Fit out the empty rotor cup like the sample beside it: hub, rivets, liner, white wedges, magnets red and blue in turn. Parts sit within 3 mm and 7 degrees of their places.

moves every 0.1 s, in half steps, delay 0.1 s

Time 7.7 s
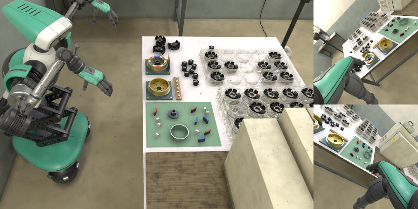C547 R439710467500600500600500493096t515488623i521606624m504606625r487607622l472604602e367709415 L434695577499600500400499506096t515512623i521394624m504394625r487393622l472396602e390692648

hold
R498494500 L498494500
R496480499e504492501 L496482499e515496496
R494464501500500498500e506480503 L494466501500500498500e519488494
R494450501e501464504 L492450501e515474494
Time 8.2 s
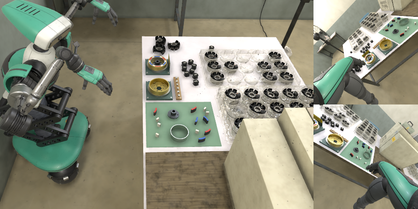C547 R439706467501600500600499493096t515488623i521606624m504606625r487607622l472604602e368707415 L434691577500600500400500506096t515512623i521394624m504394625r487393622l472396602e392691648

R494444501e503458506 L492444501500500498500e512466489
R498442500498500498500e503456506 L496442499e510462487
R500452500e499458506 L502452498e505464491
R502460498e494458503 L502460500e499466496
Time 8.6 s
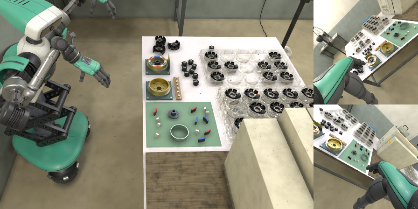C547 R438696467502600500600498494096t515488623i521606624m504606625r487607622l472604602e368701416 L433681577501600500400501506096t515512623i521394624m504394625r487393622l472396602e393685646

R500460500e493460505 L500460500e499466496
R500458500e495458505 L500458500e497464496
R500458500e495458505 L500458500e497464496
R500460500e493458505 L502460500e497466496
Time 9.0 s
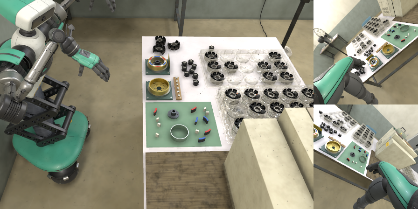C547 R438687467502600500600498494096t515488623i521606624m504606625r487607622l472604602e367690417 L433672577501600500400501506096t515512623i521394624m504394625r487393622l472396602e393676644

R500462500e495462505 L502462500e497468496
R500468500e497466504 L502468500e499472496
R502466500500500502500e497464506 L500464500e499470494
R502464500e495462505 L500462500e499470494
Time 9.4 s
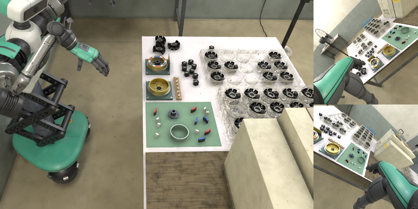C547 R438680467502600500600498493096t515488623i521606624m504606625r487607622l472604602e366685418 L433666578501600500400501506096t515512623i521394624m504394625r487393622l472396602e393671644

R500464500e497464506 L502464500e501472492
R502464500e497466506 L504464499500500502500e503474490
R504470501e495468505 L504470499e503478490
R504484499e496476503 L504484501e503488494
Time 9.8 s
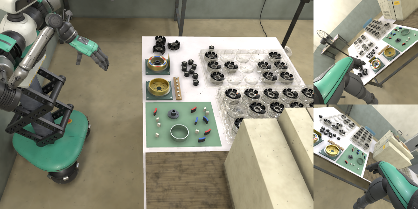C547 R439673467501600500600499494096t515488623i521606624m504606625r487607622l472604602e366677419 L434658577500600500400500506096t515512623i521394624m504394625r487393622l472396602e393665642

R502494498500500502500e498492502 L504496501e503498494
R500502500
hold
hold
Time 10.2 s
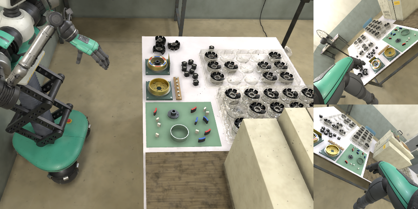C547 R439672466500600500600500494096t515488623i521606624m504606625r487607622l472604602e365674420 L435657577500600500400500506096t515512623i521394624m504394625r487393622l472396602e393664641

hold
hold
B501498500
B504495500
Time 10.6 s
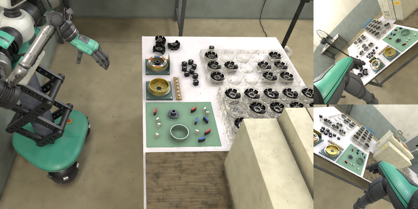C547 R439672466500600500600500494096t515488623i521606624m504606625r487607622l472604602e365674420 L434657577500600500400500506096t515512623i521394624m504394625r487393622l472396602e393664641

B508490500
B513484500
B517478500
B521473501
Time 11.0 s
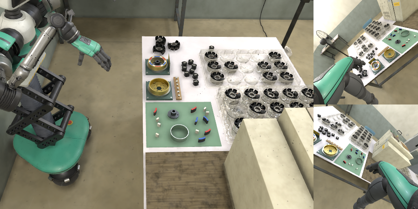C547 R442672462500600499600500494096t515488623i521606624m504606625r487607622l472604602e368674416 L437657573500600500400500506096t515512623i521394624m504394625r487393622l472396602e396664637

B524469501
B527465501
B530461500
B534457501
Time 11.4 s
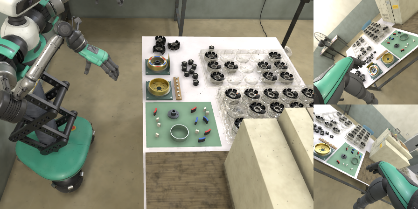C547 R452672449500600500600500494096t515488623i521606624m504606625r487607622l472604602e377674403 L447657559500600500400500506096t515512623i521394624m504394625r487393622l472396602e404664625

B537454501
B539451501
B540448500
B542446501
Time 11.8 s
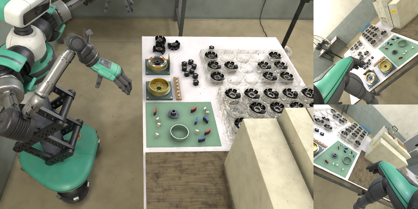C547 R466672429500600500600500494096t515488623i521606624m504606625r487607622l472604602e390674384 L461657540500600500400500506096t515512623i521394624m504394625r487393622l472396602e417664606

B544444501
B545443501
B545442501
B545442501
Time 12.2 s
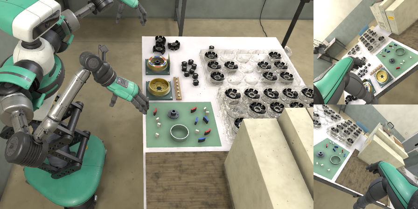C547 R482672405500600500600500494096t515488623i521606624m504606625r487607622l472604602e407674361 L477657516500600500400500506096t515512623i521394624m504394625r487393622l472396602e433664582

B545442501
B544443501
B543445501
B542447501
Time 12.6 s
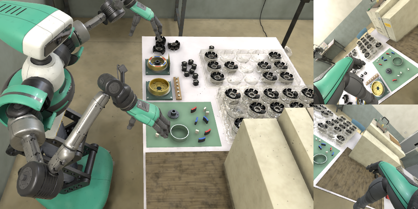C547 R499672381500600500600500495096t515488623i521606624m504606625r487607622l472604602e424674337 L493657492500600500400500505096t515512623i521394624m504394625r487393622l472396602e450664558

R500498502 B541449501
B538451501
B536454501
B533457500
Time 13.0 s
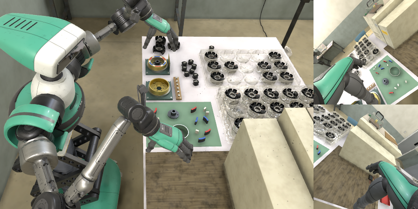C547 R515672360500600500600500495096t515488623i521606624m504606625r487607622l472604602e440674315 L509657471500600500400500505096t515512623i521394624m504394625r487393622l472396602e465664536

B530461500
B526466500
B523471501
B520475501
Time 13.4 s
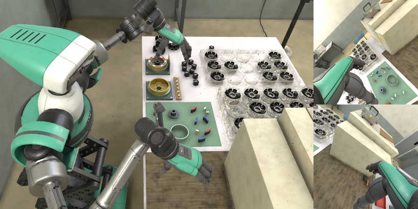C547 R526672344500600500600500495096t515488623i521606624m504606625r487607622l472604602e451674298 L519657455500600500400500505096t515512623i521394624m504394625r487393622l472396602e476664520

B516480501
B512485500
B507491500
B503495500
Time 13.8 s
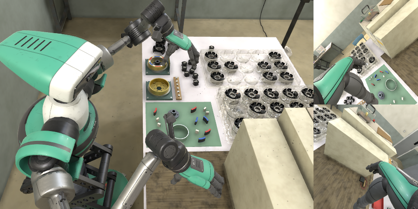C547 R532672336500600500600500495096t515488623i521606624m504606625r487607622l472604602e458674290 L525657447500600500400500505096t515512623i521394624m504394625r487393622l472396602e483664511

hold
hold
hold
hold
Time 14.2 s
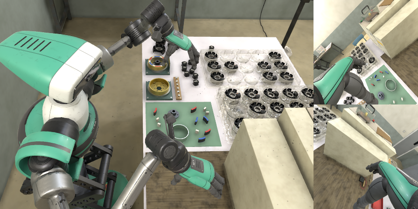C547 R531672336500600500600500495096t515488623i521606624m504606625r487607622l472604602e458674288 L525657447500600500400500505096t515512623i521394624m504394625r487393622l472396602e483664510

hold
hold
hold
hold
Li499500500m500505500r500501500
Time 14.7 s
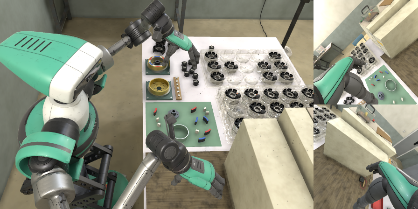C547 R532672336500600500600500495096t515488623i521606624m504606625r487607622l472604602e458674288 L525657447500600500400500505096t515512623i521394624m504394625r487393622l472396602e483664510

Li497500500m500529496r500518501l500505503
Li496500500m501553477r500547490l503533506
Li495500500m502553460r502563461l507560489
Lm502532455r503545450l507558460
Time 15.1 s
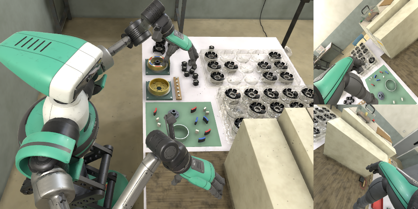C547 R532672336500600500600500495096t515488623i521606624m504606625r487607622l472604602e458674288 L525657447500600500400500505088t515512623i518394624m504425620r487415622l473406607e483664510

Lm501511471r502519457l502530455
Lm500501489r501502480l501505469
Lm500500497l501499491
Lr500500497l501500496
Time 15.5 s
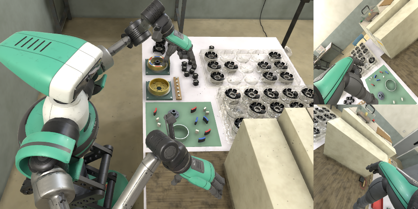C547 R532672336500600500600500495096t515488623i521606624m504606625r487607622l472604602e458674288 L525657447500600500400500505072t515512623i515395624m506456576r490460568l478461563e483664510

hold
hold
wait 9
L501516506t500495502i500511502e488504515
L502536514t500489502i500517502e471508532
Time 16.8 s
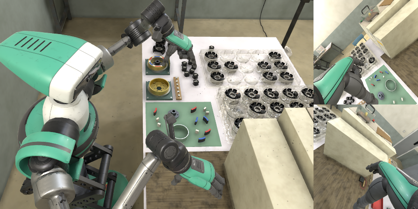C547 R532672336500600500600500495096t515488623i521606624m504606625r487607622l472604602e458674288 L525657447500600500400500505072t515512623i515395624m506456575r490460566l479461560e483664510

L503562525t500489501i500516501e453514550
L504582533t500488500i500511500e448526556
L505602541t500490500i500511500e440544557
L504614543t500489500i500511500
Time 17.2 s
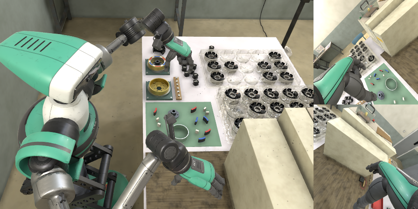C547 R532672336500600500600500495096t515488623i521606624m504606625r487607622l472604602e458674288 L526668451500600500400500505050t515500625i515413625m506456575r490460566l479461560e475667518

L506618545t500489500i500504500
L506618545t500490500i500504500
L506618545t500500499i500504500m500500499l500500499
L504620545t500498500i501509499m500500497r500499498l500500498
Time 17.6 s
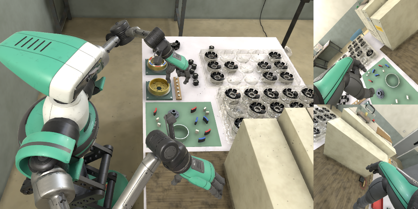C547 R532672336500600500600500495096t515488623i521606624m504606625r487607622l472604602e458674288 L527692460500600500400499505033t515487625i515422626m506456575r490460566l479461560e462677528

L506620545t500498500i500501500m500501500r500499500l500500499
L506618545i500501500
L506618545t500497500i499496500m500500501l500500501
L506618545r500500501
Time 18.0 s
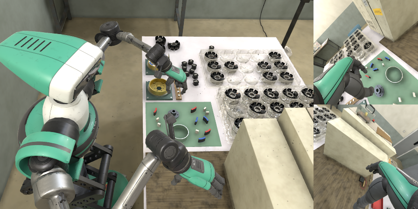C547 R532672336500600500600500495096t515488623i521606624m504606625r487607622l472604602e458674288 L528719470499600500400499505028t515484625i515426625m506457574r490459565l478461559e445682535

L506618545
L506616545
L505608539
L504596533
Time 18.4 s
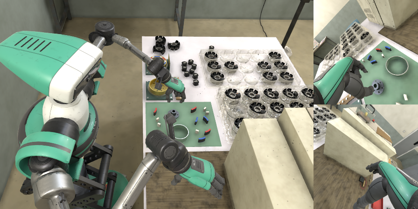C547 R532672336500600500600500495096t515488623i521606624m504606625r487607622l472604602e458674288 L529740478499600500400499505028t515483624i515424625m506456574r490460566l478461560e441683535

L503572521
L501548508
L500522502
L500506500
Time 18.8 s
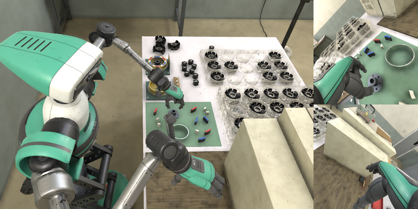C547 R532672336500600500600500495096t515488623i521606624m504606625r487607622l472604602e458674288 L530756483499600500400499505028t515483624i515424625m506456574r490460566l478461560e441684535

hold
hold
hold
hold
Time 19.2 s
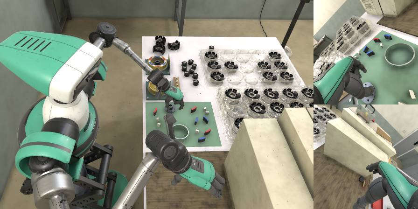C547 R532672336500600500600500495096t515488623i521606624m504606625r487607622l472604602e458674288 L530757483500600500400500505028t515483624i515424625m506456574r490460566l478461560e441685535

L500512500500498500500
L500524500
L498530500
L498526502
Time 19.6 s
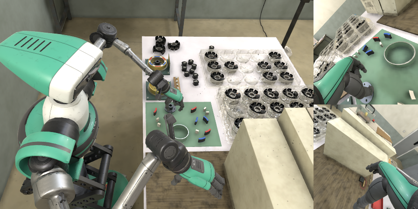C547 R532672336500600500600500495096t515488623i521606624m504606625r487607622l472604602e458674288 L530760483500600500400500504028t515483624i515424625m506456574r490460566l478461560e442685535

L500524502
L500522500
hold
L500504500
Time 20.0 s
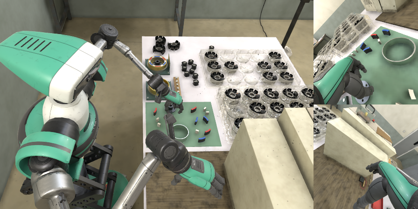C547 R532672336500600500600500495096t515488623i521606624m504606625r487607622l472604602e458674288 L530765483499600500400499504028t515483624i515424625m506456574r490460566l478461560e443687535

hold
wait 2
L500484500
L500466502
L497442510
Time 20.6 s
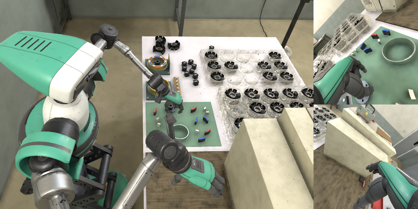C547 R532672336500600500600500495096t515488623i521606624m504606625r487607622l472604602e458674288 L530763483500600500400500504028t515483624i515424625m506456574r490460566l478461560e443687535

L491432519
L483452540502500500500
L476484555
L482512544
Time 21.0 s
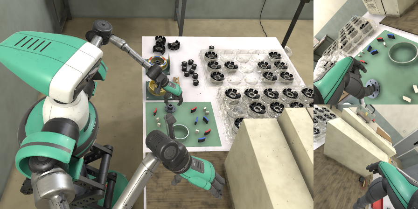C547 R532672336500600500600500495096t515488623i521606624m504606625r487607622l472604602e458674288 L528753488500600501400500504028t515483624i515424625m506456574r490460566l478461560e437682536

L491522523
L497518506
hold
L500502498
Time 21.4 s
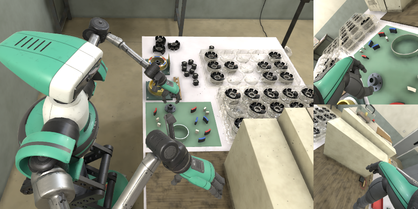C547 R532672336500600500600500495096t515488623i521606624m504606625r487607622l472604602e458674288 L526756493500600501400500504028t515483624i515424625m506456574r490460566l478461560e433679536

hold
L500500500
L500506500
L500520500
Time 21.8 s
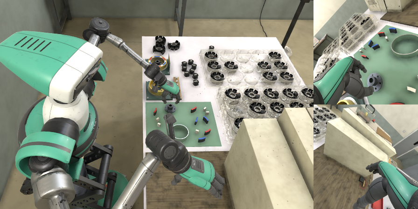C547 R532672336500600500600500495096t515488623i521606624m504606625r487607622l472604602e458674288 L526757493500600501400500504028t515483624i515424625m506456574r490460566l478461560e433680536

L500528500
L500528500
L500526500
L498524500
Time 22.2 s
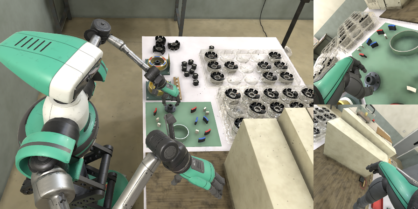C547 R532672336500600500600500495096t515488623i521606624m504606625r487607622l472604602e458674288 L526762493499600501400499504028t515483624i515424625m506456574r490460566l478461560e435681536

L498518500
L500508500
hold
hold
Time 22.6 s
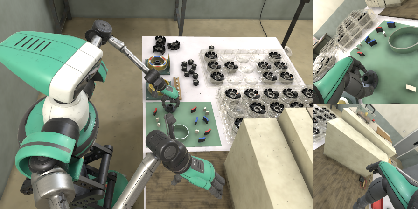C547 R532672336500600500600500495096t515488623i521606624m504606625r487607622l472604602e458674288 L526765493500600501400500504028t515483624i515424625m506456574r490460566l478461560e436682536

hold
Lt500495500i500505500
hold
Lt500495500
Lt500496500i500504500
Lt500496500i500504500
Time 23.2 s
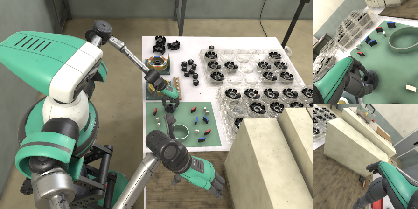C547 R532672336500600500600500495096t515488623i521606624m504606625r487607622l472604602e458674288 L526765493500600501400500504021t515478625i515428625m506457574r490460566l478461560e436682536

Lt500496500i500504500
Lt500495500i500505500
Lt500495500
Lt500499500i500501500
Lt500492498i501507498m500500499r500500499l501500499
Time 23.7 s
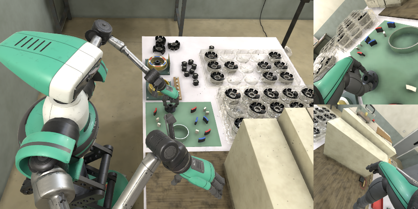C547 R532672336500600500600500495096t515488623i521606624m504606625r487607622l472604602e458674288 L526765493500600501400500504015t516474625i515432626m506457574r490460566l478461560e436682536

Lt501485496i502515496m500500497r500500497l501500497
Lt501480494i503520494
L500490500m500500497r500500497l501500497
L500474500t502479494i503519494m500500497r500500497l501499497
L499450504500502500500m500500497
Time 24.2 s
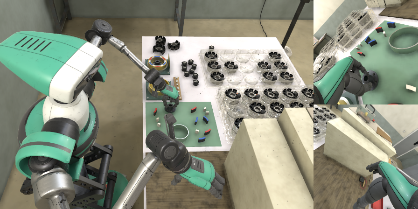C547 R532672336500600500600500495096t515488623i521606624m504606625r487607622l472604602e458674288 L526764493499600501400499504012t515472624i516434625m506456570r490460563l479461556e436682536

L495426509500506500500m500500497r500500497l500500498e463480503
L486424528500518500500m500500497r500500497l500500498e450474499
L475442553500534500500e434470497
L468462574500546500500m500500497r500499497l500499498
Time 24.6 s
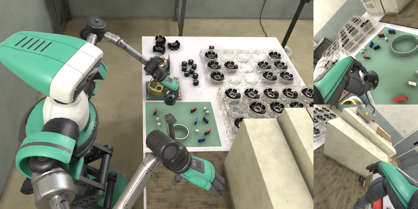C547 R532672336500600500600500495096t515488623i521606624m504606625r487607622l472604602e459674288 L524751496499600501401499512012t515472625i516434625m506456566r490460559l479460553e429678536

L465480580498550500500
L467490580500552500500
L467498580500554500500m500499498r499499499l500499499
L464502586500558500500e488522500
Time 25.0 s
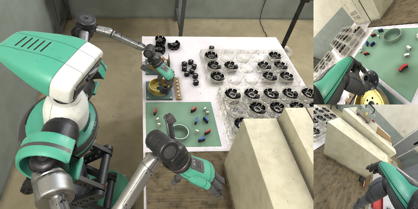C547 R532672336500600500600500495096t515488623i521606624m504606625r487607622l472604602e458674288 L517748512500600501411499545012t515472625i516434625m506456564r490459557l479460552e419673535

L462508588500558500500
L471526565500544500500r500498499l500499500
L483548536500526500500
L494552511500512500500
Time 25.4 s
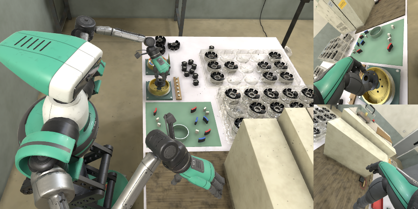C547 R532672336500600500600500495096t515488623i521606624m504606625r487607622l472604602e458674288 L511751527500600500431500572013t515472625i516434625m506455563r490457556l478458551e418677535

L498540502
L498522498
hold
hold
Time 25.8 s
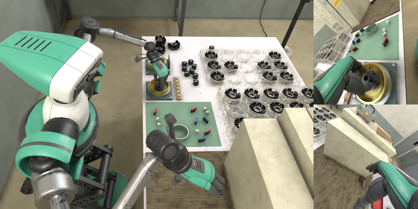C547 R532672336500600500600500495096t515488623i521606624m504606625r487607622l472604602e458674288 L511759528500600500433500574013t515472625i516434625m506455563r490457556l478458551e421678536

Lt504480494
hold
hold
L498500502502494498500
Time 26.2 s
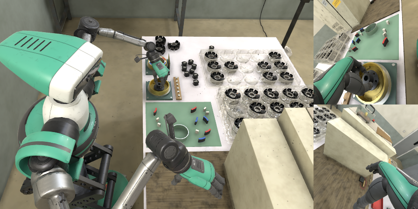C547 R532672336500600500600500495096t515488623i521606624m504606625r487607622l472604602e458674288 L511759528500600500433500574013t517472625i516434625m506455563r490457556l478458551e421678536

L498502502503490494500
L498504502
L500506500
L500506500t501479493i502519494
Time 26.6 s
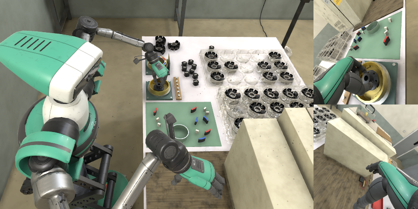C547 R532672336500600500600500495096t515488623i521606624m504606625r487607622l472604602e458674288 L510760529503600502430501571013t517472625i516434625m506455563r490457556l478458551e419678536

L500508500
hold
hold
hold
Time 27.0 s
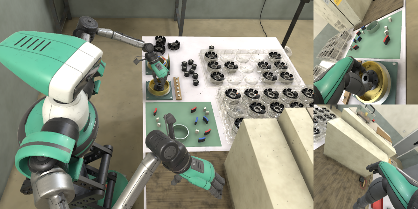C547 R532672336500600500600500495096t515488623i521606624m504606625r487607622l472604602e458674288 L510760529503600502430501571012t516472624i515434625m506455563r490457556l478458551e420678536

hold
L498502498
L498498498
L498494500
L498492500
L500492500
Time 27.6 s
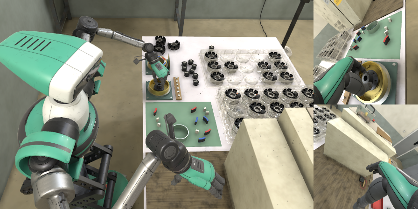C547 R532672336500600500600500495096t515488623i521606624m504606625r487607622l472604602e458674288 L510760529503600502430501571012t516472624i515434625m506455563r490457556l478458551e419678536

hold
hold
hold
L500500500500504498500
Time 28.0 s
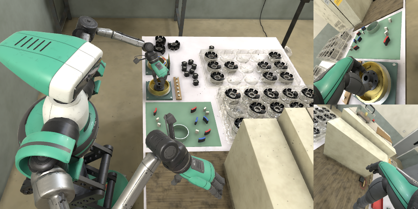C547 R532672336500600500600500495096t515488623i521606624m504606625r487607622l472604602e458674288 L510759529502600502430501571012t516472624i515434625m506455563r490457556l478458551e419678536

L500500500503506496500
L500504500
L500506500
L498508500
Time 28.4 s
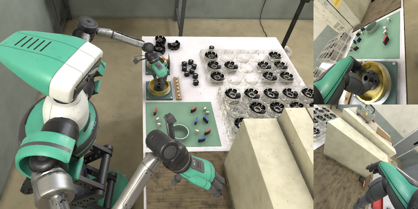C547 R532672336500600500600500495096t515488623i521606624m504606625r487607622l472604602e458674288 L510760529504600503432501573012t516472624i515434625m506455563r490457556l478458551e419678536

L498506500500502500500
L500504500
hold
hold
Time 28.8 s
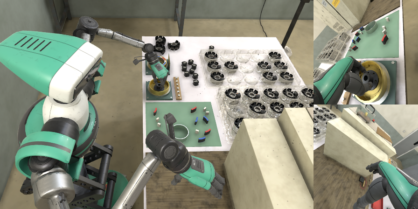C547 R532672336500600500600500495096t515488623i521606624m504606625r487607622l472604602e458674288 L510761529504600503432501574012t517472624i515434625m506455563r490457556l478458551e420678536

L500502500t500490497i501510497
Lt500501500i500501500
Li500499500
Lt500501500i500498500
Lt500501500i500498500
Lt500502500i500497500
Lt499507500i500495500m500501504r500502503l501502502
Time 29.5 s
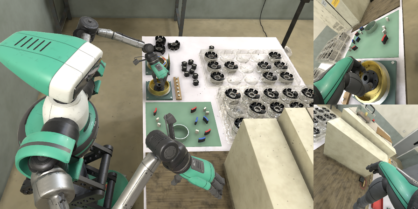C547 R532672336500600500600500495096t515488623i521606624m504606625r487607622l472604602e458674288 L510761529504600503433501574017t516474625i515431625m506455563r490457556l478458551e420678536

Lt499505500i500497500m500501506r500501503l500501503
Li500498500m500499507r500502506l501502505
Lm500500506r500501503l500501504
L500490500m500500505
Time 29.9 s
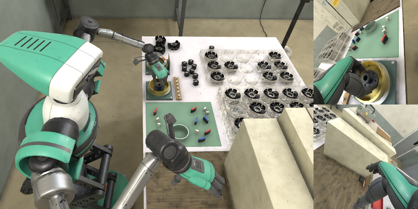C547 R532672336500600500600500495096t515488623i521606624m504606625r487607622l472604602e458674288 L510761529504600503433501574023t516479625i515427625m506456569r490459561l478460555e420678536

L500470500m500500502r500500502l500500502
L515454494500496502500m500500502
L541448481498492502500m500500502r500500502l501500502
L575460468497488504500r500500502
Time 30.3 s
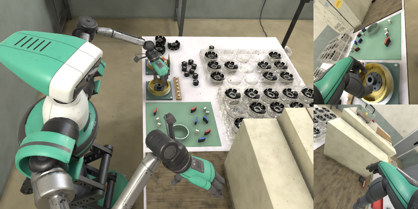C547 R532672336500600500600500495096t515488623i521606624m504606625r487607622l472604602e458674288 L512755528504600502431501573023t516480625i515427625m506456573r490459563l478460558e419677536

L605478456497484504500r500500502
L613504453497482504500l500500501
L600530459497484504500r500501501
L568544471498490502500r500501501
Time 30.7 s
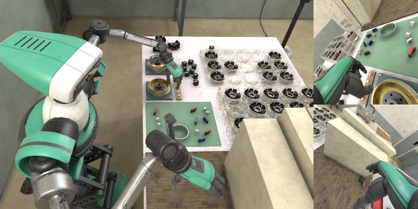C547 R532672336500600500600500495096t515488623i521606624m504606625r487607622l472604602e458674288 L532753519500600501424500565023t516480625i515427625m506456574r490459565l479460559e433681536

L534546484500494500500
L508536497
hold
hold
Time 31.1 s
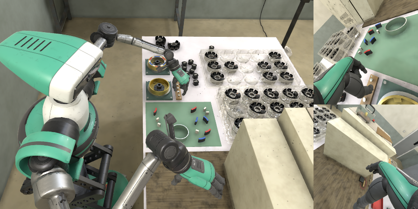C547 R532672336500600500600500495096t515488623i521606624m504606625r487607622l472604602e458674288 L539761517499600500421499562023t516480625i515427625m506456574r490460566l478460559e443685535

L500500500
hold
Lt499497500i500503500
L498504500t499491500i500509500
L498508500t500497500i500502500
L500510500t501493499i501507499m500500498r500500498l500500499
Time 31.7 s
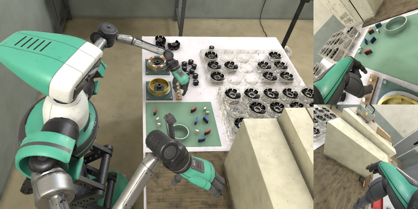C547 R532672336500600500600500495096t515488623i521606624m504606625r487607622l472604602e458674288 L539761517500600500421500562019t515477625i515430626m506456574r490460566l478460559e443685535

L500510500t500497500i500504500m499500500r500500501l500501500
L500510500t500496500r500500501
L500510500t499501500i499499500m500500501
L500508498t500495499i500505499m500500499r500500499l501500499
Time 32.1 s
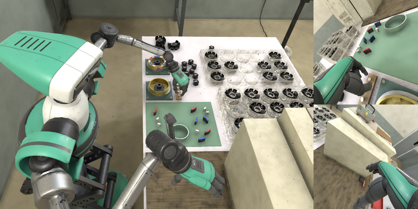C547 R532672336500600500600500495096t515488623i521606624m504606625r487607622l472604602e458674288 L539763517500600500421499562010t515471624i515435626m506456574r490460566l478461559e444685535

L500508498t500499500i500502500m500500501r500499500l501500500
L500508500t500497499i500504499m500501500r500500499
L500506500t501495499i501506499m500500497r500500497l500499498
L500504500t500500501i500499500m500500501r500500501l500500501
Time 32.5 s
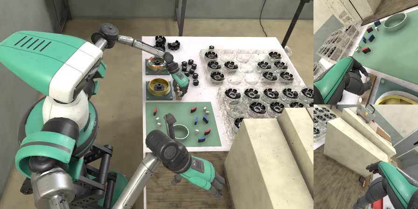C547 R532672336500600500600500495096t515488623i521606624m504606625r487607622l472604602e458674288 L539765516500600500421500562007t515469624i515438625m506457574r490460566l479461559e444686535

L498504500t500502501m500500501r500500501l500500501
L498504502m500500502
L500504500
L500504500
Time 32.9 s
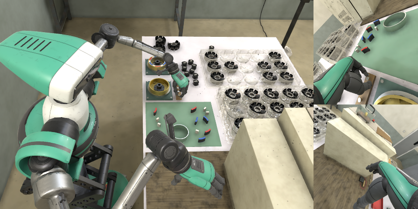C547 R532672336500600500600500495096t515488623i521606624m504606625r487607622l472604602e458674288 L538766516500600500422500562007t515469624i516437625m506457574r490460566l479461560e444686535

L500500500
hold
hold
Li499500501
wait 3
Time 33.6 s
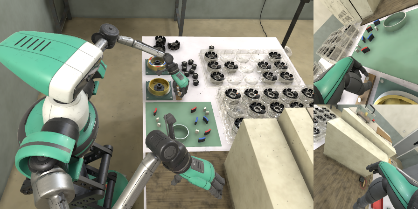C547 R532672336500600500600500495096t515488623i521606624m504606625r487607622l472604602e458674288 L539766516500600500421500562007t515470624i515438626m506457574r490460566l479461560e445686535

hold
Li500499500
hold
Li500498499
L500502500i499498499
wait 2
Lt500497500i500501501
Lt500495500i500503501
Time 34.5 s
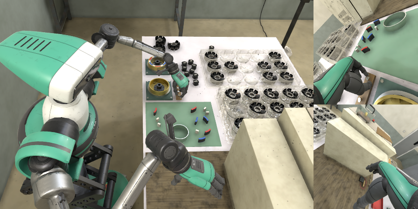C547 R532672336500600500600500495096t515488623i521606624m504606625r487607622l472604602e458674288 L539766517500600500421499562008t515469624i515436625m506457574r490460566l479461560e445686535

Li501504500
Lt500495500i501506500
Lt500496500i501506500
Lt500496500i501506500
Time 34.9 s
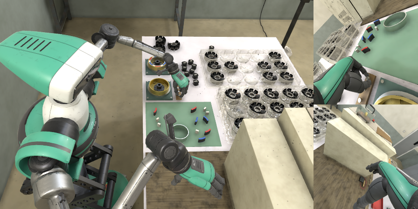C547 R532672336500600500600500495096t515488623i521606624m504606625r487607622l472604602e458674288 L539766516500600500421500562001t515464625i516440626m506457574r490460566l479461560e445686535

Lt500497499i500504499
Lt500496498i501506497m500500498r500500498l500499498
L498500502t500494498i501507497m500500497r500500497l500500497
L498484502t500493498i501507498m500500497
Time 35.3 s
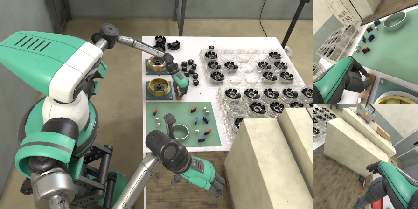C547 R532672336500600500600500495096t515488623i521606624m504606625r487607622l472604602e458674288 L539766516500600500421500562000t515464624i516442625m506457573r490460564l479461558e444686535

L498460502m500500497r500500497l500500498
L488432502500498500500
L469418506500496500500
L431434515500490500500m500500498r500499499l501499499
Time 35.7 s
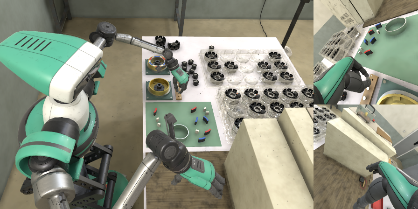C547 R532672336500600500600500495096t515488623i521606624m504606625r487607622l472604602e458674288 L537757517500600501421499561000t515464624i516442626m506456570r490460562l478461556e442684535

L398460523500484502500
L379484528498478502500
L383498527498478500500e387462483
L413522519498486500500
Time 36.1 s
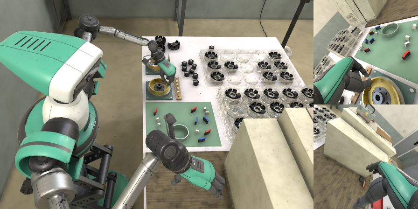C547 R532672336500600500600500495096t515488623i521606624m504606625r487607622l472604602e458674288 L517750522500600500414500551000t515464624i516442626m506456568r491459561l479460555e422676536

L450540509500492502500
L481550506
L496544503
L500526500
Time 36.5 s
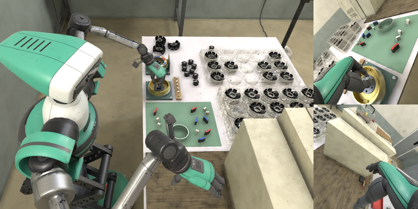C547 R532672336500600500600500495096t515488623i521606624m504606625r487607622l472604602e458674288 L508757524499600500411499546000t515464624i516442626m506456568r491459561l479460555e412673534

hold
hold
L500500500
hold
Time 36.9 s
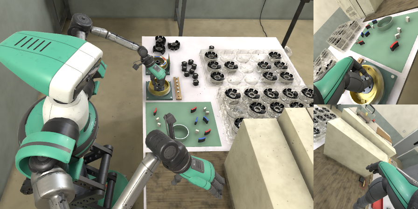C547 R532672336500600500600500495096t515488623i521606624m504606625r487607622l472604602e458674288 L508759524499600500411499547000t515464624i516442626m506456568r491459561l479460555e413673534

hold
L502502500
L502504500
L500506500
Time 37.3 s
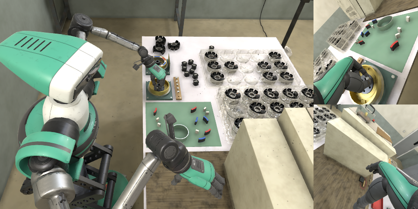C547 R532672336500600500600500495096t515488623i521606624m504606625r487607622l472604602e458674288 L508760524499600500412499547000t515464624i516442626m506456568r491459561l479460555e414674534

L500506500t502493499
hold
hold
hold
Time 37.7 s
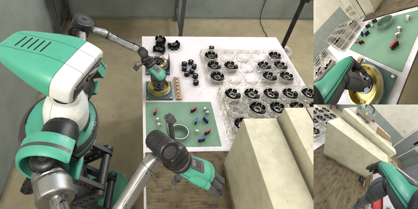C547 R532672336500600500600500495096t515488623i521606624m504606625r487607622l472604602e458674288 L508761524499600500411499547000t516464625i516442626m506456568r491459561l479460555e414674534

L500504500t500495499i501505499
L500508500t500498500i500502500
Lt500501500i500499500
L498498500t500501500
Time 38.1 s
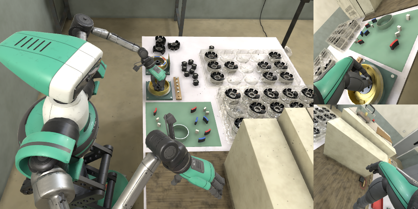C547 R532672336500600500600500495096t515488623i521606624m504606625r487607622l472604602e458674288 L508762524499600500411499547000t516464626i516442626m506456568r491459561l479460555e415674534

L498482500t500502499i500498499
L504462501500498500500t500502500i499497500
L528446500500486498500t500506500i499494500m500500501r500500501l500500501
L554446501500472500500t500504500i500496500m500500502r500500502l500500502
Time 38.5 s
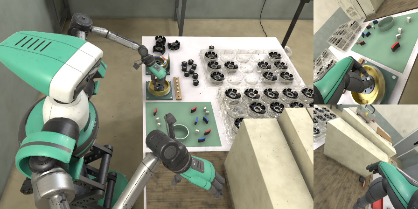C547 R532672336500600500600500495096t515488623i521606624m504606625r487607622l472604602e458674288 L509757524499600500411499545004t516467625i515439626m506456568r491459561l479460555e413673534

L589464500500456500500i500499499m500500502r500501503
L615488501500444500500t499500499m500500502r500501503l500500502
L615514499498444498500m500500502
L599534501500450498500m500500502r499500502
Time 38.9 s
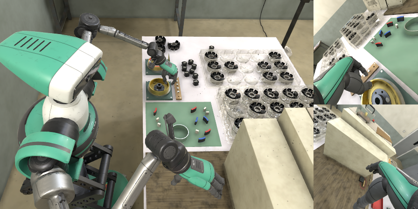C547 R532672336500600500600500495096t515488623i521606624m504606625r487607622l472604602e458674288 L527751524499600500401499515008t515470625i515437625m506456571r491460564l479460558e423673536

L563546500500468498500m500500502l500501501
L528546500502484498500m500500502
L506532501m500500502
Ll500500501
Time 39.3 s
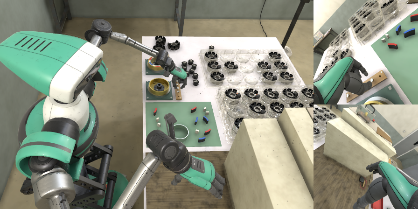C547 R532672336500600500600500495096t515488623i521606624m504606625r487607622l472604602e458674288 L538760524499600500400499496008t515470624i515437625m506457573r490460566l478461559e436681536

hold
hold
L500512502
L500524502
L500530500
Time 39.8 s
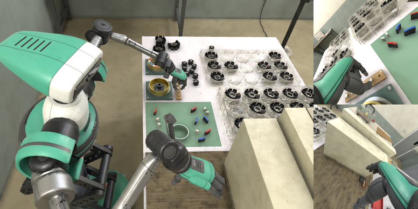C547 R532672336500600500600500495096t515488623i521606624m504606625r487607622l472604602e458674288 L538761524500600501400500496008t515470624i515437625m506457574r490460566l478460559e436682536

L500524500
hold
hold
L500500500
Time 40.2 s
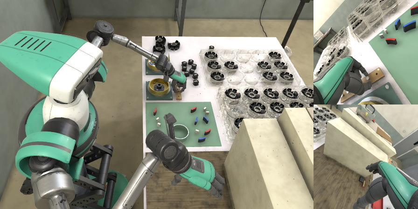C547 R532672336500600500600500495096t515488623i521606624m504606625r487607622l472604602e458674288 L538766524500600501400500496008t515470624i515437625m506457574r490460566l478460559e438683536

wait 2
Lt500495500i500503500
hold
Lt500495500i500501500
Lt500499500
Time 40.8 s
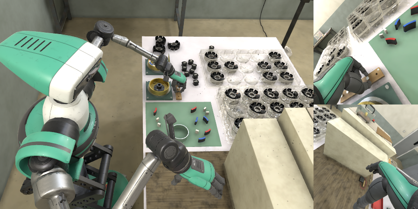C547 R532672336500600500600500495096t515488623i521606624m504606625r487607622l472604602e458674288 L538766524500600501400500496005t515467625i515438625m506457574r490460566l478460559e438683536

Lt501496499i501504499m500500498r500500498l501500499
Lm500500497r500500497l501500498
L500490500m500500497l501500497
L500476500m500500497r500500497
L496450499500498500500t500497499i500503500m500500497r500499498l500500498
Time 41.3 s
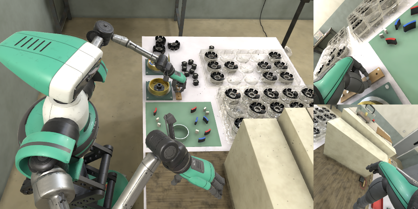C547 R532672336500600500600500495096t515488623i521606624m504606625r487607622l472604602e458674288 L538766524500600501400500496001t515465624i516440625m507456572r490460564l479460557e438683536

L486428500500492500500r500499498
L462424501500476500500t500497499i500503499
L425442500498456500500t500496499i500504499e428462498
L401468499498442502500
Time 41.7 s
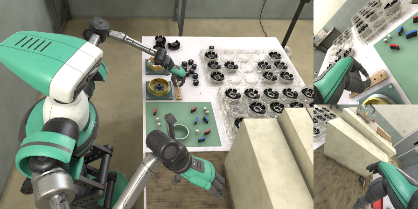C547 R532672336500600500600500495096t515488623i521606624m504606625r487607622l472604602e458674288 L535754524500600501401500489000t515464624i516441625m507456569r490459561l478460556e432678536

L397486500498438500500
L417512499500450502500
L450536499500468502500
L478550499500486502500
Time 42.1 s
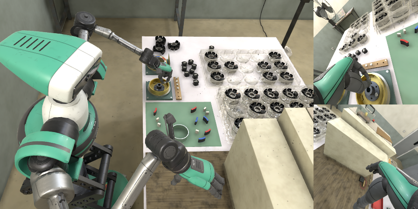C547 R531672336500600500600500495096t515488623i521606624m504606625r487607622l472604602e458674288 L516750524500600500412500452000t515464624i516441625m507456569r490459561l478460556e418671535

L494548501
L500534500
L498516500
hold
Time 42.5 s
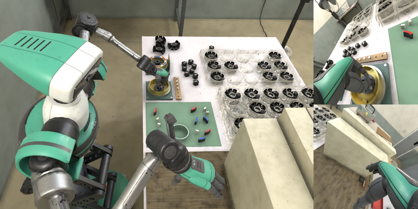C547 R532672336500600500600500495096t515488623i521606624m504606625r487607622l472604602e458674288 L514759524500600500415500447000t515464624i516441625m507456569r490459561l478460556e420672535

hold
hold
L502502500
L502504500
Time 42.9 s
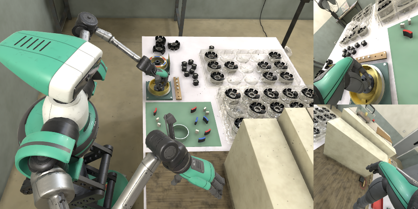C547 R532672336500600500600500495096t515488623i521606624m504606625r487607622l472604602e458674288 L513759524500600500415500447000t515464624i516441625m507456569r490459561l478460556e420672535

L502506500
L500508500
hold
hold
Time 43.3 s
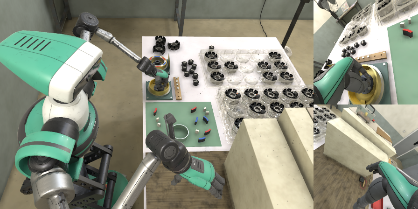C547 R532672336500600500600500495096t515488623i521606624m504606625r487607622l472604602e458674288 L514761524500600500415500447000t515464624i516441625m507456569r490459561l478460556e421673535

hold
L500504502t500498500
L500508500t500499500i500501500
L500508500t500501500i500499500
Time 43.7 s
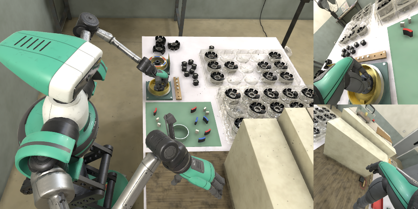C547 R532672336500600500600500495096t515488623i521606624m504606625r487607622l472604602e458674288 L514761525500600500415500447000t515464624i516441625m507456569r490459561l478460556e421673535

L500498500i500498500
L500482500t500502500i499497500
L504464501500498500500t500502500i499497500
L520448505500488500500t500503500i500498500m500500501r500500501
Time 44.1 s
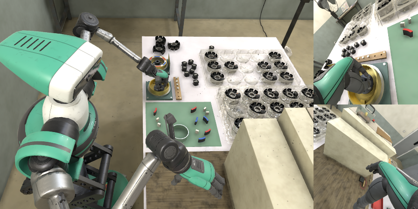C547 R532672336500600500600500495096t515488623i521606624m504606625r487607622l472604602e458674288 L514760524500600500415500447003t515466624i515439625m507456569r490459561l478460556e421673535

L541444512500474500500i500499500m500500502r500500502l500500502
L576462522500452500500t500502500m500501503l500501502
L603488532500436500500m500501503r500500502l501501502
L601522528500440502500m500500502r500500502l500500502
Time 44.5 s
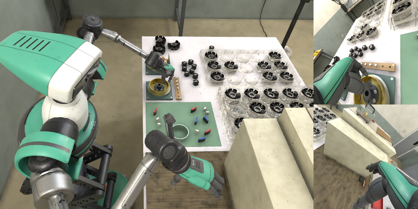C547 R531672336500600500600500495096t515488623i521606624m504606625r487607622l472604602e458674288 L527751529500600500435500424006t515469624i516438625m507457572r490459563l478461558e433679536

L578542521502452502500m500500502r500500502l501500502
L543548512502472500500r500500502
L515542506502488498500m499499502
L500526502
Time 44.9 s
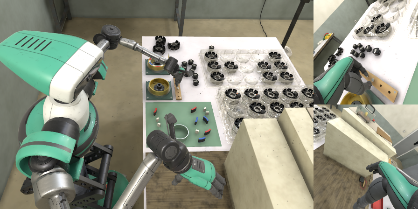C547 R532672336500600500600500495096t515488623i521606624m504606625r487607622l472604602e458674288 L538759531499600500453499412006t515469624i515438625m507457573r490460566l479461559e447687534

hold
hold
hold
L500512500
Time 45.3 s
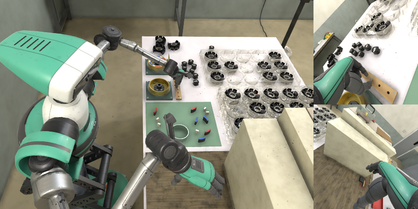C547 R532672336500600500600500495096t515488623i521606624m504606625r487607622l472604602e458674288 L538761531499600500454500411007t515469624i516438625m506456574r490460566l479461560e448688534

L500524500
L500530500
L500524500
L500514500
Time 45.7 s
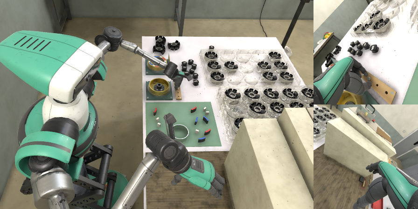C547 R532672336500600500600500495096t515488623i521606624m504606625r487607622l472604602e458674288 L538765531499600500454500411007t515469624i516438625m506456574r490460566l479461560e449689533

hold
hold
Lt500495500i500505500
hold
Lt500495500
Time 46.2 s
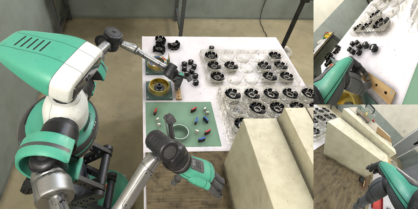C547 R532672336500600500600500495096t515488623i521606624m504606625r487607622l472604602e458674288 L538766532499600501454500411004t515467624i515439626m506456575r490460566l479461560e449689533

Lt500495500i501506500
Lt501498499i501504499
Lt501496499i501506498m500500497r500500498l500499498
L498494500t501494498i501507497r500500497l500500498
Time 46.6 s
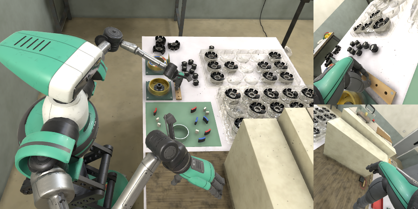C547 R532672336500600500600500495096t515488623i521606624m504606625r487607622l472604602e458674288 L538766532499600501454500411001t515464625i516441627m506456575r490460566l479461560e449689533

L500478500i501507498m501500497l500500497
L496452499500496500500i501506499m501500497r500500497l500500498
L490430499500492500500
L468424496500478500500
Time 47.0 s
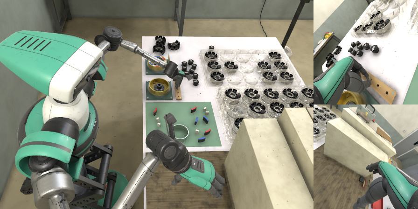C547 R532672336500600500600500495096t515488623i521606624m504606625r487607622l472604602e458674288 L538762531499600501454500411000t515464625i516442626m507456571r490460563l479461557e448688533

L436440493500456500500m500500498r500499499l500499499
L414464493500440500500
L408486492500436500500
L426510492500448502500
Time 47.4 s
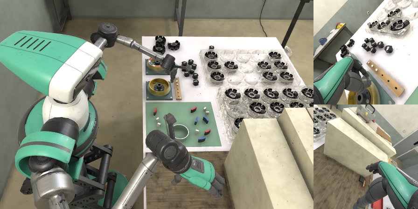C547 R532672336500600500600500495096t515488623i521606624m504606625r487607622l472604602e458674288 L527750530500600501479500402000t515464625i516442626m507456568r490459561l478460555e443684535

L456536496500468502500
L482550498500486502500
L494546499
L498532500
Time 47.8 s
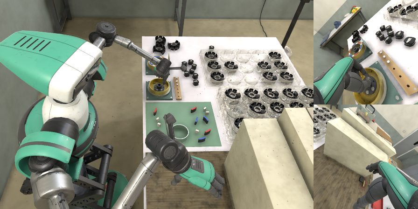C547 R532672336500600500600500495096t515488623i521606624m504606625r487607622l472604602e458674288 L517755530500600501504501400000t515464625i516442626m507456568r490459561l478460555e442684535

hold
L500502500
hold
hold
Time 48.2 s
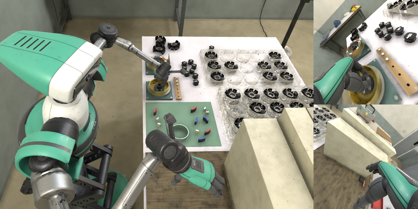C547 R532672336500600500600500495096t515488623i521606624m504606625r487607622l472604602e458674288 L516759529499600501504501400000t515464625i516442626m507456568r490459561l478460555e443685535

L500502502
L500504502
L500506502
L500506500
hold
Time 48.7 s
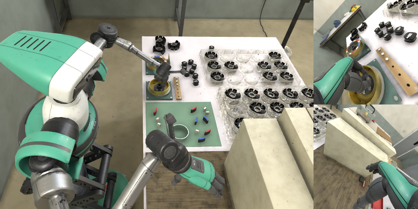C547 R532672336500600500600500495096t515488623i521606624m504606625r487607622l472604602e458674288 L516760530499600501504501400000t515464625i516442626m507456568r490459561l478460555e443685535

L500502498
hold
hold
hold
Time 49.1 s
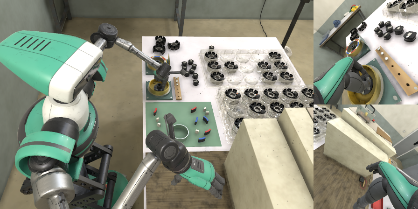C547 R532672336500600500600500495096t515488623i521606624m504606625r487607622l472604602e458674288 L517761530499600501504501400000t515464625i516442626m507456568r490459561l478460555e443686535

L498506500t500497499i500503499
L498510500t499500500i500501500
L500508500t500501500i500499500
L500500500t500502500i500498500
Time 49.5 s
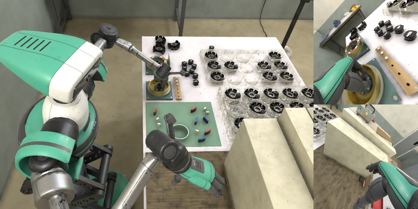C547 R532672336500600500600500495096t515488623i521606624m504606625r487607622l472604602e458674288 L516762530499600501504501400002t515466625i516442626m507456568r490459561l478460555e443686535

L500486500t500502500i500497500
L504466503498502500500t501502500i500496500
L517448508498512500500t500503500i499495500m500500502r500500502l500500501
L534442517500524500500t500502500i499497500r500501503l501501503
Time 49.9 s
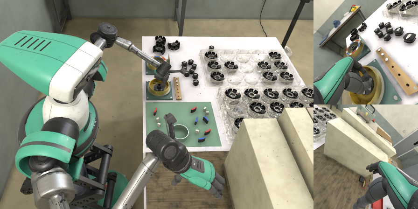C547 R532672336500600500600500495096t515488623i521606624m504606625r487607622l472604602e458674288 L517757530500600500503500400006t515468625i516439626m507456568r490459561l478460555e442685535

L565460529500546500500
L589488540500564500500i500500499m499500502r500501503l501501503
L587520540500562500500r500500502
L566542531500548498500m500500502r500500502l500500501
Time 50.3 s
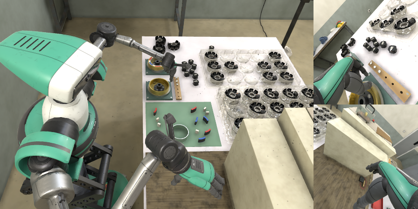C547 R532672336500600500600500495096t515488623i521606624m504606625r487607622l472604602e458674288 L531752536499600500470499405008t515469625i515437626m506456571r490460565l479461559e443684535

L536550517500528498500m500500502
L513542506
L502524500m500500502
L500510500
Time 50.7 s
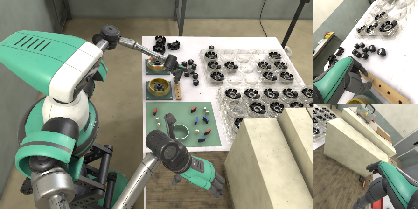C547 R532672336500600500600500495096t515488623i521606624m504606625r487607622l472604602e458674288 L538760539499600500454499411008t515470625i515437625m506456573r490460566l479461559e446687534

hold
hold
hold
L498512500
L498524500
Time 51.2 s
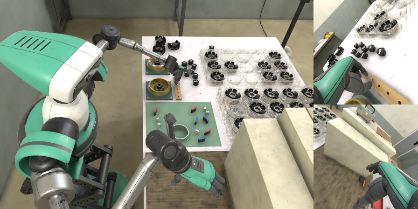C547 R532672336500600500600500495096t515488623i521606624m504606625r487607622l472604602e458674288 L538761539499600500454499411008t515470625i515437625m506456574r490460566l479461559e446687534

L500528500
L500524500
L500514500
hold
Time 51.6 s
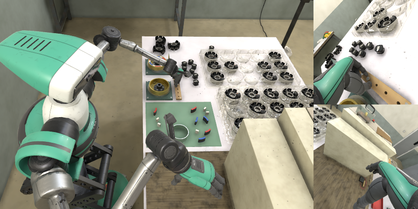C547 R532672336500600500600500495096t515488623i521606624m504606625r487607622l472604602e458674288 L537766539499600500454499411008t515470625i515437625m506456574r490460566l479461559e447689534

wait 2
Lt500496499i500502500
Lt500494499i500504500
Lt500494500
Li501505500
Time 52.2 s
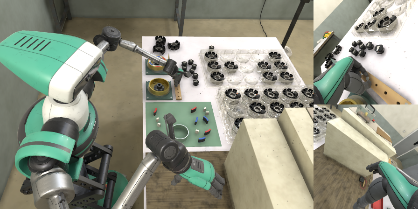C547 R532672336500600500600500495096t515488623i521606624m504606625r487607622l472604602e458674288 L538766539499600500454500411004t515466624i515438625m506456574r490460566l479461559e447689534

Lt500497500i501505500
Lt500501500i501506500
Lt500496499i500504499m500501499
Lt500495498i500504498m500501497r500500497l500500498
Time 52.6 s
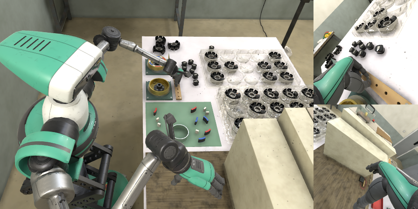C547 R532672336500600500600500495096t515488623i521606624m504606625r487607622l472604602e458674288 L538766539500600500454500411002t515465625i516441626m506456574r490460566l479461559e447689534

L500500498t501492498i501505498
L500484498m500500497r500500497l500500497
L498462498500502500500m500500497r500499498
L488432498502508500500r500499498l501499498
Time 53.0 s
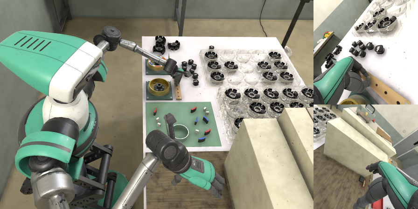C547 R532672336500600500600500495096t515488623i521606624m504606625r487607622l472604602e458674288 L538764539499600500454500411000t515463624i516441626m507457571r490460563l478461557e447689534

L468418496500516500500
L433430491500532500500
L397458486500550500500
L379484482500558500500e364410490
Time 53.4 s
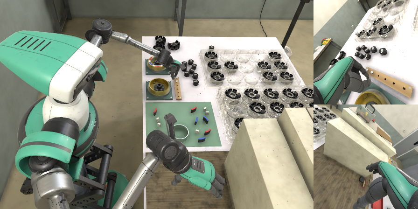C547 R532672336500600500600500495096t515488623i521606624m504606625r487607622l472604602e458674288 L526750537500600501436501423000t515463624i516441626m507457569r490459561l479460555e430676536

L384500480498556502500
L417522485498542502500
L453542492498526502500
L480550495
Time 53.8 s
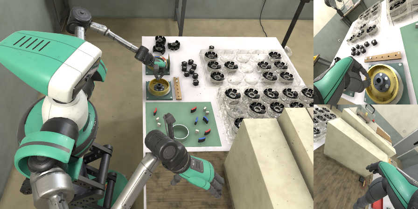C547 R531672336500600500600500495096t515488623i521606624m504606625r487607622l472604602e458674288 L509752535499600501417500444000t515463624i516441626m507457569r490459561l479460555e414665533

L494544499
L498528500500500500500
hold
hold
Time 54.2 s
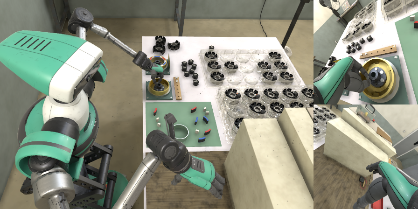C547 R532672336500600500600500495096t515488623i521606624m504606625r487607622l472604602e458674288 L507759534499600500416499446000t515463624i516441626m507457569r490459561l479460555e415666533

hold
hold
L502502502
hold
L500506500
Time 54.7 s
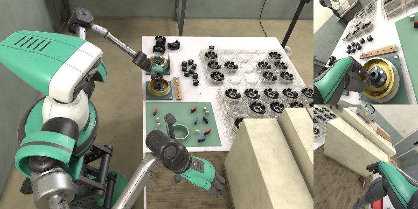C547 R532672336500600500600500495096t515488623i521606624m504606625r487607622l472604602e458674288 L507759534499600500416499446000t515463624i516441626m507457569r490459561l479460555e415666533

L500506500
L500506500
hold
hold
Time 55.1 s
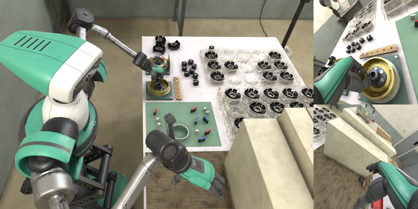C547 R532672336500600500600500495096t515488623i521606624m504606625r487607622l472604602e458674288 L507761534499600500416499446000t515463624i516441626m507457569r490459561l479460555e416667534

hold
L500504500t501496499i500505499m500500499
L500510500t500499500i500502500
Lt500501500i500499500m500500501
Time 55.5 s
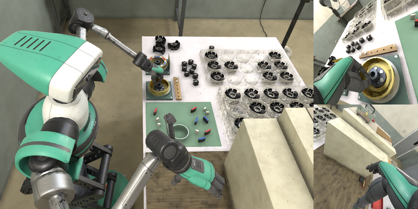C547 R532672336500600500600500495096t515488623i521606624m504606625r487607622l472604602e458674288 L507761534499600500416499446000t515463624i516441626m507457569r490459561l479460555e416667534

L500500500t500501500i500498500m500500501
L500486500t500501500i500497500
L502470500t500502500i500497500
L511450506500506500500t500503500i500496500
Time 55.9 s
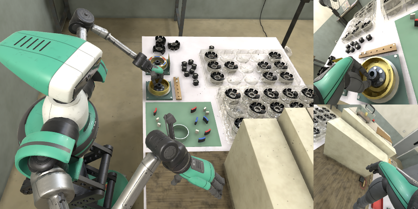C547 R532672336500600500600500495096t515488623i521606624m504606625r487607622l472604602e458674288 L508761534499600500416499446002t515465625i516439626m507457570r490459561l479460555e416667534

L527440510500514500500t500504500i499498500m500500502r500500502l500500502
L559456526500530500500
L588482536500546500500m500500502
L607500545500554500500m500500502r500500502l500500502
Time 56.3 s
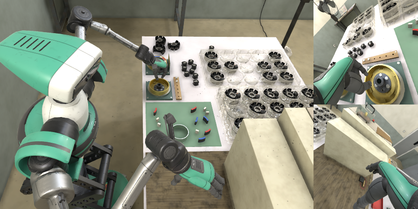C547 R531672336500600500600500495096t515488623i521606624m504606625r487607622l472604602e458674288 L513751537499600500411499455007t515469625i515436626m507457571r490459563l479460557e416664533

L607506547500554500500m500500502
L586524536500544498500m499500502
L559542524500530498500r500501501l500501501
L531548512500516498500
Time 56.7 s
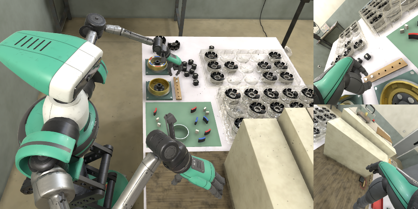C547 R532672336500600500600500495096t515488623i521606624m504606625r487607622l472604602e458674288 L533753545498600500401498489008t515469625i515436626m507457573r490459565l479460559e431675536

L511538506r500501501
L500522502m500500501
hold
hold
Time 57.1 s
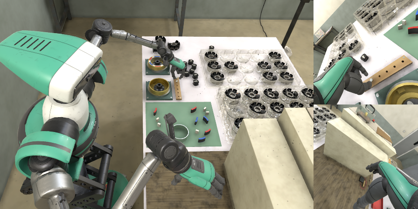C547 R532672336500600500600500495096t515488623i521606624m504606625r487607622l472604602e458674288 L537761546499600500400499496008t515469625i515436626m506457574r491460566l479461559e437681536

hold
L500512500
L500524500
L500528500
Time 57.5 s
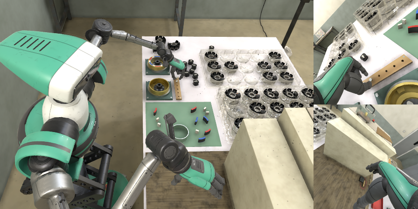C547 R532672336500600500600500495096t515488623i521606624m504606625r487607622l472604602e458674288 L537762546499600500400499496008t515469625i515436626m506457574r491460566l479461559e437681536

L500522500502500500500
L500514500
hold
hold
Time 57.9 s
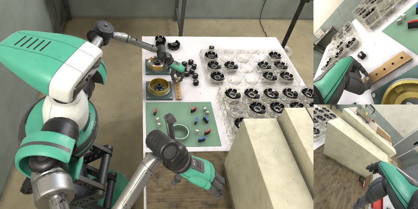C547 R532672336500600500600500495096t515488623i521606624m504606625r487607622l472604602e458674288 L537766547499600501400499496008t515469625i515436626m506457574r491460566l479461559e438683536

hold
Lt500494500i501507500
hold
Lt500494499i501508499
Lm500500499
Lt501495498i501508497m500500497r499499498l500500498
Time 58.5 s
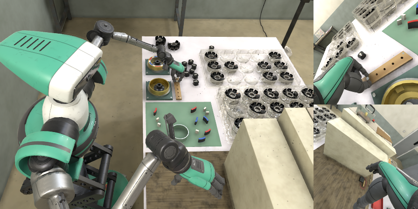C547 R532672336500600500600500495096t515488623i521606624m504606625r487607622l472604602e458674288 L537766547499600501400499496004t515466625i515439627m506457574r491460566l479461559e438683536

Lr500500497
L498492500m500500497r500500497l501500497
L498474500m500500497r500500497l501499498
L494448497500504500500t500497499i501505499
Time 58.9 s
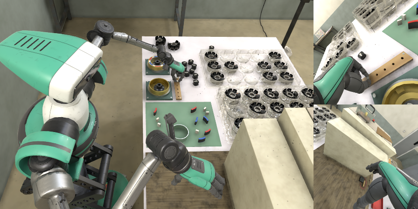C547 R532672336500600500600500495096t515488623i521606624m504606625r487607622l472604602e458674288 L538766547499600501400499496000t515464624i516442626m506457572r490460563l479461557e438682536

L487426492500510500500i500503499m500500498r500499498l500499499
L462424481500524500500
L430442464498544500500e436454497
L407470453498558500500e428464494
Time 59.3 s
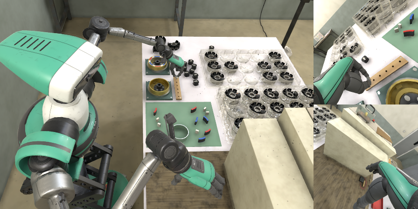C547 R532672336500600500600500495096t515488623i521606624m504606625r487607622l472604602e458674288 L533752544499600501400499507000t515465624i516442625m506456569r490459561l479460555e429674536

L402488451498562500500
L421510459498550500500
L451536473498532502500
L478550487500516502500
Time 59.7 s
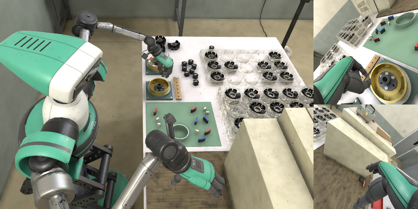C547 R531672336500600500600500495096t515488623i521606624m504606625r487607622l472604602e458674288 L516750536500600501408500540000t515465624i516442625m506456569r490459561l479460555e419670535

L495548495
L498534500
Lt501495499m500500499
hold
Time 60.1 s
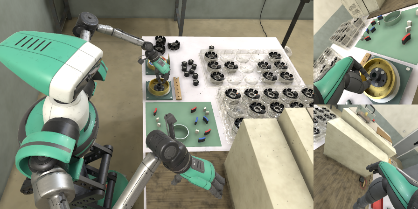C547 R532672336500600500600500495096t515488623i521606624m504606625r487607622l472604602e458674288 L514759534499600500412499547000t515465624i516442625m506456569r490459561l479460555e421672535

hold
hold
L502502502
L502504502
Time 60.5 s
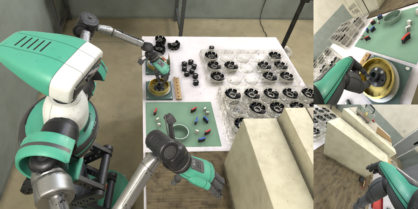C547 R532672336500600500600500495096t515488623i521606624m504606625r487607622l472604602e458674288 L514759534499600500412499547000t515464624i516442625m506456568r490459561l479460555e421672535

L500506500
L500506498
L500504498
L500502500
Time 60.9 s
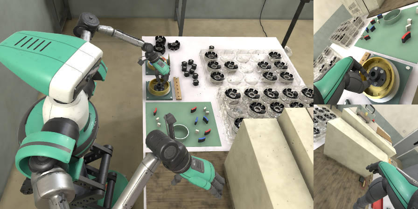C547 R532672336500600500600500495096t515488623i521606624m504606625r487607622l472604602e458674288 L514760534499600500412499547000t515464624i516442625m506456568r490459561l479460555e421673535

hold
hold
hold
L500504500t500498500i500502500
L500508500t500501500i500501500
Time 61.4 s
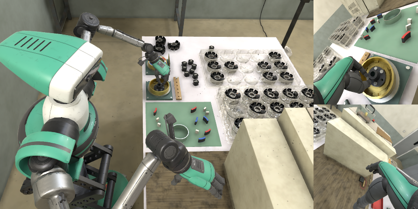C547 R532672336500600500600500495096t515488623i521606624m504606625r487607622l472604602e458674288 L514761534499600500412499547000t515464624i516442625m506456568r490459561l479460555e422673535

L500508500i500499500
L500500500t500502500i500498500
L498482500t500502500i499497500
L504462503t500502500i499496500
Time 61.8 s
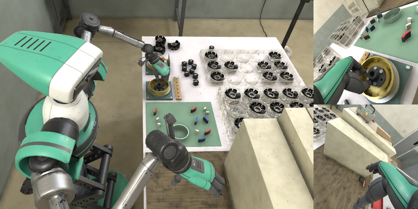C547 R532672336500600500600500495096t515488623i521606624m504606625r487607622l472604602e458674288 L514762534499600500412499547003t515466624i516441626m506456568r490459561l479460555e422673536

L522446517500502500500t500502500m500500502r500500502l500500501
L543446538498504500500i500498500l500501502
L572464562498508500500t500501500m500500502r500501503l500501503
L593488577500510500500m500500502r500500502
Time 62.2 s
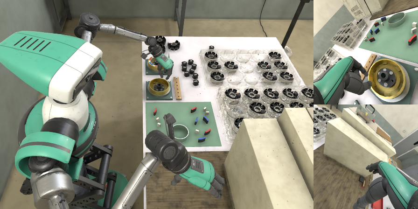C547 R531672336500600500600500495096t515488623i521606624m504606625r487607622l472604602e458674288 L519752539500600500412500548007t515468624i515438626m506456570r490459562l479460557e423673536

L591518575500510500500m500500502r500500502l500500502
L572540562500508500500m500500502r500500502
L542548536m500500502
L518544515m500500502
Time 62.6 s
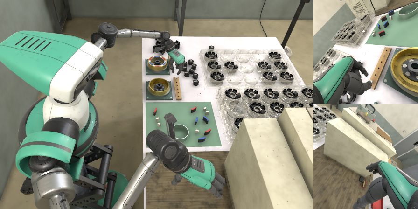C547 R532672336500600500600500495096t515488623i521606624m504606625r487607622l472604602e458674288 L536756553499600499416500554007t515469624i516437626m506456572r491460565l478461559e443685535

L503526504
Lm500500501
L498502500502500500500
hold
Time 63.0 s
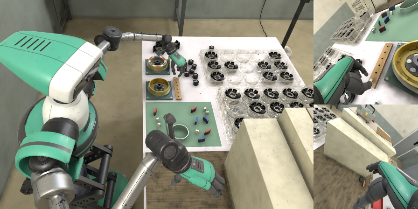C547 R532672336500600500600500495096t515488623i521606624m504606625r487607622l472604602e458674288 L537761554499600499416500554007t515469624i516437626m506456574r491460566l478461559e448689533

hold
L500510502
L500522502
L500528500
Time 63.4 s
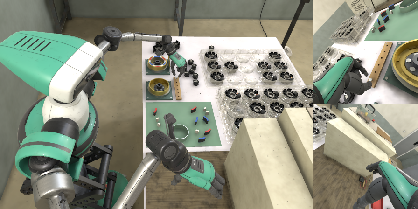C547 R532672336500600500600500495096t515488623i521606624m504606625r487607622l472604602e458674288 L537762554499600500416499554007t515469624i516437626m506456574r491460566l478461559e448689533

L500524500
L500514498
L500504500
hold
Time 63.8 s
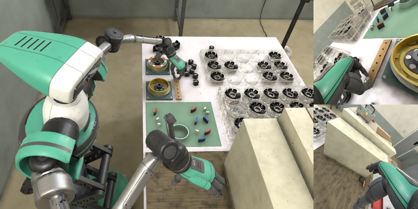C547 R532672336500600500600500495096t515488623i521606624m504606625r487607622l472604602e458674288 L537766554499600500416499554007t515469624i516438626m506456574r491460566l478461559e450690533

hold
Lt500497500i500503500
Lt500495500i500505500
Lt500495500i500506500
Lt500495500i501506500
Lt500499499i501503499
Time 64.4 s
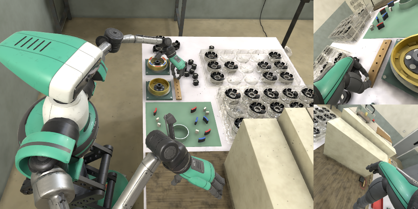C547 R532672336500600500600500495096t515488623i521606624m504606625r487607622l472604602e458674288 L537766554499600500416500554002t515465625i516441626m506456574r491460566l478461559e450690533

Lt500496499i501506498m500500498r500500499l501500499
L498500500t500496498m500500497r500500497l501500498
L498482500t500494498i500506498m500500497
L498460500500502500500m500500497r499500497l500500498
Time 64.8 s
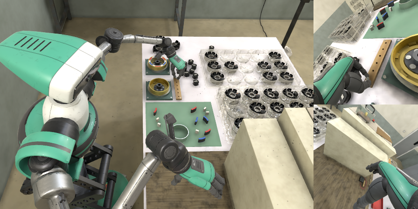C547 R532672336500600500600500495096t515488623i521606624m504606625r487607622l472604602e458674288 L537766554499600500416499554001t515465625i516442626m506456572r491460565l479461558e450690533

L491432493500508500500m500500497r499499498l500500498
L478418481500520500500
L451432461500542500500
L423460439500564500500
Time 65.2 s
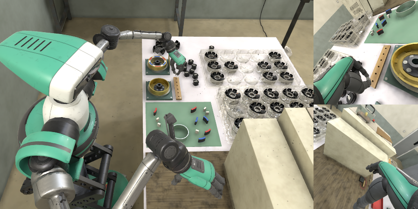C547 R532672336500600500600500495096t515488623i521606624m504606625r487607622l472604602e458674288 L535755552499600500419499559000t515465624i516443626m506456569r490459562l479460556e445686534

L407484427500580500500
L403494423498584502500
L407500425498582502500
L416506432498574502500
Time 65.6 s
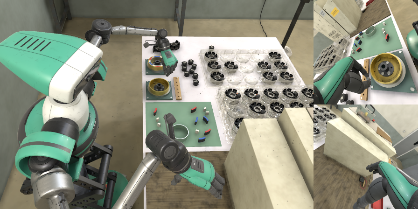C547 R532672336500600500600500495096t515488623i521606624m504606625r487607622l472604602e458674288 L518749539500600501457499590000t515465624i516443626m506456569r490459561l479461556e436680536

L440524452498552502500
L466542471498530502500
L485550488498514502500
L495544495
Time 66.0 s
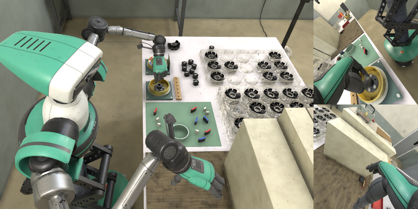C547 R532672336500600500600500495096t515488623i521606624m504606625r487607622l472604602e458674288 L506753529500600501494499600000t515465624i516443626m506456569r490459561l479461556e432678536

L500526500
Lt502495499i501505499r500500499l500499499
hold
hold
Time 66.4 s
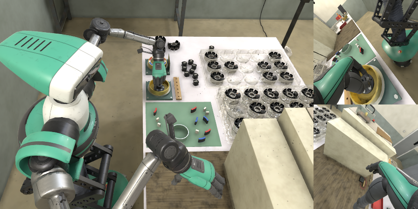C547 R532672336500600500600500495096t515488623i521606624m504606625r487607622l472604602e458674288 L505759529499600500496500600000t515465624i516442626m506456569r490459561l479460555e434680536

hold
L500502500
L500504498
L500506498t499495499
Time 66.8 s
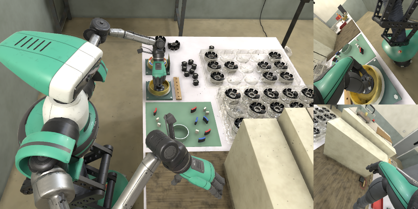C547 R532672336500600500600500495096t515488623i521606624m504606625r487607622l472604602e458674288 L505759529499600500496500600000t516465624i516442626m506456569r490459561l478460555e434680536

L500506498
L500504500
hold
hold
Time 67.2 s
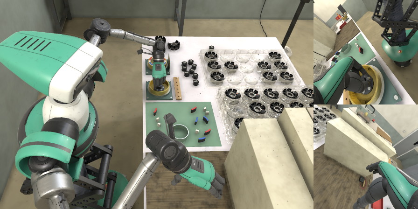C547 R532672336500600500600500495096t515488623i521606624m504606625r487607622l472604602e458674288 L505760528499600500496500600000t515465625i516442626m506456569r490459561l478460555e435680536

hold
L498506500t500497499i500503499
L498512500t501500500i500501500
Lt500501500i500499500
L500500500t500502500i500498500
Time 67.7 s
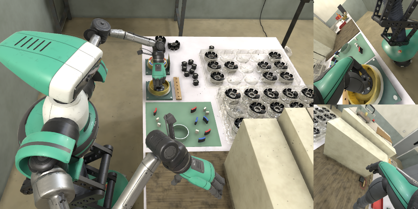C547 R532672336500600500600500495096t515488623i521606624m504606625r487607622l472604602e458674288 L505762528499600500496500600001t515465625i516442626m506456569r490459561l478460555e435680536

L500484502t500502500i500497500
L502464498t500502500i500496500
L509446477502502500500t500507500i499491500m500500502r500500502l500500502
L517446452500504500500t500512500i499487500r500501503l501501503
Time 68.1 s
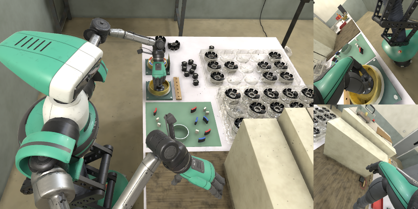C547 R532672336500600500600500495096t515488623i521606624m504606625r487607622l472604602e458674288 L505757528499600500496500600006t515468625i516439626m506456569r490459561l478460555e433679536

L525462431500506500500t499516499i499484499m500500502r500501504l501502503
L533484420500508500500t500518499i500483499m500500502l501501503
L536498412500510500500t500518500i500483500m500500502r500500502l500500502
L536500412500508500500t500518500i500483500m500500503
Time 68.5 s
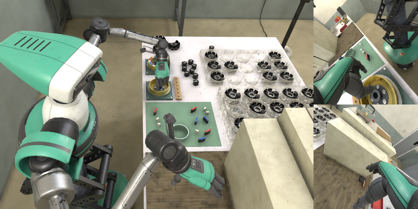C547 R532672336500600500600500495096t515488623i521606624m504606625r487607622l472604602e458674288 L510751516499600501500499600029t515484624i515423625m506456571r490460564l479461558e435680536

L534500412500508500500t500518500i500483500r500500501
L534500412498508500500t500517498i500486499
L534500412498508500500i500489498e550520491
L534498412500508500500
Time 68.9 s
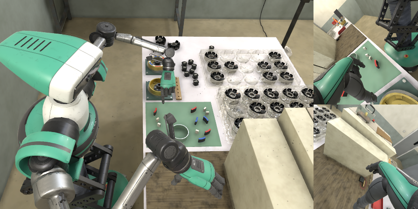C547 R532672336500600500600500495096t515488623i521606624m504606625r487607622l472604602e458674288 L517751498499600501506499600064t515507624i515400625m506456574r490460566l478461559e443685535

L536496412500508498500
L534500412500508500500t500501500
L534500414500508500500
L534500414500510500500
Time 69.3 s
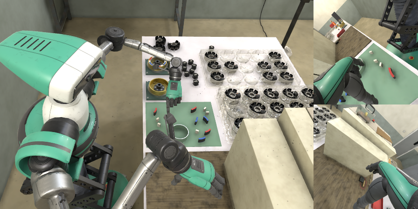C547 R532672336500600500600500495096t515488623i521606624m504606625r487607622l472604602e458674288 L524751480499600501512499599072t515512623i515395624m506456574r490460566l478461559e454689532

L534500412498508500500
L534500414498508498500
L531506421500508498500
L525514433500508498500
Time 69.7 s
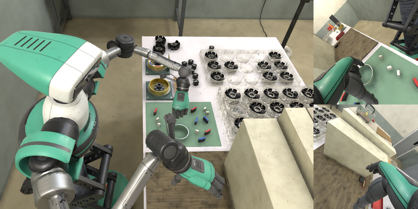C547 R532672336500600500600500495096t515488623i521606624m504606625r487607622l472604602e458674288 L531752461499600500519500598072t515512623i515395624m506456574r490460566l478461559e469695523

L519522448
L515526462498502500500e528510475
L509528477500502500500
L504526488
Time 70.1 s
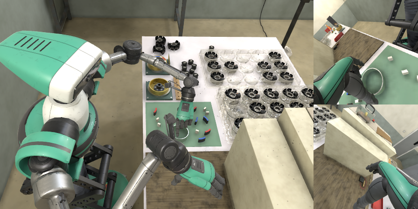C547 R532672336500600500600500495096t515488623i521606624m504606625r487607622l472604602e458674288 L535756451499600500522500598072t515512623i515395624m506456574r490460566l478461559e476697517

L498518498
hold
hold
hold
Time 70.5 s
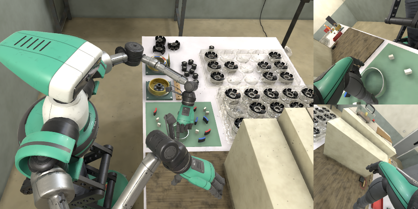C547 R532672336500600500600500495096t515488623i521606624m504606625r487607622l472604602e458674288 L535759450499600501522499597072t515512623i515395624m506456574r490460566l478461559e476698517

L500512500
L502522500
L502528500
L500522500
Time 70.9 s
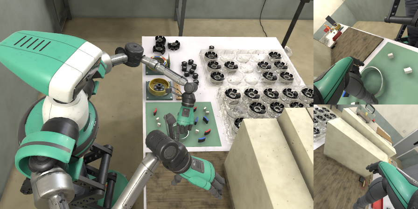C547 R532672336500600500600500495096t515488623i521606624m504606625r487607622l472604602e458674288 L536762450499600501522499598072t515512623i515395624m506456574r490460566l478461559e476699516

L498514500
hold
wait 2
Lt500495502i500510502
hold
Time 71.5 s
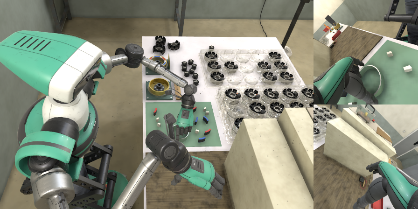C547 R532672336500600500600500495096t515488623i521606624m504606625r487607622l472604602e458674288 L536765450499600501522499598072t515512623i515395624m506456574r490460566l478461559e476700516

Li500508501
Lt500495500i500505500
Lt500498500i500501500
Lt500494501i500506501m500500499r500500499l500500499
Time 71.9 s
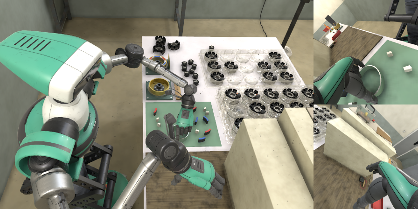C547 R532672336500600500600500495096t515488623i521606624m504606625r487607622l472604602e458674288 L536765450499600501522499598062t515507624i515404625m506456574r490460566l478461559e476700516

Lt500492503i500508502m500500497r500500497l501500497
hold
L500490500t500490502i500510501m500500497r500500497
L500474500m500500497r500500497l501499498
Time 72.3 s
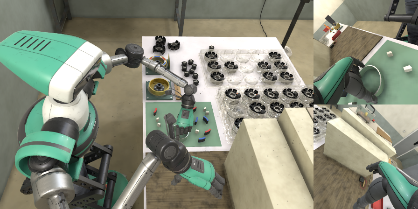C547 R532672336500600500600500495096t515488623i521606624m504606625r487607622l472604602e458674288 L536765450499600501522499598061t515507625i515405626m506456572r490460563l479461557e476700516

L499450506m500500497l501500498
L496428514m500500497r500500497l500500498
L487422537m500500497l500500498
L475438567m500500497r500499497l500500498e456468541
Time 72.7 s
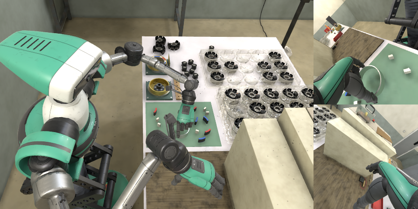C547 R532672336500600500600500495096t515488623i521606624m504606625r487607622l472604602e458674288 L535754452499600501522500598061t515506625i515405626m506456568r490460560l479461554e474696519

L469462599e441468547
L462486616m500500497r500499498l500499498e433472546
L461496622
L459502622
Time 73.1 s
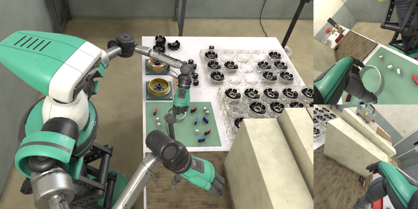C547 R532672336500600500600500495096t515488623i521606624m504606625r487607622l472604602e458674288 L529747472500600501522500598061t515506625i515405626m506456564r490459557l479460552e461690528

L459500622m500499499r500499499l500499499
L459500622
L459500622
L460500620r499498499
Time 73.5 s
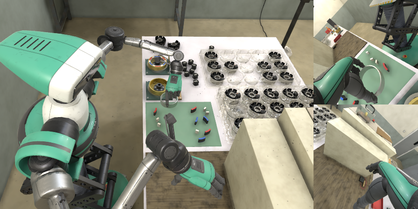C547 R532672336500600500600500495096t515488623i521606624m504606625r487607622l472604602e458674288 L522747493500600500522500598061t515506625i515405626m506455563r490459556l478459551e451687533

L462500620
L462500618
L466508602
L476524575
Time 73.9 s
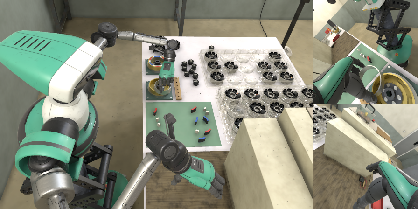C547 R532672336500600500600500495096t515488623i521606624m504606625r487607622l472604602e458674288 L514747518499600500522500598061t515506625i515405626m506455563r490457556l478459551e443684535

L486536543
L496540518
L500530502
L500514498
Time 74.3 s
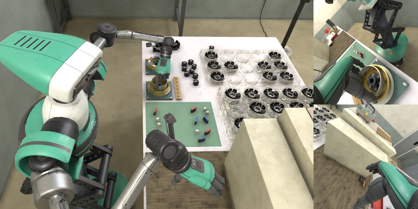C547 R532672336500600500600500495096t515488623i521606624m504606625r487607622l472604602e458674288 L511754529499600500522500597061t515506625i515405626m506455563r490457556l478459551e443685535

hold
hold
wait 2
L500502500
L498504500500500502500
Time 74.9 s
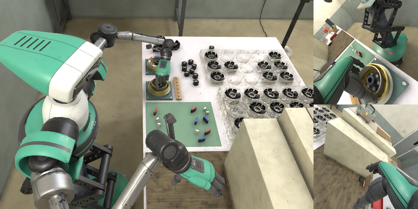C547 R532672336500600500600500495096t515488623i521606624m504606625r487607622l472604602e458674288 L511755529499600501522500598061t515506625i515405626m506455563r490457556l478459551e443685535

L498506498t499490501i501510501
L500506498
hold
hold
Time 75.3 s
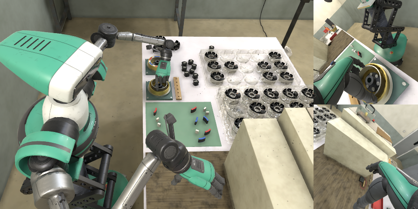C547 R532672336500600500600500495096t515488623i521606624m504606625r487607622l472604602e458674288 L511756528498600500522500598061t514506624i515405626m506455563r490457556l478459551e444685535

hold
Lt500491502i500508501
Lt500494502i500503501m500500502r500500501
Lt501500501i500496500m500501505r500502502l500500501
Lt501504499i500492499m500501509r500502506l501501503
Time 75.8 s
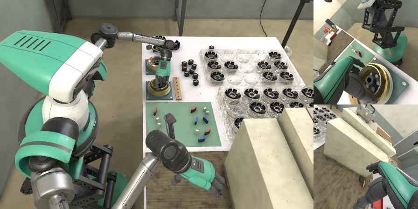C547 R532672336500600500600500495096t515488623i521606624m504606625r487607622l472604602e458674288 L511756528498600500522500598062t514506625i515404626m506455564r490457556l478458551e444685535

Lt501506498i500494499m500501509r500501506l501502506
Li500494498m500500506r500501504l501502507
Li500497499m500500503r500500502
Lr500500502
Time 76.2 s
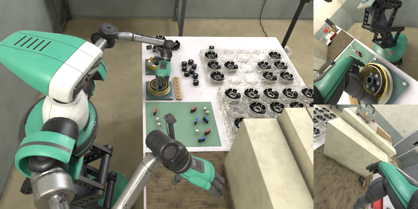C547 R532672336500600500600500495096t515488623i521606624m504606625r487607622l472604602e458674288 L511756528498600500522500598070t515511623i515396624m506457573r490459562l479461558e444685535

Lr500500502l500500501
Lr500500502l500500501
Lr500500502
hold
Lr500501501
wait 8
L500492502500512500500
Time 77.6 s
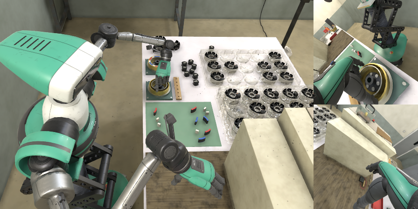C547 R532672336500600500600500495096t515488623i521606624m504606625r487607622l472604602e458674288 L511756528498600500522500598072t515512623i515395624m506457574r490460566l478461560e444685535

L500486502500528500500
L502488502500550498500
L502496502498560498500
L502506502498546500500
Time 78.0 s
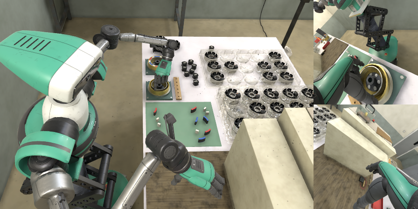C547 R532672336500600500600500495096t515488623i521606624m504606625r487607622l472604602e458674288 L511755529499600500545500589072t515512623i515395624m506457574r490460566l478461560e447687534

L500514502500524500500
L500512502
hold
L502500502
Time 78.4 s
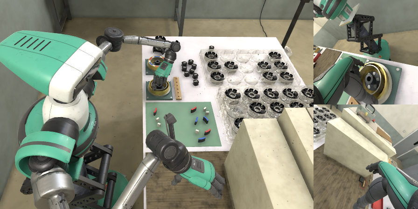C547 R532672336500600500600500495096t515488623i521606624m504606625r487607622l472604602e458674288 L511757529500600500559500581072t515512623i515395624m506457574r490460566l478461560e451689533

L502500502
L504500503
L502498502
L502496502
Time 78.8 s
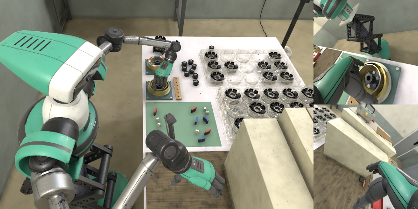C547 R532672336500600500600500495096t515488623i521606624m504606625r487607622l472604602e458674288 L511757530499600500558500581072t515512623i515395624m506457574r490460566l478461560e451689532

L500492502
L500488500
L500486500
L500490500
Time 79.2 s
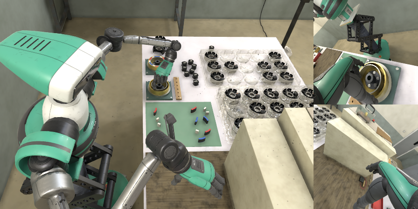C547 R532672336500600500600500495096t515488623i521606624m504606625r487607622l472604602e458674288 L512755530500600500558500581072t515512623i515395624m506457574r490460566l478461560e451689532

hold
hold
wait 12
L498494498500490500500
L498490498500476500500
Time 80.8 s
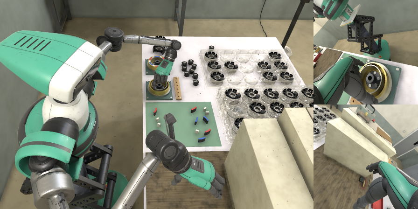C547 R532672336500600500600500495096t515488623i521606624m504606625r487607622l472604602e458674288 L512754530500600500558500581072t515512623i515395624m506457574r490460566l478461560e451689532

L496494499500454500500
L496502499500438500500
L496508499500432500500
L496510499500440500500
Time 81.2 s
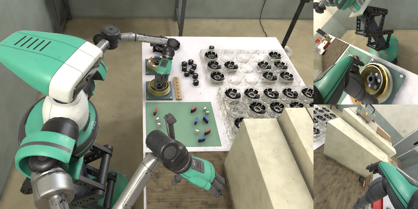C547 R532672336500600500600500495096t515488623i521606624m504606625r487607622l472604602e458674288 L511754530499600500534500594072t515512623i515395624m506457574r490460566l478461560e446686534

L498512500500462500500
L500516500498484498500
L500514502
L499506504500500500500
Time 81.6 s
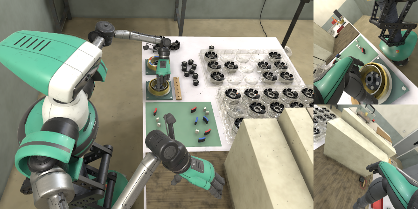C547 R532672336500600500600500495096t515488623i521606624m504606625r487607622l472604602e458674288 L511757529499600500505500600072t515512623i515395624m506457574r490460566l478461560e440683535

L499500506
L501498506
L499496504
L500492502
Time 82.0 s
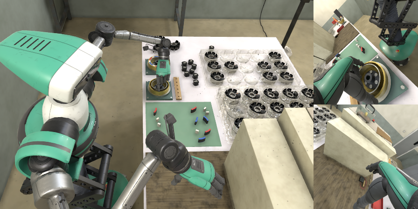C547 R532672336500600500600500495096t515488623i521606624m504606625r487607622l472604602e458674288 L511757530499600500505500600072t515512623i515394624m506457574r490460566l478461560e441684535

L500486500
L500486500
L500490500
hold
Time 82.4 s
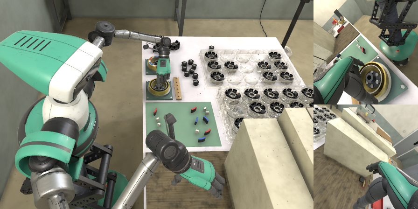C547 R532672336500600500600500495096t515488623i521606624m504606625r487607622l472604602e458674288 L511755531499600500505500600072t515512623i515394624m506457574r490460566l478461560e440683535

hold
hold
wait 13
L498492486500502500500t500491502i500502501
L499488466500506500500t500486502i500508502
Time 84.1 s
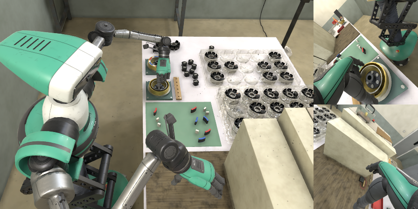C547 R532672336500600500600500495096t515488623i521606624m504606625r487607622l472604602e458674288 L511754531499600500505500600071t515512623i515395624m506457574r490460566l478461560e440683535

L499488429500512500500t500485500i500512502
L499494403500518500500t500488494i500511500
L498498395500520500500t500489488
L497500405500518500500t501489484i500502498
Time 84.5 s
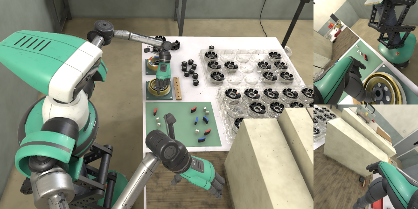C547 R532672336500600500600500495096t515488623i521606624m504606625r487607622l472604602e458674288 L511753516499600501515499599046t515494621i515410627m506457574r490460566l478461560e439682536

L498500411498518500500t501490487i500505490
L498500413498518500500t501488493i500511483
L498500411498516500500t501490497i501510483
L498498411500516500500t501489499i501509490
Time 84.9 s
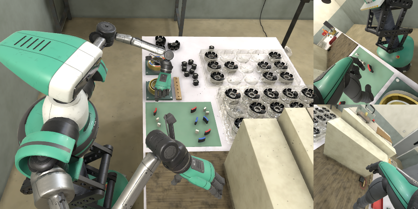C547 R532672336500600500600500495096t515488623i521606624m504606625r487607622l472604602e458674288 L510753495499600500528500596024t517478607i516421610m506457574r490460566l478461560e443685535

L500498413500516500500t501492500i502510498
L500498413500516500500i501512500
L499502415498516500500i501510500
L499506419498516500500t500503500
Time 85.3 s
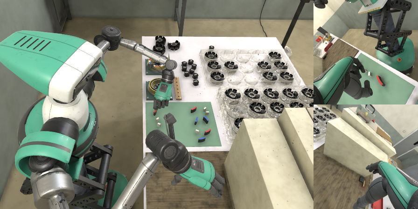C547 R532672336500600500600500495096t515488623i521606624m504606625r487607622l472604602e458674288 L510753480499600501538499593011t518470607i517432608m506457574r490460566l478461560e448688534

L497518429500514500500t499503500
L498528441500510500500t500500499e534520484
L500532458500508500500t500501500i500501500
L501530474t500498499i500504499m500500499r500500499l501500498
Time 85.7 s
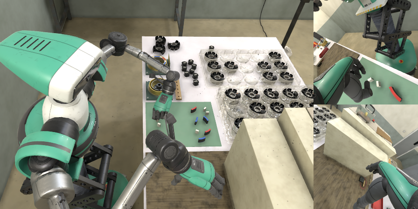C547 R532672336500600500600500495096t515488623i521606624m504606625r487607622l472604602e458674288 L509757466499600501546500589010t517472606i518436608m507457574r490460566l478461560e455694530

L500530486498504500500t500499500i500501500m499500500r500499500l501500500
L499526494t500497499i500502499m500500499r500500499l500500499
L498516498t500499500i500498500m500500501r500500501l500500501
hold
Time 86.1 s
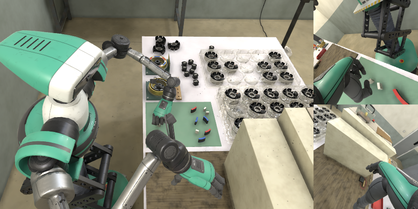C547 R532672336500600500600500495096t515488623i521606624m504606625r487607622l472604602e458674288 L509763463499600500548500588008t517470606i518438607m506457573r490460565l479461559e458696528

Lt500500501
hold
L500500500
L500506500
L500518500
L500526500
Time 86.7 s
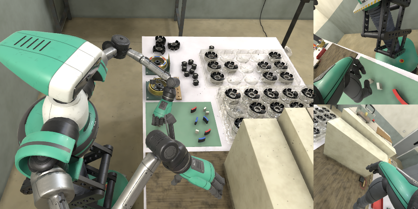C547 R532672336500600500600500495096t515488623i521606624m504606625r487607622l472604602e458674288 L509763463499600500548500588008t517470607i518436607m506457574r490460566l479461560e458697528

L500526500
L500518500
hold
hold
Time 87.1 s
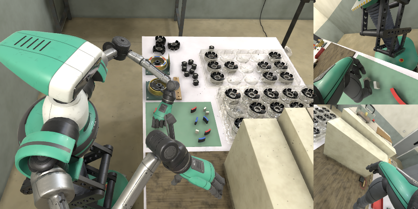C547 R532672336500600500600500495096t515488623i521606624m504606625r487607622l472604602e458674288 L509768463499600500548500588008t517470607i518436607m506457574r490460566l479461560e459698528

hold
L500500500
Lt500497500i500502501
Lt500495500i500504501
Li500505500
Li500505500
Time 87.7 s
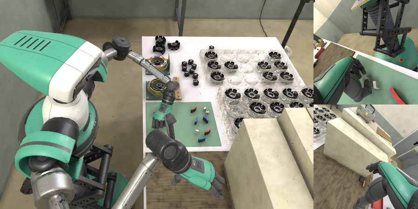C547 R532672336500600500600500495096t515488623i521606624m504606625r487607622l472604602e458674288 L509769463499600500548500588005t517467607i518438608m506457574r490460566l479461560e459699528

Li501505500
Lt500499500i501505500
Lt500498500i501505500
Lt500498500i500505500
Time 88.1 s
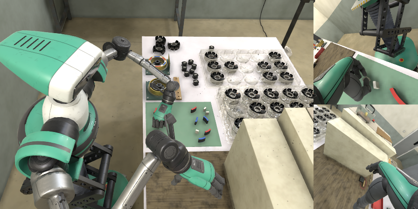C547 R532672336500600500600500495096t515488623i521606624m504606625r487607622l472604602e458674288 L509769463499600500548500588000t517464607i519445608m506457574r490460566l479461560e459699528

Lt500502499i500501499
Lt500500499m500500499r500500499l500500499
Lm500500498r500500498
L500496500i500502499l500500498
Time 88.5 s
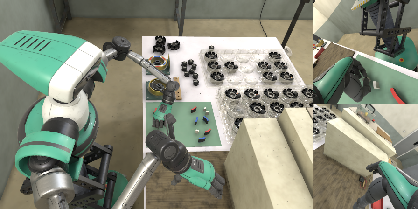C547 R532672336500600500600500495096t515488623i521606624m504606625r487607622l472604602e458674288 L509769463499600500548500588000t517465606i519446608m506457574r490460566l479461559e459699528

L500490500m500500498
L500484500r500499499
L498482500t500498499
Li500501500
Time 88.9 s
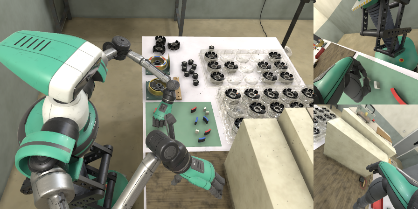C547 R532672336500600500600500495096t515488623i521606624m504606625r487607622l472604602e458674288 L509767463499600500548500588000t517465607i519447608m506457572r490460564l478461558e459698528

hold
hold
L500480500
L501458506
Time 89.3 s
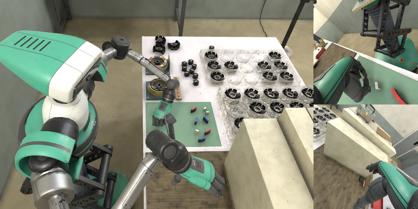C547 R532672336500600500600500495096t515488623i521606624m504606625r487607622l472604602e458674288 L509766463499600500548500588000t517465606i519446608m506457572r490459564l478461558e458698528

L502436529500498500500
L504432557
L506452594498496502500
L508478620496496503500
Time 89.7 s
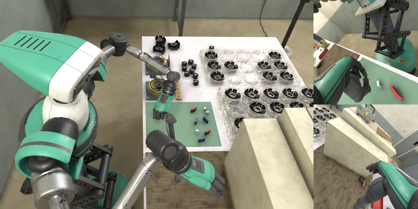C547 R532672336500600500600500495096t515488623i521606624m504606625r487607622l472604602e458674288 L510755469499600500547500588000t517465606i519446608m506457572r490459564l478461558e455693530

L510496637496494503500
L512500639497494504500
L511500641497496504500
L510500639497496504500
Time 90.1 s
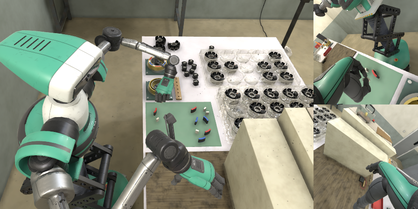C547 R532672336500600500600500495096t515488623i521606624m504606625r487607622l472604602e458674288 L512752494498600497544504590000t517465606i519446608m506457572r490459564l478461558e448689533

L510500639498496502500
L510502637498496502500e527508492
L511502629498496502500
L511502614500496502500
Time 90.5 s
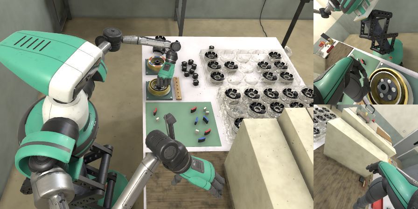C547 R532672336500600500600500495096t515488623i521606624m504606625r487607622l472604602e458674288 L514752522496600493541508591000t517465606i519446608m506457572r490459564l478461558e450689533

L506512577
L505520541502500502500
L502518514
hold
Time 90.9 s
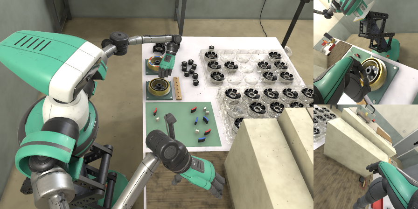C547 R532672336500600500600500495096t515488623i521606624m504606625r487607622l472604602e458674288 L515754539495600492539510592000t517465606i519446608m506457572r490459564l478461558e460693528

L500502500
hold
hold
L500502500500502500500
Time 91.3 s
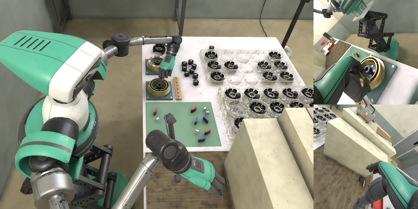C547 R532672336500600500600500495096t515488623i521606624m504606625r487607622l472604602e458674288 L515755539495600493539509592000t517465606i519446608m506457572r490459564l478461558e460693528

L502504500
L502504500500502500500
L502504500500502500500
L500504498
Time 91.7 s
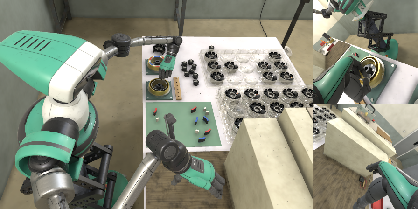C547 R532672336500600500600500495096t515488623i521606624m504606625r487607622l472604602e458674288 L516756540495600493540509591000t517465606i519446608m506457572r490459564l478461558e460694528

L500504498
hold
L500502500
hold
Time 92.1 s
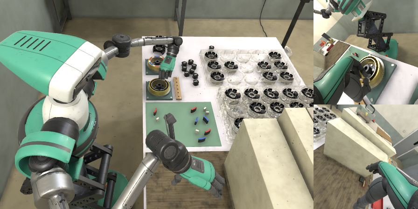C547 R532672336500600500600500495096t515488623i521606624m504606625r487607622l472604602e458674288 L516757539495600493541509591000t517465606i519446608m506457572r490459564l478461558e461694528

hold
hold
L498506500
L498514500
L500520500
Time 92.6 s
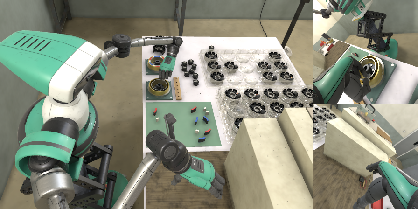C547 R532672336500600500600500495096t515488623i521606624m504606625r487607622l472604602e458674288 L516758539495600493541509591000t517465606i519446608m506457572r490459564l478461558e461695528

L500518500
L500510500
L500504500
hold
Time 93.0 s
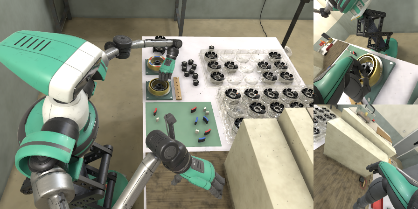C547 R532672336500600500600500495096t515488623i521606624m504606625r487607622l472604602e458674288 L516761539495600493541509591000t517465606i519446608m506457572r490459564l478461558e462696527

L500500500
hold
Lt500499500
Lt500501500i500501500
Li500499500
Lt500502500i500498500
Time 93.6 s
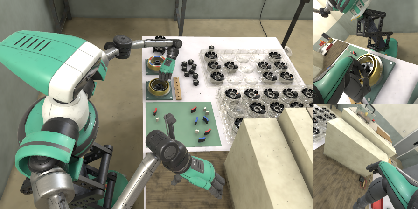C547 R532672336500600500600500495096t515488623i521606624m504606625r487607622l472604602e458674288 L516761539495600493541509591000t517465606i519446608m506457572r490459564l478461558e462696527

Lt500503500i500497500
Lt500504501i499496500
Lt500508501i499491500m500500501r500500501l500500501
Lt500508501m500500502r500500502
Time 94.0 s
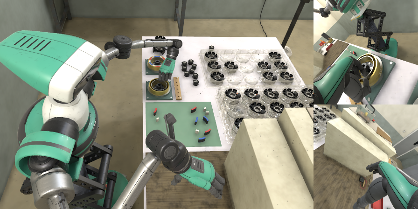C547 R532672336500600500600500495096t515488623i521606624m504606625r487607622l472604602e458674288 L516761539495600493541509591002t517467606i519444608m506457572r490459564l478461558e462696527

hold
Lt501500500m500500502l501500501
L501490496t501496500r500501501
L503476490
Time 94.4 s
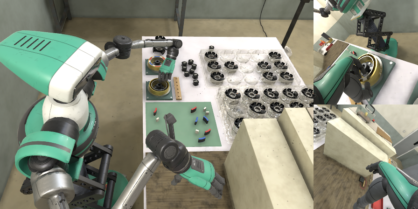C547 R532672336500600500600500495096t515488623i521606624m504606625r487607622l472604602e458674288 L516761539495600493541509591012t517474607i518436608m507457574r490459565l479461559e462696527

L516472468
L533482432502500498500t500498499
L550494400
L558498383502498498500e517504490
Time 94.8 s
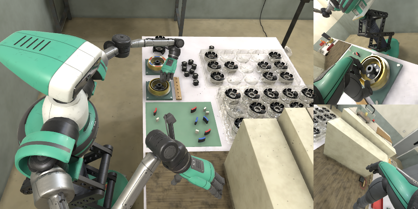C547 R532672336500600500600500495096t515488623i521606624m504606625r487607622l472604602e458674288 L520757530495600494541508591009t518470607i518436608m507457574r490460566l479461559e461695527

L561500377502498498500e528506484
L561498375503498496500e535508478
L561498375503498496500e542514471
L561498375e549514464
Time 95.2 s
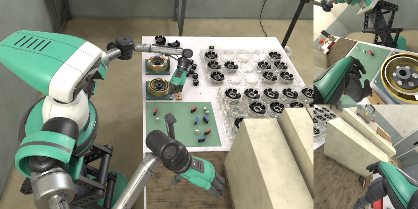C547 R532672336500600500600500495096t515488623i521606624m504606625r487607622l472604602e458674288 L531757509496600496540506591008t518469606i518436608m507457574r490460566l479461559e466696525

L559500375502500498500
L561498375502500498500
L561498373503498496500
L561498375503498496500
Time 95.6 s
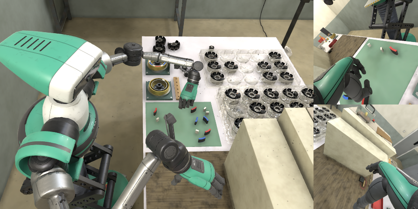C547 R532672336500600500600500495096t515488623i521606624m504606625r487607622l472604602e458674288 L543757483497600498540503592008t518469606i518436608m507457574r490460566l479461559e477699516

L558502383503500496500
L553510392503500496500e555500421
L539524420e541502435
L520534458
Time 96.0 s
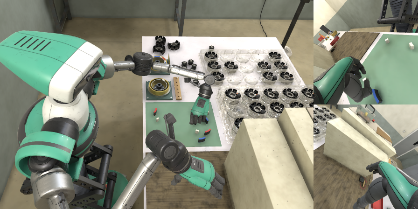C547 R532672336500600500600500495096t515488623i521606624m504606625r487607622l472604602e458674288 L555758459499600500539501592008t518469606i518436608m507457574r490460566l479461559e489701500

L506534489
hold
hold
hold
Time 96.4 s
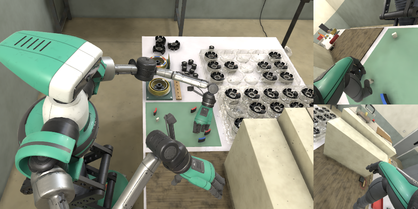C547 R532672336500600500600500495096t515488623i521606624m504606625r487607622l472604602e458674288 L557763454499600500539500592008t518469606i518436608m507457574r490460566l479461559e492703494

L500500500
L500500500502500500500
hold
hold
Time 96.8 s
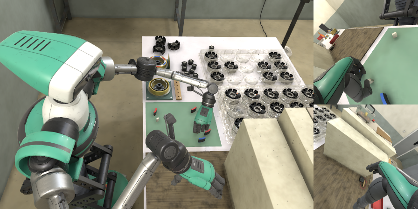C547 R532672336500600500600500495096t515488623i521606624m504606625r487607622l472604602e458674288 L557763454499600500539500592008t518469606i518436608m507457574r490460566l479461559e492703494

L498510500
L498522500
L498528500
L500524500
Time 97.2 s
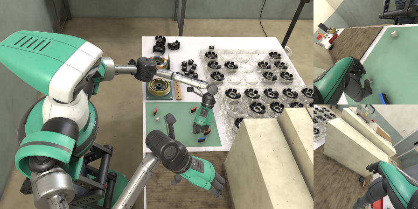C547 R532672336500600500600500495096t515488623i521606624m504606625r487607622l472604602e458674288 L557765454499600501539500592008t518469606i518436608m507457574r490460566l479461559e492703494

L500514498
hold
hold
hold
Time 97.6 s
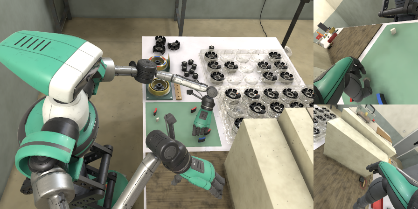C547 R532672336500600500600500495096t515488623i521606624m504606625r487607622l472604602e458674288 L557769453499600501539500592008t518469606i518436608m507457574r490460566l479461559e492705492

Lt499496501i500505500
hold
Lt500497500i501506500
Lt501498500i501506500
Li501506500
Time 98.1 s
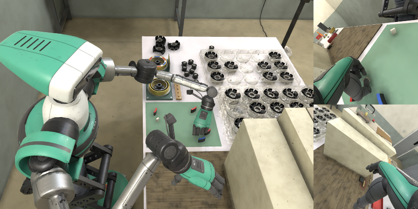C547 R532672336500600500600500495096t515488623i521606624m504606625r487607622l472604602e458674288 L557769454499600501539500592002t517466607i518442608m507457574r490460566l479461559e492705492

Lt500498500i500506500
Lt499497499i500505499
Lt499499499i500501499
Lt500500499i501502499m500500499r500500499
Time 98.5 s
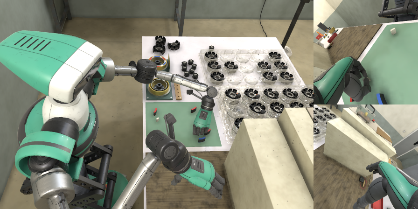C547 R532672336500600500600500495096t515488623i521606624m504606625r487607622l472604602e458674288 L557769454499600501539500592000t517464607i519446609m507457574r490460566l479461559e492705492

Li500502498m500500498r500499498l500500499
L500498500t500499499
L500494500i500502499m500500498l500500498
L500488500r500500499
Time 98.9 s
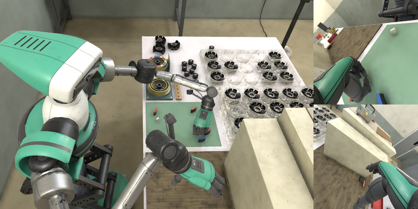C547 R532672336500600500600500495096t515488623i521606624m504606625r487607622l472604602e458674288 L557768454499600501539500592000t517465606i519447608m507457572r490459564l479461558e492705492

L500482500
L498484502
L498490500
hold
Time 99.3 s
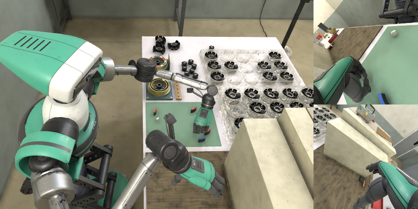C547 R532672336500600500600500495096t515488623i521606624m504606625r487607622l472604602e458674288 L557766454499600501539499592000t517465606i519447608m507457571r490459564l479461557e492704493

hold
hold
L500482500
L497464504498498500500
L494440517498488500500
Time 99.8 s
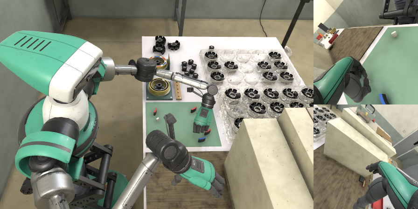C547 R532672336500600500600500495096t515488623i521606624m504606625r487607622l472604602e458674288 L557763453499600501539500592000t517465606i519447608m507457571r490459564l479461557e492703494

L483434536500472502500e466476570
L471448565500450502500
L460476589499434504500
L454492603497424504500
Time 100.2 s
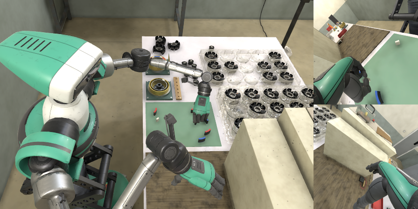C547 R532672336500600500600500495096t515488623i521606624m504606625r487607622l472604602e458674288 L553753463499600500515500599000t517465606i519447608m507457571r490459564l479461557e485699507

L452498605497422504500
L452500605498420502500
L452500603498420502500
L452500603496422501500
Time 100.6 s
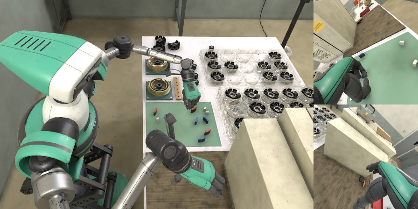C547 R532672336500600500600500495096t515488623i521606624m504606625r487607622l472604602e458674288 L544752484498600498461501592000t517465606i519447608m507457571r490459564l479461557e462695527

L452500605496422501500
L454500605496422501500
L454500605498422502500
L454500603498422502500
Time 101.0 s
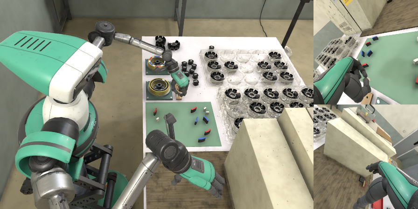C547 R532672336500600500600500495096t515488623i521606624m504606625r487607622l472604602e458674288 L535752504499600495419502558000t517465606i519447608m507457571r490459564l479461557e440683535

L454500601498424502500e430444499
L458500589496432499500
L466500574496442499500
L475514549498460500500
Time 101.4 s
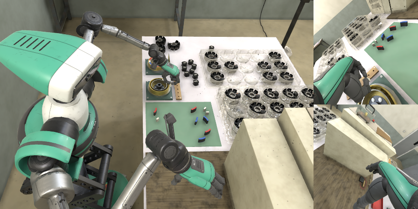C547 R532672336500600500600500495096t515488623i521606624m504606625r487607622l472604602e458674288 L526752524502600493401503512000t517465606i519447608m507457571r490459564l479461557e426671536

L489520525500478500500
L497518510
hold
hold
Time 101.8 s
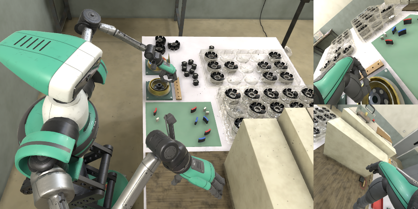C547 R532672336500600500600500495096t515488623i521606624m504606625r487607622l472604602e458674288 L524755529503600493400503497000t517465606i519447608m507457571r490459564l479461557e424668535

hold
L498500500502498500500
L500502500502496500500
L500504500500496500500
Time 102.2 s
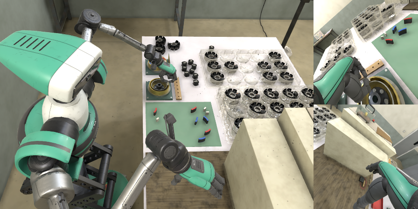C547 R532672336500600500600500495096t515488623i521606624m504606625r487607622l472604602e458674288 L524756529503600493400502497000t517465606i519447608m507457571r490459564l479461557e424668535

L500504500
L500504502
L500504502
hold
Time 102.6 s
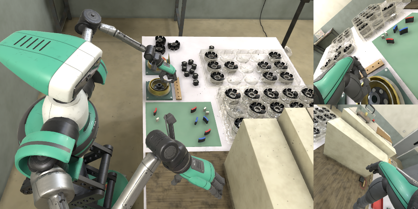C547 R532672336500600500600500495096t515488623i521606624m504606625r487607622l472604602e458674288 L524757529503600493400502495000t517465606i519447608m507457571r490459564l479461557e424668535

hold
hold
L500508498
L500516498
L500520500
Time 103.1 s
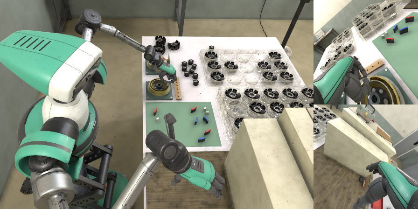C547 R532672336500600500600500495096t515488623i521606624m504606625r487607622l472604602e458674288 L524757529503600493400503495000t517465606i519447608m507457571r490459564l479461557e425669535

L500518500
L500512500
hold
hold
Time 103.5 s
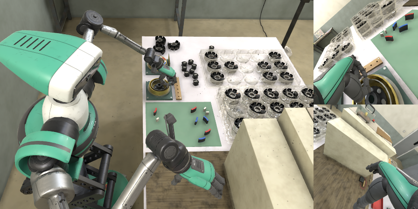C547 R532672336500600500600500495096t515488623i521606624m504606625r487607622l472604602e458674288 L524761529503600493400502495000t517465606i519447608m507457571r490459564l479461557e426670535

hold
Lt500499500i500501500
Lt500501500i500499500
Lt500502500i500498500
Lt500503500i500497500
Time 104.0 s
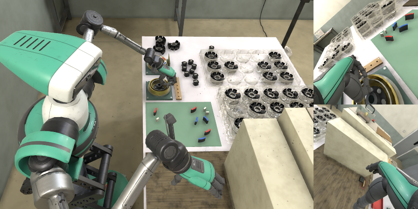C547 R532672336500600500600500495096t515488623i521606624m504606625r487607622l472604602e458674288 L524761529503600493400502495000t517466606i519447608m507457571r490459564l479461557e426670535

Lt500503500i499497500
Lt500506502i499492500
Lt500507501i498489500m500500502r500500501l500500501
Lt500505500i499492500r500500502l500500502
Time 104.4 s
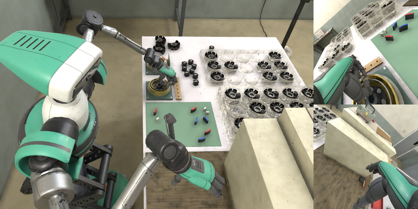C547 R532672336500600500600500495096t515488623i521606624m504606625r487607622l472604602e458674288 L524761529503600493400502495007t517471607i518441608m507457571r490459564l479461557e426670536

Lt500499499i499497500
L500496500t500496500i500501500m500500501
L499482496500502500500t500496500
L496468487500506500500
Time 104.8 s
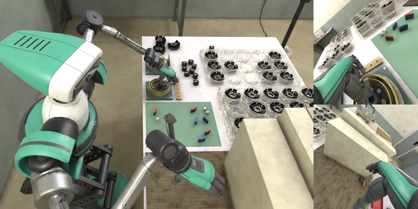C547 R532672336500600500600500495096t515488623i521606624m504606625r487607622l472604602e458674288 L524761529503600493400502495010t517471607i518436608m507457574r490459566l479461559e426670535

L489472458502518500500
L480488423504532503500
L472498393504546503500
L470498379504552501500
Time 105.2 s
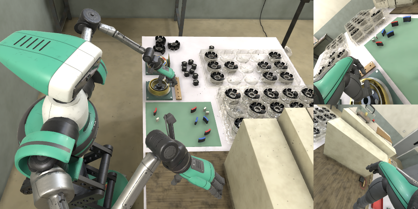C547 R532672336500600500600500495096t515488623i521606624m504606625r487607622l472604602e458674288 L521756518501600495401501511008t517470607i518436608m507457574r490459566l479461559e424668535

L469498371504554501500
L467500368504556501500
L467502370504556501500
L468502375504554501500
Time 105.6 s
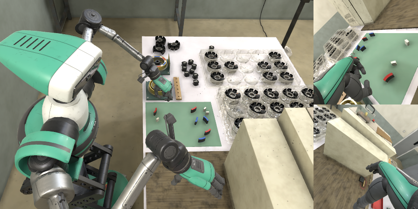C547 R532672336500600500600500495096t515488623i521606624m504606625r487607622l472604602e458674288 L514756493499600498412500548008t517470607i518436608m507457574r490459566l479461559e425668535

L470510389502548500500
L476520410502538500500
L485530446500522500500
L495534475500510500500
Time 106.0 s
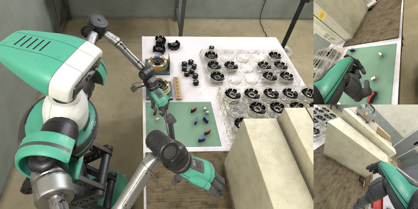C547 R532672336500600500600500495096t515488623i521606624m504606625r487607622l472604602e458674288 L508760471499600501431499573008t517470607i518436608m507457574r490459566l479461559e433676536

L499524496
hold
hold
L500498500
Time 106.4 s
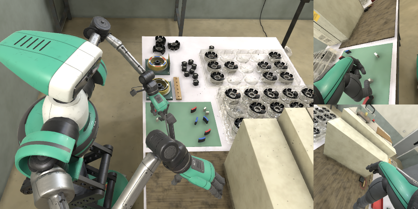C547 R532672336500600500600500495096t515488623i521606624m504606625r487607622l472604602e458674288 L508763471499600500432499574008t517470607i518436608m507457574r490459566l479461559e434678536

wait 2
L502512500
L502524500
L500528500
L500522500
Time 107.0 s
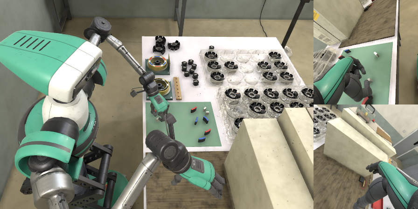C547 R532672336500600500600500495096t515488623i521606624m504606625r487607622l472604602e458674288 L508765471499600500432499574008t517470607i518436608m507457574r490459566l479461559e435679536

L498514500
hold
hold
L500498500
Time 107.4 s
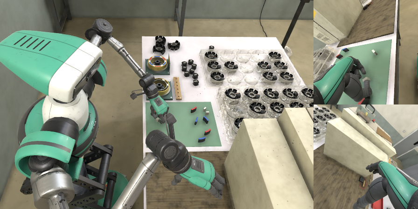C547 R532672336500600500600500495096t515488623i521606624m504606625r487607622l472604602e458674288 L508769471499600500432499574008t517470607i518436608m507457574r490459566l479461559e436681536

hold
Lt501497500i501505500
hold
Lt500497500i500505500
Lt500497500i501505500
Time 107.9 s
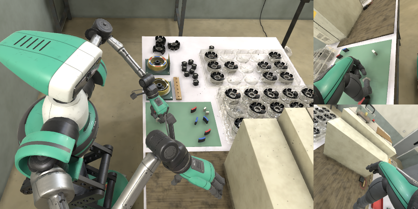C547 R532672336500600500600500495096t515488623i521606624m504606625r487607622l472604602e458674288 L508768471499600500432499574003t518467607i518441608m507457574r490459566l479461559e436680536

Li501505500
Lt500497500i501505500
Lt500497500i500505500
Lt500497500
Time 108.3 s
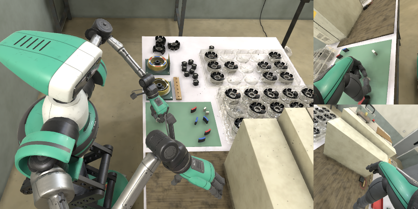C547 R532672336500600500600500495096t515488623i521606624m504606625r487607622l472604602e458674288 L508768471499600500432499574000t518464607i519446608m507457574r490459566l479461559e436680536

Lt500500499i500502499
Lm500500499r500500499l500500499
L500498500m500500498r500500498
L500494500i500501499
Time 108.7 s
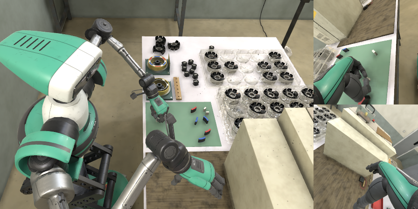C547 R532672336500600500600500495096t515488623i521606624m504606625r487607622l472604602e458674288 L508768471499600500432499574000t518465607i519447609m507457573r490459565l478461559e436680536

L500488500t500498499i500502499l501500499
L500484500
L500486500
L500492500
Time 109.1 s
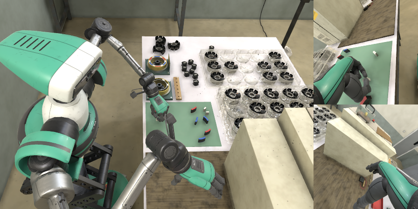C547 R532672336500600500600500495096t515488623i521606624m504606625r487607622l472604602e458674288 L508766471499600500432499574000t517465607i519447608m507457572r490460564l479461558e435680536

hold
L500498500
hold
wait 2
L500480502
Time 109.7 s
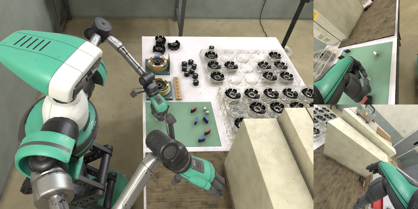C547 R532672336500600500600500495096t515488623i521606624m504606625r487607622l472604602e458674288 L508765471499600500432499574000t517465607i519447608m507457572r490460564l479461558e435679536

L501460506
L504438527500504500500
L507434553500506500500e462470497
L516452589498512500500
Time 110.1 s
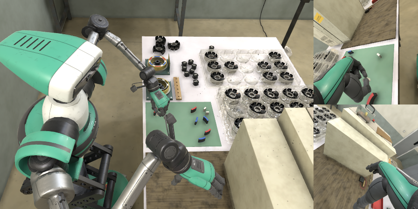C547 R532672336500600500600500495096t515488623i521606624m504606625r487607622l472604602e458674288 L509757474499600501433499575000t517465607i519447608m507457572r490460564l479461558e432675536

L521478616498514502500
L525494632498516502500
L525498632498518502500
L522500624498518502500
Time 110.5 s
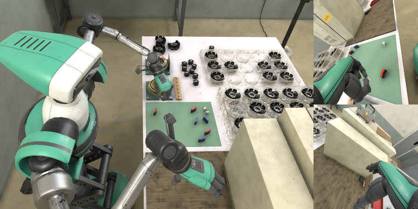C547 R532672336500600500600500495096t515488623i521606624m504606625r487607622l472604602e458674288 L513752497499600499441500581000t517465607i519447608m507457572r490460564l479461558e427672536

L518502607500516502500
L512512574
L507522539500506500500
L502518514
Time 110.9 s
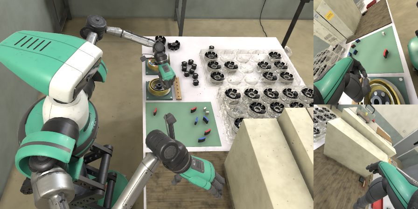C547 R532672336500600500600500495096t515488623i521606624m504606625r487607622l472604602e458674288 L517754516498600498448500586000t517465607i519447608m507457572r490460564l479461558e430676536

hold
L500500500
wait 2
L500502500502498500500
L502502500502496500500
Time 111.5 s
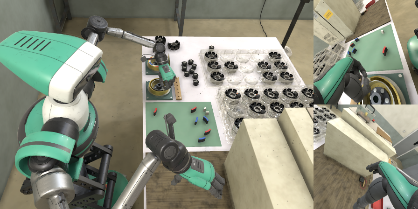C547 R532672336500600500600500495096t515488623i521606624m504606625r487607622l472604602e458674288 L517755517498600498449500586000t517465607i519447608m507457572r490460564l479461558e432677536

L500504500500496500500
L500504500
L500506500
L500504500
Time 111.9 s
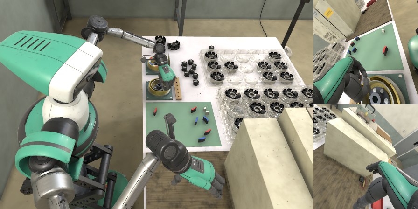C547 R532672336500600500600500495096t515488623i521606624m504606625r487607622l472604602e458674288 L517756517497600498447500585000t517465607i519447608m507457572r490460564l479461558e432677536

L500502500
L500500500
hold
hold
L500508500
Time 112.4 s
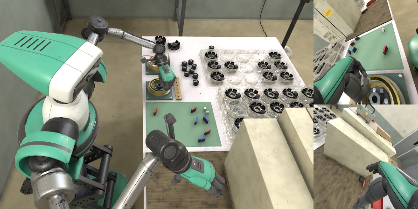C547 R532672336500600500600500495096t515488623i521606624m504606625r487607622l472604602e458674288 L517757517498600498447500585000t517465607i519447608m507457572r490460564l479461558e432677536

L500516500
L500520500
L500518500
L498512500
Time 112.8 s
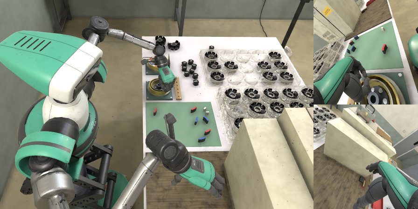C547 R532672336500600500600500495096t515488623i521606624m504606625r487607622l472604602e458674288 L517760517498600498447500585000t517465607i519447608m507457572r490460564l479461558e433678536

hold
hold
Lt500499500
Lt500501500i500501500
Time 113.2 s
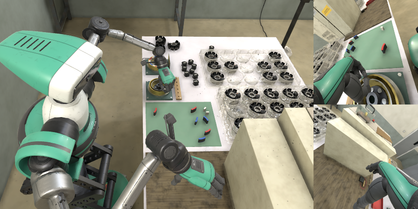C547 R532672336500600500600500495096t515488623i521606624m504606625r487607622l472604602e458674288 L517761517498600498447500585000t517465607i519447608m507457572r490460564l479461558e433678536

Li500499500
Lt500502500i500498500
Lt500503500i499496500
Lt500504500i499496500
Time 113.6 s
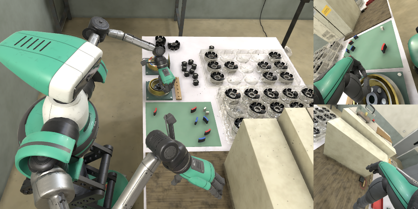C547 R532672336500600500600500495096t515488623i521606624m504606625r487607622l472604602e458674288 L517761517497600498447500585000t517466606i519447608m507457572r490460564l479461558e433678536

Lt500508501i498489500m500500501r500500501l500500501
Lt500506500i499488500m500500502r500500502
Lt500501500i499492500l500500502
Lt500497499i500499500l500500501
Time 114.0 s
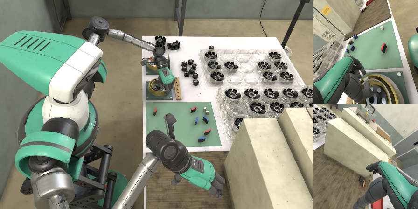C547 R532672336500600500600500495096t515488623i521606624m504606625r487607622l472604602e458674288 L517761517497600498447500585013t517474607i518435608m507457573r490460565l479461559e433678536

L500490498i500502500m499500501
L501474494500502500500t500498500
L497470475500512500500
L492480440500528500500
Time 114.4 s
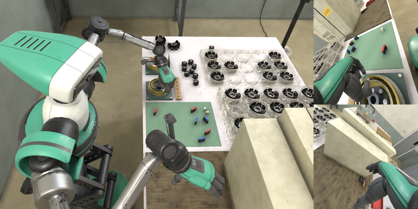C547 R532672336500600500600500495096t515488623i521606624m504606625r487607622l472604602e458674288 L517758517498600499448500586009t517470606i518436608m506457574r490460566l479461559e432678536

L488492408500544500500
L485498385500556500500
L484498375500560498500
L481498370500562498500
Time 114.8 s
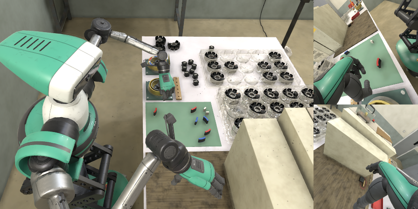C547 R532672336500600500600500495096t515488623i521606624m504606625r487607622l472604602e458674288 L514757498497600500478500598009t517470607i518436608m506457574r490460566l479461559e436680536

L481498370500562498500
L481500370500562500500
L483500373500562500500e580550472
L483500373500562500500e588548463
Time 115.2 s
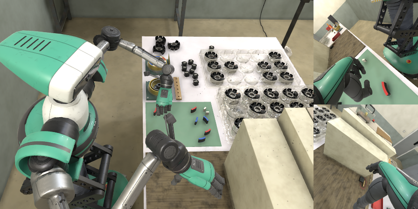C547 R532672336500600500600500495096t515488623i521606624m504606625r487607622l472604602e458674288 L510756472499600501521500598009t517470607i518436608m506457574r490460566l479461559e447688534

L483504383498556500500
L485516399498548500500
L489526432500534500500
L495532465500518500500
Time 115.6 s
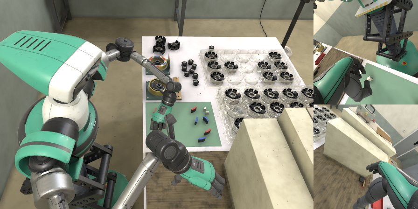C547 R532672336500600500600500495096t515488623i521606624m504606625r487607622l472604602e458674288 L507758449499600501556500583009t517470607i518436608m506457574r490460566l479461559e464698525

L497528490
L500516500
hold
hold
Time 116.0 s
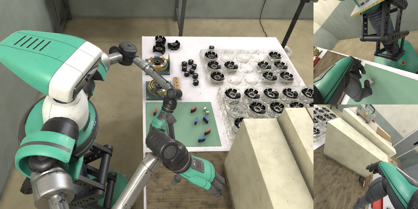C547 R532672336500600500600500495096t515488623i521606624m504606625r487607622l472604602e458674288 L507763447499600501559500580009t517470607i518436608m506457574r490460566l479461559e468702522

hold
L498512500
L498522500
L498528500
L500522500
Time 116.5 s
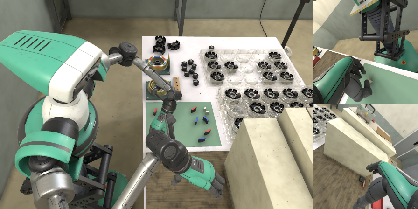C547 R532672336500600500600500495096t515488623i521606624m504606625r487607622l472604602e458674288 L507766447499600500559500581009t517470607i518436608m506457574r490460566l479461559e467703522

L500514500
hold
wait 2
Lt500497500i501505500
hold
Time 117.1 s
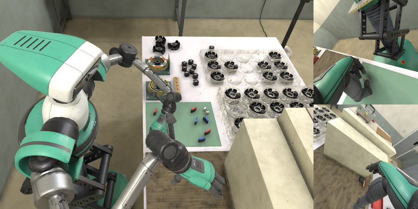C547 R532672336500600500600500495096t515488623i521606624m504606625r487607622l472604602e458674288 L507768447499600501559500581009t517470607i518436608m506457574r490460566l479461559e467704521

Lt500497500i500505500
Lt500497500i500505500
Li500505500
Lt500497500i501505500
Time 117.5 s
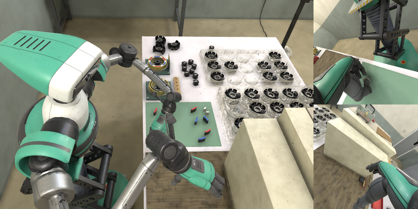C547 R532672336500600500600500495096t515488623i521606624m504606625r487607622l472604602e458674288 L507768447499600501559500581003t518467607i518441608m506457574r490460566l479461559e467704521

Lt500497500i501505500
Li501505500
Lt500500499i500501500
Li500501498m500500499
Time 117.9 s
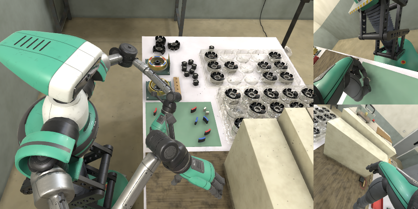C547 R532672336500600500600500495096t515488623i521606624m504606625r487607622l472604602e458674288 L507768447499600501559500581000t517464607i519446609m506457574r490460566l479461559e467704521

L500498500m500500498r500500499l500500499
L500494500t500498499i500503499r500500498
L500488500i500502500m500500498l500500498
L500484500
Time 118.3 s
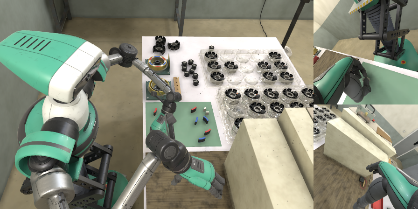C547 R532672336500600500600500495096t515488623i521606624m504606625r487607622l472604602e458674288 L507768447499600501559500581000t517465606i519447608m506457573r490460565l479461559e467704521

L500484502
hold
hold
hold
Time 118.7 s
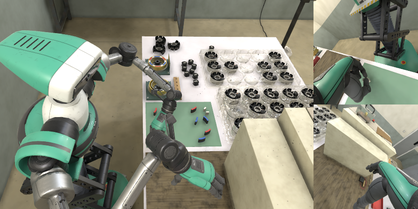C547 R532672336500600500600500495096t515488623i521606624m504606625r487607622l472604602e458674288 L507765447499600500559500581000t517465607i519447609m506457572r490460564l478461557e467703522

L500480500
L499458504500498500500
L498436528500488500500
L496432558498476502500
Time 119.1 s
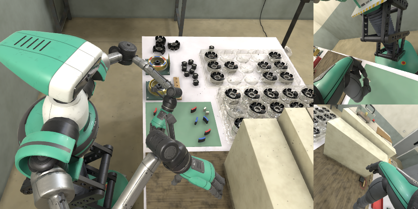C547 R532672336500600500600500495096t515488623i521606624m504606625r487607622l472604602e458674288 L507758449499600501557500582000t517465607i519447609m506457572r490460564l478461557e465700524

L495452598497460504500
L495480624497450506500
L495498641497444506500
L495500643496442503500
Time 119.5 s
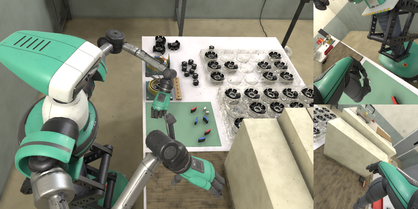C547 R532672336500600500600500495096t515488623i521606624m504606625r487607622l472604602e458674288 L506752468497600498533503594000t517465607i519447609m506457572r490460564l478461557e452691532

L495500643496442503500
L493500640496442503500e420446509
L493500640496442503500e437458502
L495500641496442503500
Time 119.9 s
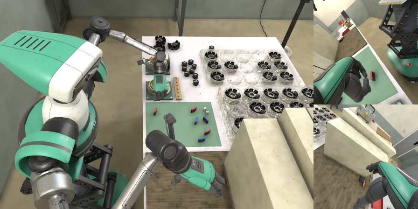C547 R532672336500600500600500495096t515488623i521606624m504606625r487607622l472604602e458674288 L505752496496600493492506599000t517465607i519447609m506457572r490460564l478461557e434678536

L493502642496442503500
L494502638496444501500
L495500628496448499500
L496502608496456501500
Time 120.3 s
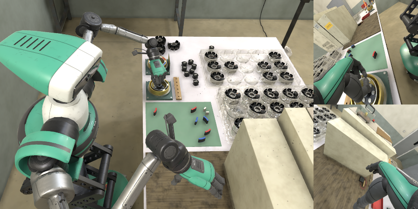C547 R532672336500600500600500495096t515488623i521606624m504606625r487607622l472604602e458674288 L504752527499599488450510586000t517465607i519447609m506457572r490460564l478461557e424672536

L496512574498470502500
L497520540500484500500
L500516514
L499506504502498500500
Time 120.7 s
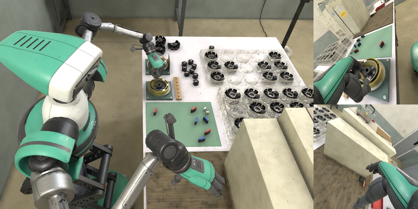C547 R532672336500600500600500495096t515488623i521606624m504606625r487607622l472604602e458674288 L504755538500599487438511578000t517465607i519447609m506457572r490460564l478461557e424672536

hold
hold
L500500500
hold
L502502500500504500500
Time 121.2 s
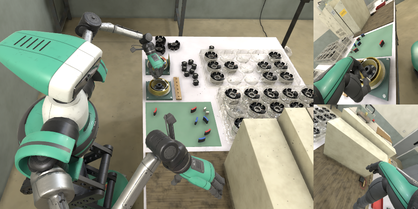C547 R532672336500600500600500495096t515488623i521606624m504606625r487607622l472604602e458674288 L504755538500599487437510577000t517465607i519447609m506457572r490460564l478461557e424672536

L502504500
L502504498
L500504500
L500506500
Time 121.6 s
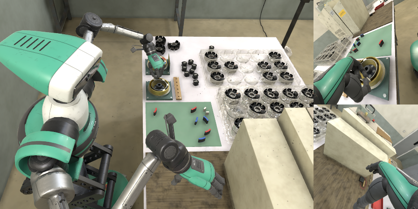C547 R532672336500600500600500495096t515488623i521606624m504606625r487607622l472604602e458674288 L504756538500599487439510578000t517465607i519447609m506457572r490460564l478461557e425673536

hold
hold
hold
L498508500
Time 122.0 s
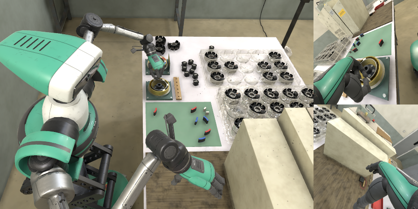C547 R532672336500600500600500495096t515488623i521606624m504606625r487607622l472604602e458674288 L504757538500599487439510578000t517465607i519447609m506457572r490460564l478461557e425673536

L498516500
L500520500
L500518500
hold
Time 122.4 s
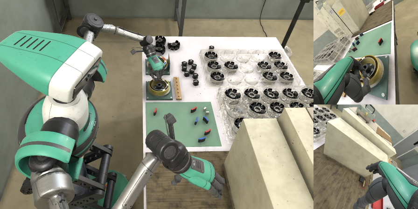C547 R532672336500600500600500495096t515488623i521606624m504606625r487607622l472604602e458674288 L504759538500599487439510578000t517465607i519447609m506457572r490460564l478461557e426674536

hold
L500500500
hold
hold
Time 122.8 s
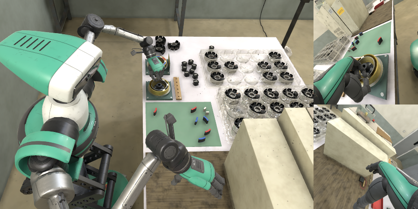C547 R532672336500600500600500495096t515488623i521606624m504606625r487607622l472604602e458674288 L504761538500599487439510578000t517465606i519447609m506457572r490460564l478461557e427675536

Lt500499500i500501499
Lt499500500i500501500
Lt500501500i500499500
Lt500502500i500498500
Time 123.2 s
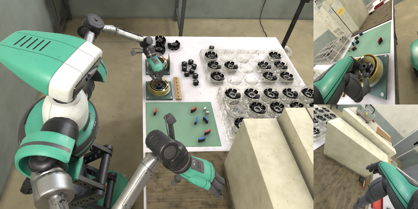C547 R532672336500600500600500495096t515488623i521606624m504606625r487607622l472604602e458674288 L504761538500599487439510578000t517465606i519447609m506457572r490460564l478461557e427675536

Lt500503501i499497500
Lt500504500i499496500
Lt500509502i499491500m500500501r500500501l500500501
Lt500509501i499492499m500500502r500500502
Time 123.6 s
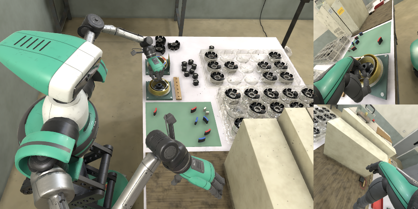C547 R532672336500600500600500495096t515488623i521606624m504606625r487607622l472604602e458674288 L504761538500599487439510578003t517468606i518443609m506457572r490460564l478461557e427675536

Lt501508501l500500502
Lt501500499
L502492498t500496499m500500501
L504478497t500494499
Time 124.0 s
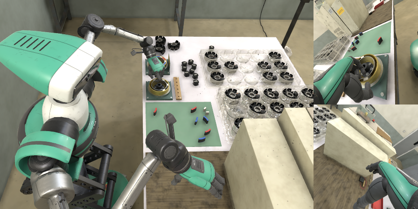C547 R532672336500600500600500495096t515488623i521606624m504606625r487607622l472604602e458674288 L504761538500599487439510578014t518476607i518436608m506457573r490460566l478461559e427675536

L522472485500498498500l501500500
L551480464500494498500
L578494446500492498500
L596498434500490498500
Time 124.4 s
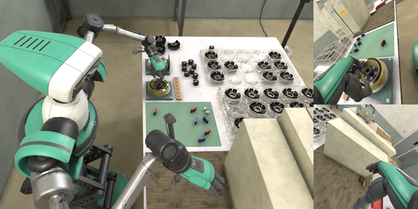C547 R531672336500600500600500495096t515488623i521606624m504606625r487607622l472604602e458674288 L509757535501599488437510577009t518470606i518436608m506457574r490460566l479461559e427674536

L602498429503488496500
L605498427503488496500
L602498429503488496500
L604498429501488496500
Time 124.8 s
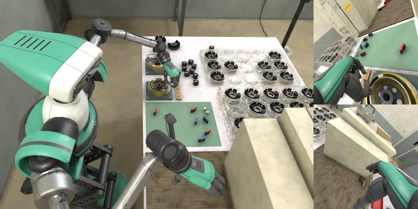C547 R532672336500600500600500495096t515488623i521606624m504606625r487607622l472604602e458674288 L529757521503599489432510573008t518470606i518436608m506457574r490460566l479461559e437681536

L604498429503486496500
L604498429503488496500
L604498429503488494500
L604496429503488494500e581528464
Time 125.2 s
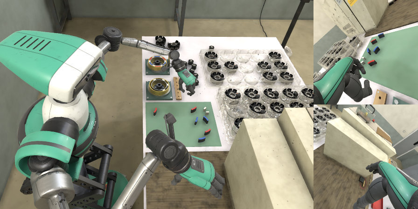C547 R532672336500600500600500495096t515488623i521606624m504606625r487607622l472604602e458674288 L550757507505599490426511567008t518470606i518436608m506457574r490460566l479461559e451690532

L596502434503488496500e580520460
L584514443503490496500
L560528460503492496500
L529534480502496498500
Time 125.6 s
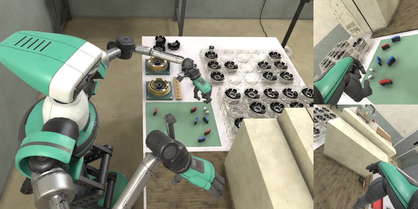C547 R532672336500600500600500495096t515488623i521606624m504606625r487607622l472604602e458674288 L569758493508599492422512561008t518470606i518436608m506457574r490460566l479461559e467696524

L506530497
L500516502
hold
L500498500
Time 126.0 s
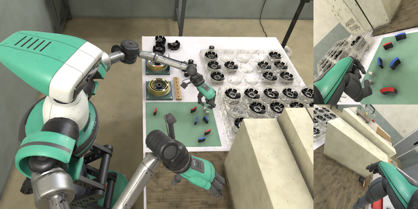C547 R532672336500600500600500495096t515488623i521606624m504606625r487607622l472604602e458674288 L573763491509599493421512560008t518470606i518436608m506457574r490460566l479461559e471698521

hold
L500502500
L500512502
L500522500
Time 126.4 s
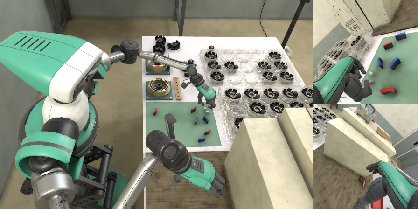C547 R532672336500600500600500495096t515488623i521606624m504606625r487607622l472604602e458674288 L573763491509599493421512560008t518470606i518436608m506457574r490460566l479461559e471698521

L498526500
L498524500
L500514500
hold
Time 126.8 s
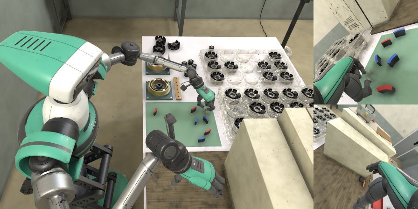C547 R532672336500600500600500495096t515488623i521606624m504606625r487607622l472604602e458674288 L573768491509599493421512560008t518470606i518436608m506457574r490460566l479461559e471700520

hold
hold
Lt500497500i501505500
hold
Lt500497500i501505500
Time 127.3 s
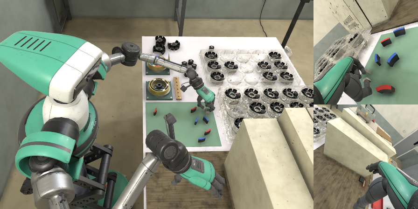C547 R532672336500600500600500495096t515488623i521606624m504606625r487607622l472604602e458674288 L573769491509599493421512560006t518468606i518438608m506457574r490460566l479461559e471701520

Lt500498500i500505500
Lt500498500i500505500
Lt500498500i500505500
Lt500497500i501505500
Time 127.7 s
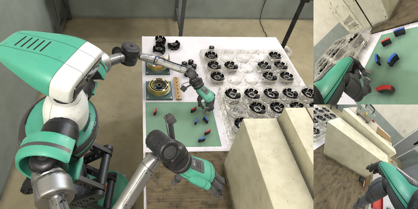C547 R532672336500600500600500495096t515488623i521606624m504606625r487607622l472604602e458674288 L573769491509599493421512560000t518465606i519445608m506457574r490460566l479461559e471701520

Lt500497500i501505500
Lt500501500i500501500
Lt500500499i500501499m500499499r500500499l500500499
hold
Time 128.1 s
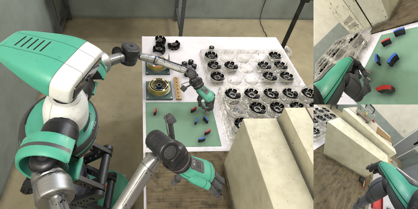C547 R532672336500600500600500495096t515488623i521606624m504606625r487607622l472604602e458674288 L573768491509599493421512560000t517465607i519447609m506457574r490460566l479461559e471701520

L500494500t500498499i500502499m500500498r500500498
L500488500l500500499
L500482500
L498484500m500500499
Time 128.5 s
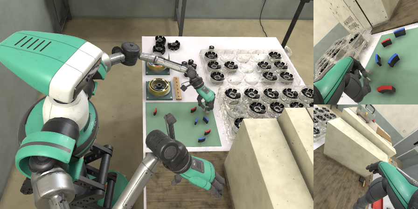C547 R532672336500600500600500495096t515488623i521606624m504606625r487607622l472604602e458674288 L573767491509599493421512560000t517465606i519447608m506457572r490460564l479461558e471700520

hold
hold
hold
L500482500
L496462501500498500500
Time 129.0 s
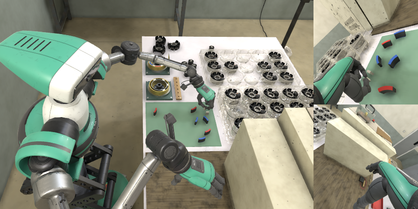C547 R532672336500600500600500495096t515488623i521606624m504606625r487607622l472604602e458674288 L573766491509599493421512560000t517465606i519447608m506457571r490460564l479461558e471699521

L481438510500494500500
L459432521500486502500
L426446537500478502500
L401474547499470504500
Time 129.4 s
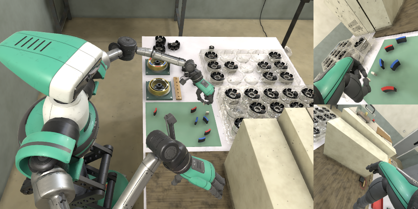C547 R532672336500600500600500495096t515488623i521606624m504606625r487607622l472604602e458674288 L569755493509599493418511556000t517465606i519447608m506457571r490460564l479461558e466695525

L386494555499464504500
L384500555499464504500
L382502555499464506500
L382500555497464506500
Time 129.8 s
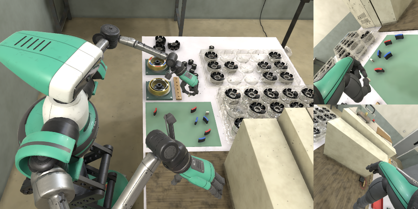C547 R532672336500600500600500495096t515488623i521606624m504606625r487607622l472604602e458674288 L548752504509600496407510536000t517465606i519447608m506457571r490460564l479461558e443685535

L381500557497464504500e389446499
L383502557497464504500
L383500557497462504500
L385502557497464506500
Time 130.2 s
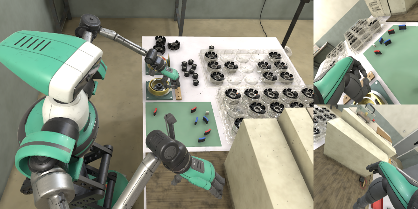C547 R532672336500600500600500495096t515488623i521606624m504606625r487607622l472604602e458674288 L524752515508600497401508511000t517465606i519447608m506457571r490460564l479461558e420673535

L396500551497468506500e411462468
L412504543497472504500
L440512528499480504500
L468522516500490502500
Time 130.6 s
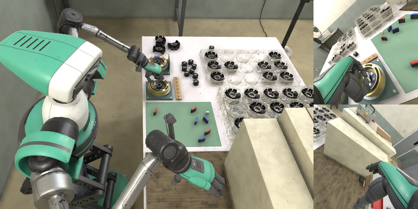C547 R532672336500600500600500495096t515488623i521606624m504606625r487607622l472604602e458674288 L503752525506600497401506488000t517465606i519447608m506457571r490460564l479461558e402665529

L491518505
hold
L500500500
hold
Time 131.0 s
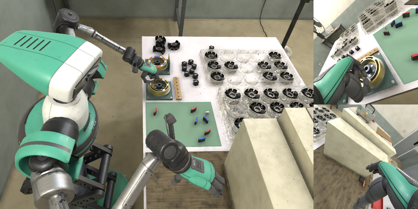C547 R532672336500600500600500495096t515488623i521606624m504606625r487607622l472604602e458674288 L499755527506600497402505483000t517465606i519447608m506457571r490460564l479461558e400665528

hold
hold
L502502502500502500500
L501504504500504500500
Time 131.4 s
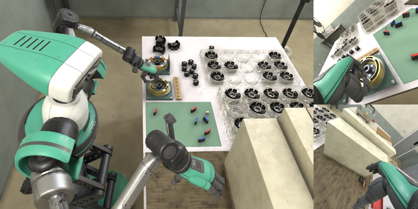C547 R532672336500600500600500495096t515488623i521606624m504606625r487607622l472604602e458674288 L499755527506600497402505483000t517465606i519447608m506457571r490460564l479461558e400665528

hold
L500504500
L500504498
L500506500
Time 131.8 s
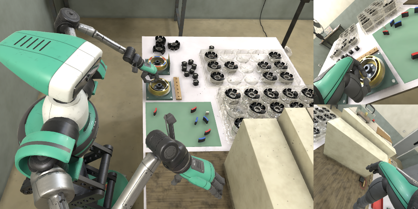C547 R532672336500600500600500495096t515488623i521606624m504606625r487607622l472604602e458674288 L499756528505600497401505485000t517465606i519447608m506457571r490460564l479461558e401665529

hold
hold
hold
L498508498
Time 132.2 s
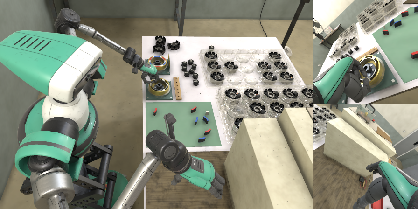C547 R532672336500600500600500495096t515488623i521606624m504606625r487607622l472604602e458674288 L499757528505600497401505485000t517465606i519447608m506457571r490460564l479461558e401665529

L498516498
L500520500
L500518502
L500510500
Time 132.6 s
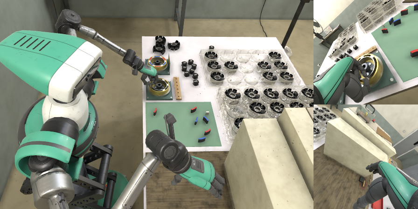C547 R532672336500600500600500495096t515488623i521606624m504606625r487607622l472604602e458674288 L499760528505600497401505485000t517465606i519447608m506457571r490460564l479461558e402667530

hold
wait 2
Lt500499500
Lt500499500i500500501
Lt500501500i500499500
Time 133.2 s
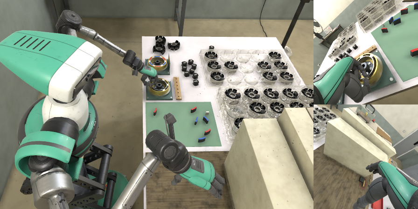C547 R532672336500600500600500495096t515488623i521606624m504606625r487607622l472604602e458674288 L499761528506600497401505485000t517465606i519447608m506457571r490460564l479461558e402668530

Lt500502500i500498500
Lt500503500i499497500
Lt500504500i499496500
Lt500508502i499489500m500500501r500500501l500500501
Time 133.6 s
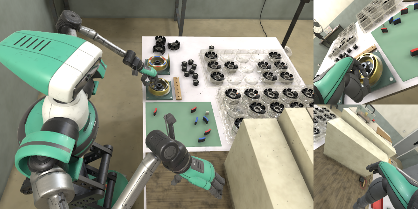C547 R532672336500600500600500495096t515488623i521606624m504606625r487607622l472604602e458674288 L499761528505600497401505485000t517466606i519446608m506457571r490460564l479461558e402668530

Lt500507501i499489499m500500502r500500502
Li499494500
Lt501499499m500500502l500500501
L502492500t500496499i500502500
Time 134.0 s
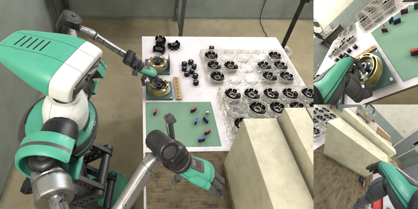C547 R532672336500600500600500495096t515488623i521606624m504606625r487607622l472604602e458674288 L499761528505600497401505485013t517474607i517435608m506457573r490460565l479461559e402668530

L506476499500498502500
L524472487500486502500
L553482469500470502500t500499500
L585494453500454502500
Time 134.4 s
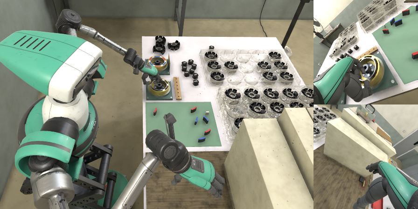C547 R532672336500600500600500495096t515488623i521606624m504606625r487607622l472604602e458674288 L501758527504600497402504482009t517470606i518436608m506457574r490460566l478461559e402667530

L608498446502442502500
L619496439502436502500
L622496436502434502500
L620498435502436502500
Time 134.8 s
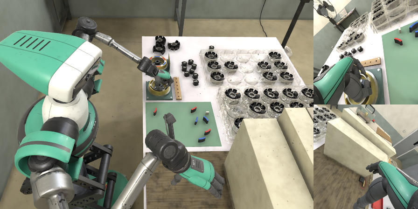C547 R532672336500600500600500495096t515488623i521606624m504606625r487607622l472604602e458674288 L520757517504600498415502447008t517470606i518436608m506457574r490460566l478461559e423680536

L620500435502436502500
L620500435501434504500e687526432
L620500435499434504500e676518408
L616498435500436502500
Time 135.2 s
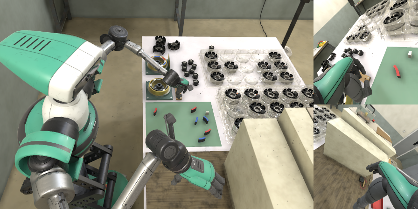C547 R532672336500600500600500495096t515488623i521606624m504606625r487607622l472604602e458674288 L544757504502600501447502415008t517470606i518436608m506457574r490460566l478461559e461687529

L609500438500440502500
L600502443500446502500
L587512451500452502500
L570522461500462500500
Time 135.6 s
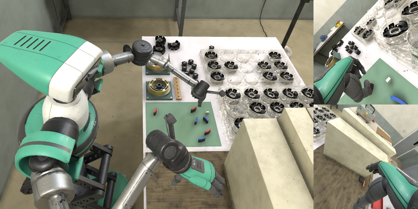C547 R532672336500600500600500495096t515488623i521606624m504606625r487607622l472604602e458674288 L567757492500600501486501401008t517470606i518436608m506457574r490460566l478461559e489690505

L539532477500478500500
L517532492500492498500
L504524503500498498500
hold
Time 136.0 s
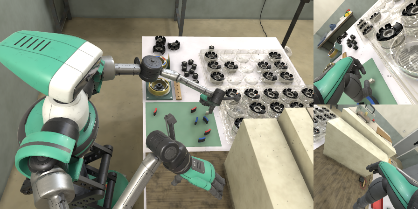C547 R532672336500600500600500495096t515488623i521606624m504606625r487607622l472604602e458674288 L576762486499600501505501400008t517470606i518436608m506457574r490460566l478461559e498695485

hold
hold
L500510500
L498522500
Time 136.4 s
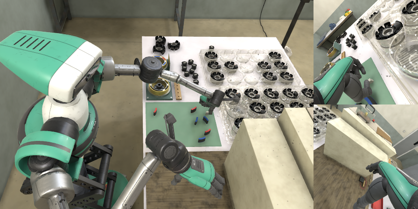C547 R532672336500600500600500495096t515488623i521606624m504606625r487607622l472604602e458674288 L576763486499600501505501400008t517470606i518436608m506457574r490460566l478461559e498695484

L498528500
L500524500
L500514500
hold
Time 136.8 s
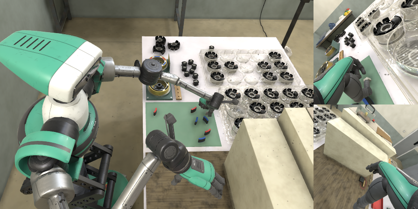C547 R532672336500600500600500495096t515488623i521606624m504606625r487607622l472604602e458674288 L576768486499600500505501400008t517470606i518436608m506457574r490460566l478461559e498698482

hold
hold
Lt500496500i500505500
hold
Lt500496500i500505500
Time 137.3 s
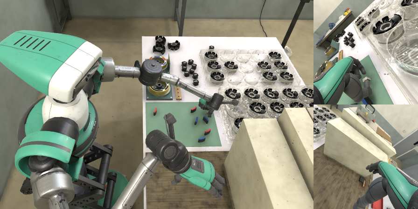C547 R532672336500600500600500495096t515488623i521606624m504606625r487607622l472604602e458674288 L576769486499600501505501400007t517469607i518437608m506457574r490460566l478461559e498698482

Li501505500
Lt500498500i501505500
Lt500498500i501505500
Lt500498500i500505500
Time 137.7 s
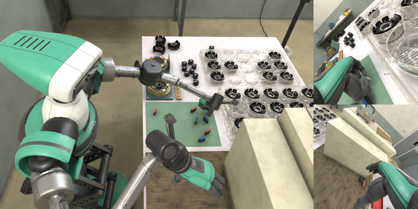C547 R532672336500600500600500495096t515488623i521606624m504606625r487607622l472604602e458674288 L576769486499600501505501400000t517464607i519445608m506457574r490460566l478461559e498698482

Lt500497500
Lt500500499i500501499
Lm500500499r500500499l501500499
L500498500m500500498
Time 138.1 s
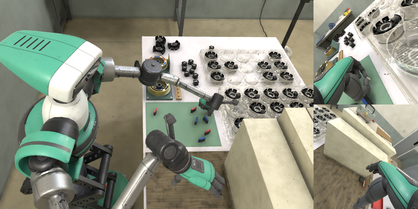C547 R532672336500600500600500495096t515488623i521606624m504606625r487607622l472604602e458674288 L576768486499600501505501400000t517464607i519446609m506457574r490460566l478461559e498698482

L500494500t501498499i501503499r500500498l500500498
L500488500i500502499
L500482500m500500499
L500484502
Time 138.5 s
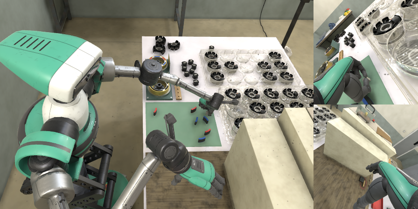C547 R532672336500600500600500495096t515488623i521606624m504606625r487607622l472604602e458674288 L576768486499600501505501400000t517465606i519447608m506457572r491460564l479461557e498698482

L500490502t500498499
hold
hold
hold
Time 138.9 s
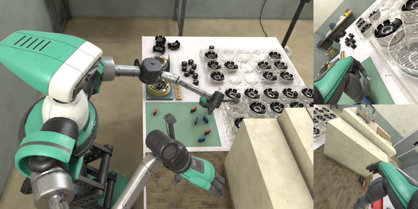C547 R532672336500600500600500495096t515488623i521606624m504606625r487607622l472604602e458674288 L576766486499600501505501400000t517465607i519447608m507457571r491460564l478461557e498697483

L498480500e501484510
L494458501
L474436513498504500500
L446432525498510500500
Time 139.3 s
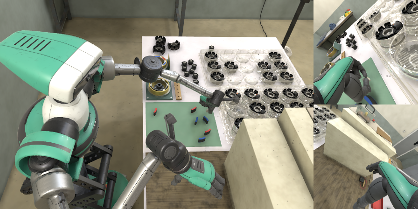C547 R532672336500600500600500495096t515488623i521606624m504606625r487607622l472604602e458674288 L575760487500600501505501400000t517465607i519447608m507457571r491460564l478461557e497693489

L416450541498516500500
L390478550498520500500e412478631
L375496556498524500500e394482625
L371500557498524500500e382484611
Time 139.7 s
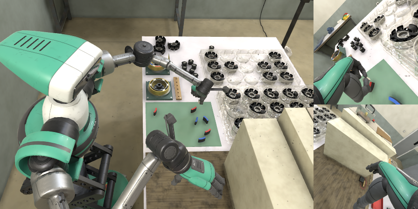C547 R532672336500600500600500495096t515488623i521606624m504606625r487607622l472604602e458674288 L561752493501600500495500400000t517465607i519447608m507457571r491460564l478461557e486689509

L369502557498524500500e372484596
L369502557498524500500
L369500557498524502500
L371500559498524502500
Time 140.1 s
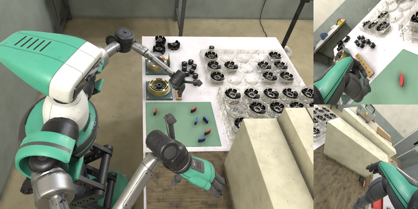C547 R532672336500600500600500495096t515488623i521606624m504606625r487607622l472604602e458674288 L532752506502600498476499403000t517465607i519447608m507457571r491460564l478461557e453685532

L380502555498524500500
L393502548498520500500
L425510532498514500500
L459520519500508502500
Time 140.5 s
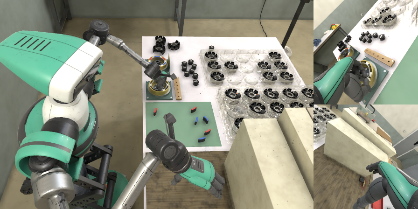C547 R532672336500600500600500495096t515488623i521606624m504606625r487607622l472604602e458674288 L511752516502600497463498407000t517465607i519447608m507457571r491460564l478461557e430681536

L485520508
hold
hold
hold
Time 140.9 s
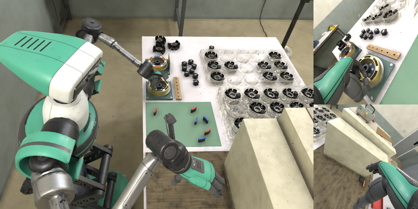C547 R532672336500600500600500495096t515488623i521606624m504606625r487607622l472604602e458674288 L506755518501600496460497409000t517465607i519447608m507457571r491460564l478461557e423680536

L498500500500502500500
L498502500498504500500
L498504500
L500504500
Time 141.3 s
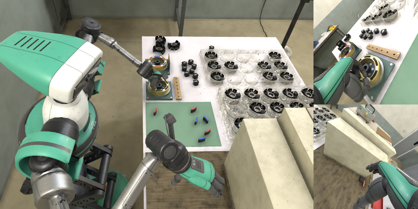C547 R532672336500600500600500495096t515488623i521606624m504606625r487607622l472604602e458674288 L506756518501600496458497409000t517465607i519447608m507457571r491460564l478461557e423680536

L500506500
L500506500
hold
hold
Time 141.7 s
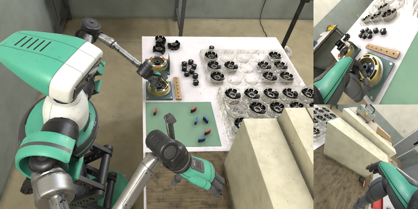C547 R532672336500600500600500495096t515488623i521606624m504606625r487607622l472604602e458674288 L506757518501600495458496409000t517465607i519447608m507457571r491460564l478461557e423680536

hold
L500506500
L500514500
L500520500
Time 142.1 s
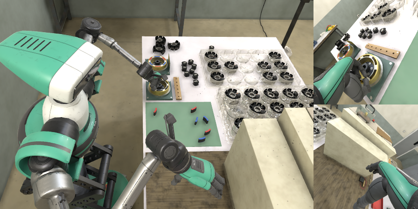C547 R532672336500600500600500495096t515488623i521606624m504606625r487607622l472604602e458674288 L506758518501600495458496409000t517465607i519447608m507457571r491460564l478461557e423680536

L500518500
L498512500
hold
hold
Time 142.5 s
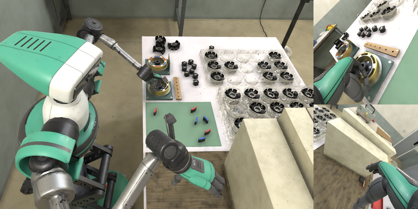C547 R532672336500600500600500495096t515488623i521606624m504606625r487607622l472604602e458674288 L506761518501600495458496409000t517465607i519447608m507457571r491460564l478461557e425680536

L500500500
hold
Lt500499500i500501500
Lt500499500i500500501
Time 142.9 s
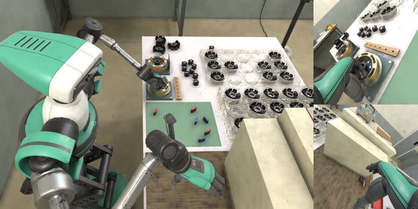C547 R532672336500600500600500495096t515488623i521606624m504606625r487607622l472604602e458674288 L505761518501600495458496409000t517465607i519447608m507457571r491460564l478461557e425680536

Lt500501500i500499500
Lt500502500i500498500
Lt500503500i499497500
Lt500504500i499496500
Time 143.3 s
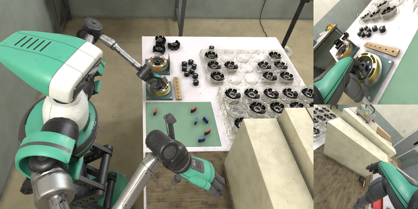C547 R532672336500600500600500495096t515488623i521606624m504606625r487607622l472604602e458674288 L506761518501600495458496409001t517467607i519446608m507457571r491460564l478461557e425680536

Lt500506500i499489500m500500501r500500501l500500501
Lt500504500i498489500m500500502r500500502l500500502
Lt500501500i499493500
Lt500498500i500499500m500500502
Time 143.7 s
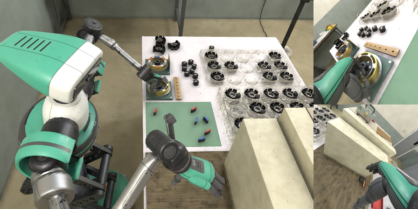C547 R532672336500600500600500495096t515488623i521606624m504606625r487607622l472604602e458674288 L506761518501600495458496409011t517472607i517435608m507457573r491460565l478461559e425680536

L502492498502502500500i500502500
L504476497502504500500
L519472482500516498500
L540482461500536500500
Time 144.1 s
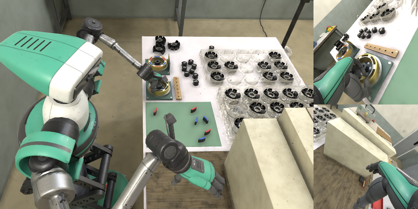C547 R532672336500600500600500495096t515488623i521606624m504606625r487607622l472604602e458674288 L506758518501600496456497410008t517470607i518436608m507457574r491460565l478461559e424680536

L563494438502558500500
L579498424502570500500
L586500417502578500500
L588498413500580498500
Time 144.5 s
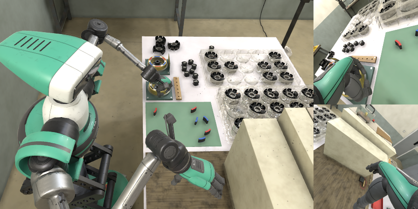C547 R532672336500600500600500495096t515488623i521606624m504606625r487607622l472604602e458674288 L519757505499600497424497435008t517469607i518436608m507457574r491460565l478461559e431681536

L589498411500582498500
L589498411500582498500
L591498411500582498500e581510481
L590498413501582496500e586506473
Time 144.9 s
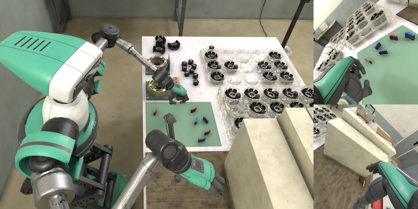C547 R532672336500600500600500495096t515488623i521606624m504606625r487607622l472604602e458674288 L537757487497600498401497486008t517469607i518436608m507457574r491460565l478461559e445685534

L590496413501582496500
L588500413500580498500
L590498413500580498500
L590498415501580496500
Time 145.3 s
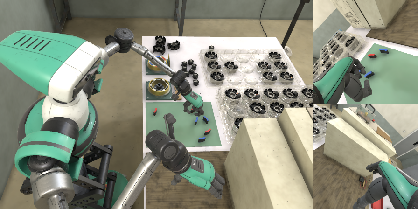C547 R532672336500600500600500495096t515488623i521606624m504606625r487607622l472604602e458674288 L554757470497600500409497541008t517469607i518436608m507457574r491460565l478461559e464686527

L583500420499574496500
L572506431498564498500
L549516450498546498500
L526528473498526498500
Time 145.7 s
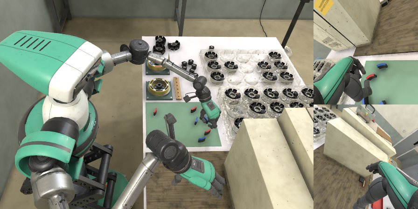C547 R532672336500600500600500495096t515488623i521606624m504606625r487607622l472604602e458674288 L571758453498600500441499581008t517469607i518436608m507457574r491460565l478461559e485693508

L507528491
L500516500
hold
hold
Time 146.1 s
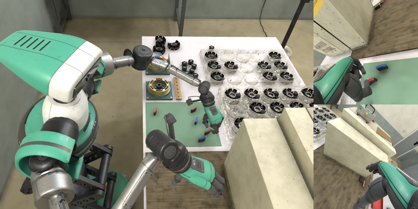C547 R532672336500600500600500495096t515488623i521606624m504606625r487607622l472604602e458674288 L572762452499600500445500583008t517469607i518436608m507457574r491460565l478461559e487695506

hold
L500512500
L500524500e505502495
L500528500e505504493
L502522500e503506494
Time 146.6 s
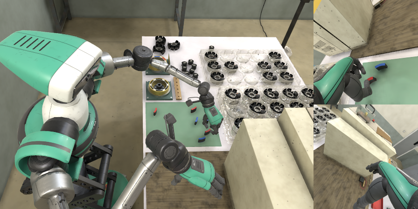C547 R532672336500600500600500495096t515488623i521606624m504606625r487607622l472604602e458674288 L572765452499600500444500583008t517469607i518436608m507457574r491460565l478461559e487696505

hold
hold
L500498500
hold
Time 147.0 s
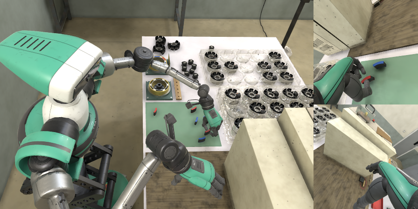C547 R532672336500600500600500495096t515488623i521606624m504606625r487607622l472604602e458674288 L572768452499600500444500583008t517469607i518436608m507457574r491460565l478461559e487697505

hold
Lt500497500i500505500
hold
Lt500497500i501505500
Lt500497500i501505500
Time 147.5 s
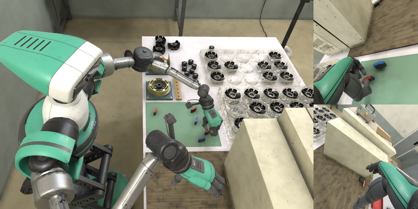C547 R532672336500600500600500495096t515488623i521606624m504606625r487607622l472604602e458674288 L572768452499600500444500583003t517467607i518441608m507457574r491460565l478461559e487697505

Li501505500
Lt500498500i500505500
Lt500497500i500505500
hold
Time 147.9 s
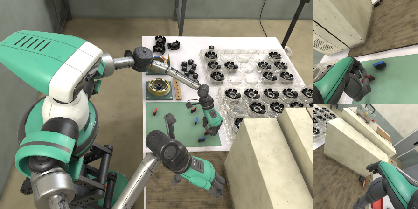C547 R532672336500600500600500495096t515488623i521606624m504606625r487607622l472604602e458674288 L572768452499600500444500583000t517464607i519446608m507457574r491460565l478461559e487697505

Lt500500499i500501499
Lt501498497i501503497m500500498r500500499l501500499
L500498500t501497497i501504497m500500497r500500497l501499497
L500494500t501496498i501505498m500500497
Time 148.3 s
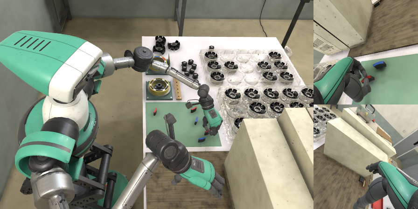C547 R532672336500600500600500495096t515488623i521606624m504606625r487607622l472604602e458674288 L572768452499600500444500583000t518465606i519447608m507457573r491460565l479461559e487697505

L500488500m500500497r500500497
L500482500t500495498m500500497r499500497l500500498
L498484500m500500497l500500498
L498490500m500500497r500500497l500500498
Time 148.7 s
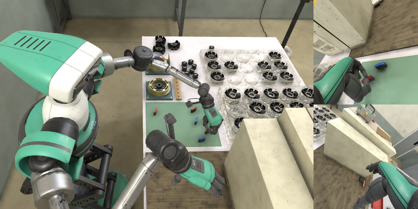C547 R532672336500600500600500495096t515488623i521606624m504606625r487607622l472604602e458674288 L572765452499600500444500583000t517465607i519447608m507457569r490460561l479460555e487696505

Lm500500497r500499498l500499498
hold
Lm500499498r500499499l500499498
L500496500
L500482500r500499499
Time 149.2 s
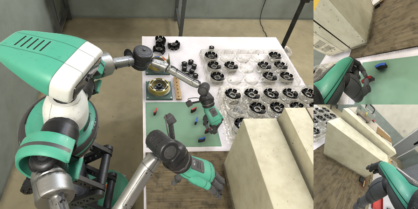C547 R532672336500600500600500495096t515488623i521606624m504606625r487607622l472604602e458674288 L572765452499600500444500583000t517465607i519447609m507456566r490459559l478459553e487695506

L497462504500498500500
L487438520500490500500
L474428541500478500500
L456448573498462502500
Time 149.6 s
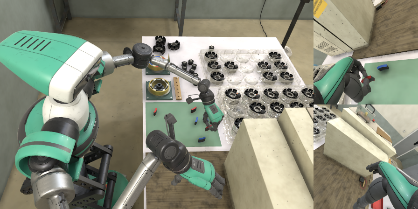C547 R532672336500600500600500495096t515488623i521606624m504606625r487607622l472604602e458674288 L572758454499600500442500582000t517465607i519447609m507456565r490458558l478459552e486693508

L438476599496448501500
L430496614496440501500
L430498616494438501500
L430500614494438501500
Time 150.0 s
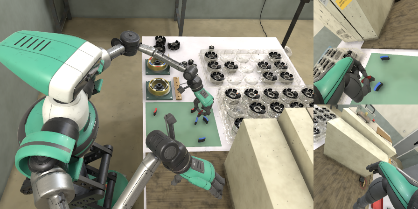C547 R532672336500600500600500495096t515488623i521606624m504606625r487607622l472604602e458674288 L561751472500600498419501559000t517465607i519447609m507456565r490458558l478459552e469687524

L428500613494438501500
L428500613496438501500
L430500614496438499500
L430498614496438499500
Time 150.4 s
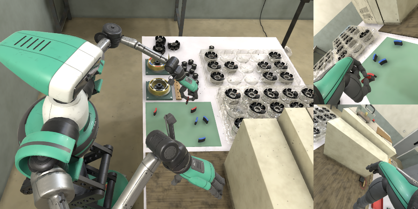C547 R532672336500600500600500495096t515488623i521606624m504606625r487607622l472604602e458674288 L547751495501600494402502519000t517465607i519447609m507456565r490458558l478459552e446684534

Re500500502 L430500614496438499500e406488508
L430498614496438497500e409492502
L431500610496440497500
L436500600496444497500
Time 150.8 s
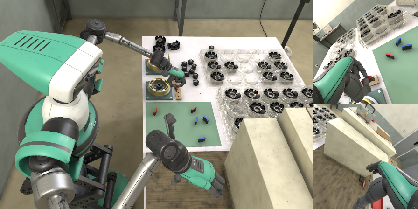C547 R532672336500600500600500495096t515488623i521606624m504606625r487607622l472604602e458674288 L533751518506600493403504476000t517465607i519447609m507456565r490458558l478459552e427681536

L446504584498454500500
L466512556500468500500
L482520530500484500500
L494516511500494500500
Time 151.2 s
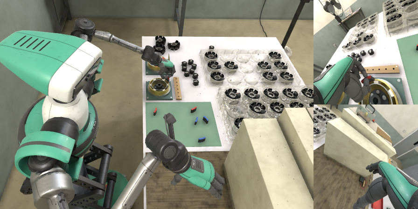C547 R532672336500600500600500495096t515488623i521606624m504606625r487607622l472604602e458674288 L522752535510599494417505445000t517465607i519447609m507456565r490458558l478459552e416680535

hold
hold
hold
hold
L500500498494506497500
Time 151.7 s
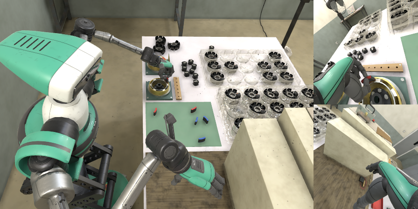C547 R532672336500600500600500495096t515488623i521606624m504606625r487607622l472604602e458674288 L522754536510599494418505444000t517465607i519447609m507456565r490458558l478459552e416680535

L500502498491510495500
L500504500493508495500
L500506500
L498506502498496500500
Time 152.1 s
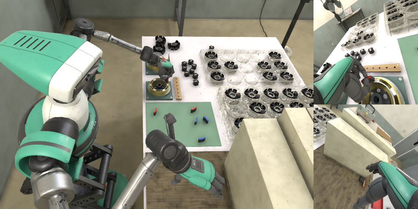C547 R532672336500600500600500495096t515488623i521606624m504606625r487607622l472604602e458674288 L522754536512599489415505447000t517465607i519447609m507456565r490458558l478459552e415679535

L497502504500492500500
L497500504500490500500
L497498504500490500500
L498502502500492500500
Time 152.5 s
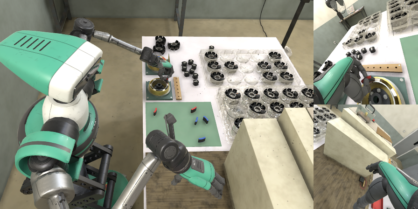C547 R532672336500600500600500495096t515488623i521606624m504606625r487607622l472604602e458674288 L521755537512599490418504443000t517465607i519447609m507456565r490458558l478459552e415679535

L498506500
hold
L500502500
hold
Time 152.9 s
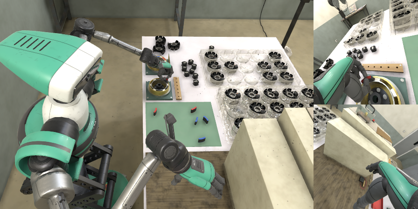C547 R532672336500600500600500495096t515488623i521606624m504606625r487607622l472604602e458674288 L521756537513599490419505441000t517465607i519447609m507456565r490458558l478459552e415680535

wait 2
L500504498502500500500
L500510498504502503500
L503514496505504505500
L503514496505502505500
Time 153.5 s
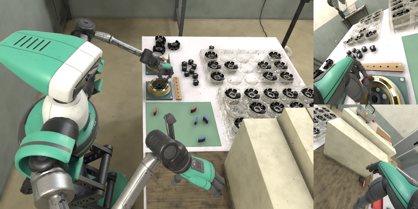C547 R532672336500600500600500495096t515488623i521606624m504606625r487607622l472604602e458674288 L521758537511599492419505442000t517465607i519447609m507456565r490458558l478459552e417680535

L502514498
L500514500
L498508502502496500500
L498504502502492500500t502496498i501504497m500500499
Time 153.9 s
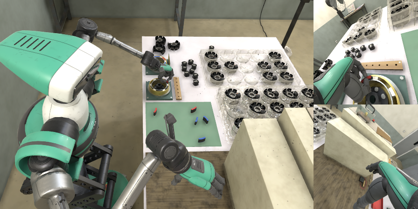C547 R532672336500600500600500495096t515488623i521606624m504606625r487607622l472604602e458674288 L522760536510599494419504442000t517465607i519447609m507456565r490458558l478459552e419680536

L500500500508496503500
L503502496511502508500
L503502496509504507500
L500500498
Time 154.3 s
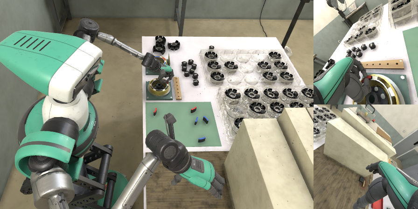C547 R532672336500600500600500495096t515488623i521606624m504606625r487607622l472604602e458674288 L522761536507600499419505441000t518465607i520447608m507456564r490458558l478459552e420680536

hold
hold
L500500500t500498499i500502498
Lt499500500i500501500
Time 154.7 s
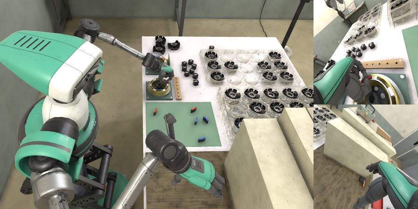C547 R532672336500600500600500495096t515488623i521606624m504606625r487607622l472604602e458674288 L521761536506600500419505441000t518465607i520447608m507456564r490458558l478459552e421680536

Lt500501500i500499500
Lt500502500i500498500
Lt500503501i500497500
Lt500504501i500496500
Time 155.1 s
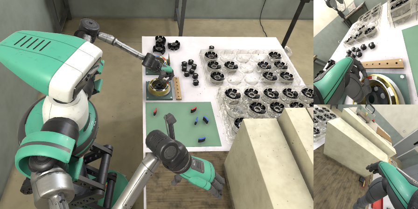C547 R532672336500600500600500495096t515488623i521606624m504606625r487607622l472604602e458674288 L522761536506600500419505441000t518466606i519446608m507456564r490458558l478459552e421680536

Lt500508501i499491500m500501504r500500502l500501502
Lt500509501m500500506l500501503
Lt499506500m500501507r500501506
Lt499499499i499498500m499500506l501502503
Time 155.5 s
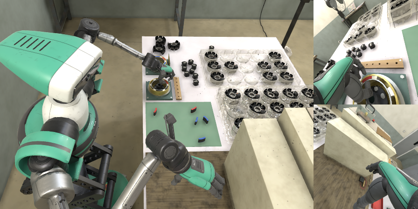C547 R532672336500600500600500495096t515488623i521606624m504606625r487607622l472604602e458674288 L522761536506600500419505441013t518474607i519437608m507456569r490458560l478460554e421680536

L500490498t499495499r500501505l501502503
L503476494500502500500t500495499r500500502l501501503
L516470474502512500500t500497500m500500501r500500502
L534480444502524502500
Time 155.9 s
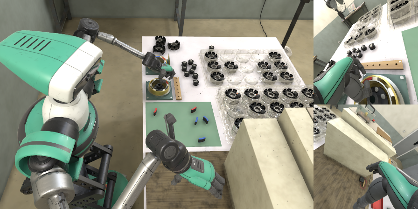C547 R532672336500600500600500495096t515488623i521606624m504606625r487607622l472604602e458674288 L522758536506600500418505442009t517470606i518436608m506457573r490459565l479462558e420680536

L552494414499536504500l500500501
L564500396499544504500l500500501
L569500388502548502500
L570498384502550502500
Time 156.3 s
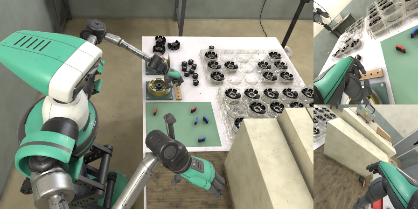C547 R532672336500600500600500495096t515488623i521606624m504606625r487607622l472604602e458674288 L533757518504600499406503465008t517470607i518436608m506457574r490459566l479461559e429681536

L568498384500550502500
L568498384500550502500
L568498386502550502500e596510475
L570498386502550502500e599502467
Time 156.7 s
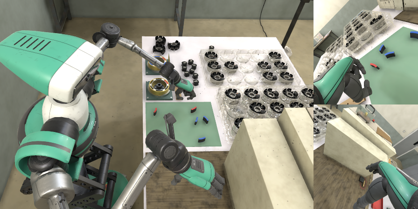C547 R532672336500600500600500495096t515488623i521606624m504606625r487607622l472604602e458674288 L546757494501600499400501500008t517470607i518436608m506457574r490459566l479461559e446684534

L567500394502546500500
L557508405502540500500
L540518429502528500500
L521528462500516500500
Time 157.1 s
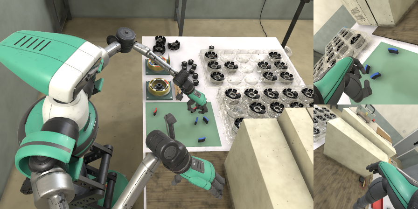C547 R532672336500600500600500495096t515488623i521606624m504606625r487607622l472604602e458674288 L559758474499600500405499530008t517470607i518436608m506457574r490459566l479461559e466685526

L506528489
L500516500
hold
hold
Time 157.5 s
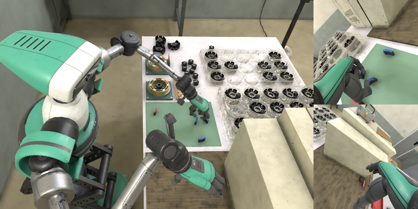C547 R532672336500600500600500495096t515488623i521606624m504606625r487607622l472604602e458674288 L560762471499600500406499534008t517470607i518436608m506457574r490459566l479461559e470687523

hold
L500512500
L498524500
L498528500
L500522502
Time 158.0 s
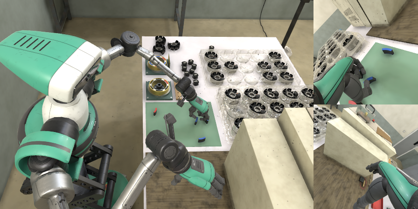C547 R532672336500600500600500495096t515488623i521606624m504606625r487607622l472604602e458674288 L560766471499600500406499534008t517470607i518436608m506457574r490459566l479461559e471689523

L500514500
hold
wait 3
Lt500498500i500503500
Lt500495500i500505500
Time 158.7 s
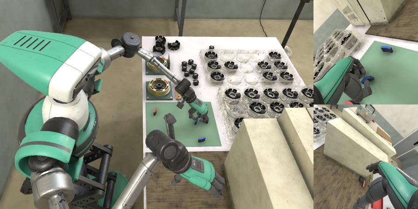C547 R532672336500600500600500495096t515488623i521606624m504606625r487607622l472604602e458674288 L560768471500600500406500534008t517470607i518436608m506457574r490459566l479461559e471689522

Li500505500
Li501506500
Li501506500
Lt500499500i501506500
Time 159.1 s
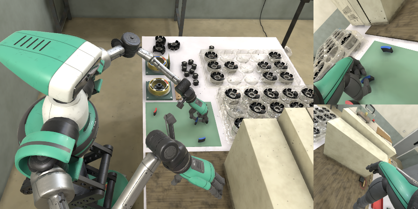C547 R532672336500600500600500495096t515488623i521606624m504606625r487607622l472604602e458674288 L560768471500600500406500534000t517465607i518442608m506457574r490459566l479461559e471689522

Lt500498500i500506499
Lt500498500i500504499
Lt500500499i500502499
Lt501497497i501504497m500500498r500500497l500499498
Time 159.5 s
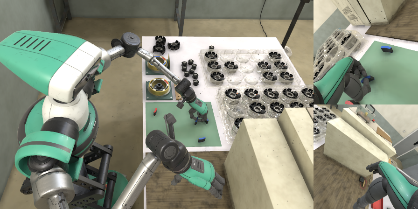C547 R532672336500600500600500495096t515488623i521606624m504606625r487607622l472604602e458674288 L560768471500600500406500534000t517464607i519446609m506457574r490459566l479461559e471689522

Lm500500497l501500497
L500496500t501495498i501505497m500500497r500500497l501499497
L500490500i501505498m500500497r500500497l501499498
L500484500m500500497l500500498
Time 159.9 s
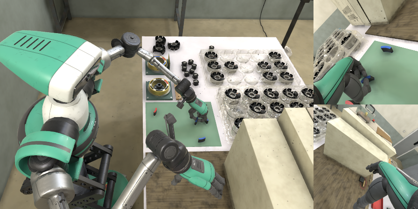C547 R532672336500600500600500495096t515488623i521606624m504606625r487607622l472604602e458674288 L560768471499600500406499534000t517465606i519447608m506457571r490459563l479461556e471689522

L500482500m500500497r500500497l500500498
L500486500
Lm500500497r500500497l500499498
hold
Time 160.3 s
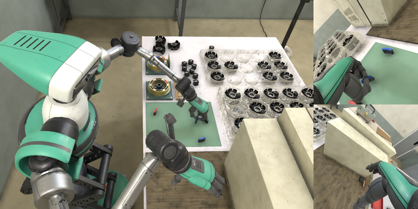C547 R532672336500600500600500495096t515488623i521606624m504606625r487607622l472604602e458674288 L560765471500600500406500534000t518465607i519447609m506457568r490459560l479460554e471689523

hold
L498480500m500499499r499499499l500499499
L495458505
L482434526500502500500
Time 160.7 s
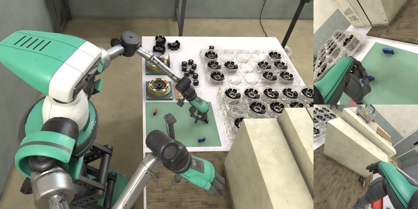C547 R532672336500600500600500495096t515488623i521606624m504606625r487607622l472604602e458674288 L560762471500600500406500534000t518465607i519447609m506456565r490459558l479459552e470687524

L465430550498504500500
L441450579496504501500
L426478603494506501500
L416498616494506501500
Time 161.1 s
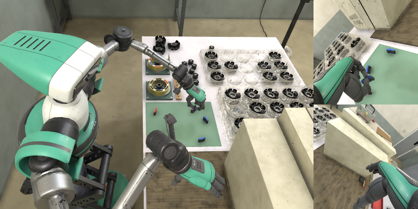C547 R532672336500600500600500495096t515488623i521606624m504606625r487607622l472604602e458674288 L554751479500600499407500536000t518465607i519447609m506456565r490459558l478459552e460684530

L416500618494506501500
L416500616494506503500
L418502616494506503500e408492510
L423502609494506501500e419498505
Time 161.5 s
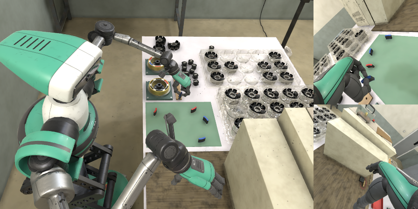C547 R532672336500600500600500495096t515488623i521606624m504606625r487607622l472604602e458674288 L537751503499600495408501540000t518465607i519447609m506456565r490459558l478459552e438682536

L430504598494506501500e433504501
L453508566
L473520539
L490520515
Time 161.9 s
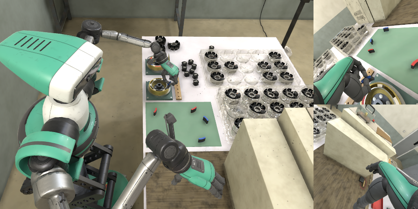C547 R532671336500600500600500495096t515488623i521606624m504606625r487607622l472604602e458674288 L524752521499600490410503543000t518465607i519447609m506456565r490459558l478459552e424682536

hold
hold
hold
hold
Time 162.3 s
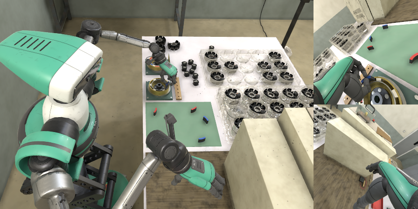C547 R532672336500600500600500495096t515488623i521606624m504606625r487607622l472604602e458674288 L523754523498600491410502543000t518465607i519447609m506456565r490459558l478459552e423682536

L498500498498504502500
L499502496496508501500
L498504498498508502500
L498506500
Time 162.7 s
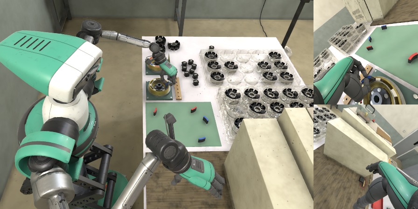C547 R532672336500600500600500495096t515488623i521606624m504606625r487607622l472604602e458674288 L522754523497599489411502545000t518465607i519447609m506456565r490459558l478459552e424682536

L500504502500498500500
L500502502500494500500
L500502502500494500500
L500504500
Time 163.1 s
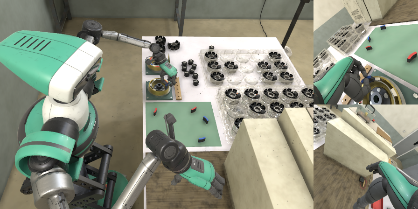C547 R532672336500600500600500495096t515488623i521606624m504606625r487607622l472604602e458674288 L522755523497599489411502545000t518465607i519447609m506456565r490459558l478459552e425682536

L500504500
hold
hold
hold
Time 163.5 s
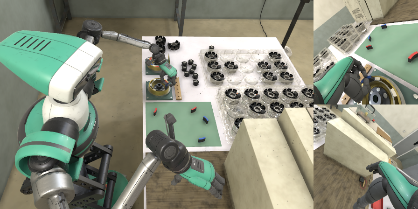C547 R532672336500600500600500495096t515488623i521606624m504606625r487607622l472604602e458674288 L522756523497599489410502544000t518465607i519447609m506456565r490459558l478459552e425682536

L500504500
L500510498
L500514498502500498500
L500514500
L498516500
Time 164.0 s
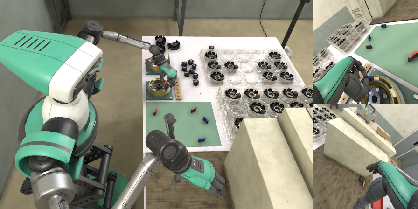C547 R532672336500600500600500495096t515488623i521606624m504606625r487607622l472604602e458674288 L522758523497599489410502544000t518465607i519447609m506456565r490459558l478459552e425682536

L498516500500498500500
L500510502500494500500
L502502502502492500500
L500500500508496497500
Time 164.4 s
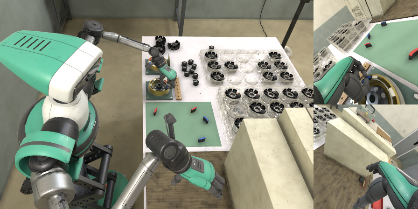C547 R532672336500600500600500495096t515488623i521606624m504606625r487607622l472604602e458674288 L522761523498599490409502542000t518465607i519447609m506456565r490459558l478459552e425682536

L499502496513502494500
L499502496511504493500
hold
hold
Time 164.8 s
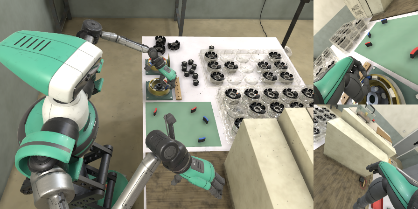C547 R532672336500600500600500495096t515488623i521606624m504606625r487607622l472604602e458674288 L523761523501600496409502542000t518465607i519447609m506456565r490459558l478459552e424682536

Lt500497498i500503498r500499500
Lt500499499i500501499
Lt500501500i500499500r500501500
Lt500501500r500501500
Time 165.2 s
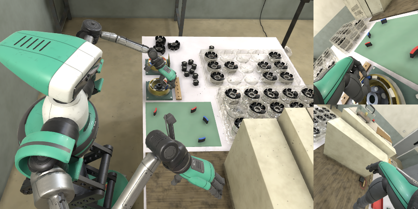C547 R532672336500600500600500495096t515488623i521606624m504606625r487607622l472604602e458674288 L522761523501600497410503543000t517465607i519447608m506456565r490458558l478459552e424682536

Lt500502500i500497500
Lt500503501i500496501
Lt500507501i499491501m500500501r500500501l500500501
Lt500509502i498488500m500501505r500500502l501502503
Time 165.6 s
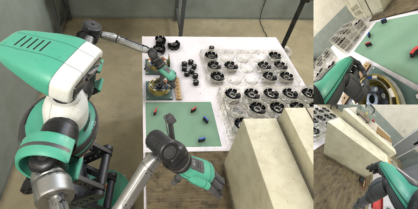C547 R532672336500600500600500495096t515488623i521606624m504606625r487607622l472604602e458674288 L522761523501600497410502543001t517466606i519445608m506456565r490459558l478459552e424682536

Lt500509502m500500506r500499504l500502505
Lt500502499i499497499m500500506r500500504
L500496500t500497499i500501500m500500505r500500504l500500503
L502482498t500495499i500502500r500500502
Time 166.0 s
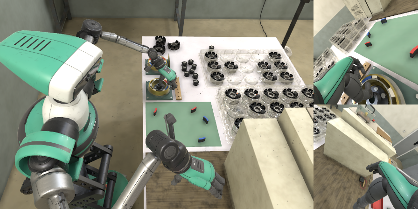C547 R532672336500600500600500495096t515488623i521606624m504606625r487607622l472604602e458674288 L522761523501600497410502543015t517475608i517434608m506456571r490459562l478461556e424682536

L509470491500504500500r500500502l501500502
L535474466500514502500r500500502
L562486442502526502500
L585496423502534500500r500501501l500500501
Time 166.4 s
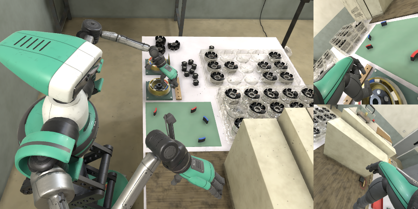C547 R531672336500600500600500495096t515488623i521606624m504606625r487607622l472604602e458674288 L527757519500600497412502548009t517470607i518436608m506457574r490459565l479461559e430682536

L594500414502538500500r500501501
L597500408504538501500
L595498410504538501500
L586502419502536498500e613506457
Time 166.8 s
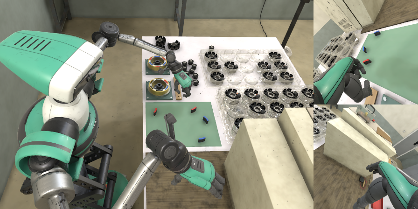C547 R532672336500600500600500495096t515488623i521606624m504606625r487607622l472604602e458674288 L543757504499600498426500567009t517470607i518436608m506457574r490460566l478461559e448684534

L572510431502530498500
L546522458502518498500
L519532480
L503522496500502500500
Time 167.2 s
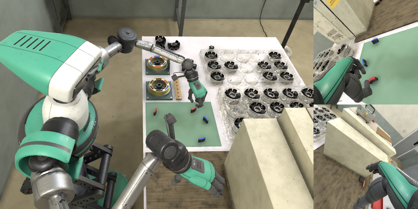C547 R532672336500600500600500495096t515488623i521606624m504606625r487607622l472604602e458674288 L558759490499600500441499581009t517470607i518436608m506457574r490460566l478461559e468686525

L500508502
hold
hold
hold
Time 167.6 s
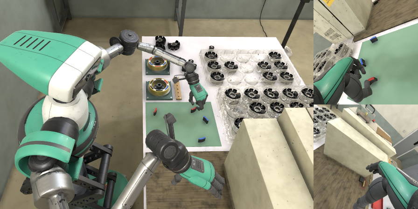C547 R532672336500600500600500495096t515488623i521606624m504606625r487607622l472604602e458674288 L558762490499600500442499581009t517470607i518436608m506457574r490460566l478461559e469687524

L498512500
L498522500
L500528500
L502522500
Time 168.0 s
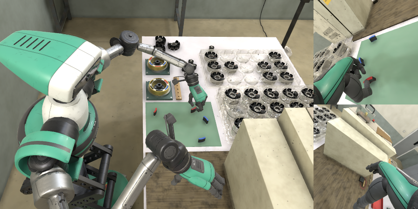C547 R532672336500600500600500495096t515488623i521606624m504606625r487607622l472604602e458674288 L558766490499600500442499581009t517470607i518436608m506457574r490460566l478461559e470688523

L500514500
hold
hold
Lt500497500i500503500
Lt500495500i501505500
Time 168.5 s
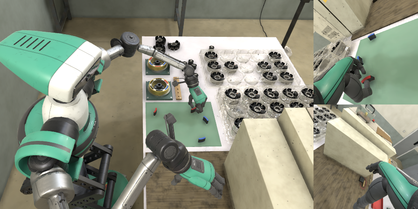C547 R532672336500600500600500495096t515488623i521606624m504606625r487607622l472604602e458674288 L558768490499600500442499581009t517470607i518436608m506457574r490460566l478461559e470689523

Li501505500
Li501505500
Li500505500
Lt500499500i500505500
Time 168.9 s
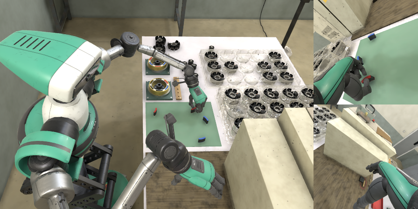C547 R532672336500600500600500495096t515488623i521606624m504606625r487607622l472604602e458674288 L558768490499600500442499581001t517465607i519442608m506456574r490460566l478461559e470689523

Lt500498500i500505500
Lt500497500i501505500
Lt500497499
Lt500500499i500502499
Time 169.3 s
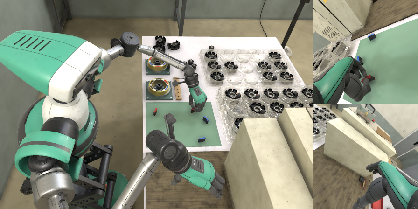C547 R532672336500600500600500495096t515488623i521606624m504606625r487607622l472604602e458674288 L558767490499600500442499581000t517464607i519446609m506456574r490460566l478461559e470689523

Lt501497497i501504497m500500498r500500498l500500498
Lm500500497r500500497l501500497
Lt501495497i501505497m500500497
L498496498t500495498m500500497r500500497l501499497
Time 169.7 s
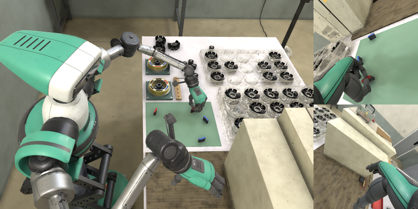C547 R532672336500600500600500495096t515488623i521606624m504606625r487607622l472604602e458674288 L558768490499600500442499581000t518465606i520447608m506456572r490460564l479461557e470689523

L498490498m500500497r500500497
L500484500m500500497l500500498
L500482500m500500497r500500497l500500498
L500486500
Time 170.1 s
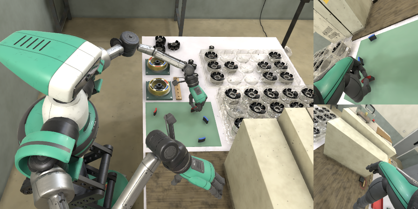C547 R532672336500600500600500495096t515488623i521606624m504606625r487607622l472604602e458674288 L558766489499600500442499581000t517465607i519447608m506456568r490460561l479460555e470689523

Lm500500497r500499498l500499498
hold
hold
L500484502t501495498m500499499r500499499
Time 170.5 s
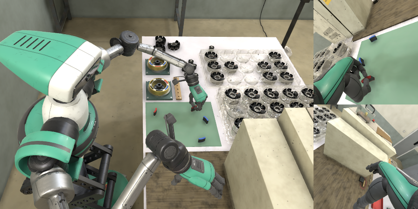C547 R532672336500600500600500495096t515488623i521606624m504606625r487607622l472604602e458674288 L558764489499600500442499581000t517465607i519447608m507456565r490459558l478459553e470688524

L496464501
L485440510500504500500
L463432517498512502500
L434448538497522504500
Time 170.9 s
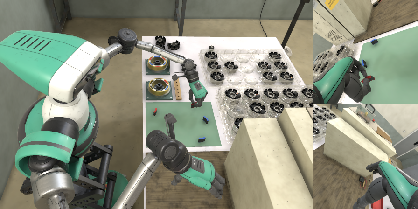C547 R532672336500600500600500495096t515488623i521606624m504606625r487607622l472604602e458674288 L556756491499600500443499582000t518465607i519447608m506455564r490458558l478459552e467686525

L410472553497530506500
L395492561497534508500
L391498562497536508500
L389500562497538508500
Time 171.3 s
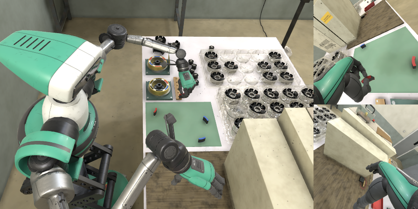C547 R532672336500600500600500495096t515488623i521606624m504606625r487607622l472604602e458674288 L538751501496600499461499592000t518465607i519447608m506455564r490458558l478459552e455684531

L391502560497538508500
L400502555499534508500
L415504545499528508500
L443512531499518506500
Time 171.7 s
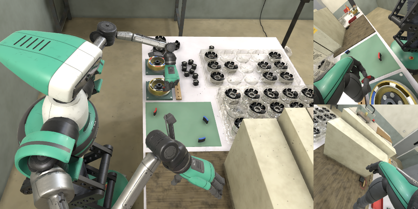C547 R532672336500600500600500495096t515488623i521606624m504606625r487607622l472604602e458674288 L517751512491600500484499599000t518465607i519447608m506455564r490458558l478459552e443683535

L470522516499510506500
L489518507
L498508502500502502500
L500500500
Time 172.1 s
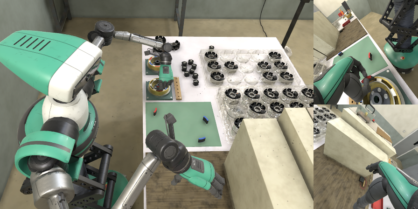C547 R532672336500600500600500495096t515488623i521606624m504606625r487607622l472604602e458674288 L512754516489599500491499600000t518465607i519447608m506455564r490458558l478459552e440683535

hold
hold
L498500500500506502500
L498502500500512502500
L498504500
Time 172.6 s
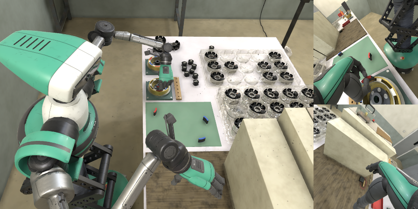C547 R532672336500600500600500495096t515488623i521606624m504606625r487607622l472604602e458674288 L511754516488599500494500600000t518465607i519447608m506455564r490458558l478459552e441683535

L498506500
L500504500500496502500
L502502500500494502500
L502502500
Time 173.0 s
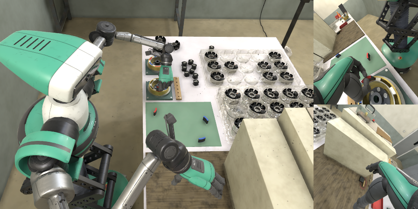C547 R532672336500600500600500495096t515488623i521606624m504606625r487607622l472604602e458674288 L511755516487599500495500600000t518465607i519447608m506455564r490458558l478459552e442683535

L500506500
hold
L500502500500498498500
hold
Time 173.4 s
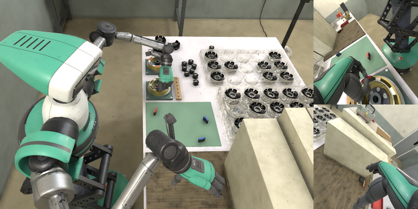C547 R532672336500600500600500495096t515488623i521606624m504606625r487607622l472604602e458674288 L511756516487599500494500600000t517465607i519447608m506455564r490458558l478459552e442683535

hold
hold
L500504500
L498510500
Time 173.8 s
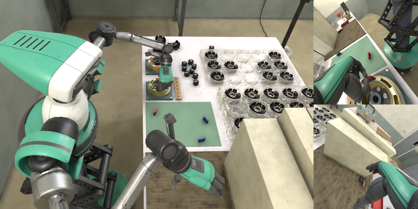C547 R532672336500600500600500495096t515488623i521606624m504606625r487607622l472604602e458674288 L512756516488599500493500600000t518465607i519447608m506455564r490458558l478459552e441683535

L498514500500500498500
L498514500
L500514500
L500514500500498500500
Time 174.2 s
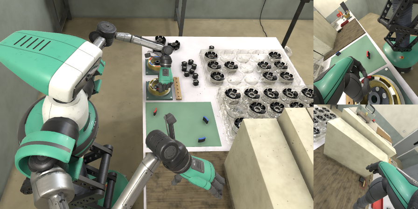C547 R532672336500600500600500495096t515488623i521606624m504606625r487607622l472604602e458674288 L511759516488599500493499600000t517465607i519447608m506455564r490458558l478459552e441683535

L502508500500494500500
L502502500500492498500
L500500500501496490500
L496500499502502486500
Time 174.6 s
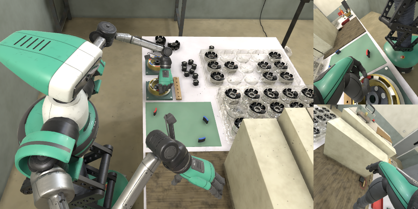C547 R532672336500600500600500495096t515488623i521606624m504606625r487607622l472604602e458674288 L512761516489599499490499599000t518465607i519447608m506455564r490458558l478459552e441684535

L496500499502504488500
hold
hold
Lt501496498i501504498
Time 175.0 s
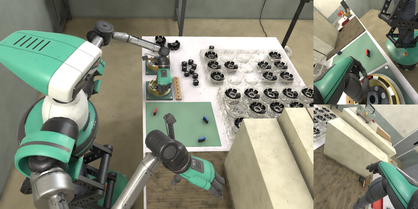C547 R532672336500600500600500495096t515488623i521606624m504606625r487607622l472604602e458674288 L512761516496600500491499600000t518465607i519447608m506455564r490458558l478459552e438683536

Lt500499499i500501499
Lt500501500i500499500
Lt500502500i500498500
Lt500502500i500497500
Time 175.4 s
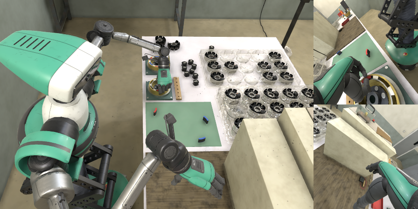C547 R532672336500600500600500495096t515488623i521606624m504606625r487607622l472604602e458674288 L512761516496600500491499600000t518465607i519447608m506455564r490458558l478459552e438683536

Lt500503500i499497500
Lt500506501i499493500m500500502r500500501l500500501
Lt500506500i499491500m500501505r500502503l501502503
Lt500504500i499493500m500501507r500503504l500501505
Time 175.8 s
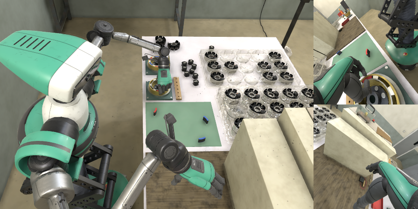C547 R532672336500600500600500495096t515488623i521606624m504606625r487607622l472604602e458674288 L512761516496600500491499600007t518470607i518441608m506455565r490459558l478459553e438683536

Lt500499499m500501507r500501505
L500498498l500500503
L503484494m500500503r500499503
L508472487500498500500l500500502
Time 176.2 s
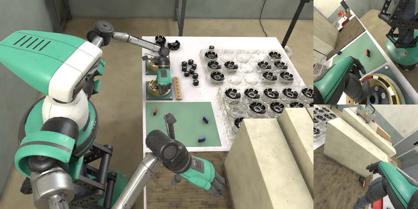C547 R532672336500600500600500495096t515488623i521606624m504606625r487607622l472604602e458674288 L512761516496600500491499600009t518470606i518436608m507457573r490460564l478461558e438683536

L528474459500496500500r500500502
L550488428500494498500
L568498402500494498500l501500501
L573500393500492498500
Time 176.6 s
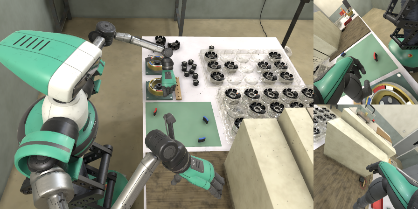C547 R531672336500600500600500495096t515488623i521606624m504606625r487607622l472604602e458674288 L519757506497600500488499599009t518470606i518436608m507457574r490460566l478461559e441683535

L575500389498492498500
L575498389498492498500e576512474
L575498389500492498500e581510466
L577498391500490498500e582508461
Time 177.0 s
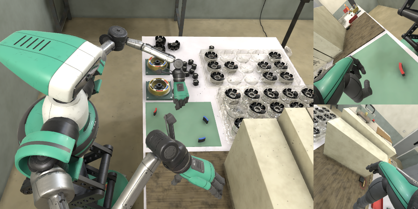C547 R532672336500600500600500495096t515488623i521606624m504606625r487607622l472604602e458674288 L534757483497600500483500598009t518470606i518436608m507457574r490460566l479461560e456686531

L577498389501490496500
L575498389501492496500
L575498389501492496500
L575500393498492498500
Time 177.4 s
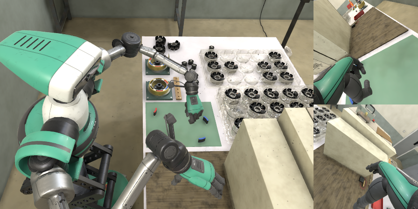C547 R532672336500600500600500495096t515488623i521606624m504606625r487607622l472604602e458674288 L549757461498600500477499597009t518470606i518436608m507457574r490460566l479461560e473689522

L570504400500492498500e570504427
L560510415501492496500e560504431
L539520447
L517530476
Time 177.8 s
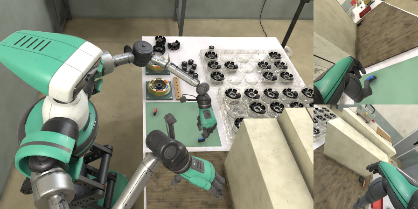C547 R532672336500600500600500495096t515488623i521606624m504606625r487607622l472604602e458674288 L562758441499600500472499596009t518470606i518436608m507457574r490460566l479461560e487690507

L504524497
L500510502
hold
hold
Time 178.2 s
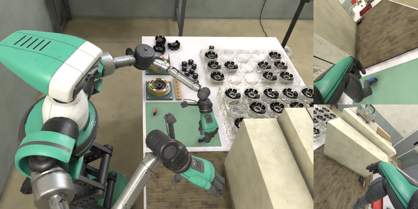C547 R532672336500600500600500495096t515488623i521606624m504606625r487607622l472604602e458674288 L563762440500600500471500596009t518470606i518436608m507457574r490460566l479461560e489692503

hold
L500512502
L500524502
L500530500
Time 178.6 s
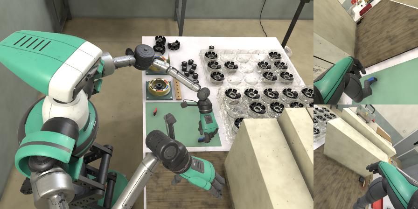C547 R532672336500600500600500495096t515488623i521606624m504606625r487607622l472604602e458674288 L563764440500600500471499596009t518470606i518436608m507457574r490460566l479461560e489694503

L500522498
L500514500
hold
hold
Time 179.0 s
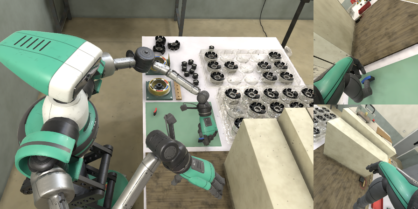C547 R532672336500600500600500495096t515488623i521606624m504606625r487607622l472604602e458674288 L563768440500600500471500596009t518470606i518436608m507457574r490460566l479461560e489695502

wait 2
Lt500498500i500503500
Lt500495500i501505500
Li501505500
Li501505500
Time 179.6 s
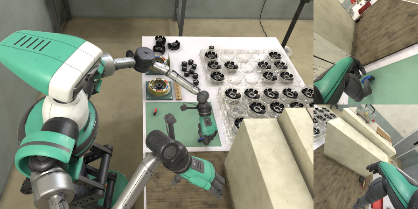C547 R532672336500600500600500495096t515488623i521606624m504606625r487607622l472604602e458674288 L563768440500600500471500596004t518467606i518439608m507457574r490460566l479461560e489695502

Li500505500
Lt500499500i500505500
Lt500498500i501505499
Lt500497500i501505499
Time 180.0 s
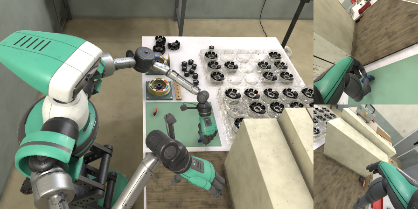C547 R532672336500600500600500495096t515488623i521606624m504606625r487607622l472604602e458674288 L563768440500600500471500596000t518464606i519445608m507457574r490460566l479461560e489695502

Lt500501500i500501500
Lt500499498i500502498r500500499l500500499
Lt500497497i500503497m500500497r500500497l500500497
L498496500
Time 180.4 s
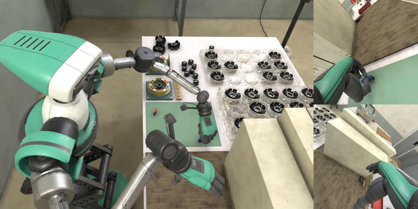C547 R532672336500600500600500495096t515488623i521606624m504606625r487607622l472604602e458674288 L563768440500600500471500596000t518465606i519447608m507457574r490460565l479461559e489695502

L498490500t501496499i501504499m500500497r500500497l500500497
L500484500m500500497r500500497l500500498
L500482498m500500497l500500498
L500486498t500495498i500504498m500500497r500500497l501499498
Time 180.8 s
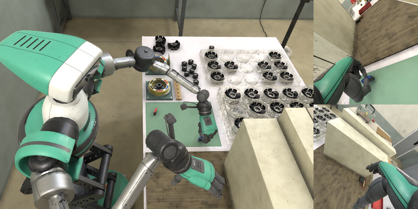C547 R532672336500600500600500495096t515488623i521606624m504606625r487607622l472604602e458674288 L563766440500600500471500596000t518465606i519447608m507456570r491460561l479461556e489695503

hold
Lm500500497r499499498l500499498
hold
hold
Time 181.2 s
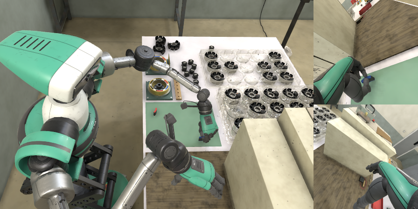C547 R532672336500600500600500495096t515488623i521606624m504606625r487607622l472604602e458674288 L563765440500600500471500596000t517465607i519447609m507456566r490460559l479459553e489694503

L498480500m500499499r500499499l500499499
L496458503e496476512
L485436522500508502500e489468525
L466430544500518502500r500499499e475470539
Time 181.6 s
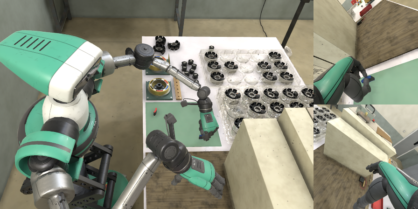C547 R532672336500600500600500495096t515488623i521606624m504606625r487607622l472604602e458674288 L563759441500600500472500596000t517465607i519447609m507456565r490459558l478458553e489692504

L444450573497532504500e461484551
L427474595497542504500e450492556
L415498608499548506500e444500555
L413500609499550506500e445498549
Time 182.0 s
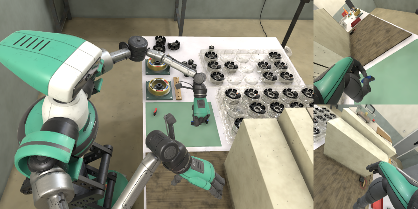C547 R532672336500600500600500495096t515488623i521606624m504606625r487607622l472604602e458674288 L551751456498600500494500600000t517465607i519447609m507456565r490458557l478458552e482688514

L413502609499550506500e448496543
L413500609499550506500e451494538
L413500609501550506500e449494534
L413500609501550506500e452492530
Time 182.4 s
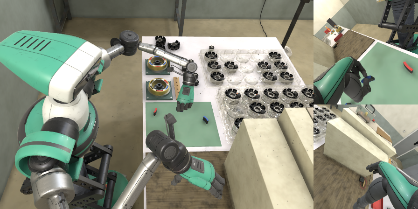C547 R532672336500600500600500495096t515488623i521606624m504606625r487607622l472604602e458674288 L534751478495600500528501596000t517465607i519447609m507456565r490458557l478458552e471687523

L413502609501550506500
L413502609501550506500
L413502609503550506500
L413500607503548506500
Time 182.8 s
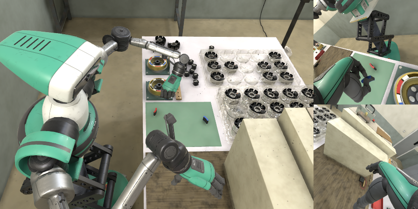C547 R532672336500600500600500495096t515488623i521606624m504606625r487607622l472604602e458674288 L517751500493600502559502581000t517465607i519447609m507456565r490458557l478458552e460686529

L420500598503544504500
L430502585503540504500
L452512558503528504500
L473522533501516504500
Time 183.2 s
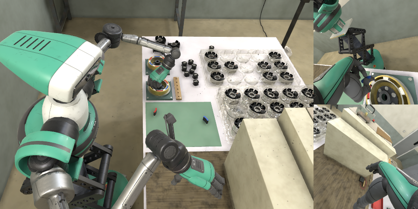C547 R532672336500600500600500495096t515488623i521606624m504606625r487607622l472604602e458674288 L502751518492600506579502561000t517465607i519447609m507456565r490458557l478458552e449684533

L490518513
hold
hold
hold
L497500504508512503500
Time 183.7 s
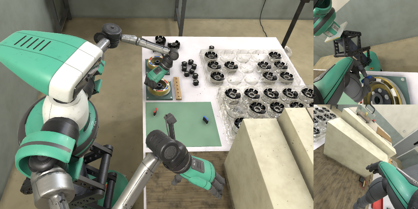C547 R532672336500600500600500495096t515488623i521606624m504606625r487607622l472604602e458674288 L500754521491599507582503557000t517465607i519447609m507456565r490458557l478458552e448684534

L497502506511522506500
L497506504509518505500
L500508502
L500504500502496500500
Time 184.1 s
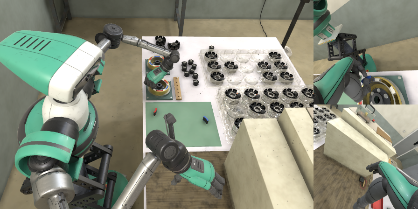C547 R532672336500600500600500495096t515488623i521606624m504606625r487607622l472604602e458674288 L499754522490599513587503549000t517465607i519447609m507456565r490458557l478458552e450685533

L503500496500490500500
L503498494500486500500
L503500494500486500500
L503504496
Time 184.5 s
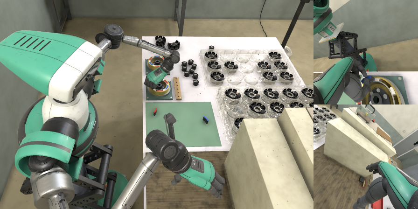C547 R532672336500600500600500495096t515488623i521606624m504606625r487607622l472604602e458674288 L499755522489598513584503554000t517465607i519447609m507456565r490458557l478458552e450685533

L500506498
L500506500
hold
hold
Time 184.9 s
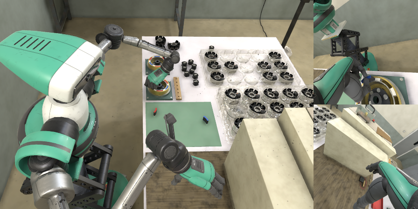C547 R532672336500600500600500495096t515488623i521606624m504606625r487607622l472604602e458674288 L500756521488598513582503557000t517464607i519447609m507456565r490458557l478458552e451685533

hold
L498504500496500497500
L498508502495500495500
L497512504495500495500
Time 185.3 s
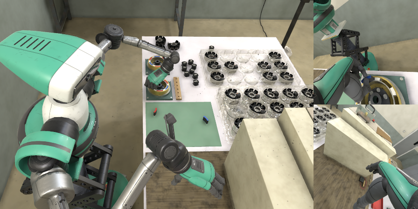C547 R532672336500600500600500495096t515488623i521606624m504606625r487607622l472604602e458674288 L500757521489599511582503557000t517464607i519447609m507456565r490458557l478458552e450686533

L497514504494500497500
L498514502496500497500
L500514500
L501508496500496500500
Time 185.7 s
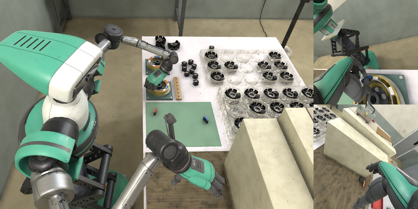C547 R532672336500600500600500495096t515488623i521606624m504606625r487607622l472604602e458674288 L499760522491599508582502557000t517464607i519447609m507456565r490458557l478458552e450686533

L501502496498492500500
L500500498493496495500
L497502504489502490500
L497502504491504493500
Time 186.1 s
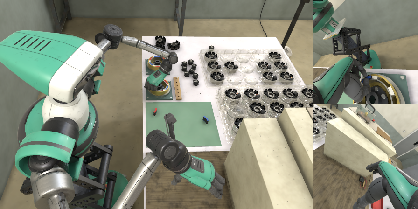C547 R532672336500600500600500495096t515488623i521606624m504606625r487607622l472604602e458674288 L500761521493600505581503559000t517465607i519447609m507456565r490458557l478458552e449686533

hold
hold
Lt501497499i501503498
Lt500499499i500501499
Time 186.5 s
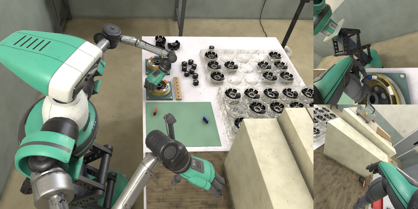C547 R532672336500600500600500495096t515488623i521606624m504606625r487607622l472604602e458674288 L500761521495600502582503558000t517465607i519447608m507456565r490458557l478458552e448686534

Lt500501500i500499500
Lt500502500
Lt500503500i500497500
Lt500504501i499496501
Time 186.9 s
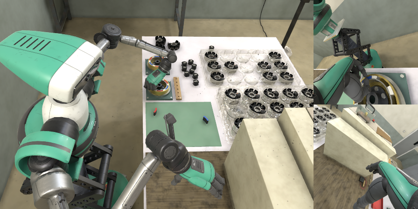C547 R532672336500600500600500495096t515488623i521606624m504606625r487607622l472604602e458674288 L500761521495600502582503558000t517465606i519447608m507456565r490458557l478458552e448686534

Lt500507502i499491501m500500501r500500501l500501501
Lt500508501i498489500m500501505r500500502l501502503
Lt500508501m500500506r500501506l500501502
Lt500501499i500497499m500500506l501502503
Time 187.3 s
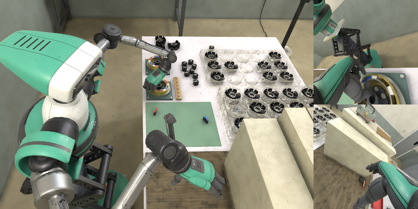C547 R532672336500600500600500495096t515488623i521606624m504606625r487607622l472604602e458674288 L499761521495600502582503558012t517473607i518436608m507456568r490458559l479460554e448686534

L500496500t500496499i500501500m499500505l501502503
L500482498r500500502
L501470492500506500500r500500502l500500502
L505474466500524500500m500500501r500500502
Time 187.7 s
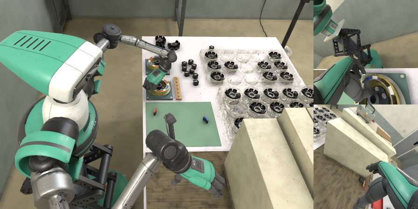C547 R532672336500600500600500495096t515488623i521606624m504606625r487607622l472604602e458674288 L500759521495600502582503557010t517471606i518436608m506456573r490459564l479462557e448685534

L508484441498544498500l500500501
L513494415498560498500l500500501e542502487
L515498403498570498500r500501501e553500483
L518498397498576498500l500499501e566506475
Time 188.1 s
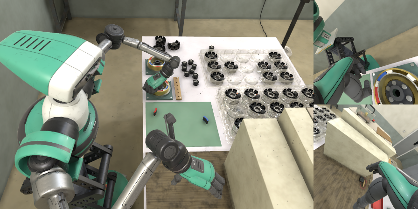C547 R532672336500600500600500495096t515488623i521606624m504606625r487607622l472604602e458674288 L501756508497600502596502528009t517470606i518436608m506457574r490459565l479462559e451685533

L516500399496574497500
L514506411496566499500
L510516429496552499500
L506524456498532500500
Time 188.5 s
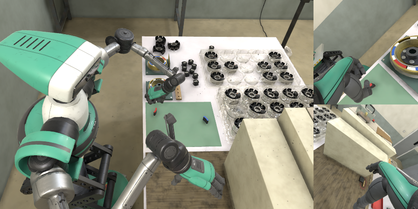C547 R532672336500600500600500495096t515488623i521606624m504606625r487607622l472604602e458674288 L505757489499600501598501479009t517470606i518436608m506457574r490460566l479461559e464687527

L502530482498514500500
L500522498
L500508500500500500500
hold
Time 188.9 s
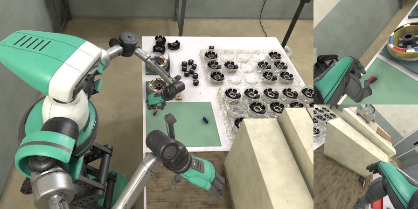C547 R532672336500600500600500495096t515488623i521606624m504606625r487607622l472604602e458674288 L505762485499600500595501469009t517470606i518436608m506457574r490460566l479461560e469690524

hold
hold
L500512502
L500524502
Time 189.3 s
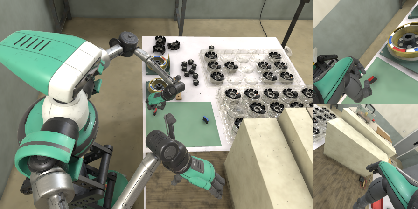C547 R532672336500600500600500495096t515488623i521606624m504606625r487607622l472604602e458674288 L505762485499600501595501469009t517470606i518436608m506457574r490460566l479461560e469690524

L498528500
L500522498
L500514500
hold
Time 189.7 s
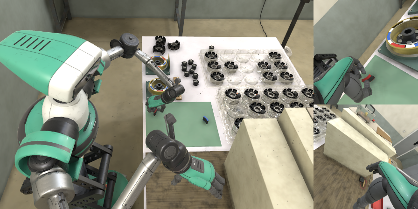C547 R532672336500600500600500495096t515488623i521606624m504606625r487607622l472604602e458674288 L505767485499600500595501469009t517470606i518436608m506457574r490460566l479461560e469691523

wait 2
Lt500497500i500503500
Lt500495500i501505500
Li501505500
Li501505500
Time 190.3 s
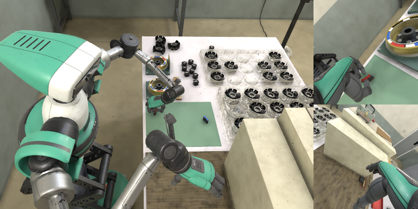C547 R532672336500600500600500495096t515488623i521606624m504606625r487607622l472604602e458674288 L505767485499600501595501469006t517468606i518438608m506457574r490460566l479461560e469691523

Li500505500
Lt500499500i500505500
Lt500498500i500505500
Lt500497500i501505499
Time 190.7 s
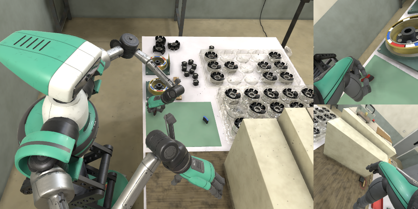C547 R532672336500600500600500495096t515488623i521606624m504606625r487607622l472604602e458674288 L505767485499600501595501469000t517465606i518444608m506457574r490460566l479461560e469691523

Lt500497500
Lt500500499i500502498
Lt501497497i501504497m500500497r500500497l500500498
Ll501500497
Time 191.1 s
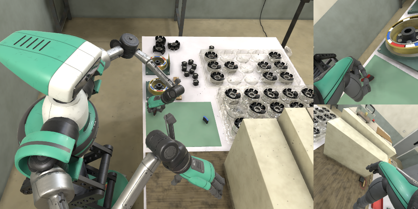C547 R532672336500600500600500495096t515488623i521606624m504606625r487607622l472604602e458674288 L505767485499600501595501469000t517464607i519446609m506457574r490460566l479461560e469691523

L500498500t501496498i501504498m500500497r500500497
L500494500m500500497r500500497l501499498
L500490500m500500497r500500497l500500498
L500486500m500500497r500500497l500500498
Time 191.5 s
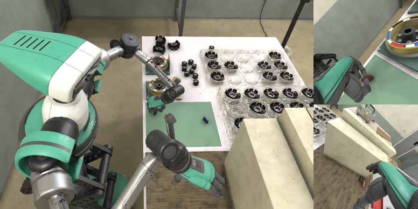C547 R532672336500600500600500495096t515488623i521606624m504606625r487607622l472604602e458674288 L505767485499600501595501469000t518465606i519447608m506456570r490460562l479460556e469691523

L500484500
L500488500m500500497r500499498l500499498
hold
hold
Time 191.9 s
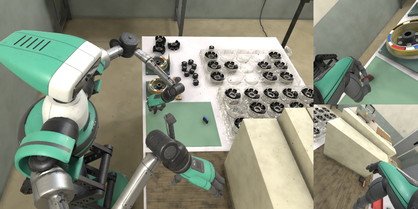C547 R532672336500600500600500495096t515488623i521606624m504606625r487607622l472604602e458674288 L505764486499600501595501469000t518465606i519447608m506456567r490460560l479460554e469691524

Lm500499498r499499499l500499499
hold
L498490500
L498472500t500495498r500499499
L499452506500490500500
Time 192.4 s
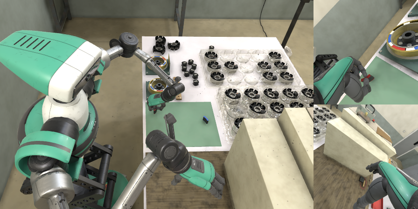C547 R532672336500600500600500495096t515488623i521606624m504606625r487607622l472604602e458674288 L505763486499600501595501469000t518465606i519447608m506455564r490459558l478459553e469690524

L498434514500474500500
L497440526498452500500
L495462538498434500500e461480523
L494486546498424502500
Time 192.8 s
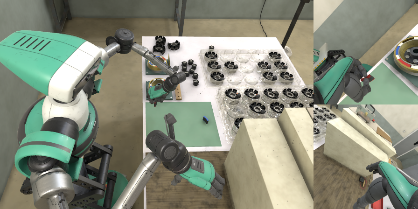C547 R532672336500600500600500495096t515488623i521606624m504606625r487607622l472604602e458674288 L505751490500600500600500499000t517464606i519447608m506455564r490458558l478459552e462686528

L496496546498420502500
L496500546498420500500
L494500546498420500500
L494498546498420500500
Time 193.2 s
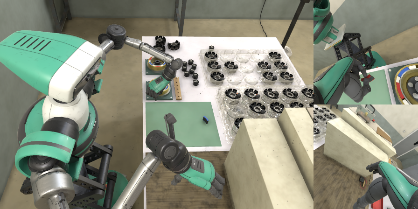C547 R532672336500600500600500495096t515488623i521606624m504606625r487607622l472604602e458674288 L504751498500600499589501546000t517464606i519447608m506455564r490458558l478459552e454685532

L494498546498420500500
L494500546498422500500
L494500546498422498500
L494500544500422498500
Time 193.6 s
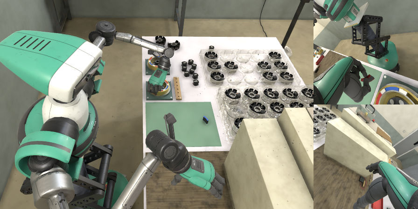C547 R532672336500600500600500495096t515488623i521606624m504606625r487607622l472604602e458674288 L503751507500600498551502586000t517464606i519447608m506455564r490458558l478459552e441683535

L494498544500420498500
L494498544498420498500e427486500
L494498546498420498500e428488496
L494500546498422498500e426488492
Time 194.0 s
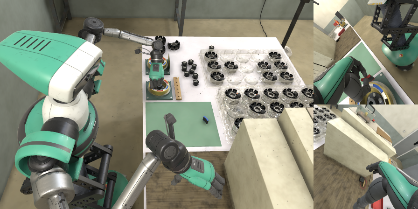C547 R532672336500600500600500495096t515488623i521606624m504606625r487607622l472604602e458674288 L502751516502600499497501600000t517464606i519447608m506455564r490458558l478459552e427679536

L492500543500422498500e427486488
L494500544500420498500e431486487
L494498544500420498500
L494498544500422498500
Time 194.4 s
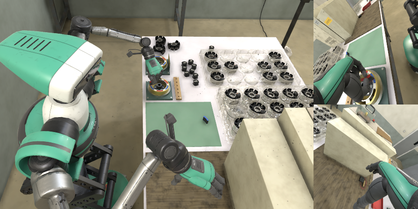C547 R532672336500600500600500495096t515488623i521606624m504606625r487607622l472604602e458674288 L501751525504600500444502583000t517464606i519447608m506455564r490458558l478459552e413677534

L492502541500424500500
L497504534500438498500
L499514522500460498500
L499520510500482500500
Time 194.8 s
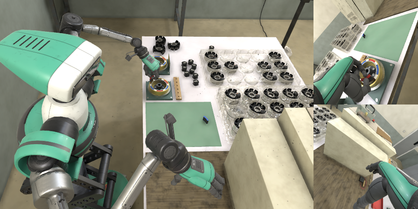C547 R532672336500600500600500495096t515488623i521606624m504606625r487607622l472604602e458674288 L500752533504600502411502546000t517464606i519447608m506455564r490458558l478459552e403671531

L497512504500494500500
hold
hold
Lt502495497i500504498
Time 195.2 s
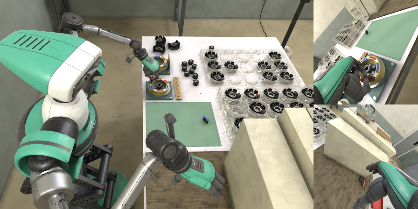C547 R532672336500600500600500495096t515488623i521606624m504606625r487607622l472604602e458674288 L500754534504600502410502544000t517464606i519447608m506455564r490458558l478459552e403671531

L500500500
L502502500496502501500
L502502500493504505500
L502504500494502503500
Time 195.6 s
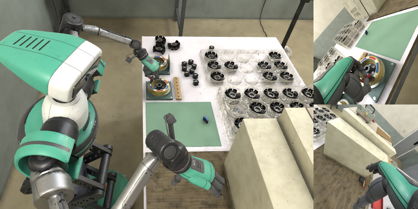C547 R532672336500600500600500495096t515488623i521606624m504606625r487607622l472604602e458674288 L500754534502600500411502545000t518464606i519446609m506455564r490458558l478459552e404672532

L500506500
L498504498500496500500
L499502496500492500500
L499502496500492500500
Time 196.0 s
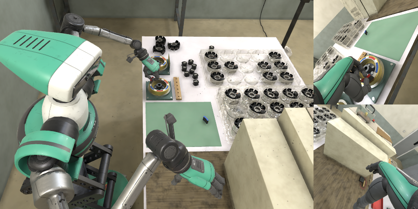C547 R532672336500600500600500495096t515488623i521606624m504606625r487607622l472604602e458674288 L500755534502600499410502543000t519464606i519446609m506455564r490458558l478459552e405672532

L498506500
Lt500496498
L500502500
hold
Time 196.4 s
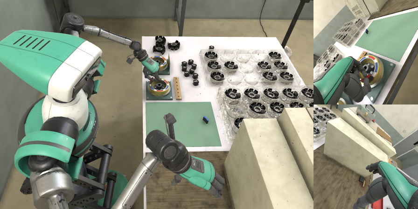C547 R532672336500600500600500495096t515488623i521606624m504606625r487607622l472604602e458674288 L500756533502600499409502541000t518464606i519446609m506455564r490458558l478459552e405672532

hold
L500504500
L502510502498502502500
L502514502
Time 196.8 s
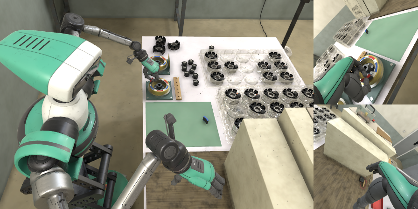C547 R532672336500600500600500495096t515488623i521606624m504606625r487607622l472604602e458674288 L500757533502600499409502541000t518464606i519446609m506455564r490458558l478459552e405672532

L502514502498504500500
L500516500
L500514500500500500500
L498508500500494500500
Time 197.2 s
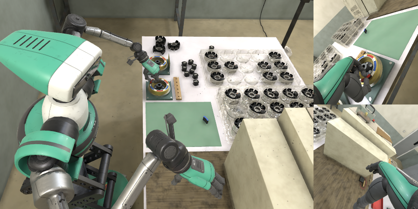C547 R532672336500600500600500495096t515488623i521606624m504606625r487607622l472604602e458674288 L500760534501600497410502543000t518464606i519446609m506455564r490458558l478459552e406674532

L498502498500492502500
L500502500493496505500
L502502502487502506500
L501502504
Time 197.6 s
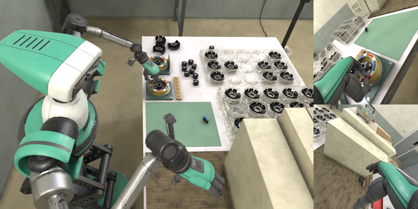C547 R532672336500600500600500495096t515488623i521606624m504606625r487607622l472604602e458674288 L500761533499600495408501540000t518464606i519446608m506455564r490458558l478459552e407673533

L500502502496502501500
hold
hold
hold
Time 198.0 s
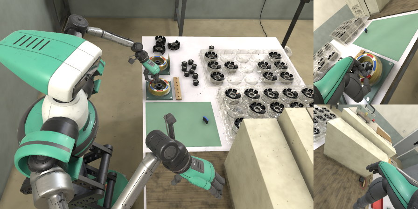C547 R532672336500600500600500495096t515488623i521606624m504606625r487607622l472604602e458674288 L500761534498600491409502541000t518464606i519446608m506455564r490458558l478459552e408675533

Lt500498499i500502499
Lt500499500i500501500
Lt500501500i500499500
Lt500502500i500498500
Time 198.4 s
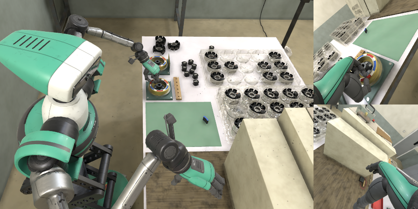C547 R532672336500600500600500495096t515488623i521606624m504606625r487607622l472604602e458674288 L500761534498600491409502541000t518465606i519447608m506455564r490458558l478459552e408675533

Lt500503500i499497500
Lt500504501i499496500
Lt500508501i499489500m500500502r500500502l500501502
Lt500508501i499489500m500499504l500500503
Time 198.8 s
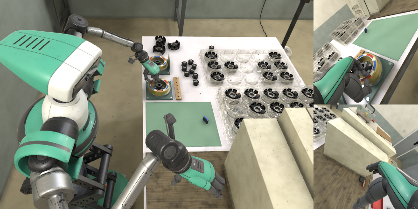C547 R532672336500600500600500495096t515488623i521606624m504606625r487607622l472604602e458674288 L500761534498600491409502541003t518467606i518443608m506455564r490458558l478459553e408675533

Lt499508501i499494500m500500506r500501506l500502505
Lt500501500i500499500m500500506l500501503
L504490499500498500500t500496500i500502500m500501505r500501504l500500502
L507474495t500495499m500501504r500501503l501500502
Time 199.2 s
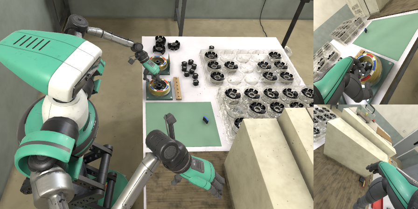C547 R532672336500600500600500495096t515488623i521606624m504606625r487607622l472604602e458674288 L500761534498600491409501541014t518474607i518435608m506455571r490459563l478460557e408675533

L525470479500490500500r500500502
L554480455502478500500t500498500
L577494438502470500500m500500501r500500501l500501501
L582498432502468500500
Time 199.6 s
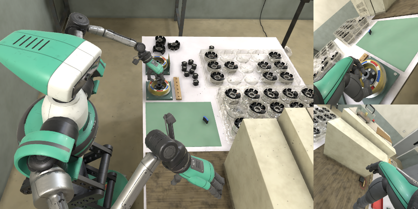C547 R531672336500600500600500495096t515488623i521606624m504606625r487607622l472604602e458674288 L507757528498600492405501531008t518470606i518436608m506457574r490460566l479460559e410672533

L580500432502468498500
L580498430502468498500
L582498428502468498500
L588498427504464501500
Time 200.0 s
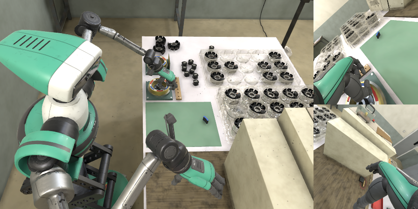C547 R532672336500600500600500495096t515488623i521606624m504606625r487607622l472604602e458674288 L524757514500600494401500510008t518469607i518436608m506457574r490460566l478461560e423671536

L599498422504460501500
L608496418504458499500
L610498414506456499500
L608498414506456501500
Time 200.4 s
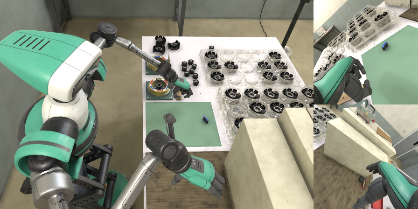C547 R532672336500600500600500495096t515488623i521606624m504606625r487607622l472604602e458674288 L546757496501600497402500480008t518469607i518436608m506457574r490460566l478461560e449689533

L609498412504456503500
L602500415504458503500
L593504422504462503500
L575512439504470503500
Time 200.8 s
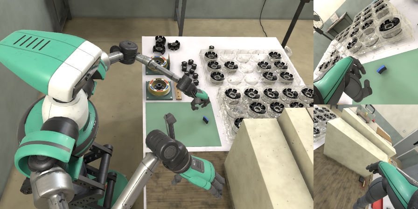C547 R532672336500600500600500495096t515488623i521606624m504606625r487607622l472604602e458673288 L565757480500600498410499456008t518469607i518436608m506457574r490460566l478461560e469700521

L543526465504482501500
L516532488
L502522500
hold
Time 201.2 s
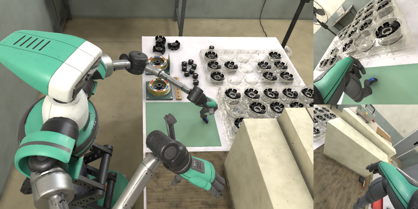C547 R532672336500600500600500495096t515488623i521606624m504606625r487607622l472604602e458674288 L573762474499600500416500446008t518469607i518436608m506457574r490460566l478461560e481705509

hold
hold
L500512500
L500524502
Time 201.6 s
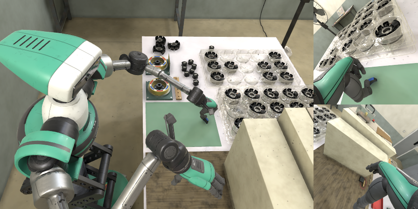C547 R532672336500600500600500495096t515488623i521606624m504606625r487607622l472604602e458674288 L573762474500600500416500446008t518469607i518436608m506457574r490460566l478461560e481705508

L498530502
L500522502
L500514500
hold
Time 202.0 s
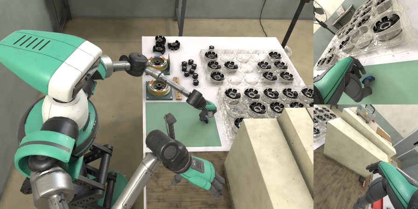C547 R532672336500600500600500495096t515488623i521606624m504606625r487607622l472604602e458674288 L573768474500600500416500446008t518469607i518436608m506457574r490460566l478461560e481707507

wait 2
Lt500496500i501505500
hold
Li501505500
Lt500498500i500505500
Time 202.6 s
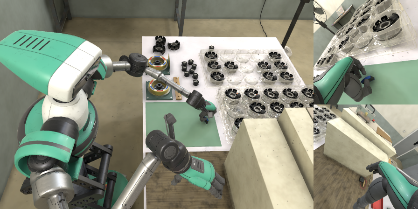C547 R532672336500600500600500495096t515488623i521606624m504606625r487607622l472604602e458674288 L573768474500600500416500446004t518467607i518440608m506457574r490460566l478461560e481707507

Lt500498500i500505500
Li500505500
Lt500498500i501505500
Lt500497500
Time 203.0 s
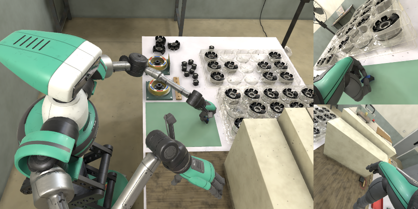C547 R532672336500600500600500495096t515488623i521606624m504606625r487607622l472604602e458674288 L573768474500600500416500446000t518464607i519445608m506457574r490460566l478461560e481707507

Lt500500499i500501499
Lt500497497i500503497m500500498r500500498l501500498
L498498500m500500497r500500497
L500494500t501495498i501505498m500500497l501500497
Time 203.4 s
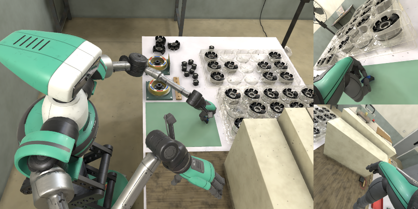C547 R532672336500600500600500495096t515488623i521606624m504606625r487607622l472604602e458674288 L573768474500600500416500446000t518464606i519446608m506456573r490460565l479461559e481707507

L500488500m500500497r500500497
L500482500m500500497r500500497l501500497
L498484500m500500497r500500497
L500490500
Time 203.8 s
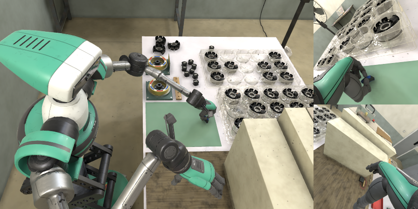C547 R532672336500600500600500495096t515488623i521606624m504606625r487607622l472604602e458674288 L573766474500600500416500446000t518464607i519447609m506456570r490460562l479461556e481707508

Lt500495497m500500497r500499497l500499498
hold
hold
L500482502m500499498r499499499l500499499
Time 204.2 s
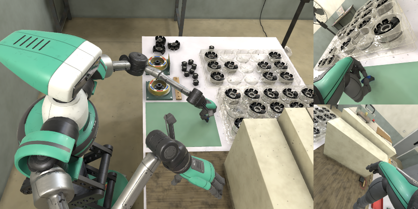C547 R532672336500600500600500495096t515488623i521606624m504606625r487607622l472604602e458674288 L573765474500600500416500446000t518464607i519447609m507456566r490459559l479460553e481706508

L497462504500498500500
L486440514500492500500e495474520
L470432528502486502500r500499499e488470531
L448448556502476502500e468474544
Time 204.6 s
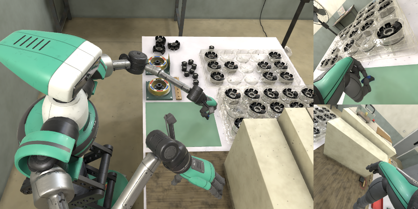C547 R532672336500600500600500495096t515488623i521606624m504606625r487607622l472604602e458674288 L571756476500600500418500443000t518464607i519447609m507455565r490459558l479459552e480702511

L429472577502466500500e451480552
L415490592502460500500
L411498593502458502500
L411500593502458502500
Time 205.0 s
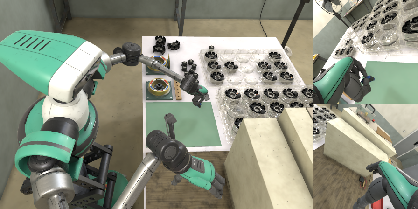C547 R532672336500600500600500495096t515488623i521606624m504606625r487607622l472604602e458674288 L559751489500600502430501428000t518464607i519447609m507455564r490458558l479459552e472699520

L413502593502458502500
L413502595502458502500
L413502595501458504500
L413500595501458504500
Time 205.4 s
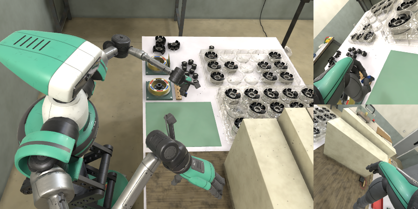C547 R532672336500600500600500495096t515488623i521606624m504606625r487607622l472604602e458674288 L542751507499600502454502411000t518464607i519447609m507455564r490458558l479459552e458694529

L413500593501458504500
L413500593503458504500
L415500592504460503500
L422500582502464502500
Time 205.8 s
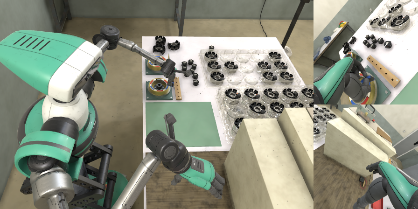C547 R532672336500600500600500495096t515488623i521606624m504606625r487607622l472604602e458674288 L524751527496600503481502402000t518464607i519447609m507455564r490458558l479459552e445686534

L434500570500468502500
L457510547500478502500
L478520525502488502500
L493518507
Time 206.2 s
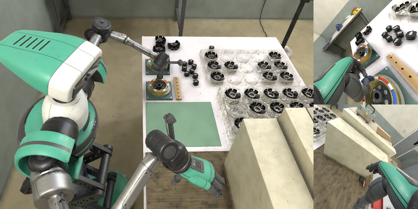C547 R532672336500600500600500495096t515488623i521606624m504606625r487607622l472604602e458674288 L511752541495600503503503400000t518464607i519447609m507455564r490458558l479459552e436679536

hold
hold
L500498500
hold
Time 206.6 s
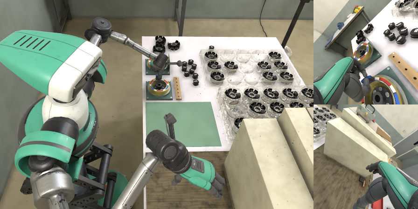C547 R532672336500600500600500495096t515488623i521606624m504606625r487607622l472604602e458674288 L510754542494600503505503400000t518464607i519447609m507455564r490458558l479459552e436679536

L500500500500498502500
L500500500499492508500
L500502500499490508500
L500506500
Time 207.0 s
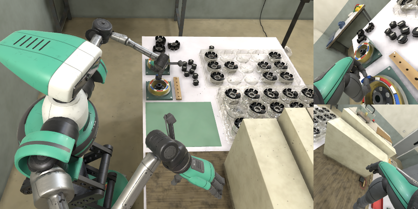C547 R532672336500600500600500495096t515488623i521606624m504606625r487607622l472604602e458674288 L510754542490599502509503400000t518464607i519447609m507455564r490458558l479459552e438681536

L500506502500500502500
L502504500500506500500
L504500501500508500500
L504498499500510500500
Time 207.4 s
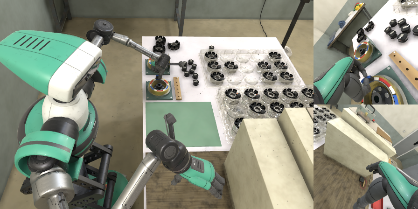C547 R532672336500600500600500495096t515488623i521606624m504606625r487607622l472604602e458674288 L510755542490599502507503400000t518464607i519447609m507455564r490458558l479459552e438681536

L502500500500508500500
L502506500
L500506500
hold
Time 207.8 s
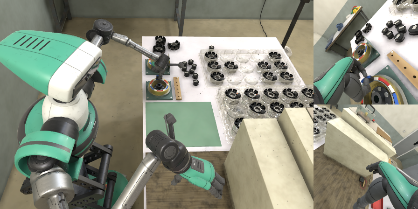C547 R532672336500600500600500495096t515488623i521606624m504606625r487607622l472604602e458674288 L511756542489599503503503400000t518464607i519447609m507455564r490458558l479459552e438681536

L500500500
hold
Lt501496498i501505497
hold
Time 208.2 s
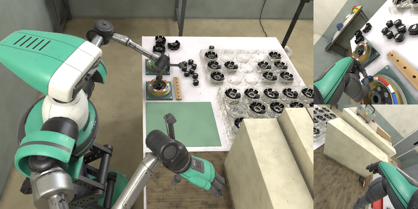C547 R532672336500600500600500495096t515488623i521606624m504606625r487607622l472604602e458674288 L511756542489599503503503400000t518464607i519447609m507455564r490458558l479459552e438681536

L498504500500498498500
L496510499501496494500
L494514499501496492500
L494514499499496494500
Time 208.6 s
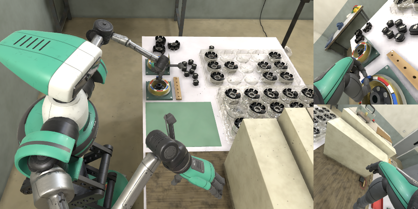C547 R532672336500600500600500495096t515488623i521606624m504606625r487607622l472604602e458674288 L510758542492600503505503400000t518465607i519447609m507455564r490458558l479459552e438681536

L496514499499498496500
L498514500500500498500
L502508500500506500500
L504502501500508498500
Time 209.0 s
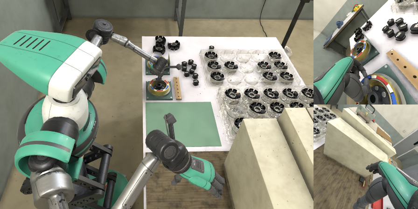C547 R532672336500600500600500495096t515488623i521606624m504606625r487607622l472604602e458674288 L510761542494600503505503400000t518465607i519447608m507455564r490458558l479459552e437681536

L500502500501504492500
L496502499500498486500
L494502499500496488500
hold
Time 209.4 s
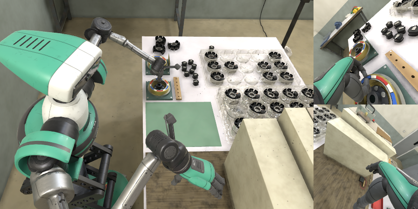C547 R532672336500600500600500495096t515488623i521606624m504606625r487607622l472604602e458674288 L510761542501600503504503400000t518465607i519447608m507455564r490458558l479459552e436679536

hold
L500502500
hold
Lt500498499i500502499
Lt500499500i500501500
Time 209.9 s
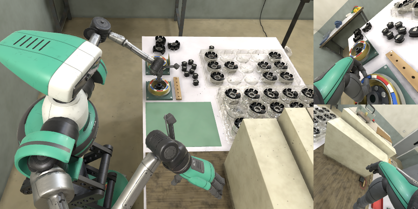C547 R532672336500600500600500495096t515488623i521606624m504606625r487607622l472604602e458674288 L510761542502600503504503400000t518465607i519447608m507455564r490458558l479459552e435678536

Lt500501500i500499500
Lt500502500i500498500
Lt500503500i500497500
Lt500504500i500496500
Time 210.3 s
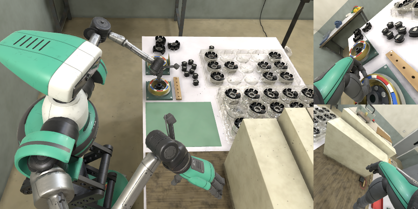C547 R532672336500600500600500495096t515488623i521606624m504606625r487607622l472604602e458674288 L510761542502600503504503400000t518465606i519446608m507455564r490458558l479459552e435678536

Lt499510501i498487500m500501504r500500502l500501502
Lt499510501i498485500m500500506r500500504l500501504
Li498490500m500501507r500501503l500501503
Lt500500499i500498500m500500505
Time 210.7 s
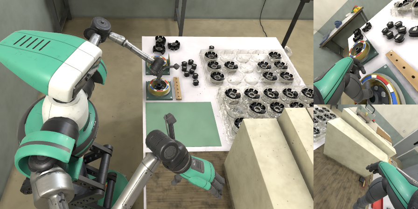C547 R532672336500600500600500495096t515488623i521606624m504606625r487607622l472604602e458674288 L510761542502600503504503400016t517475607i518433608m507456569r490458560l478460555e435679536

L500490500t500496499i500502500m500500504r500500502l500500502
L500474500r500500502
L494448499
L480422497500500502500i500501500r500500502l500500502e466474499
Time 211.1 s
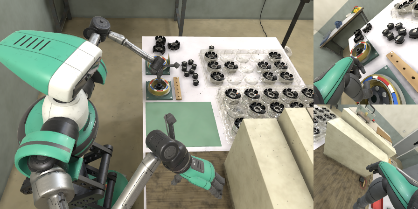C547 R532672336500600500600500495096t515488623i521606624m504606625r487607622l472604602e458674288 L510758542502600503504503400013t517472606i517434608m507456574r490459563l478460557e434678536

L466408497497500504500r500500502
L458406496496500503500r500500502l501500501
L460422497l501500501
L470444496498500502500r500501501
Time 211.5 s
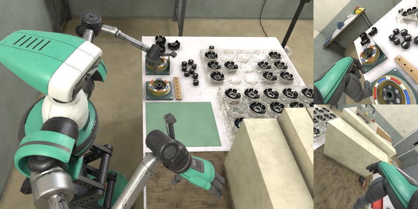C547 R532672336500600500600500495096t515488623i521606624m504606625r487607622l472604602e458674288 L503740541500600501504501400012t517472606i517434608m507456574r490459565l478460559e425671536

L482468498r500501501l500501501
L494486499498500502500
hold
hold
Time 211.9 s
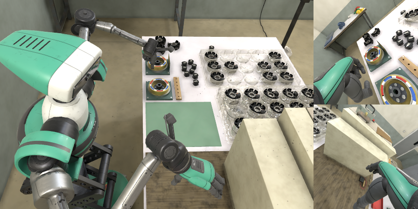C547 R532672336500600500600500495096t515488623i521606624m504606625r487607622l472604602e458674288 L500734541499600500504500400012t517472606i517434608m507456574r490460566l478461560e420667535

hold
hold
hold
hold
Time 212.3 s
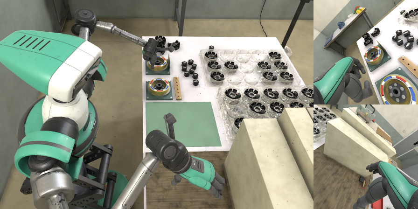C547 R532672336500600500600500495096t515488623i521606624m504606625r487607622l472604602e458674288 L500734541499600500504500400012t517472606i517434608m507456574r490460566l478461560e420667535

hold
hold
hold
hold
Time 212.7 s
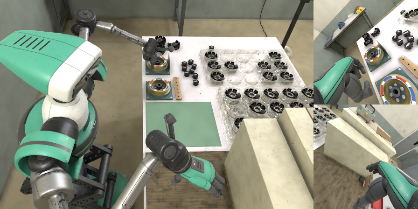C547 R532672336500600500600500495096t515488623i521606624m504606625r487607622l472604602e458674288 L500734541499600500504500400012t517472606i517434608m507456574r490460566l478461560e420667535

done
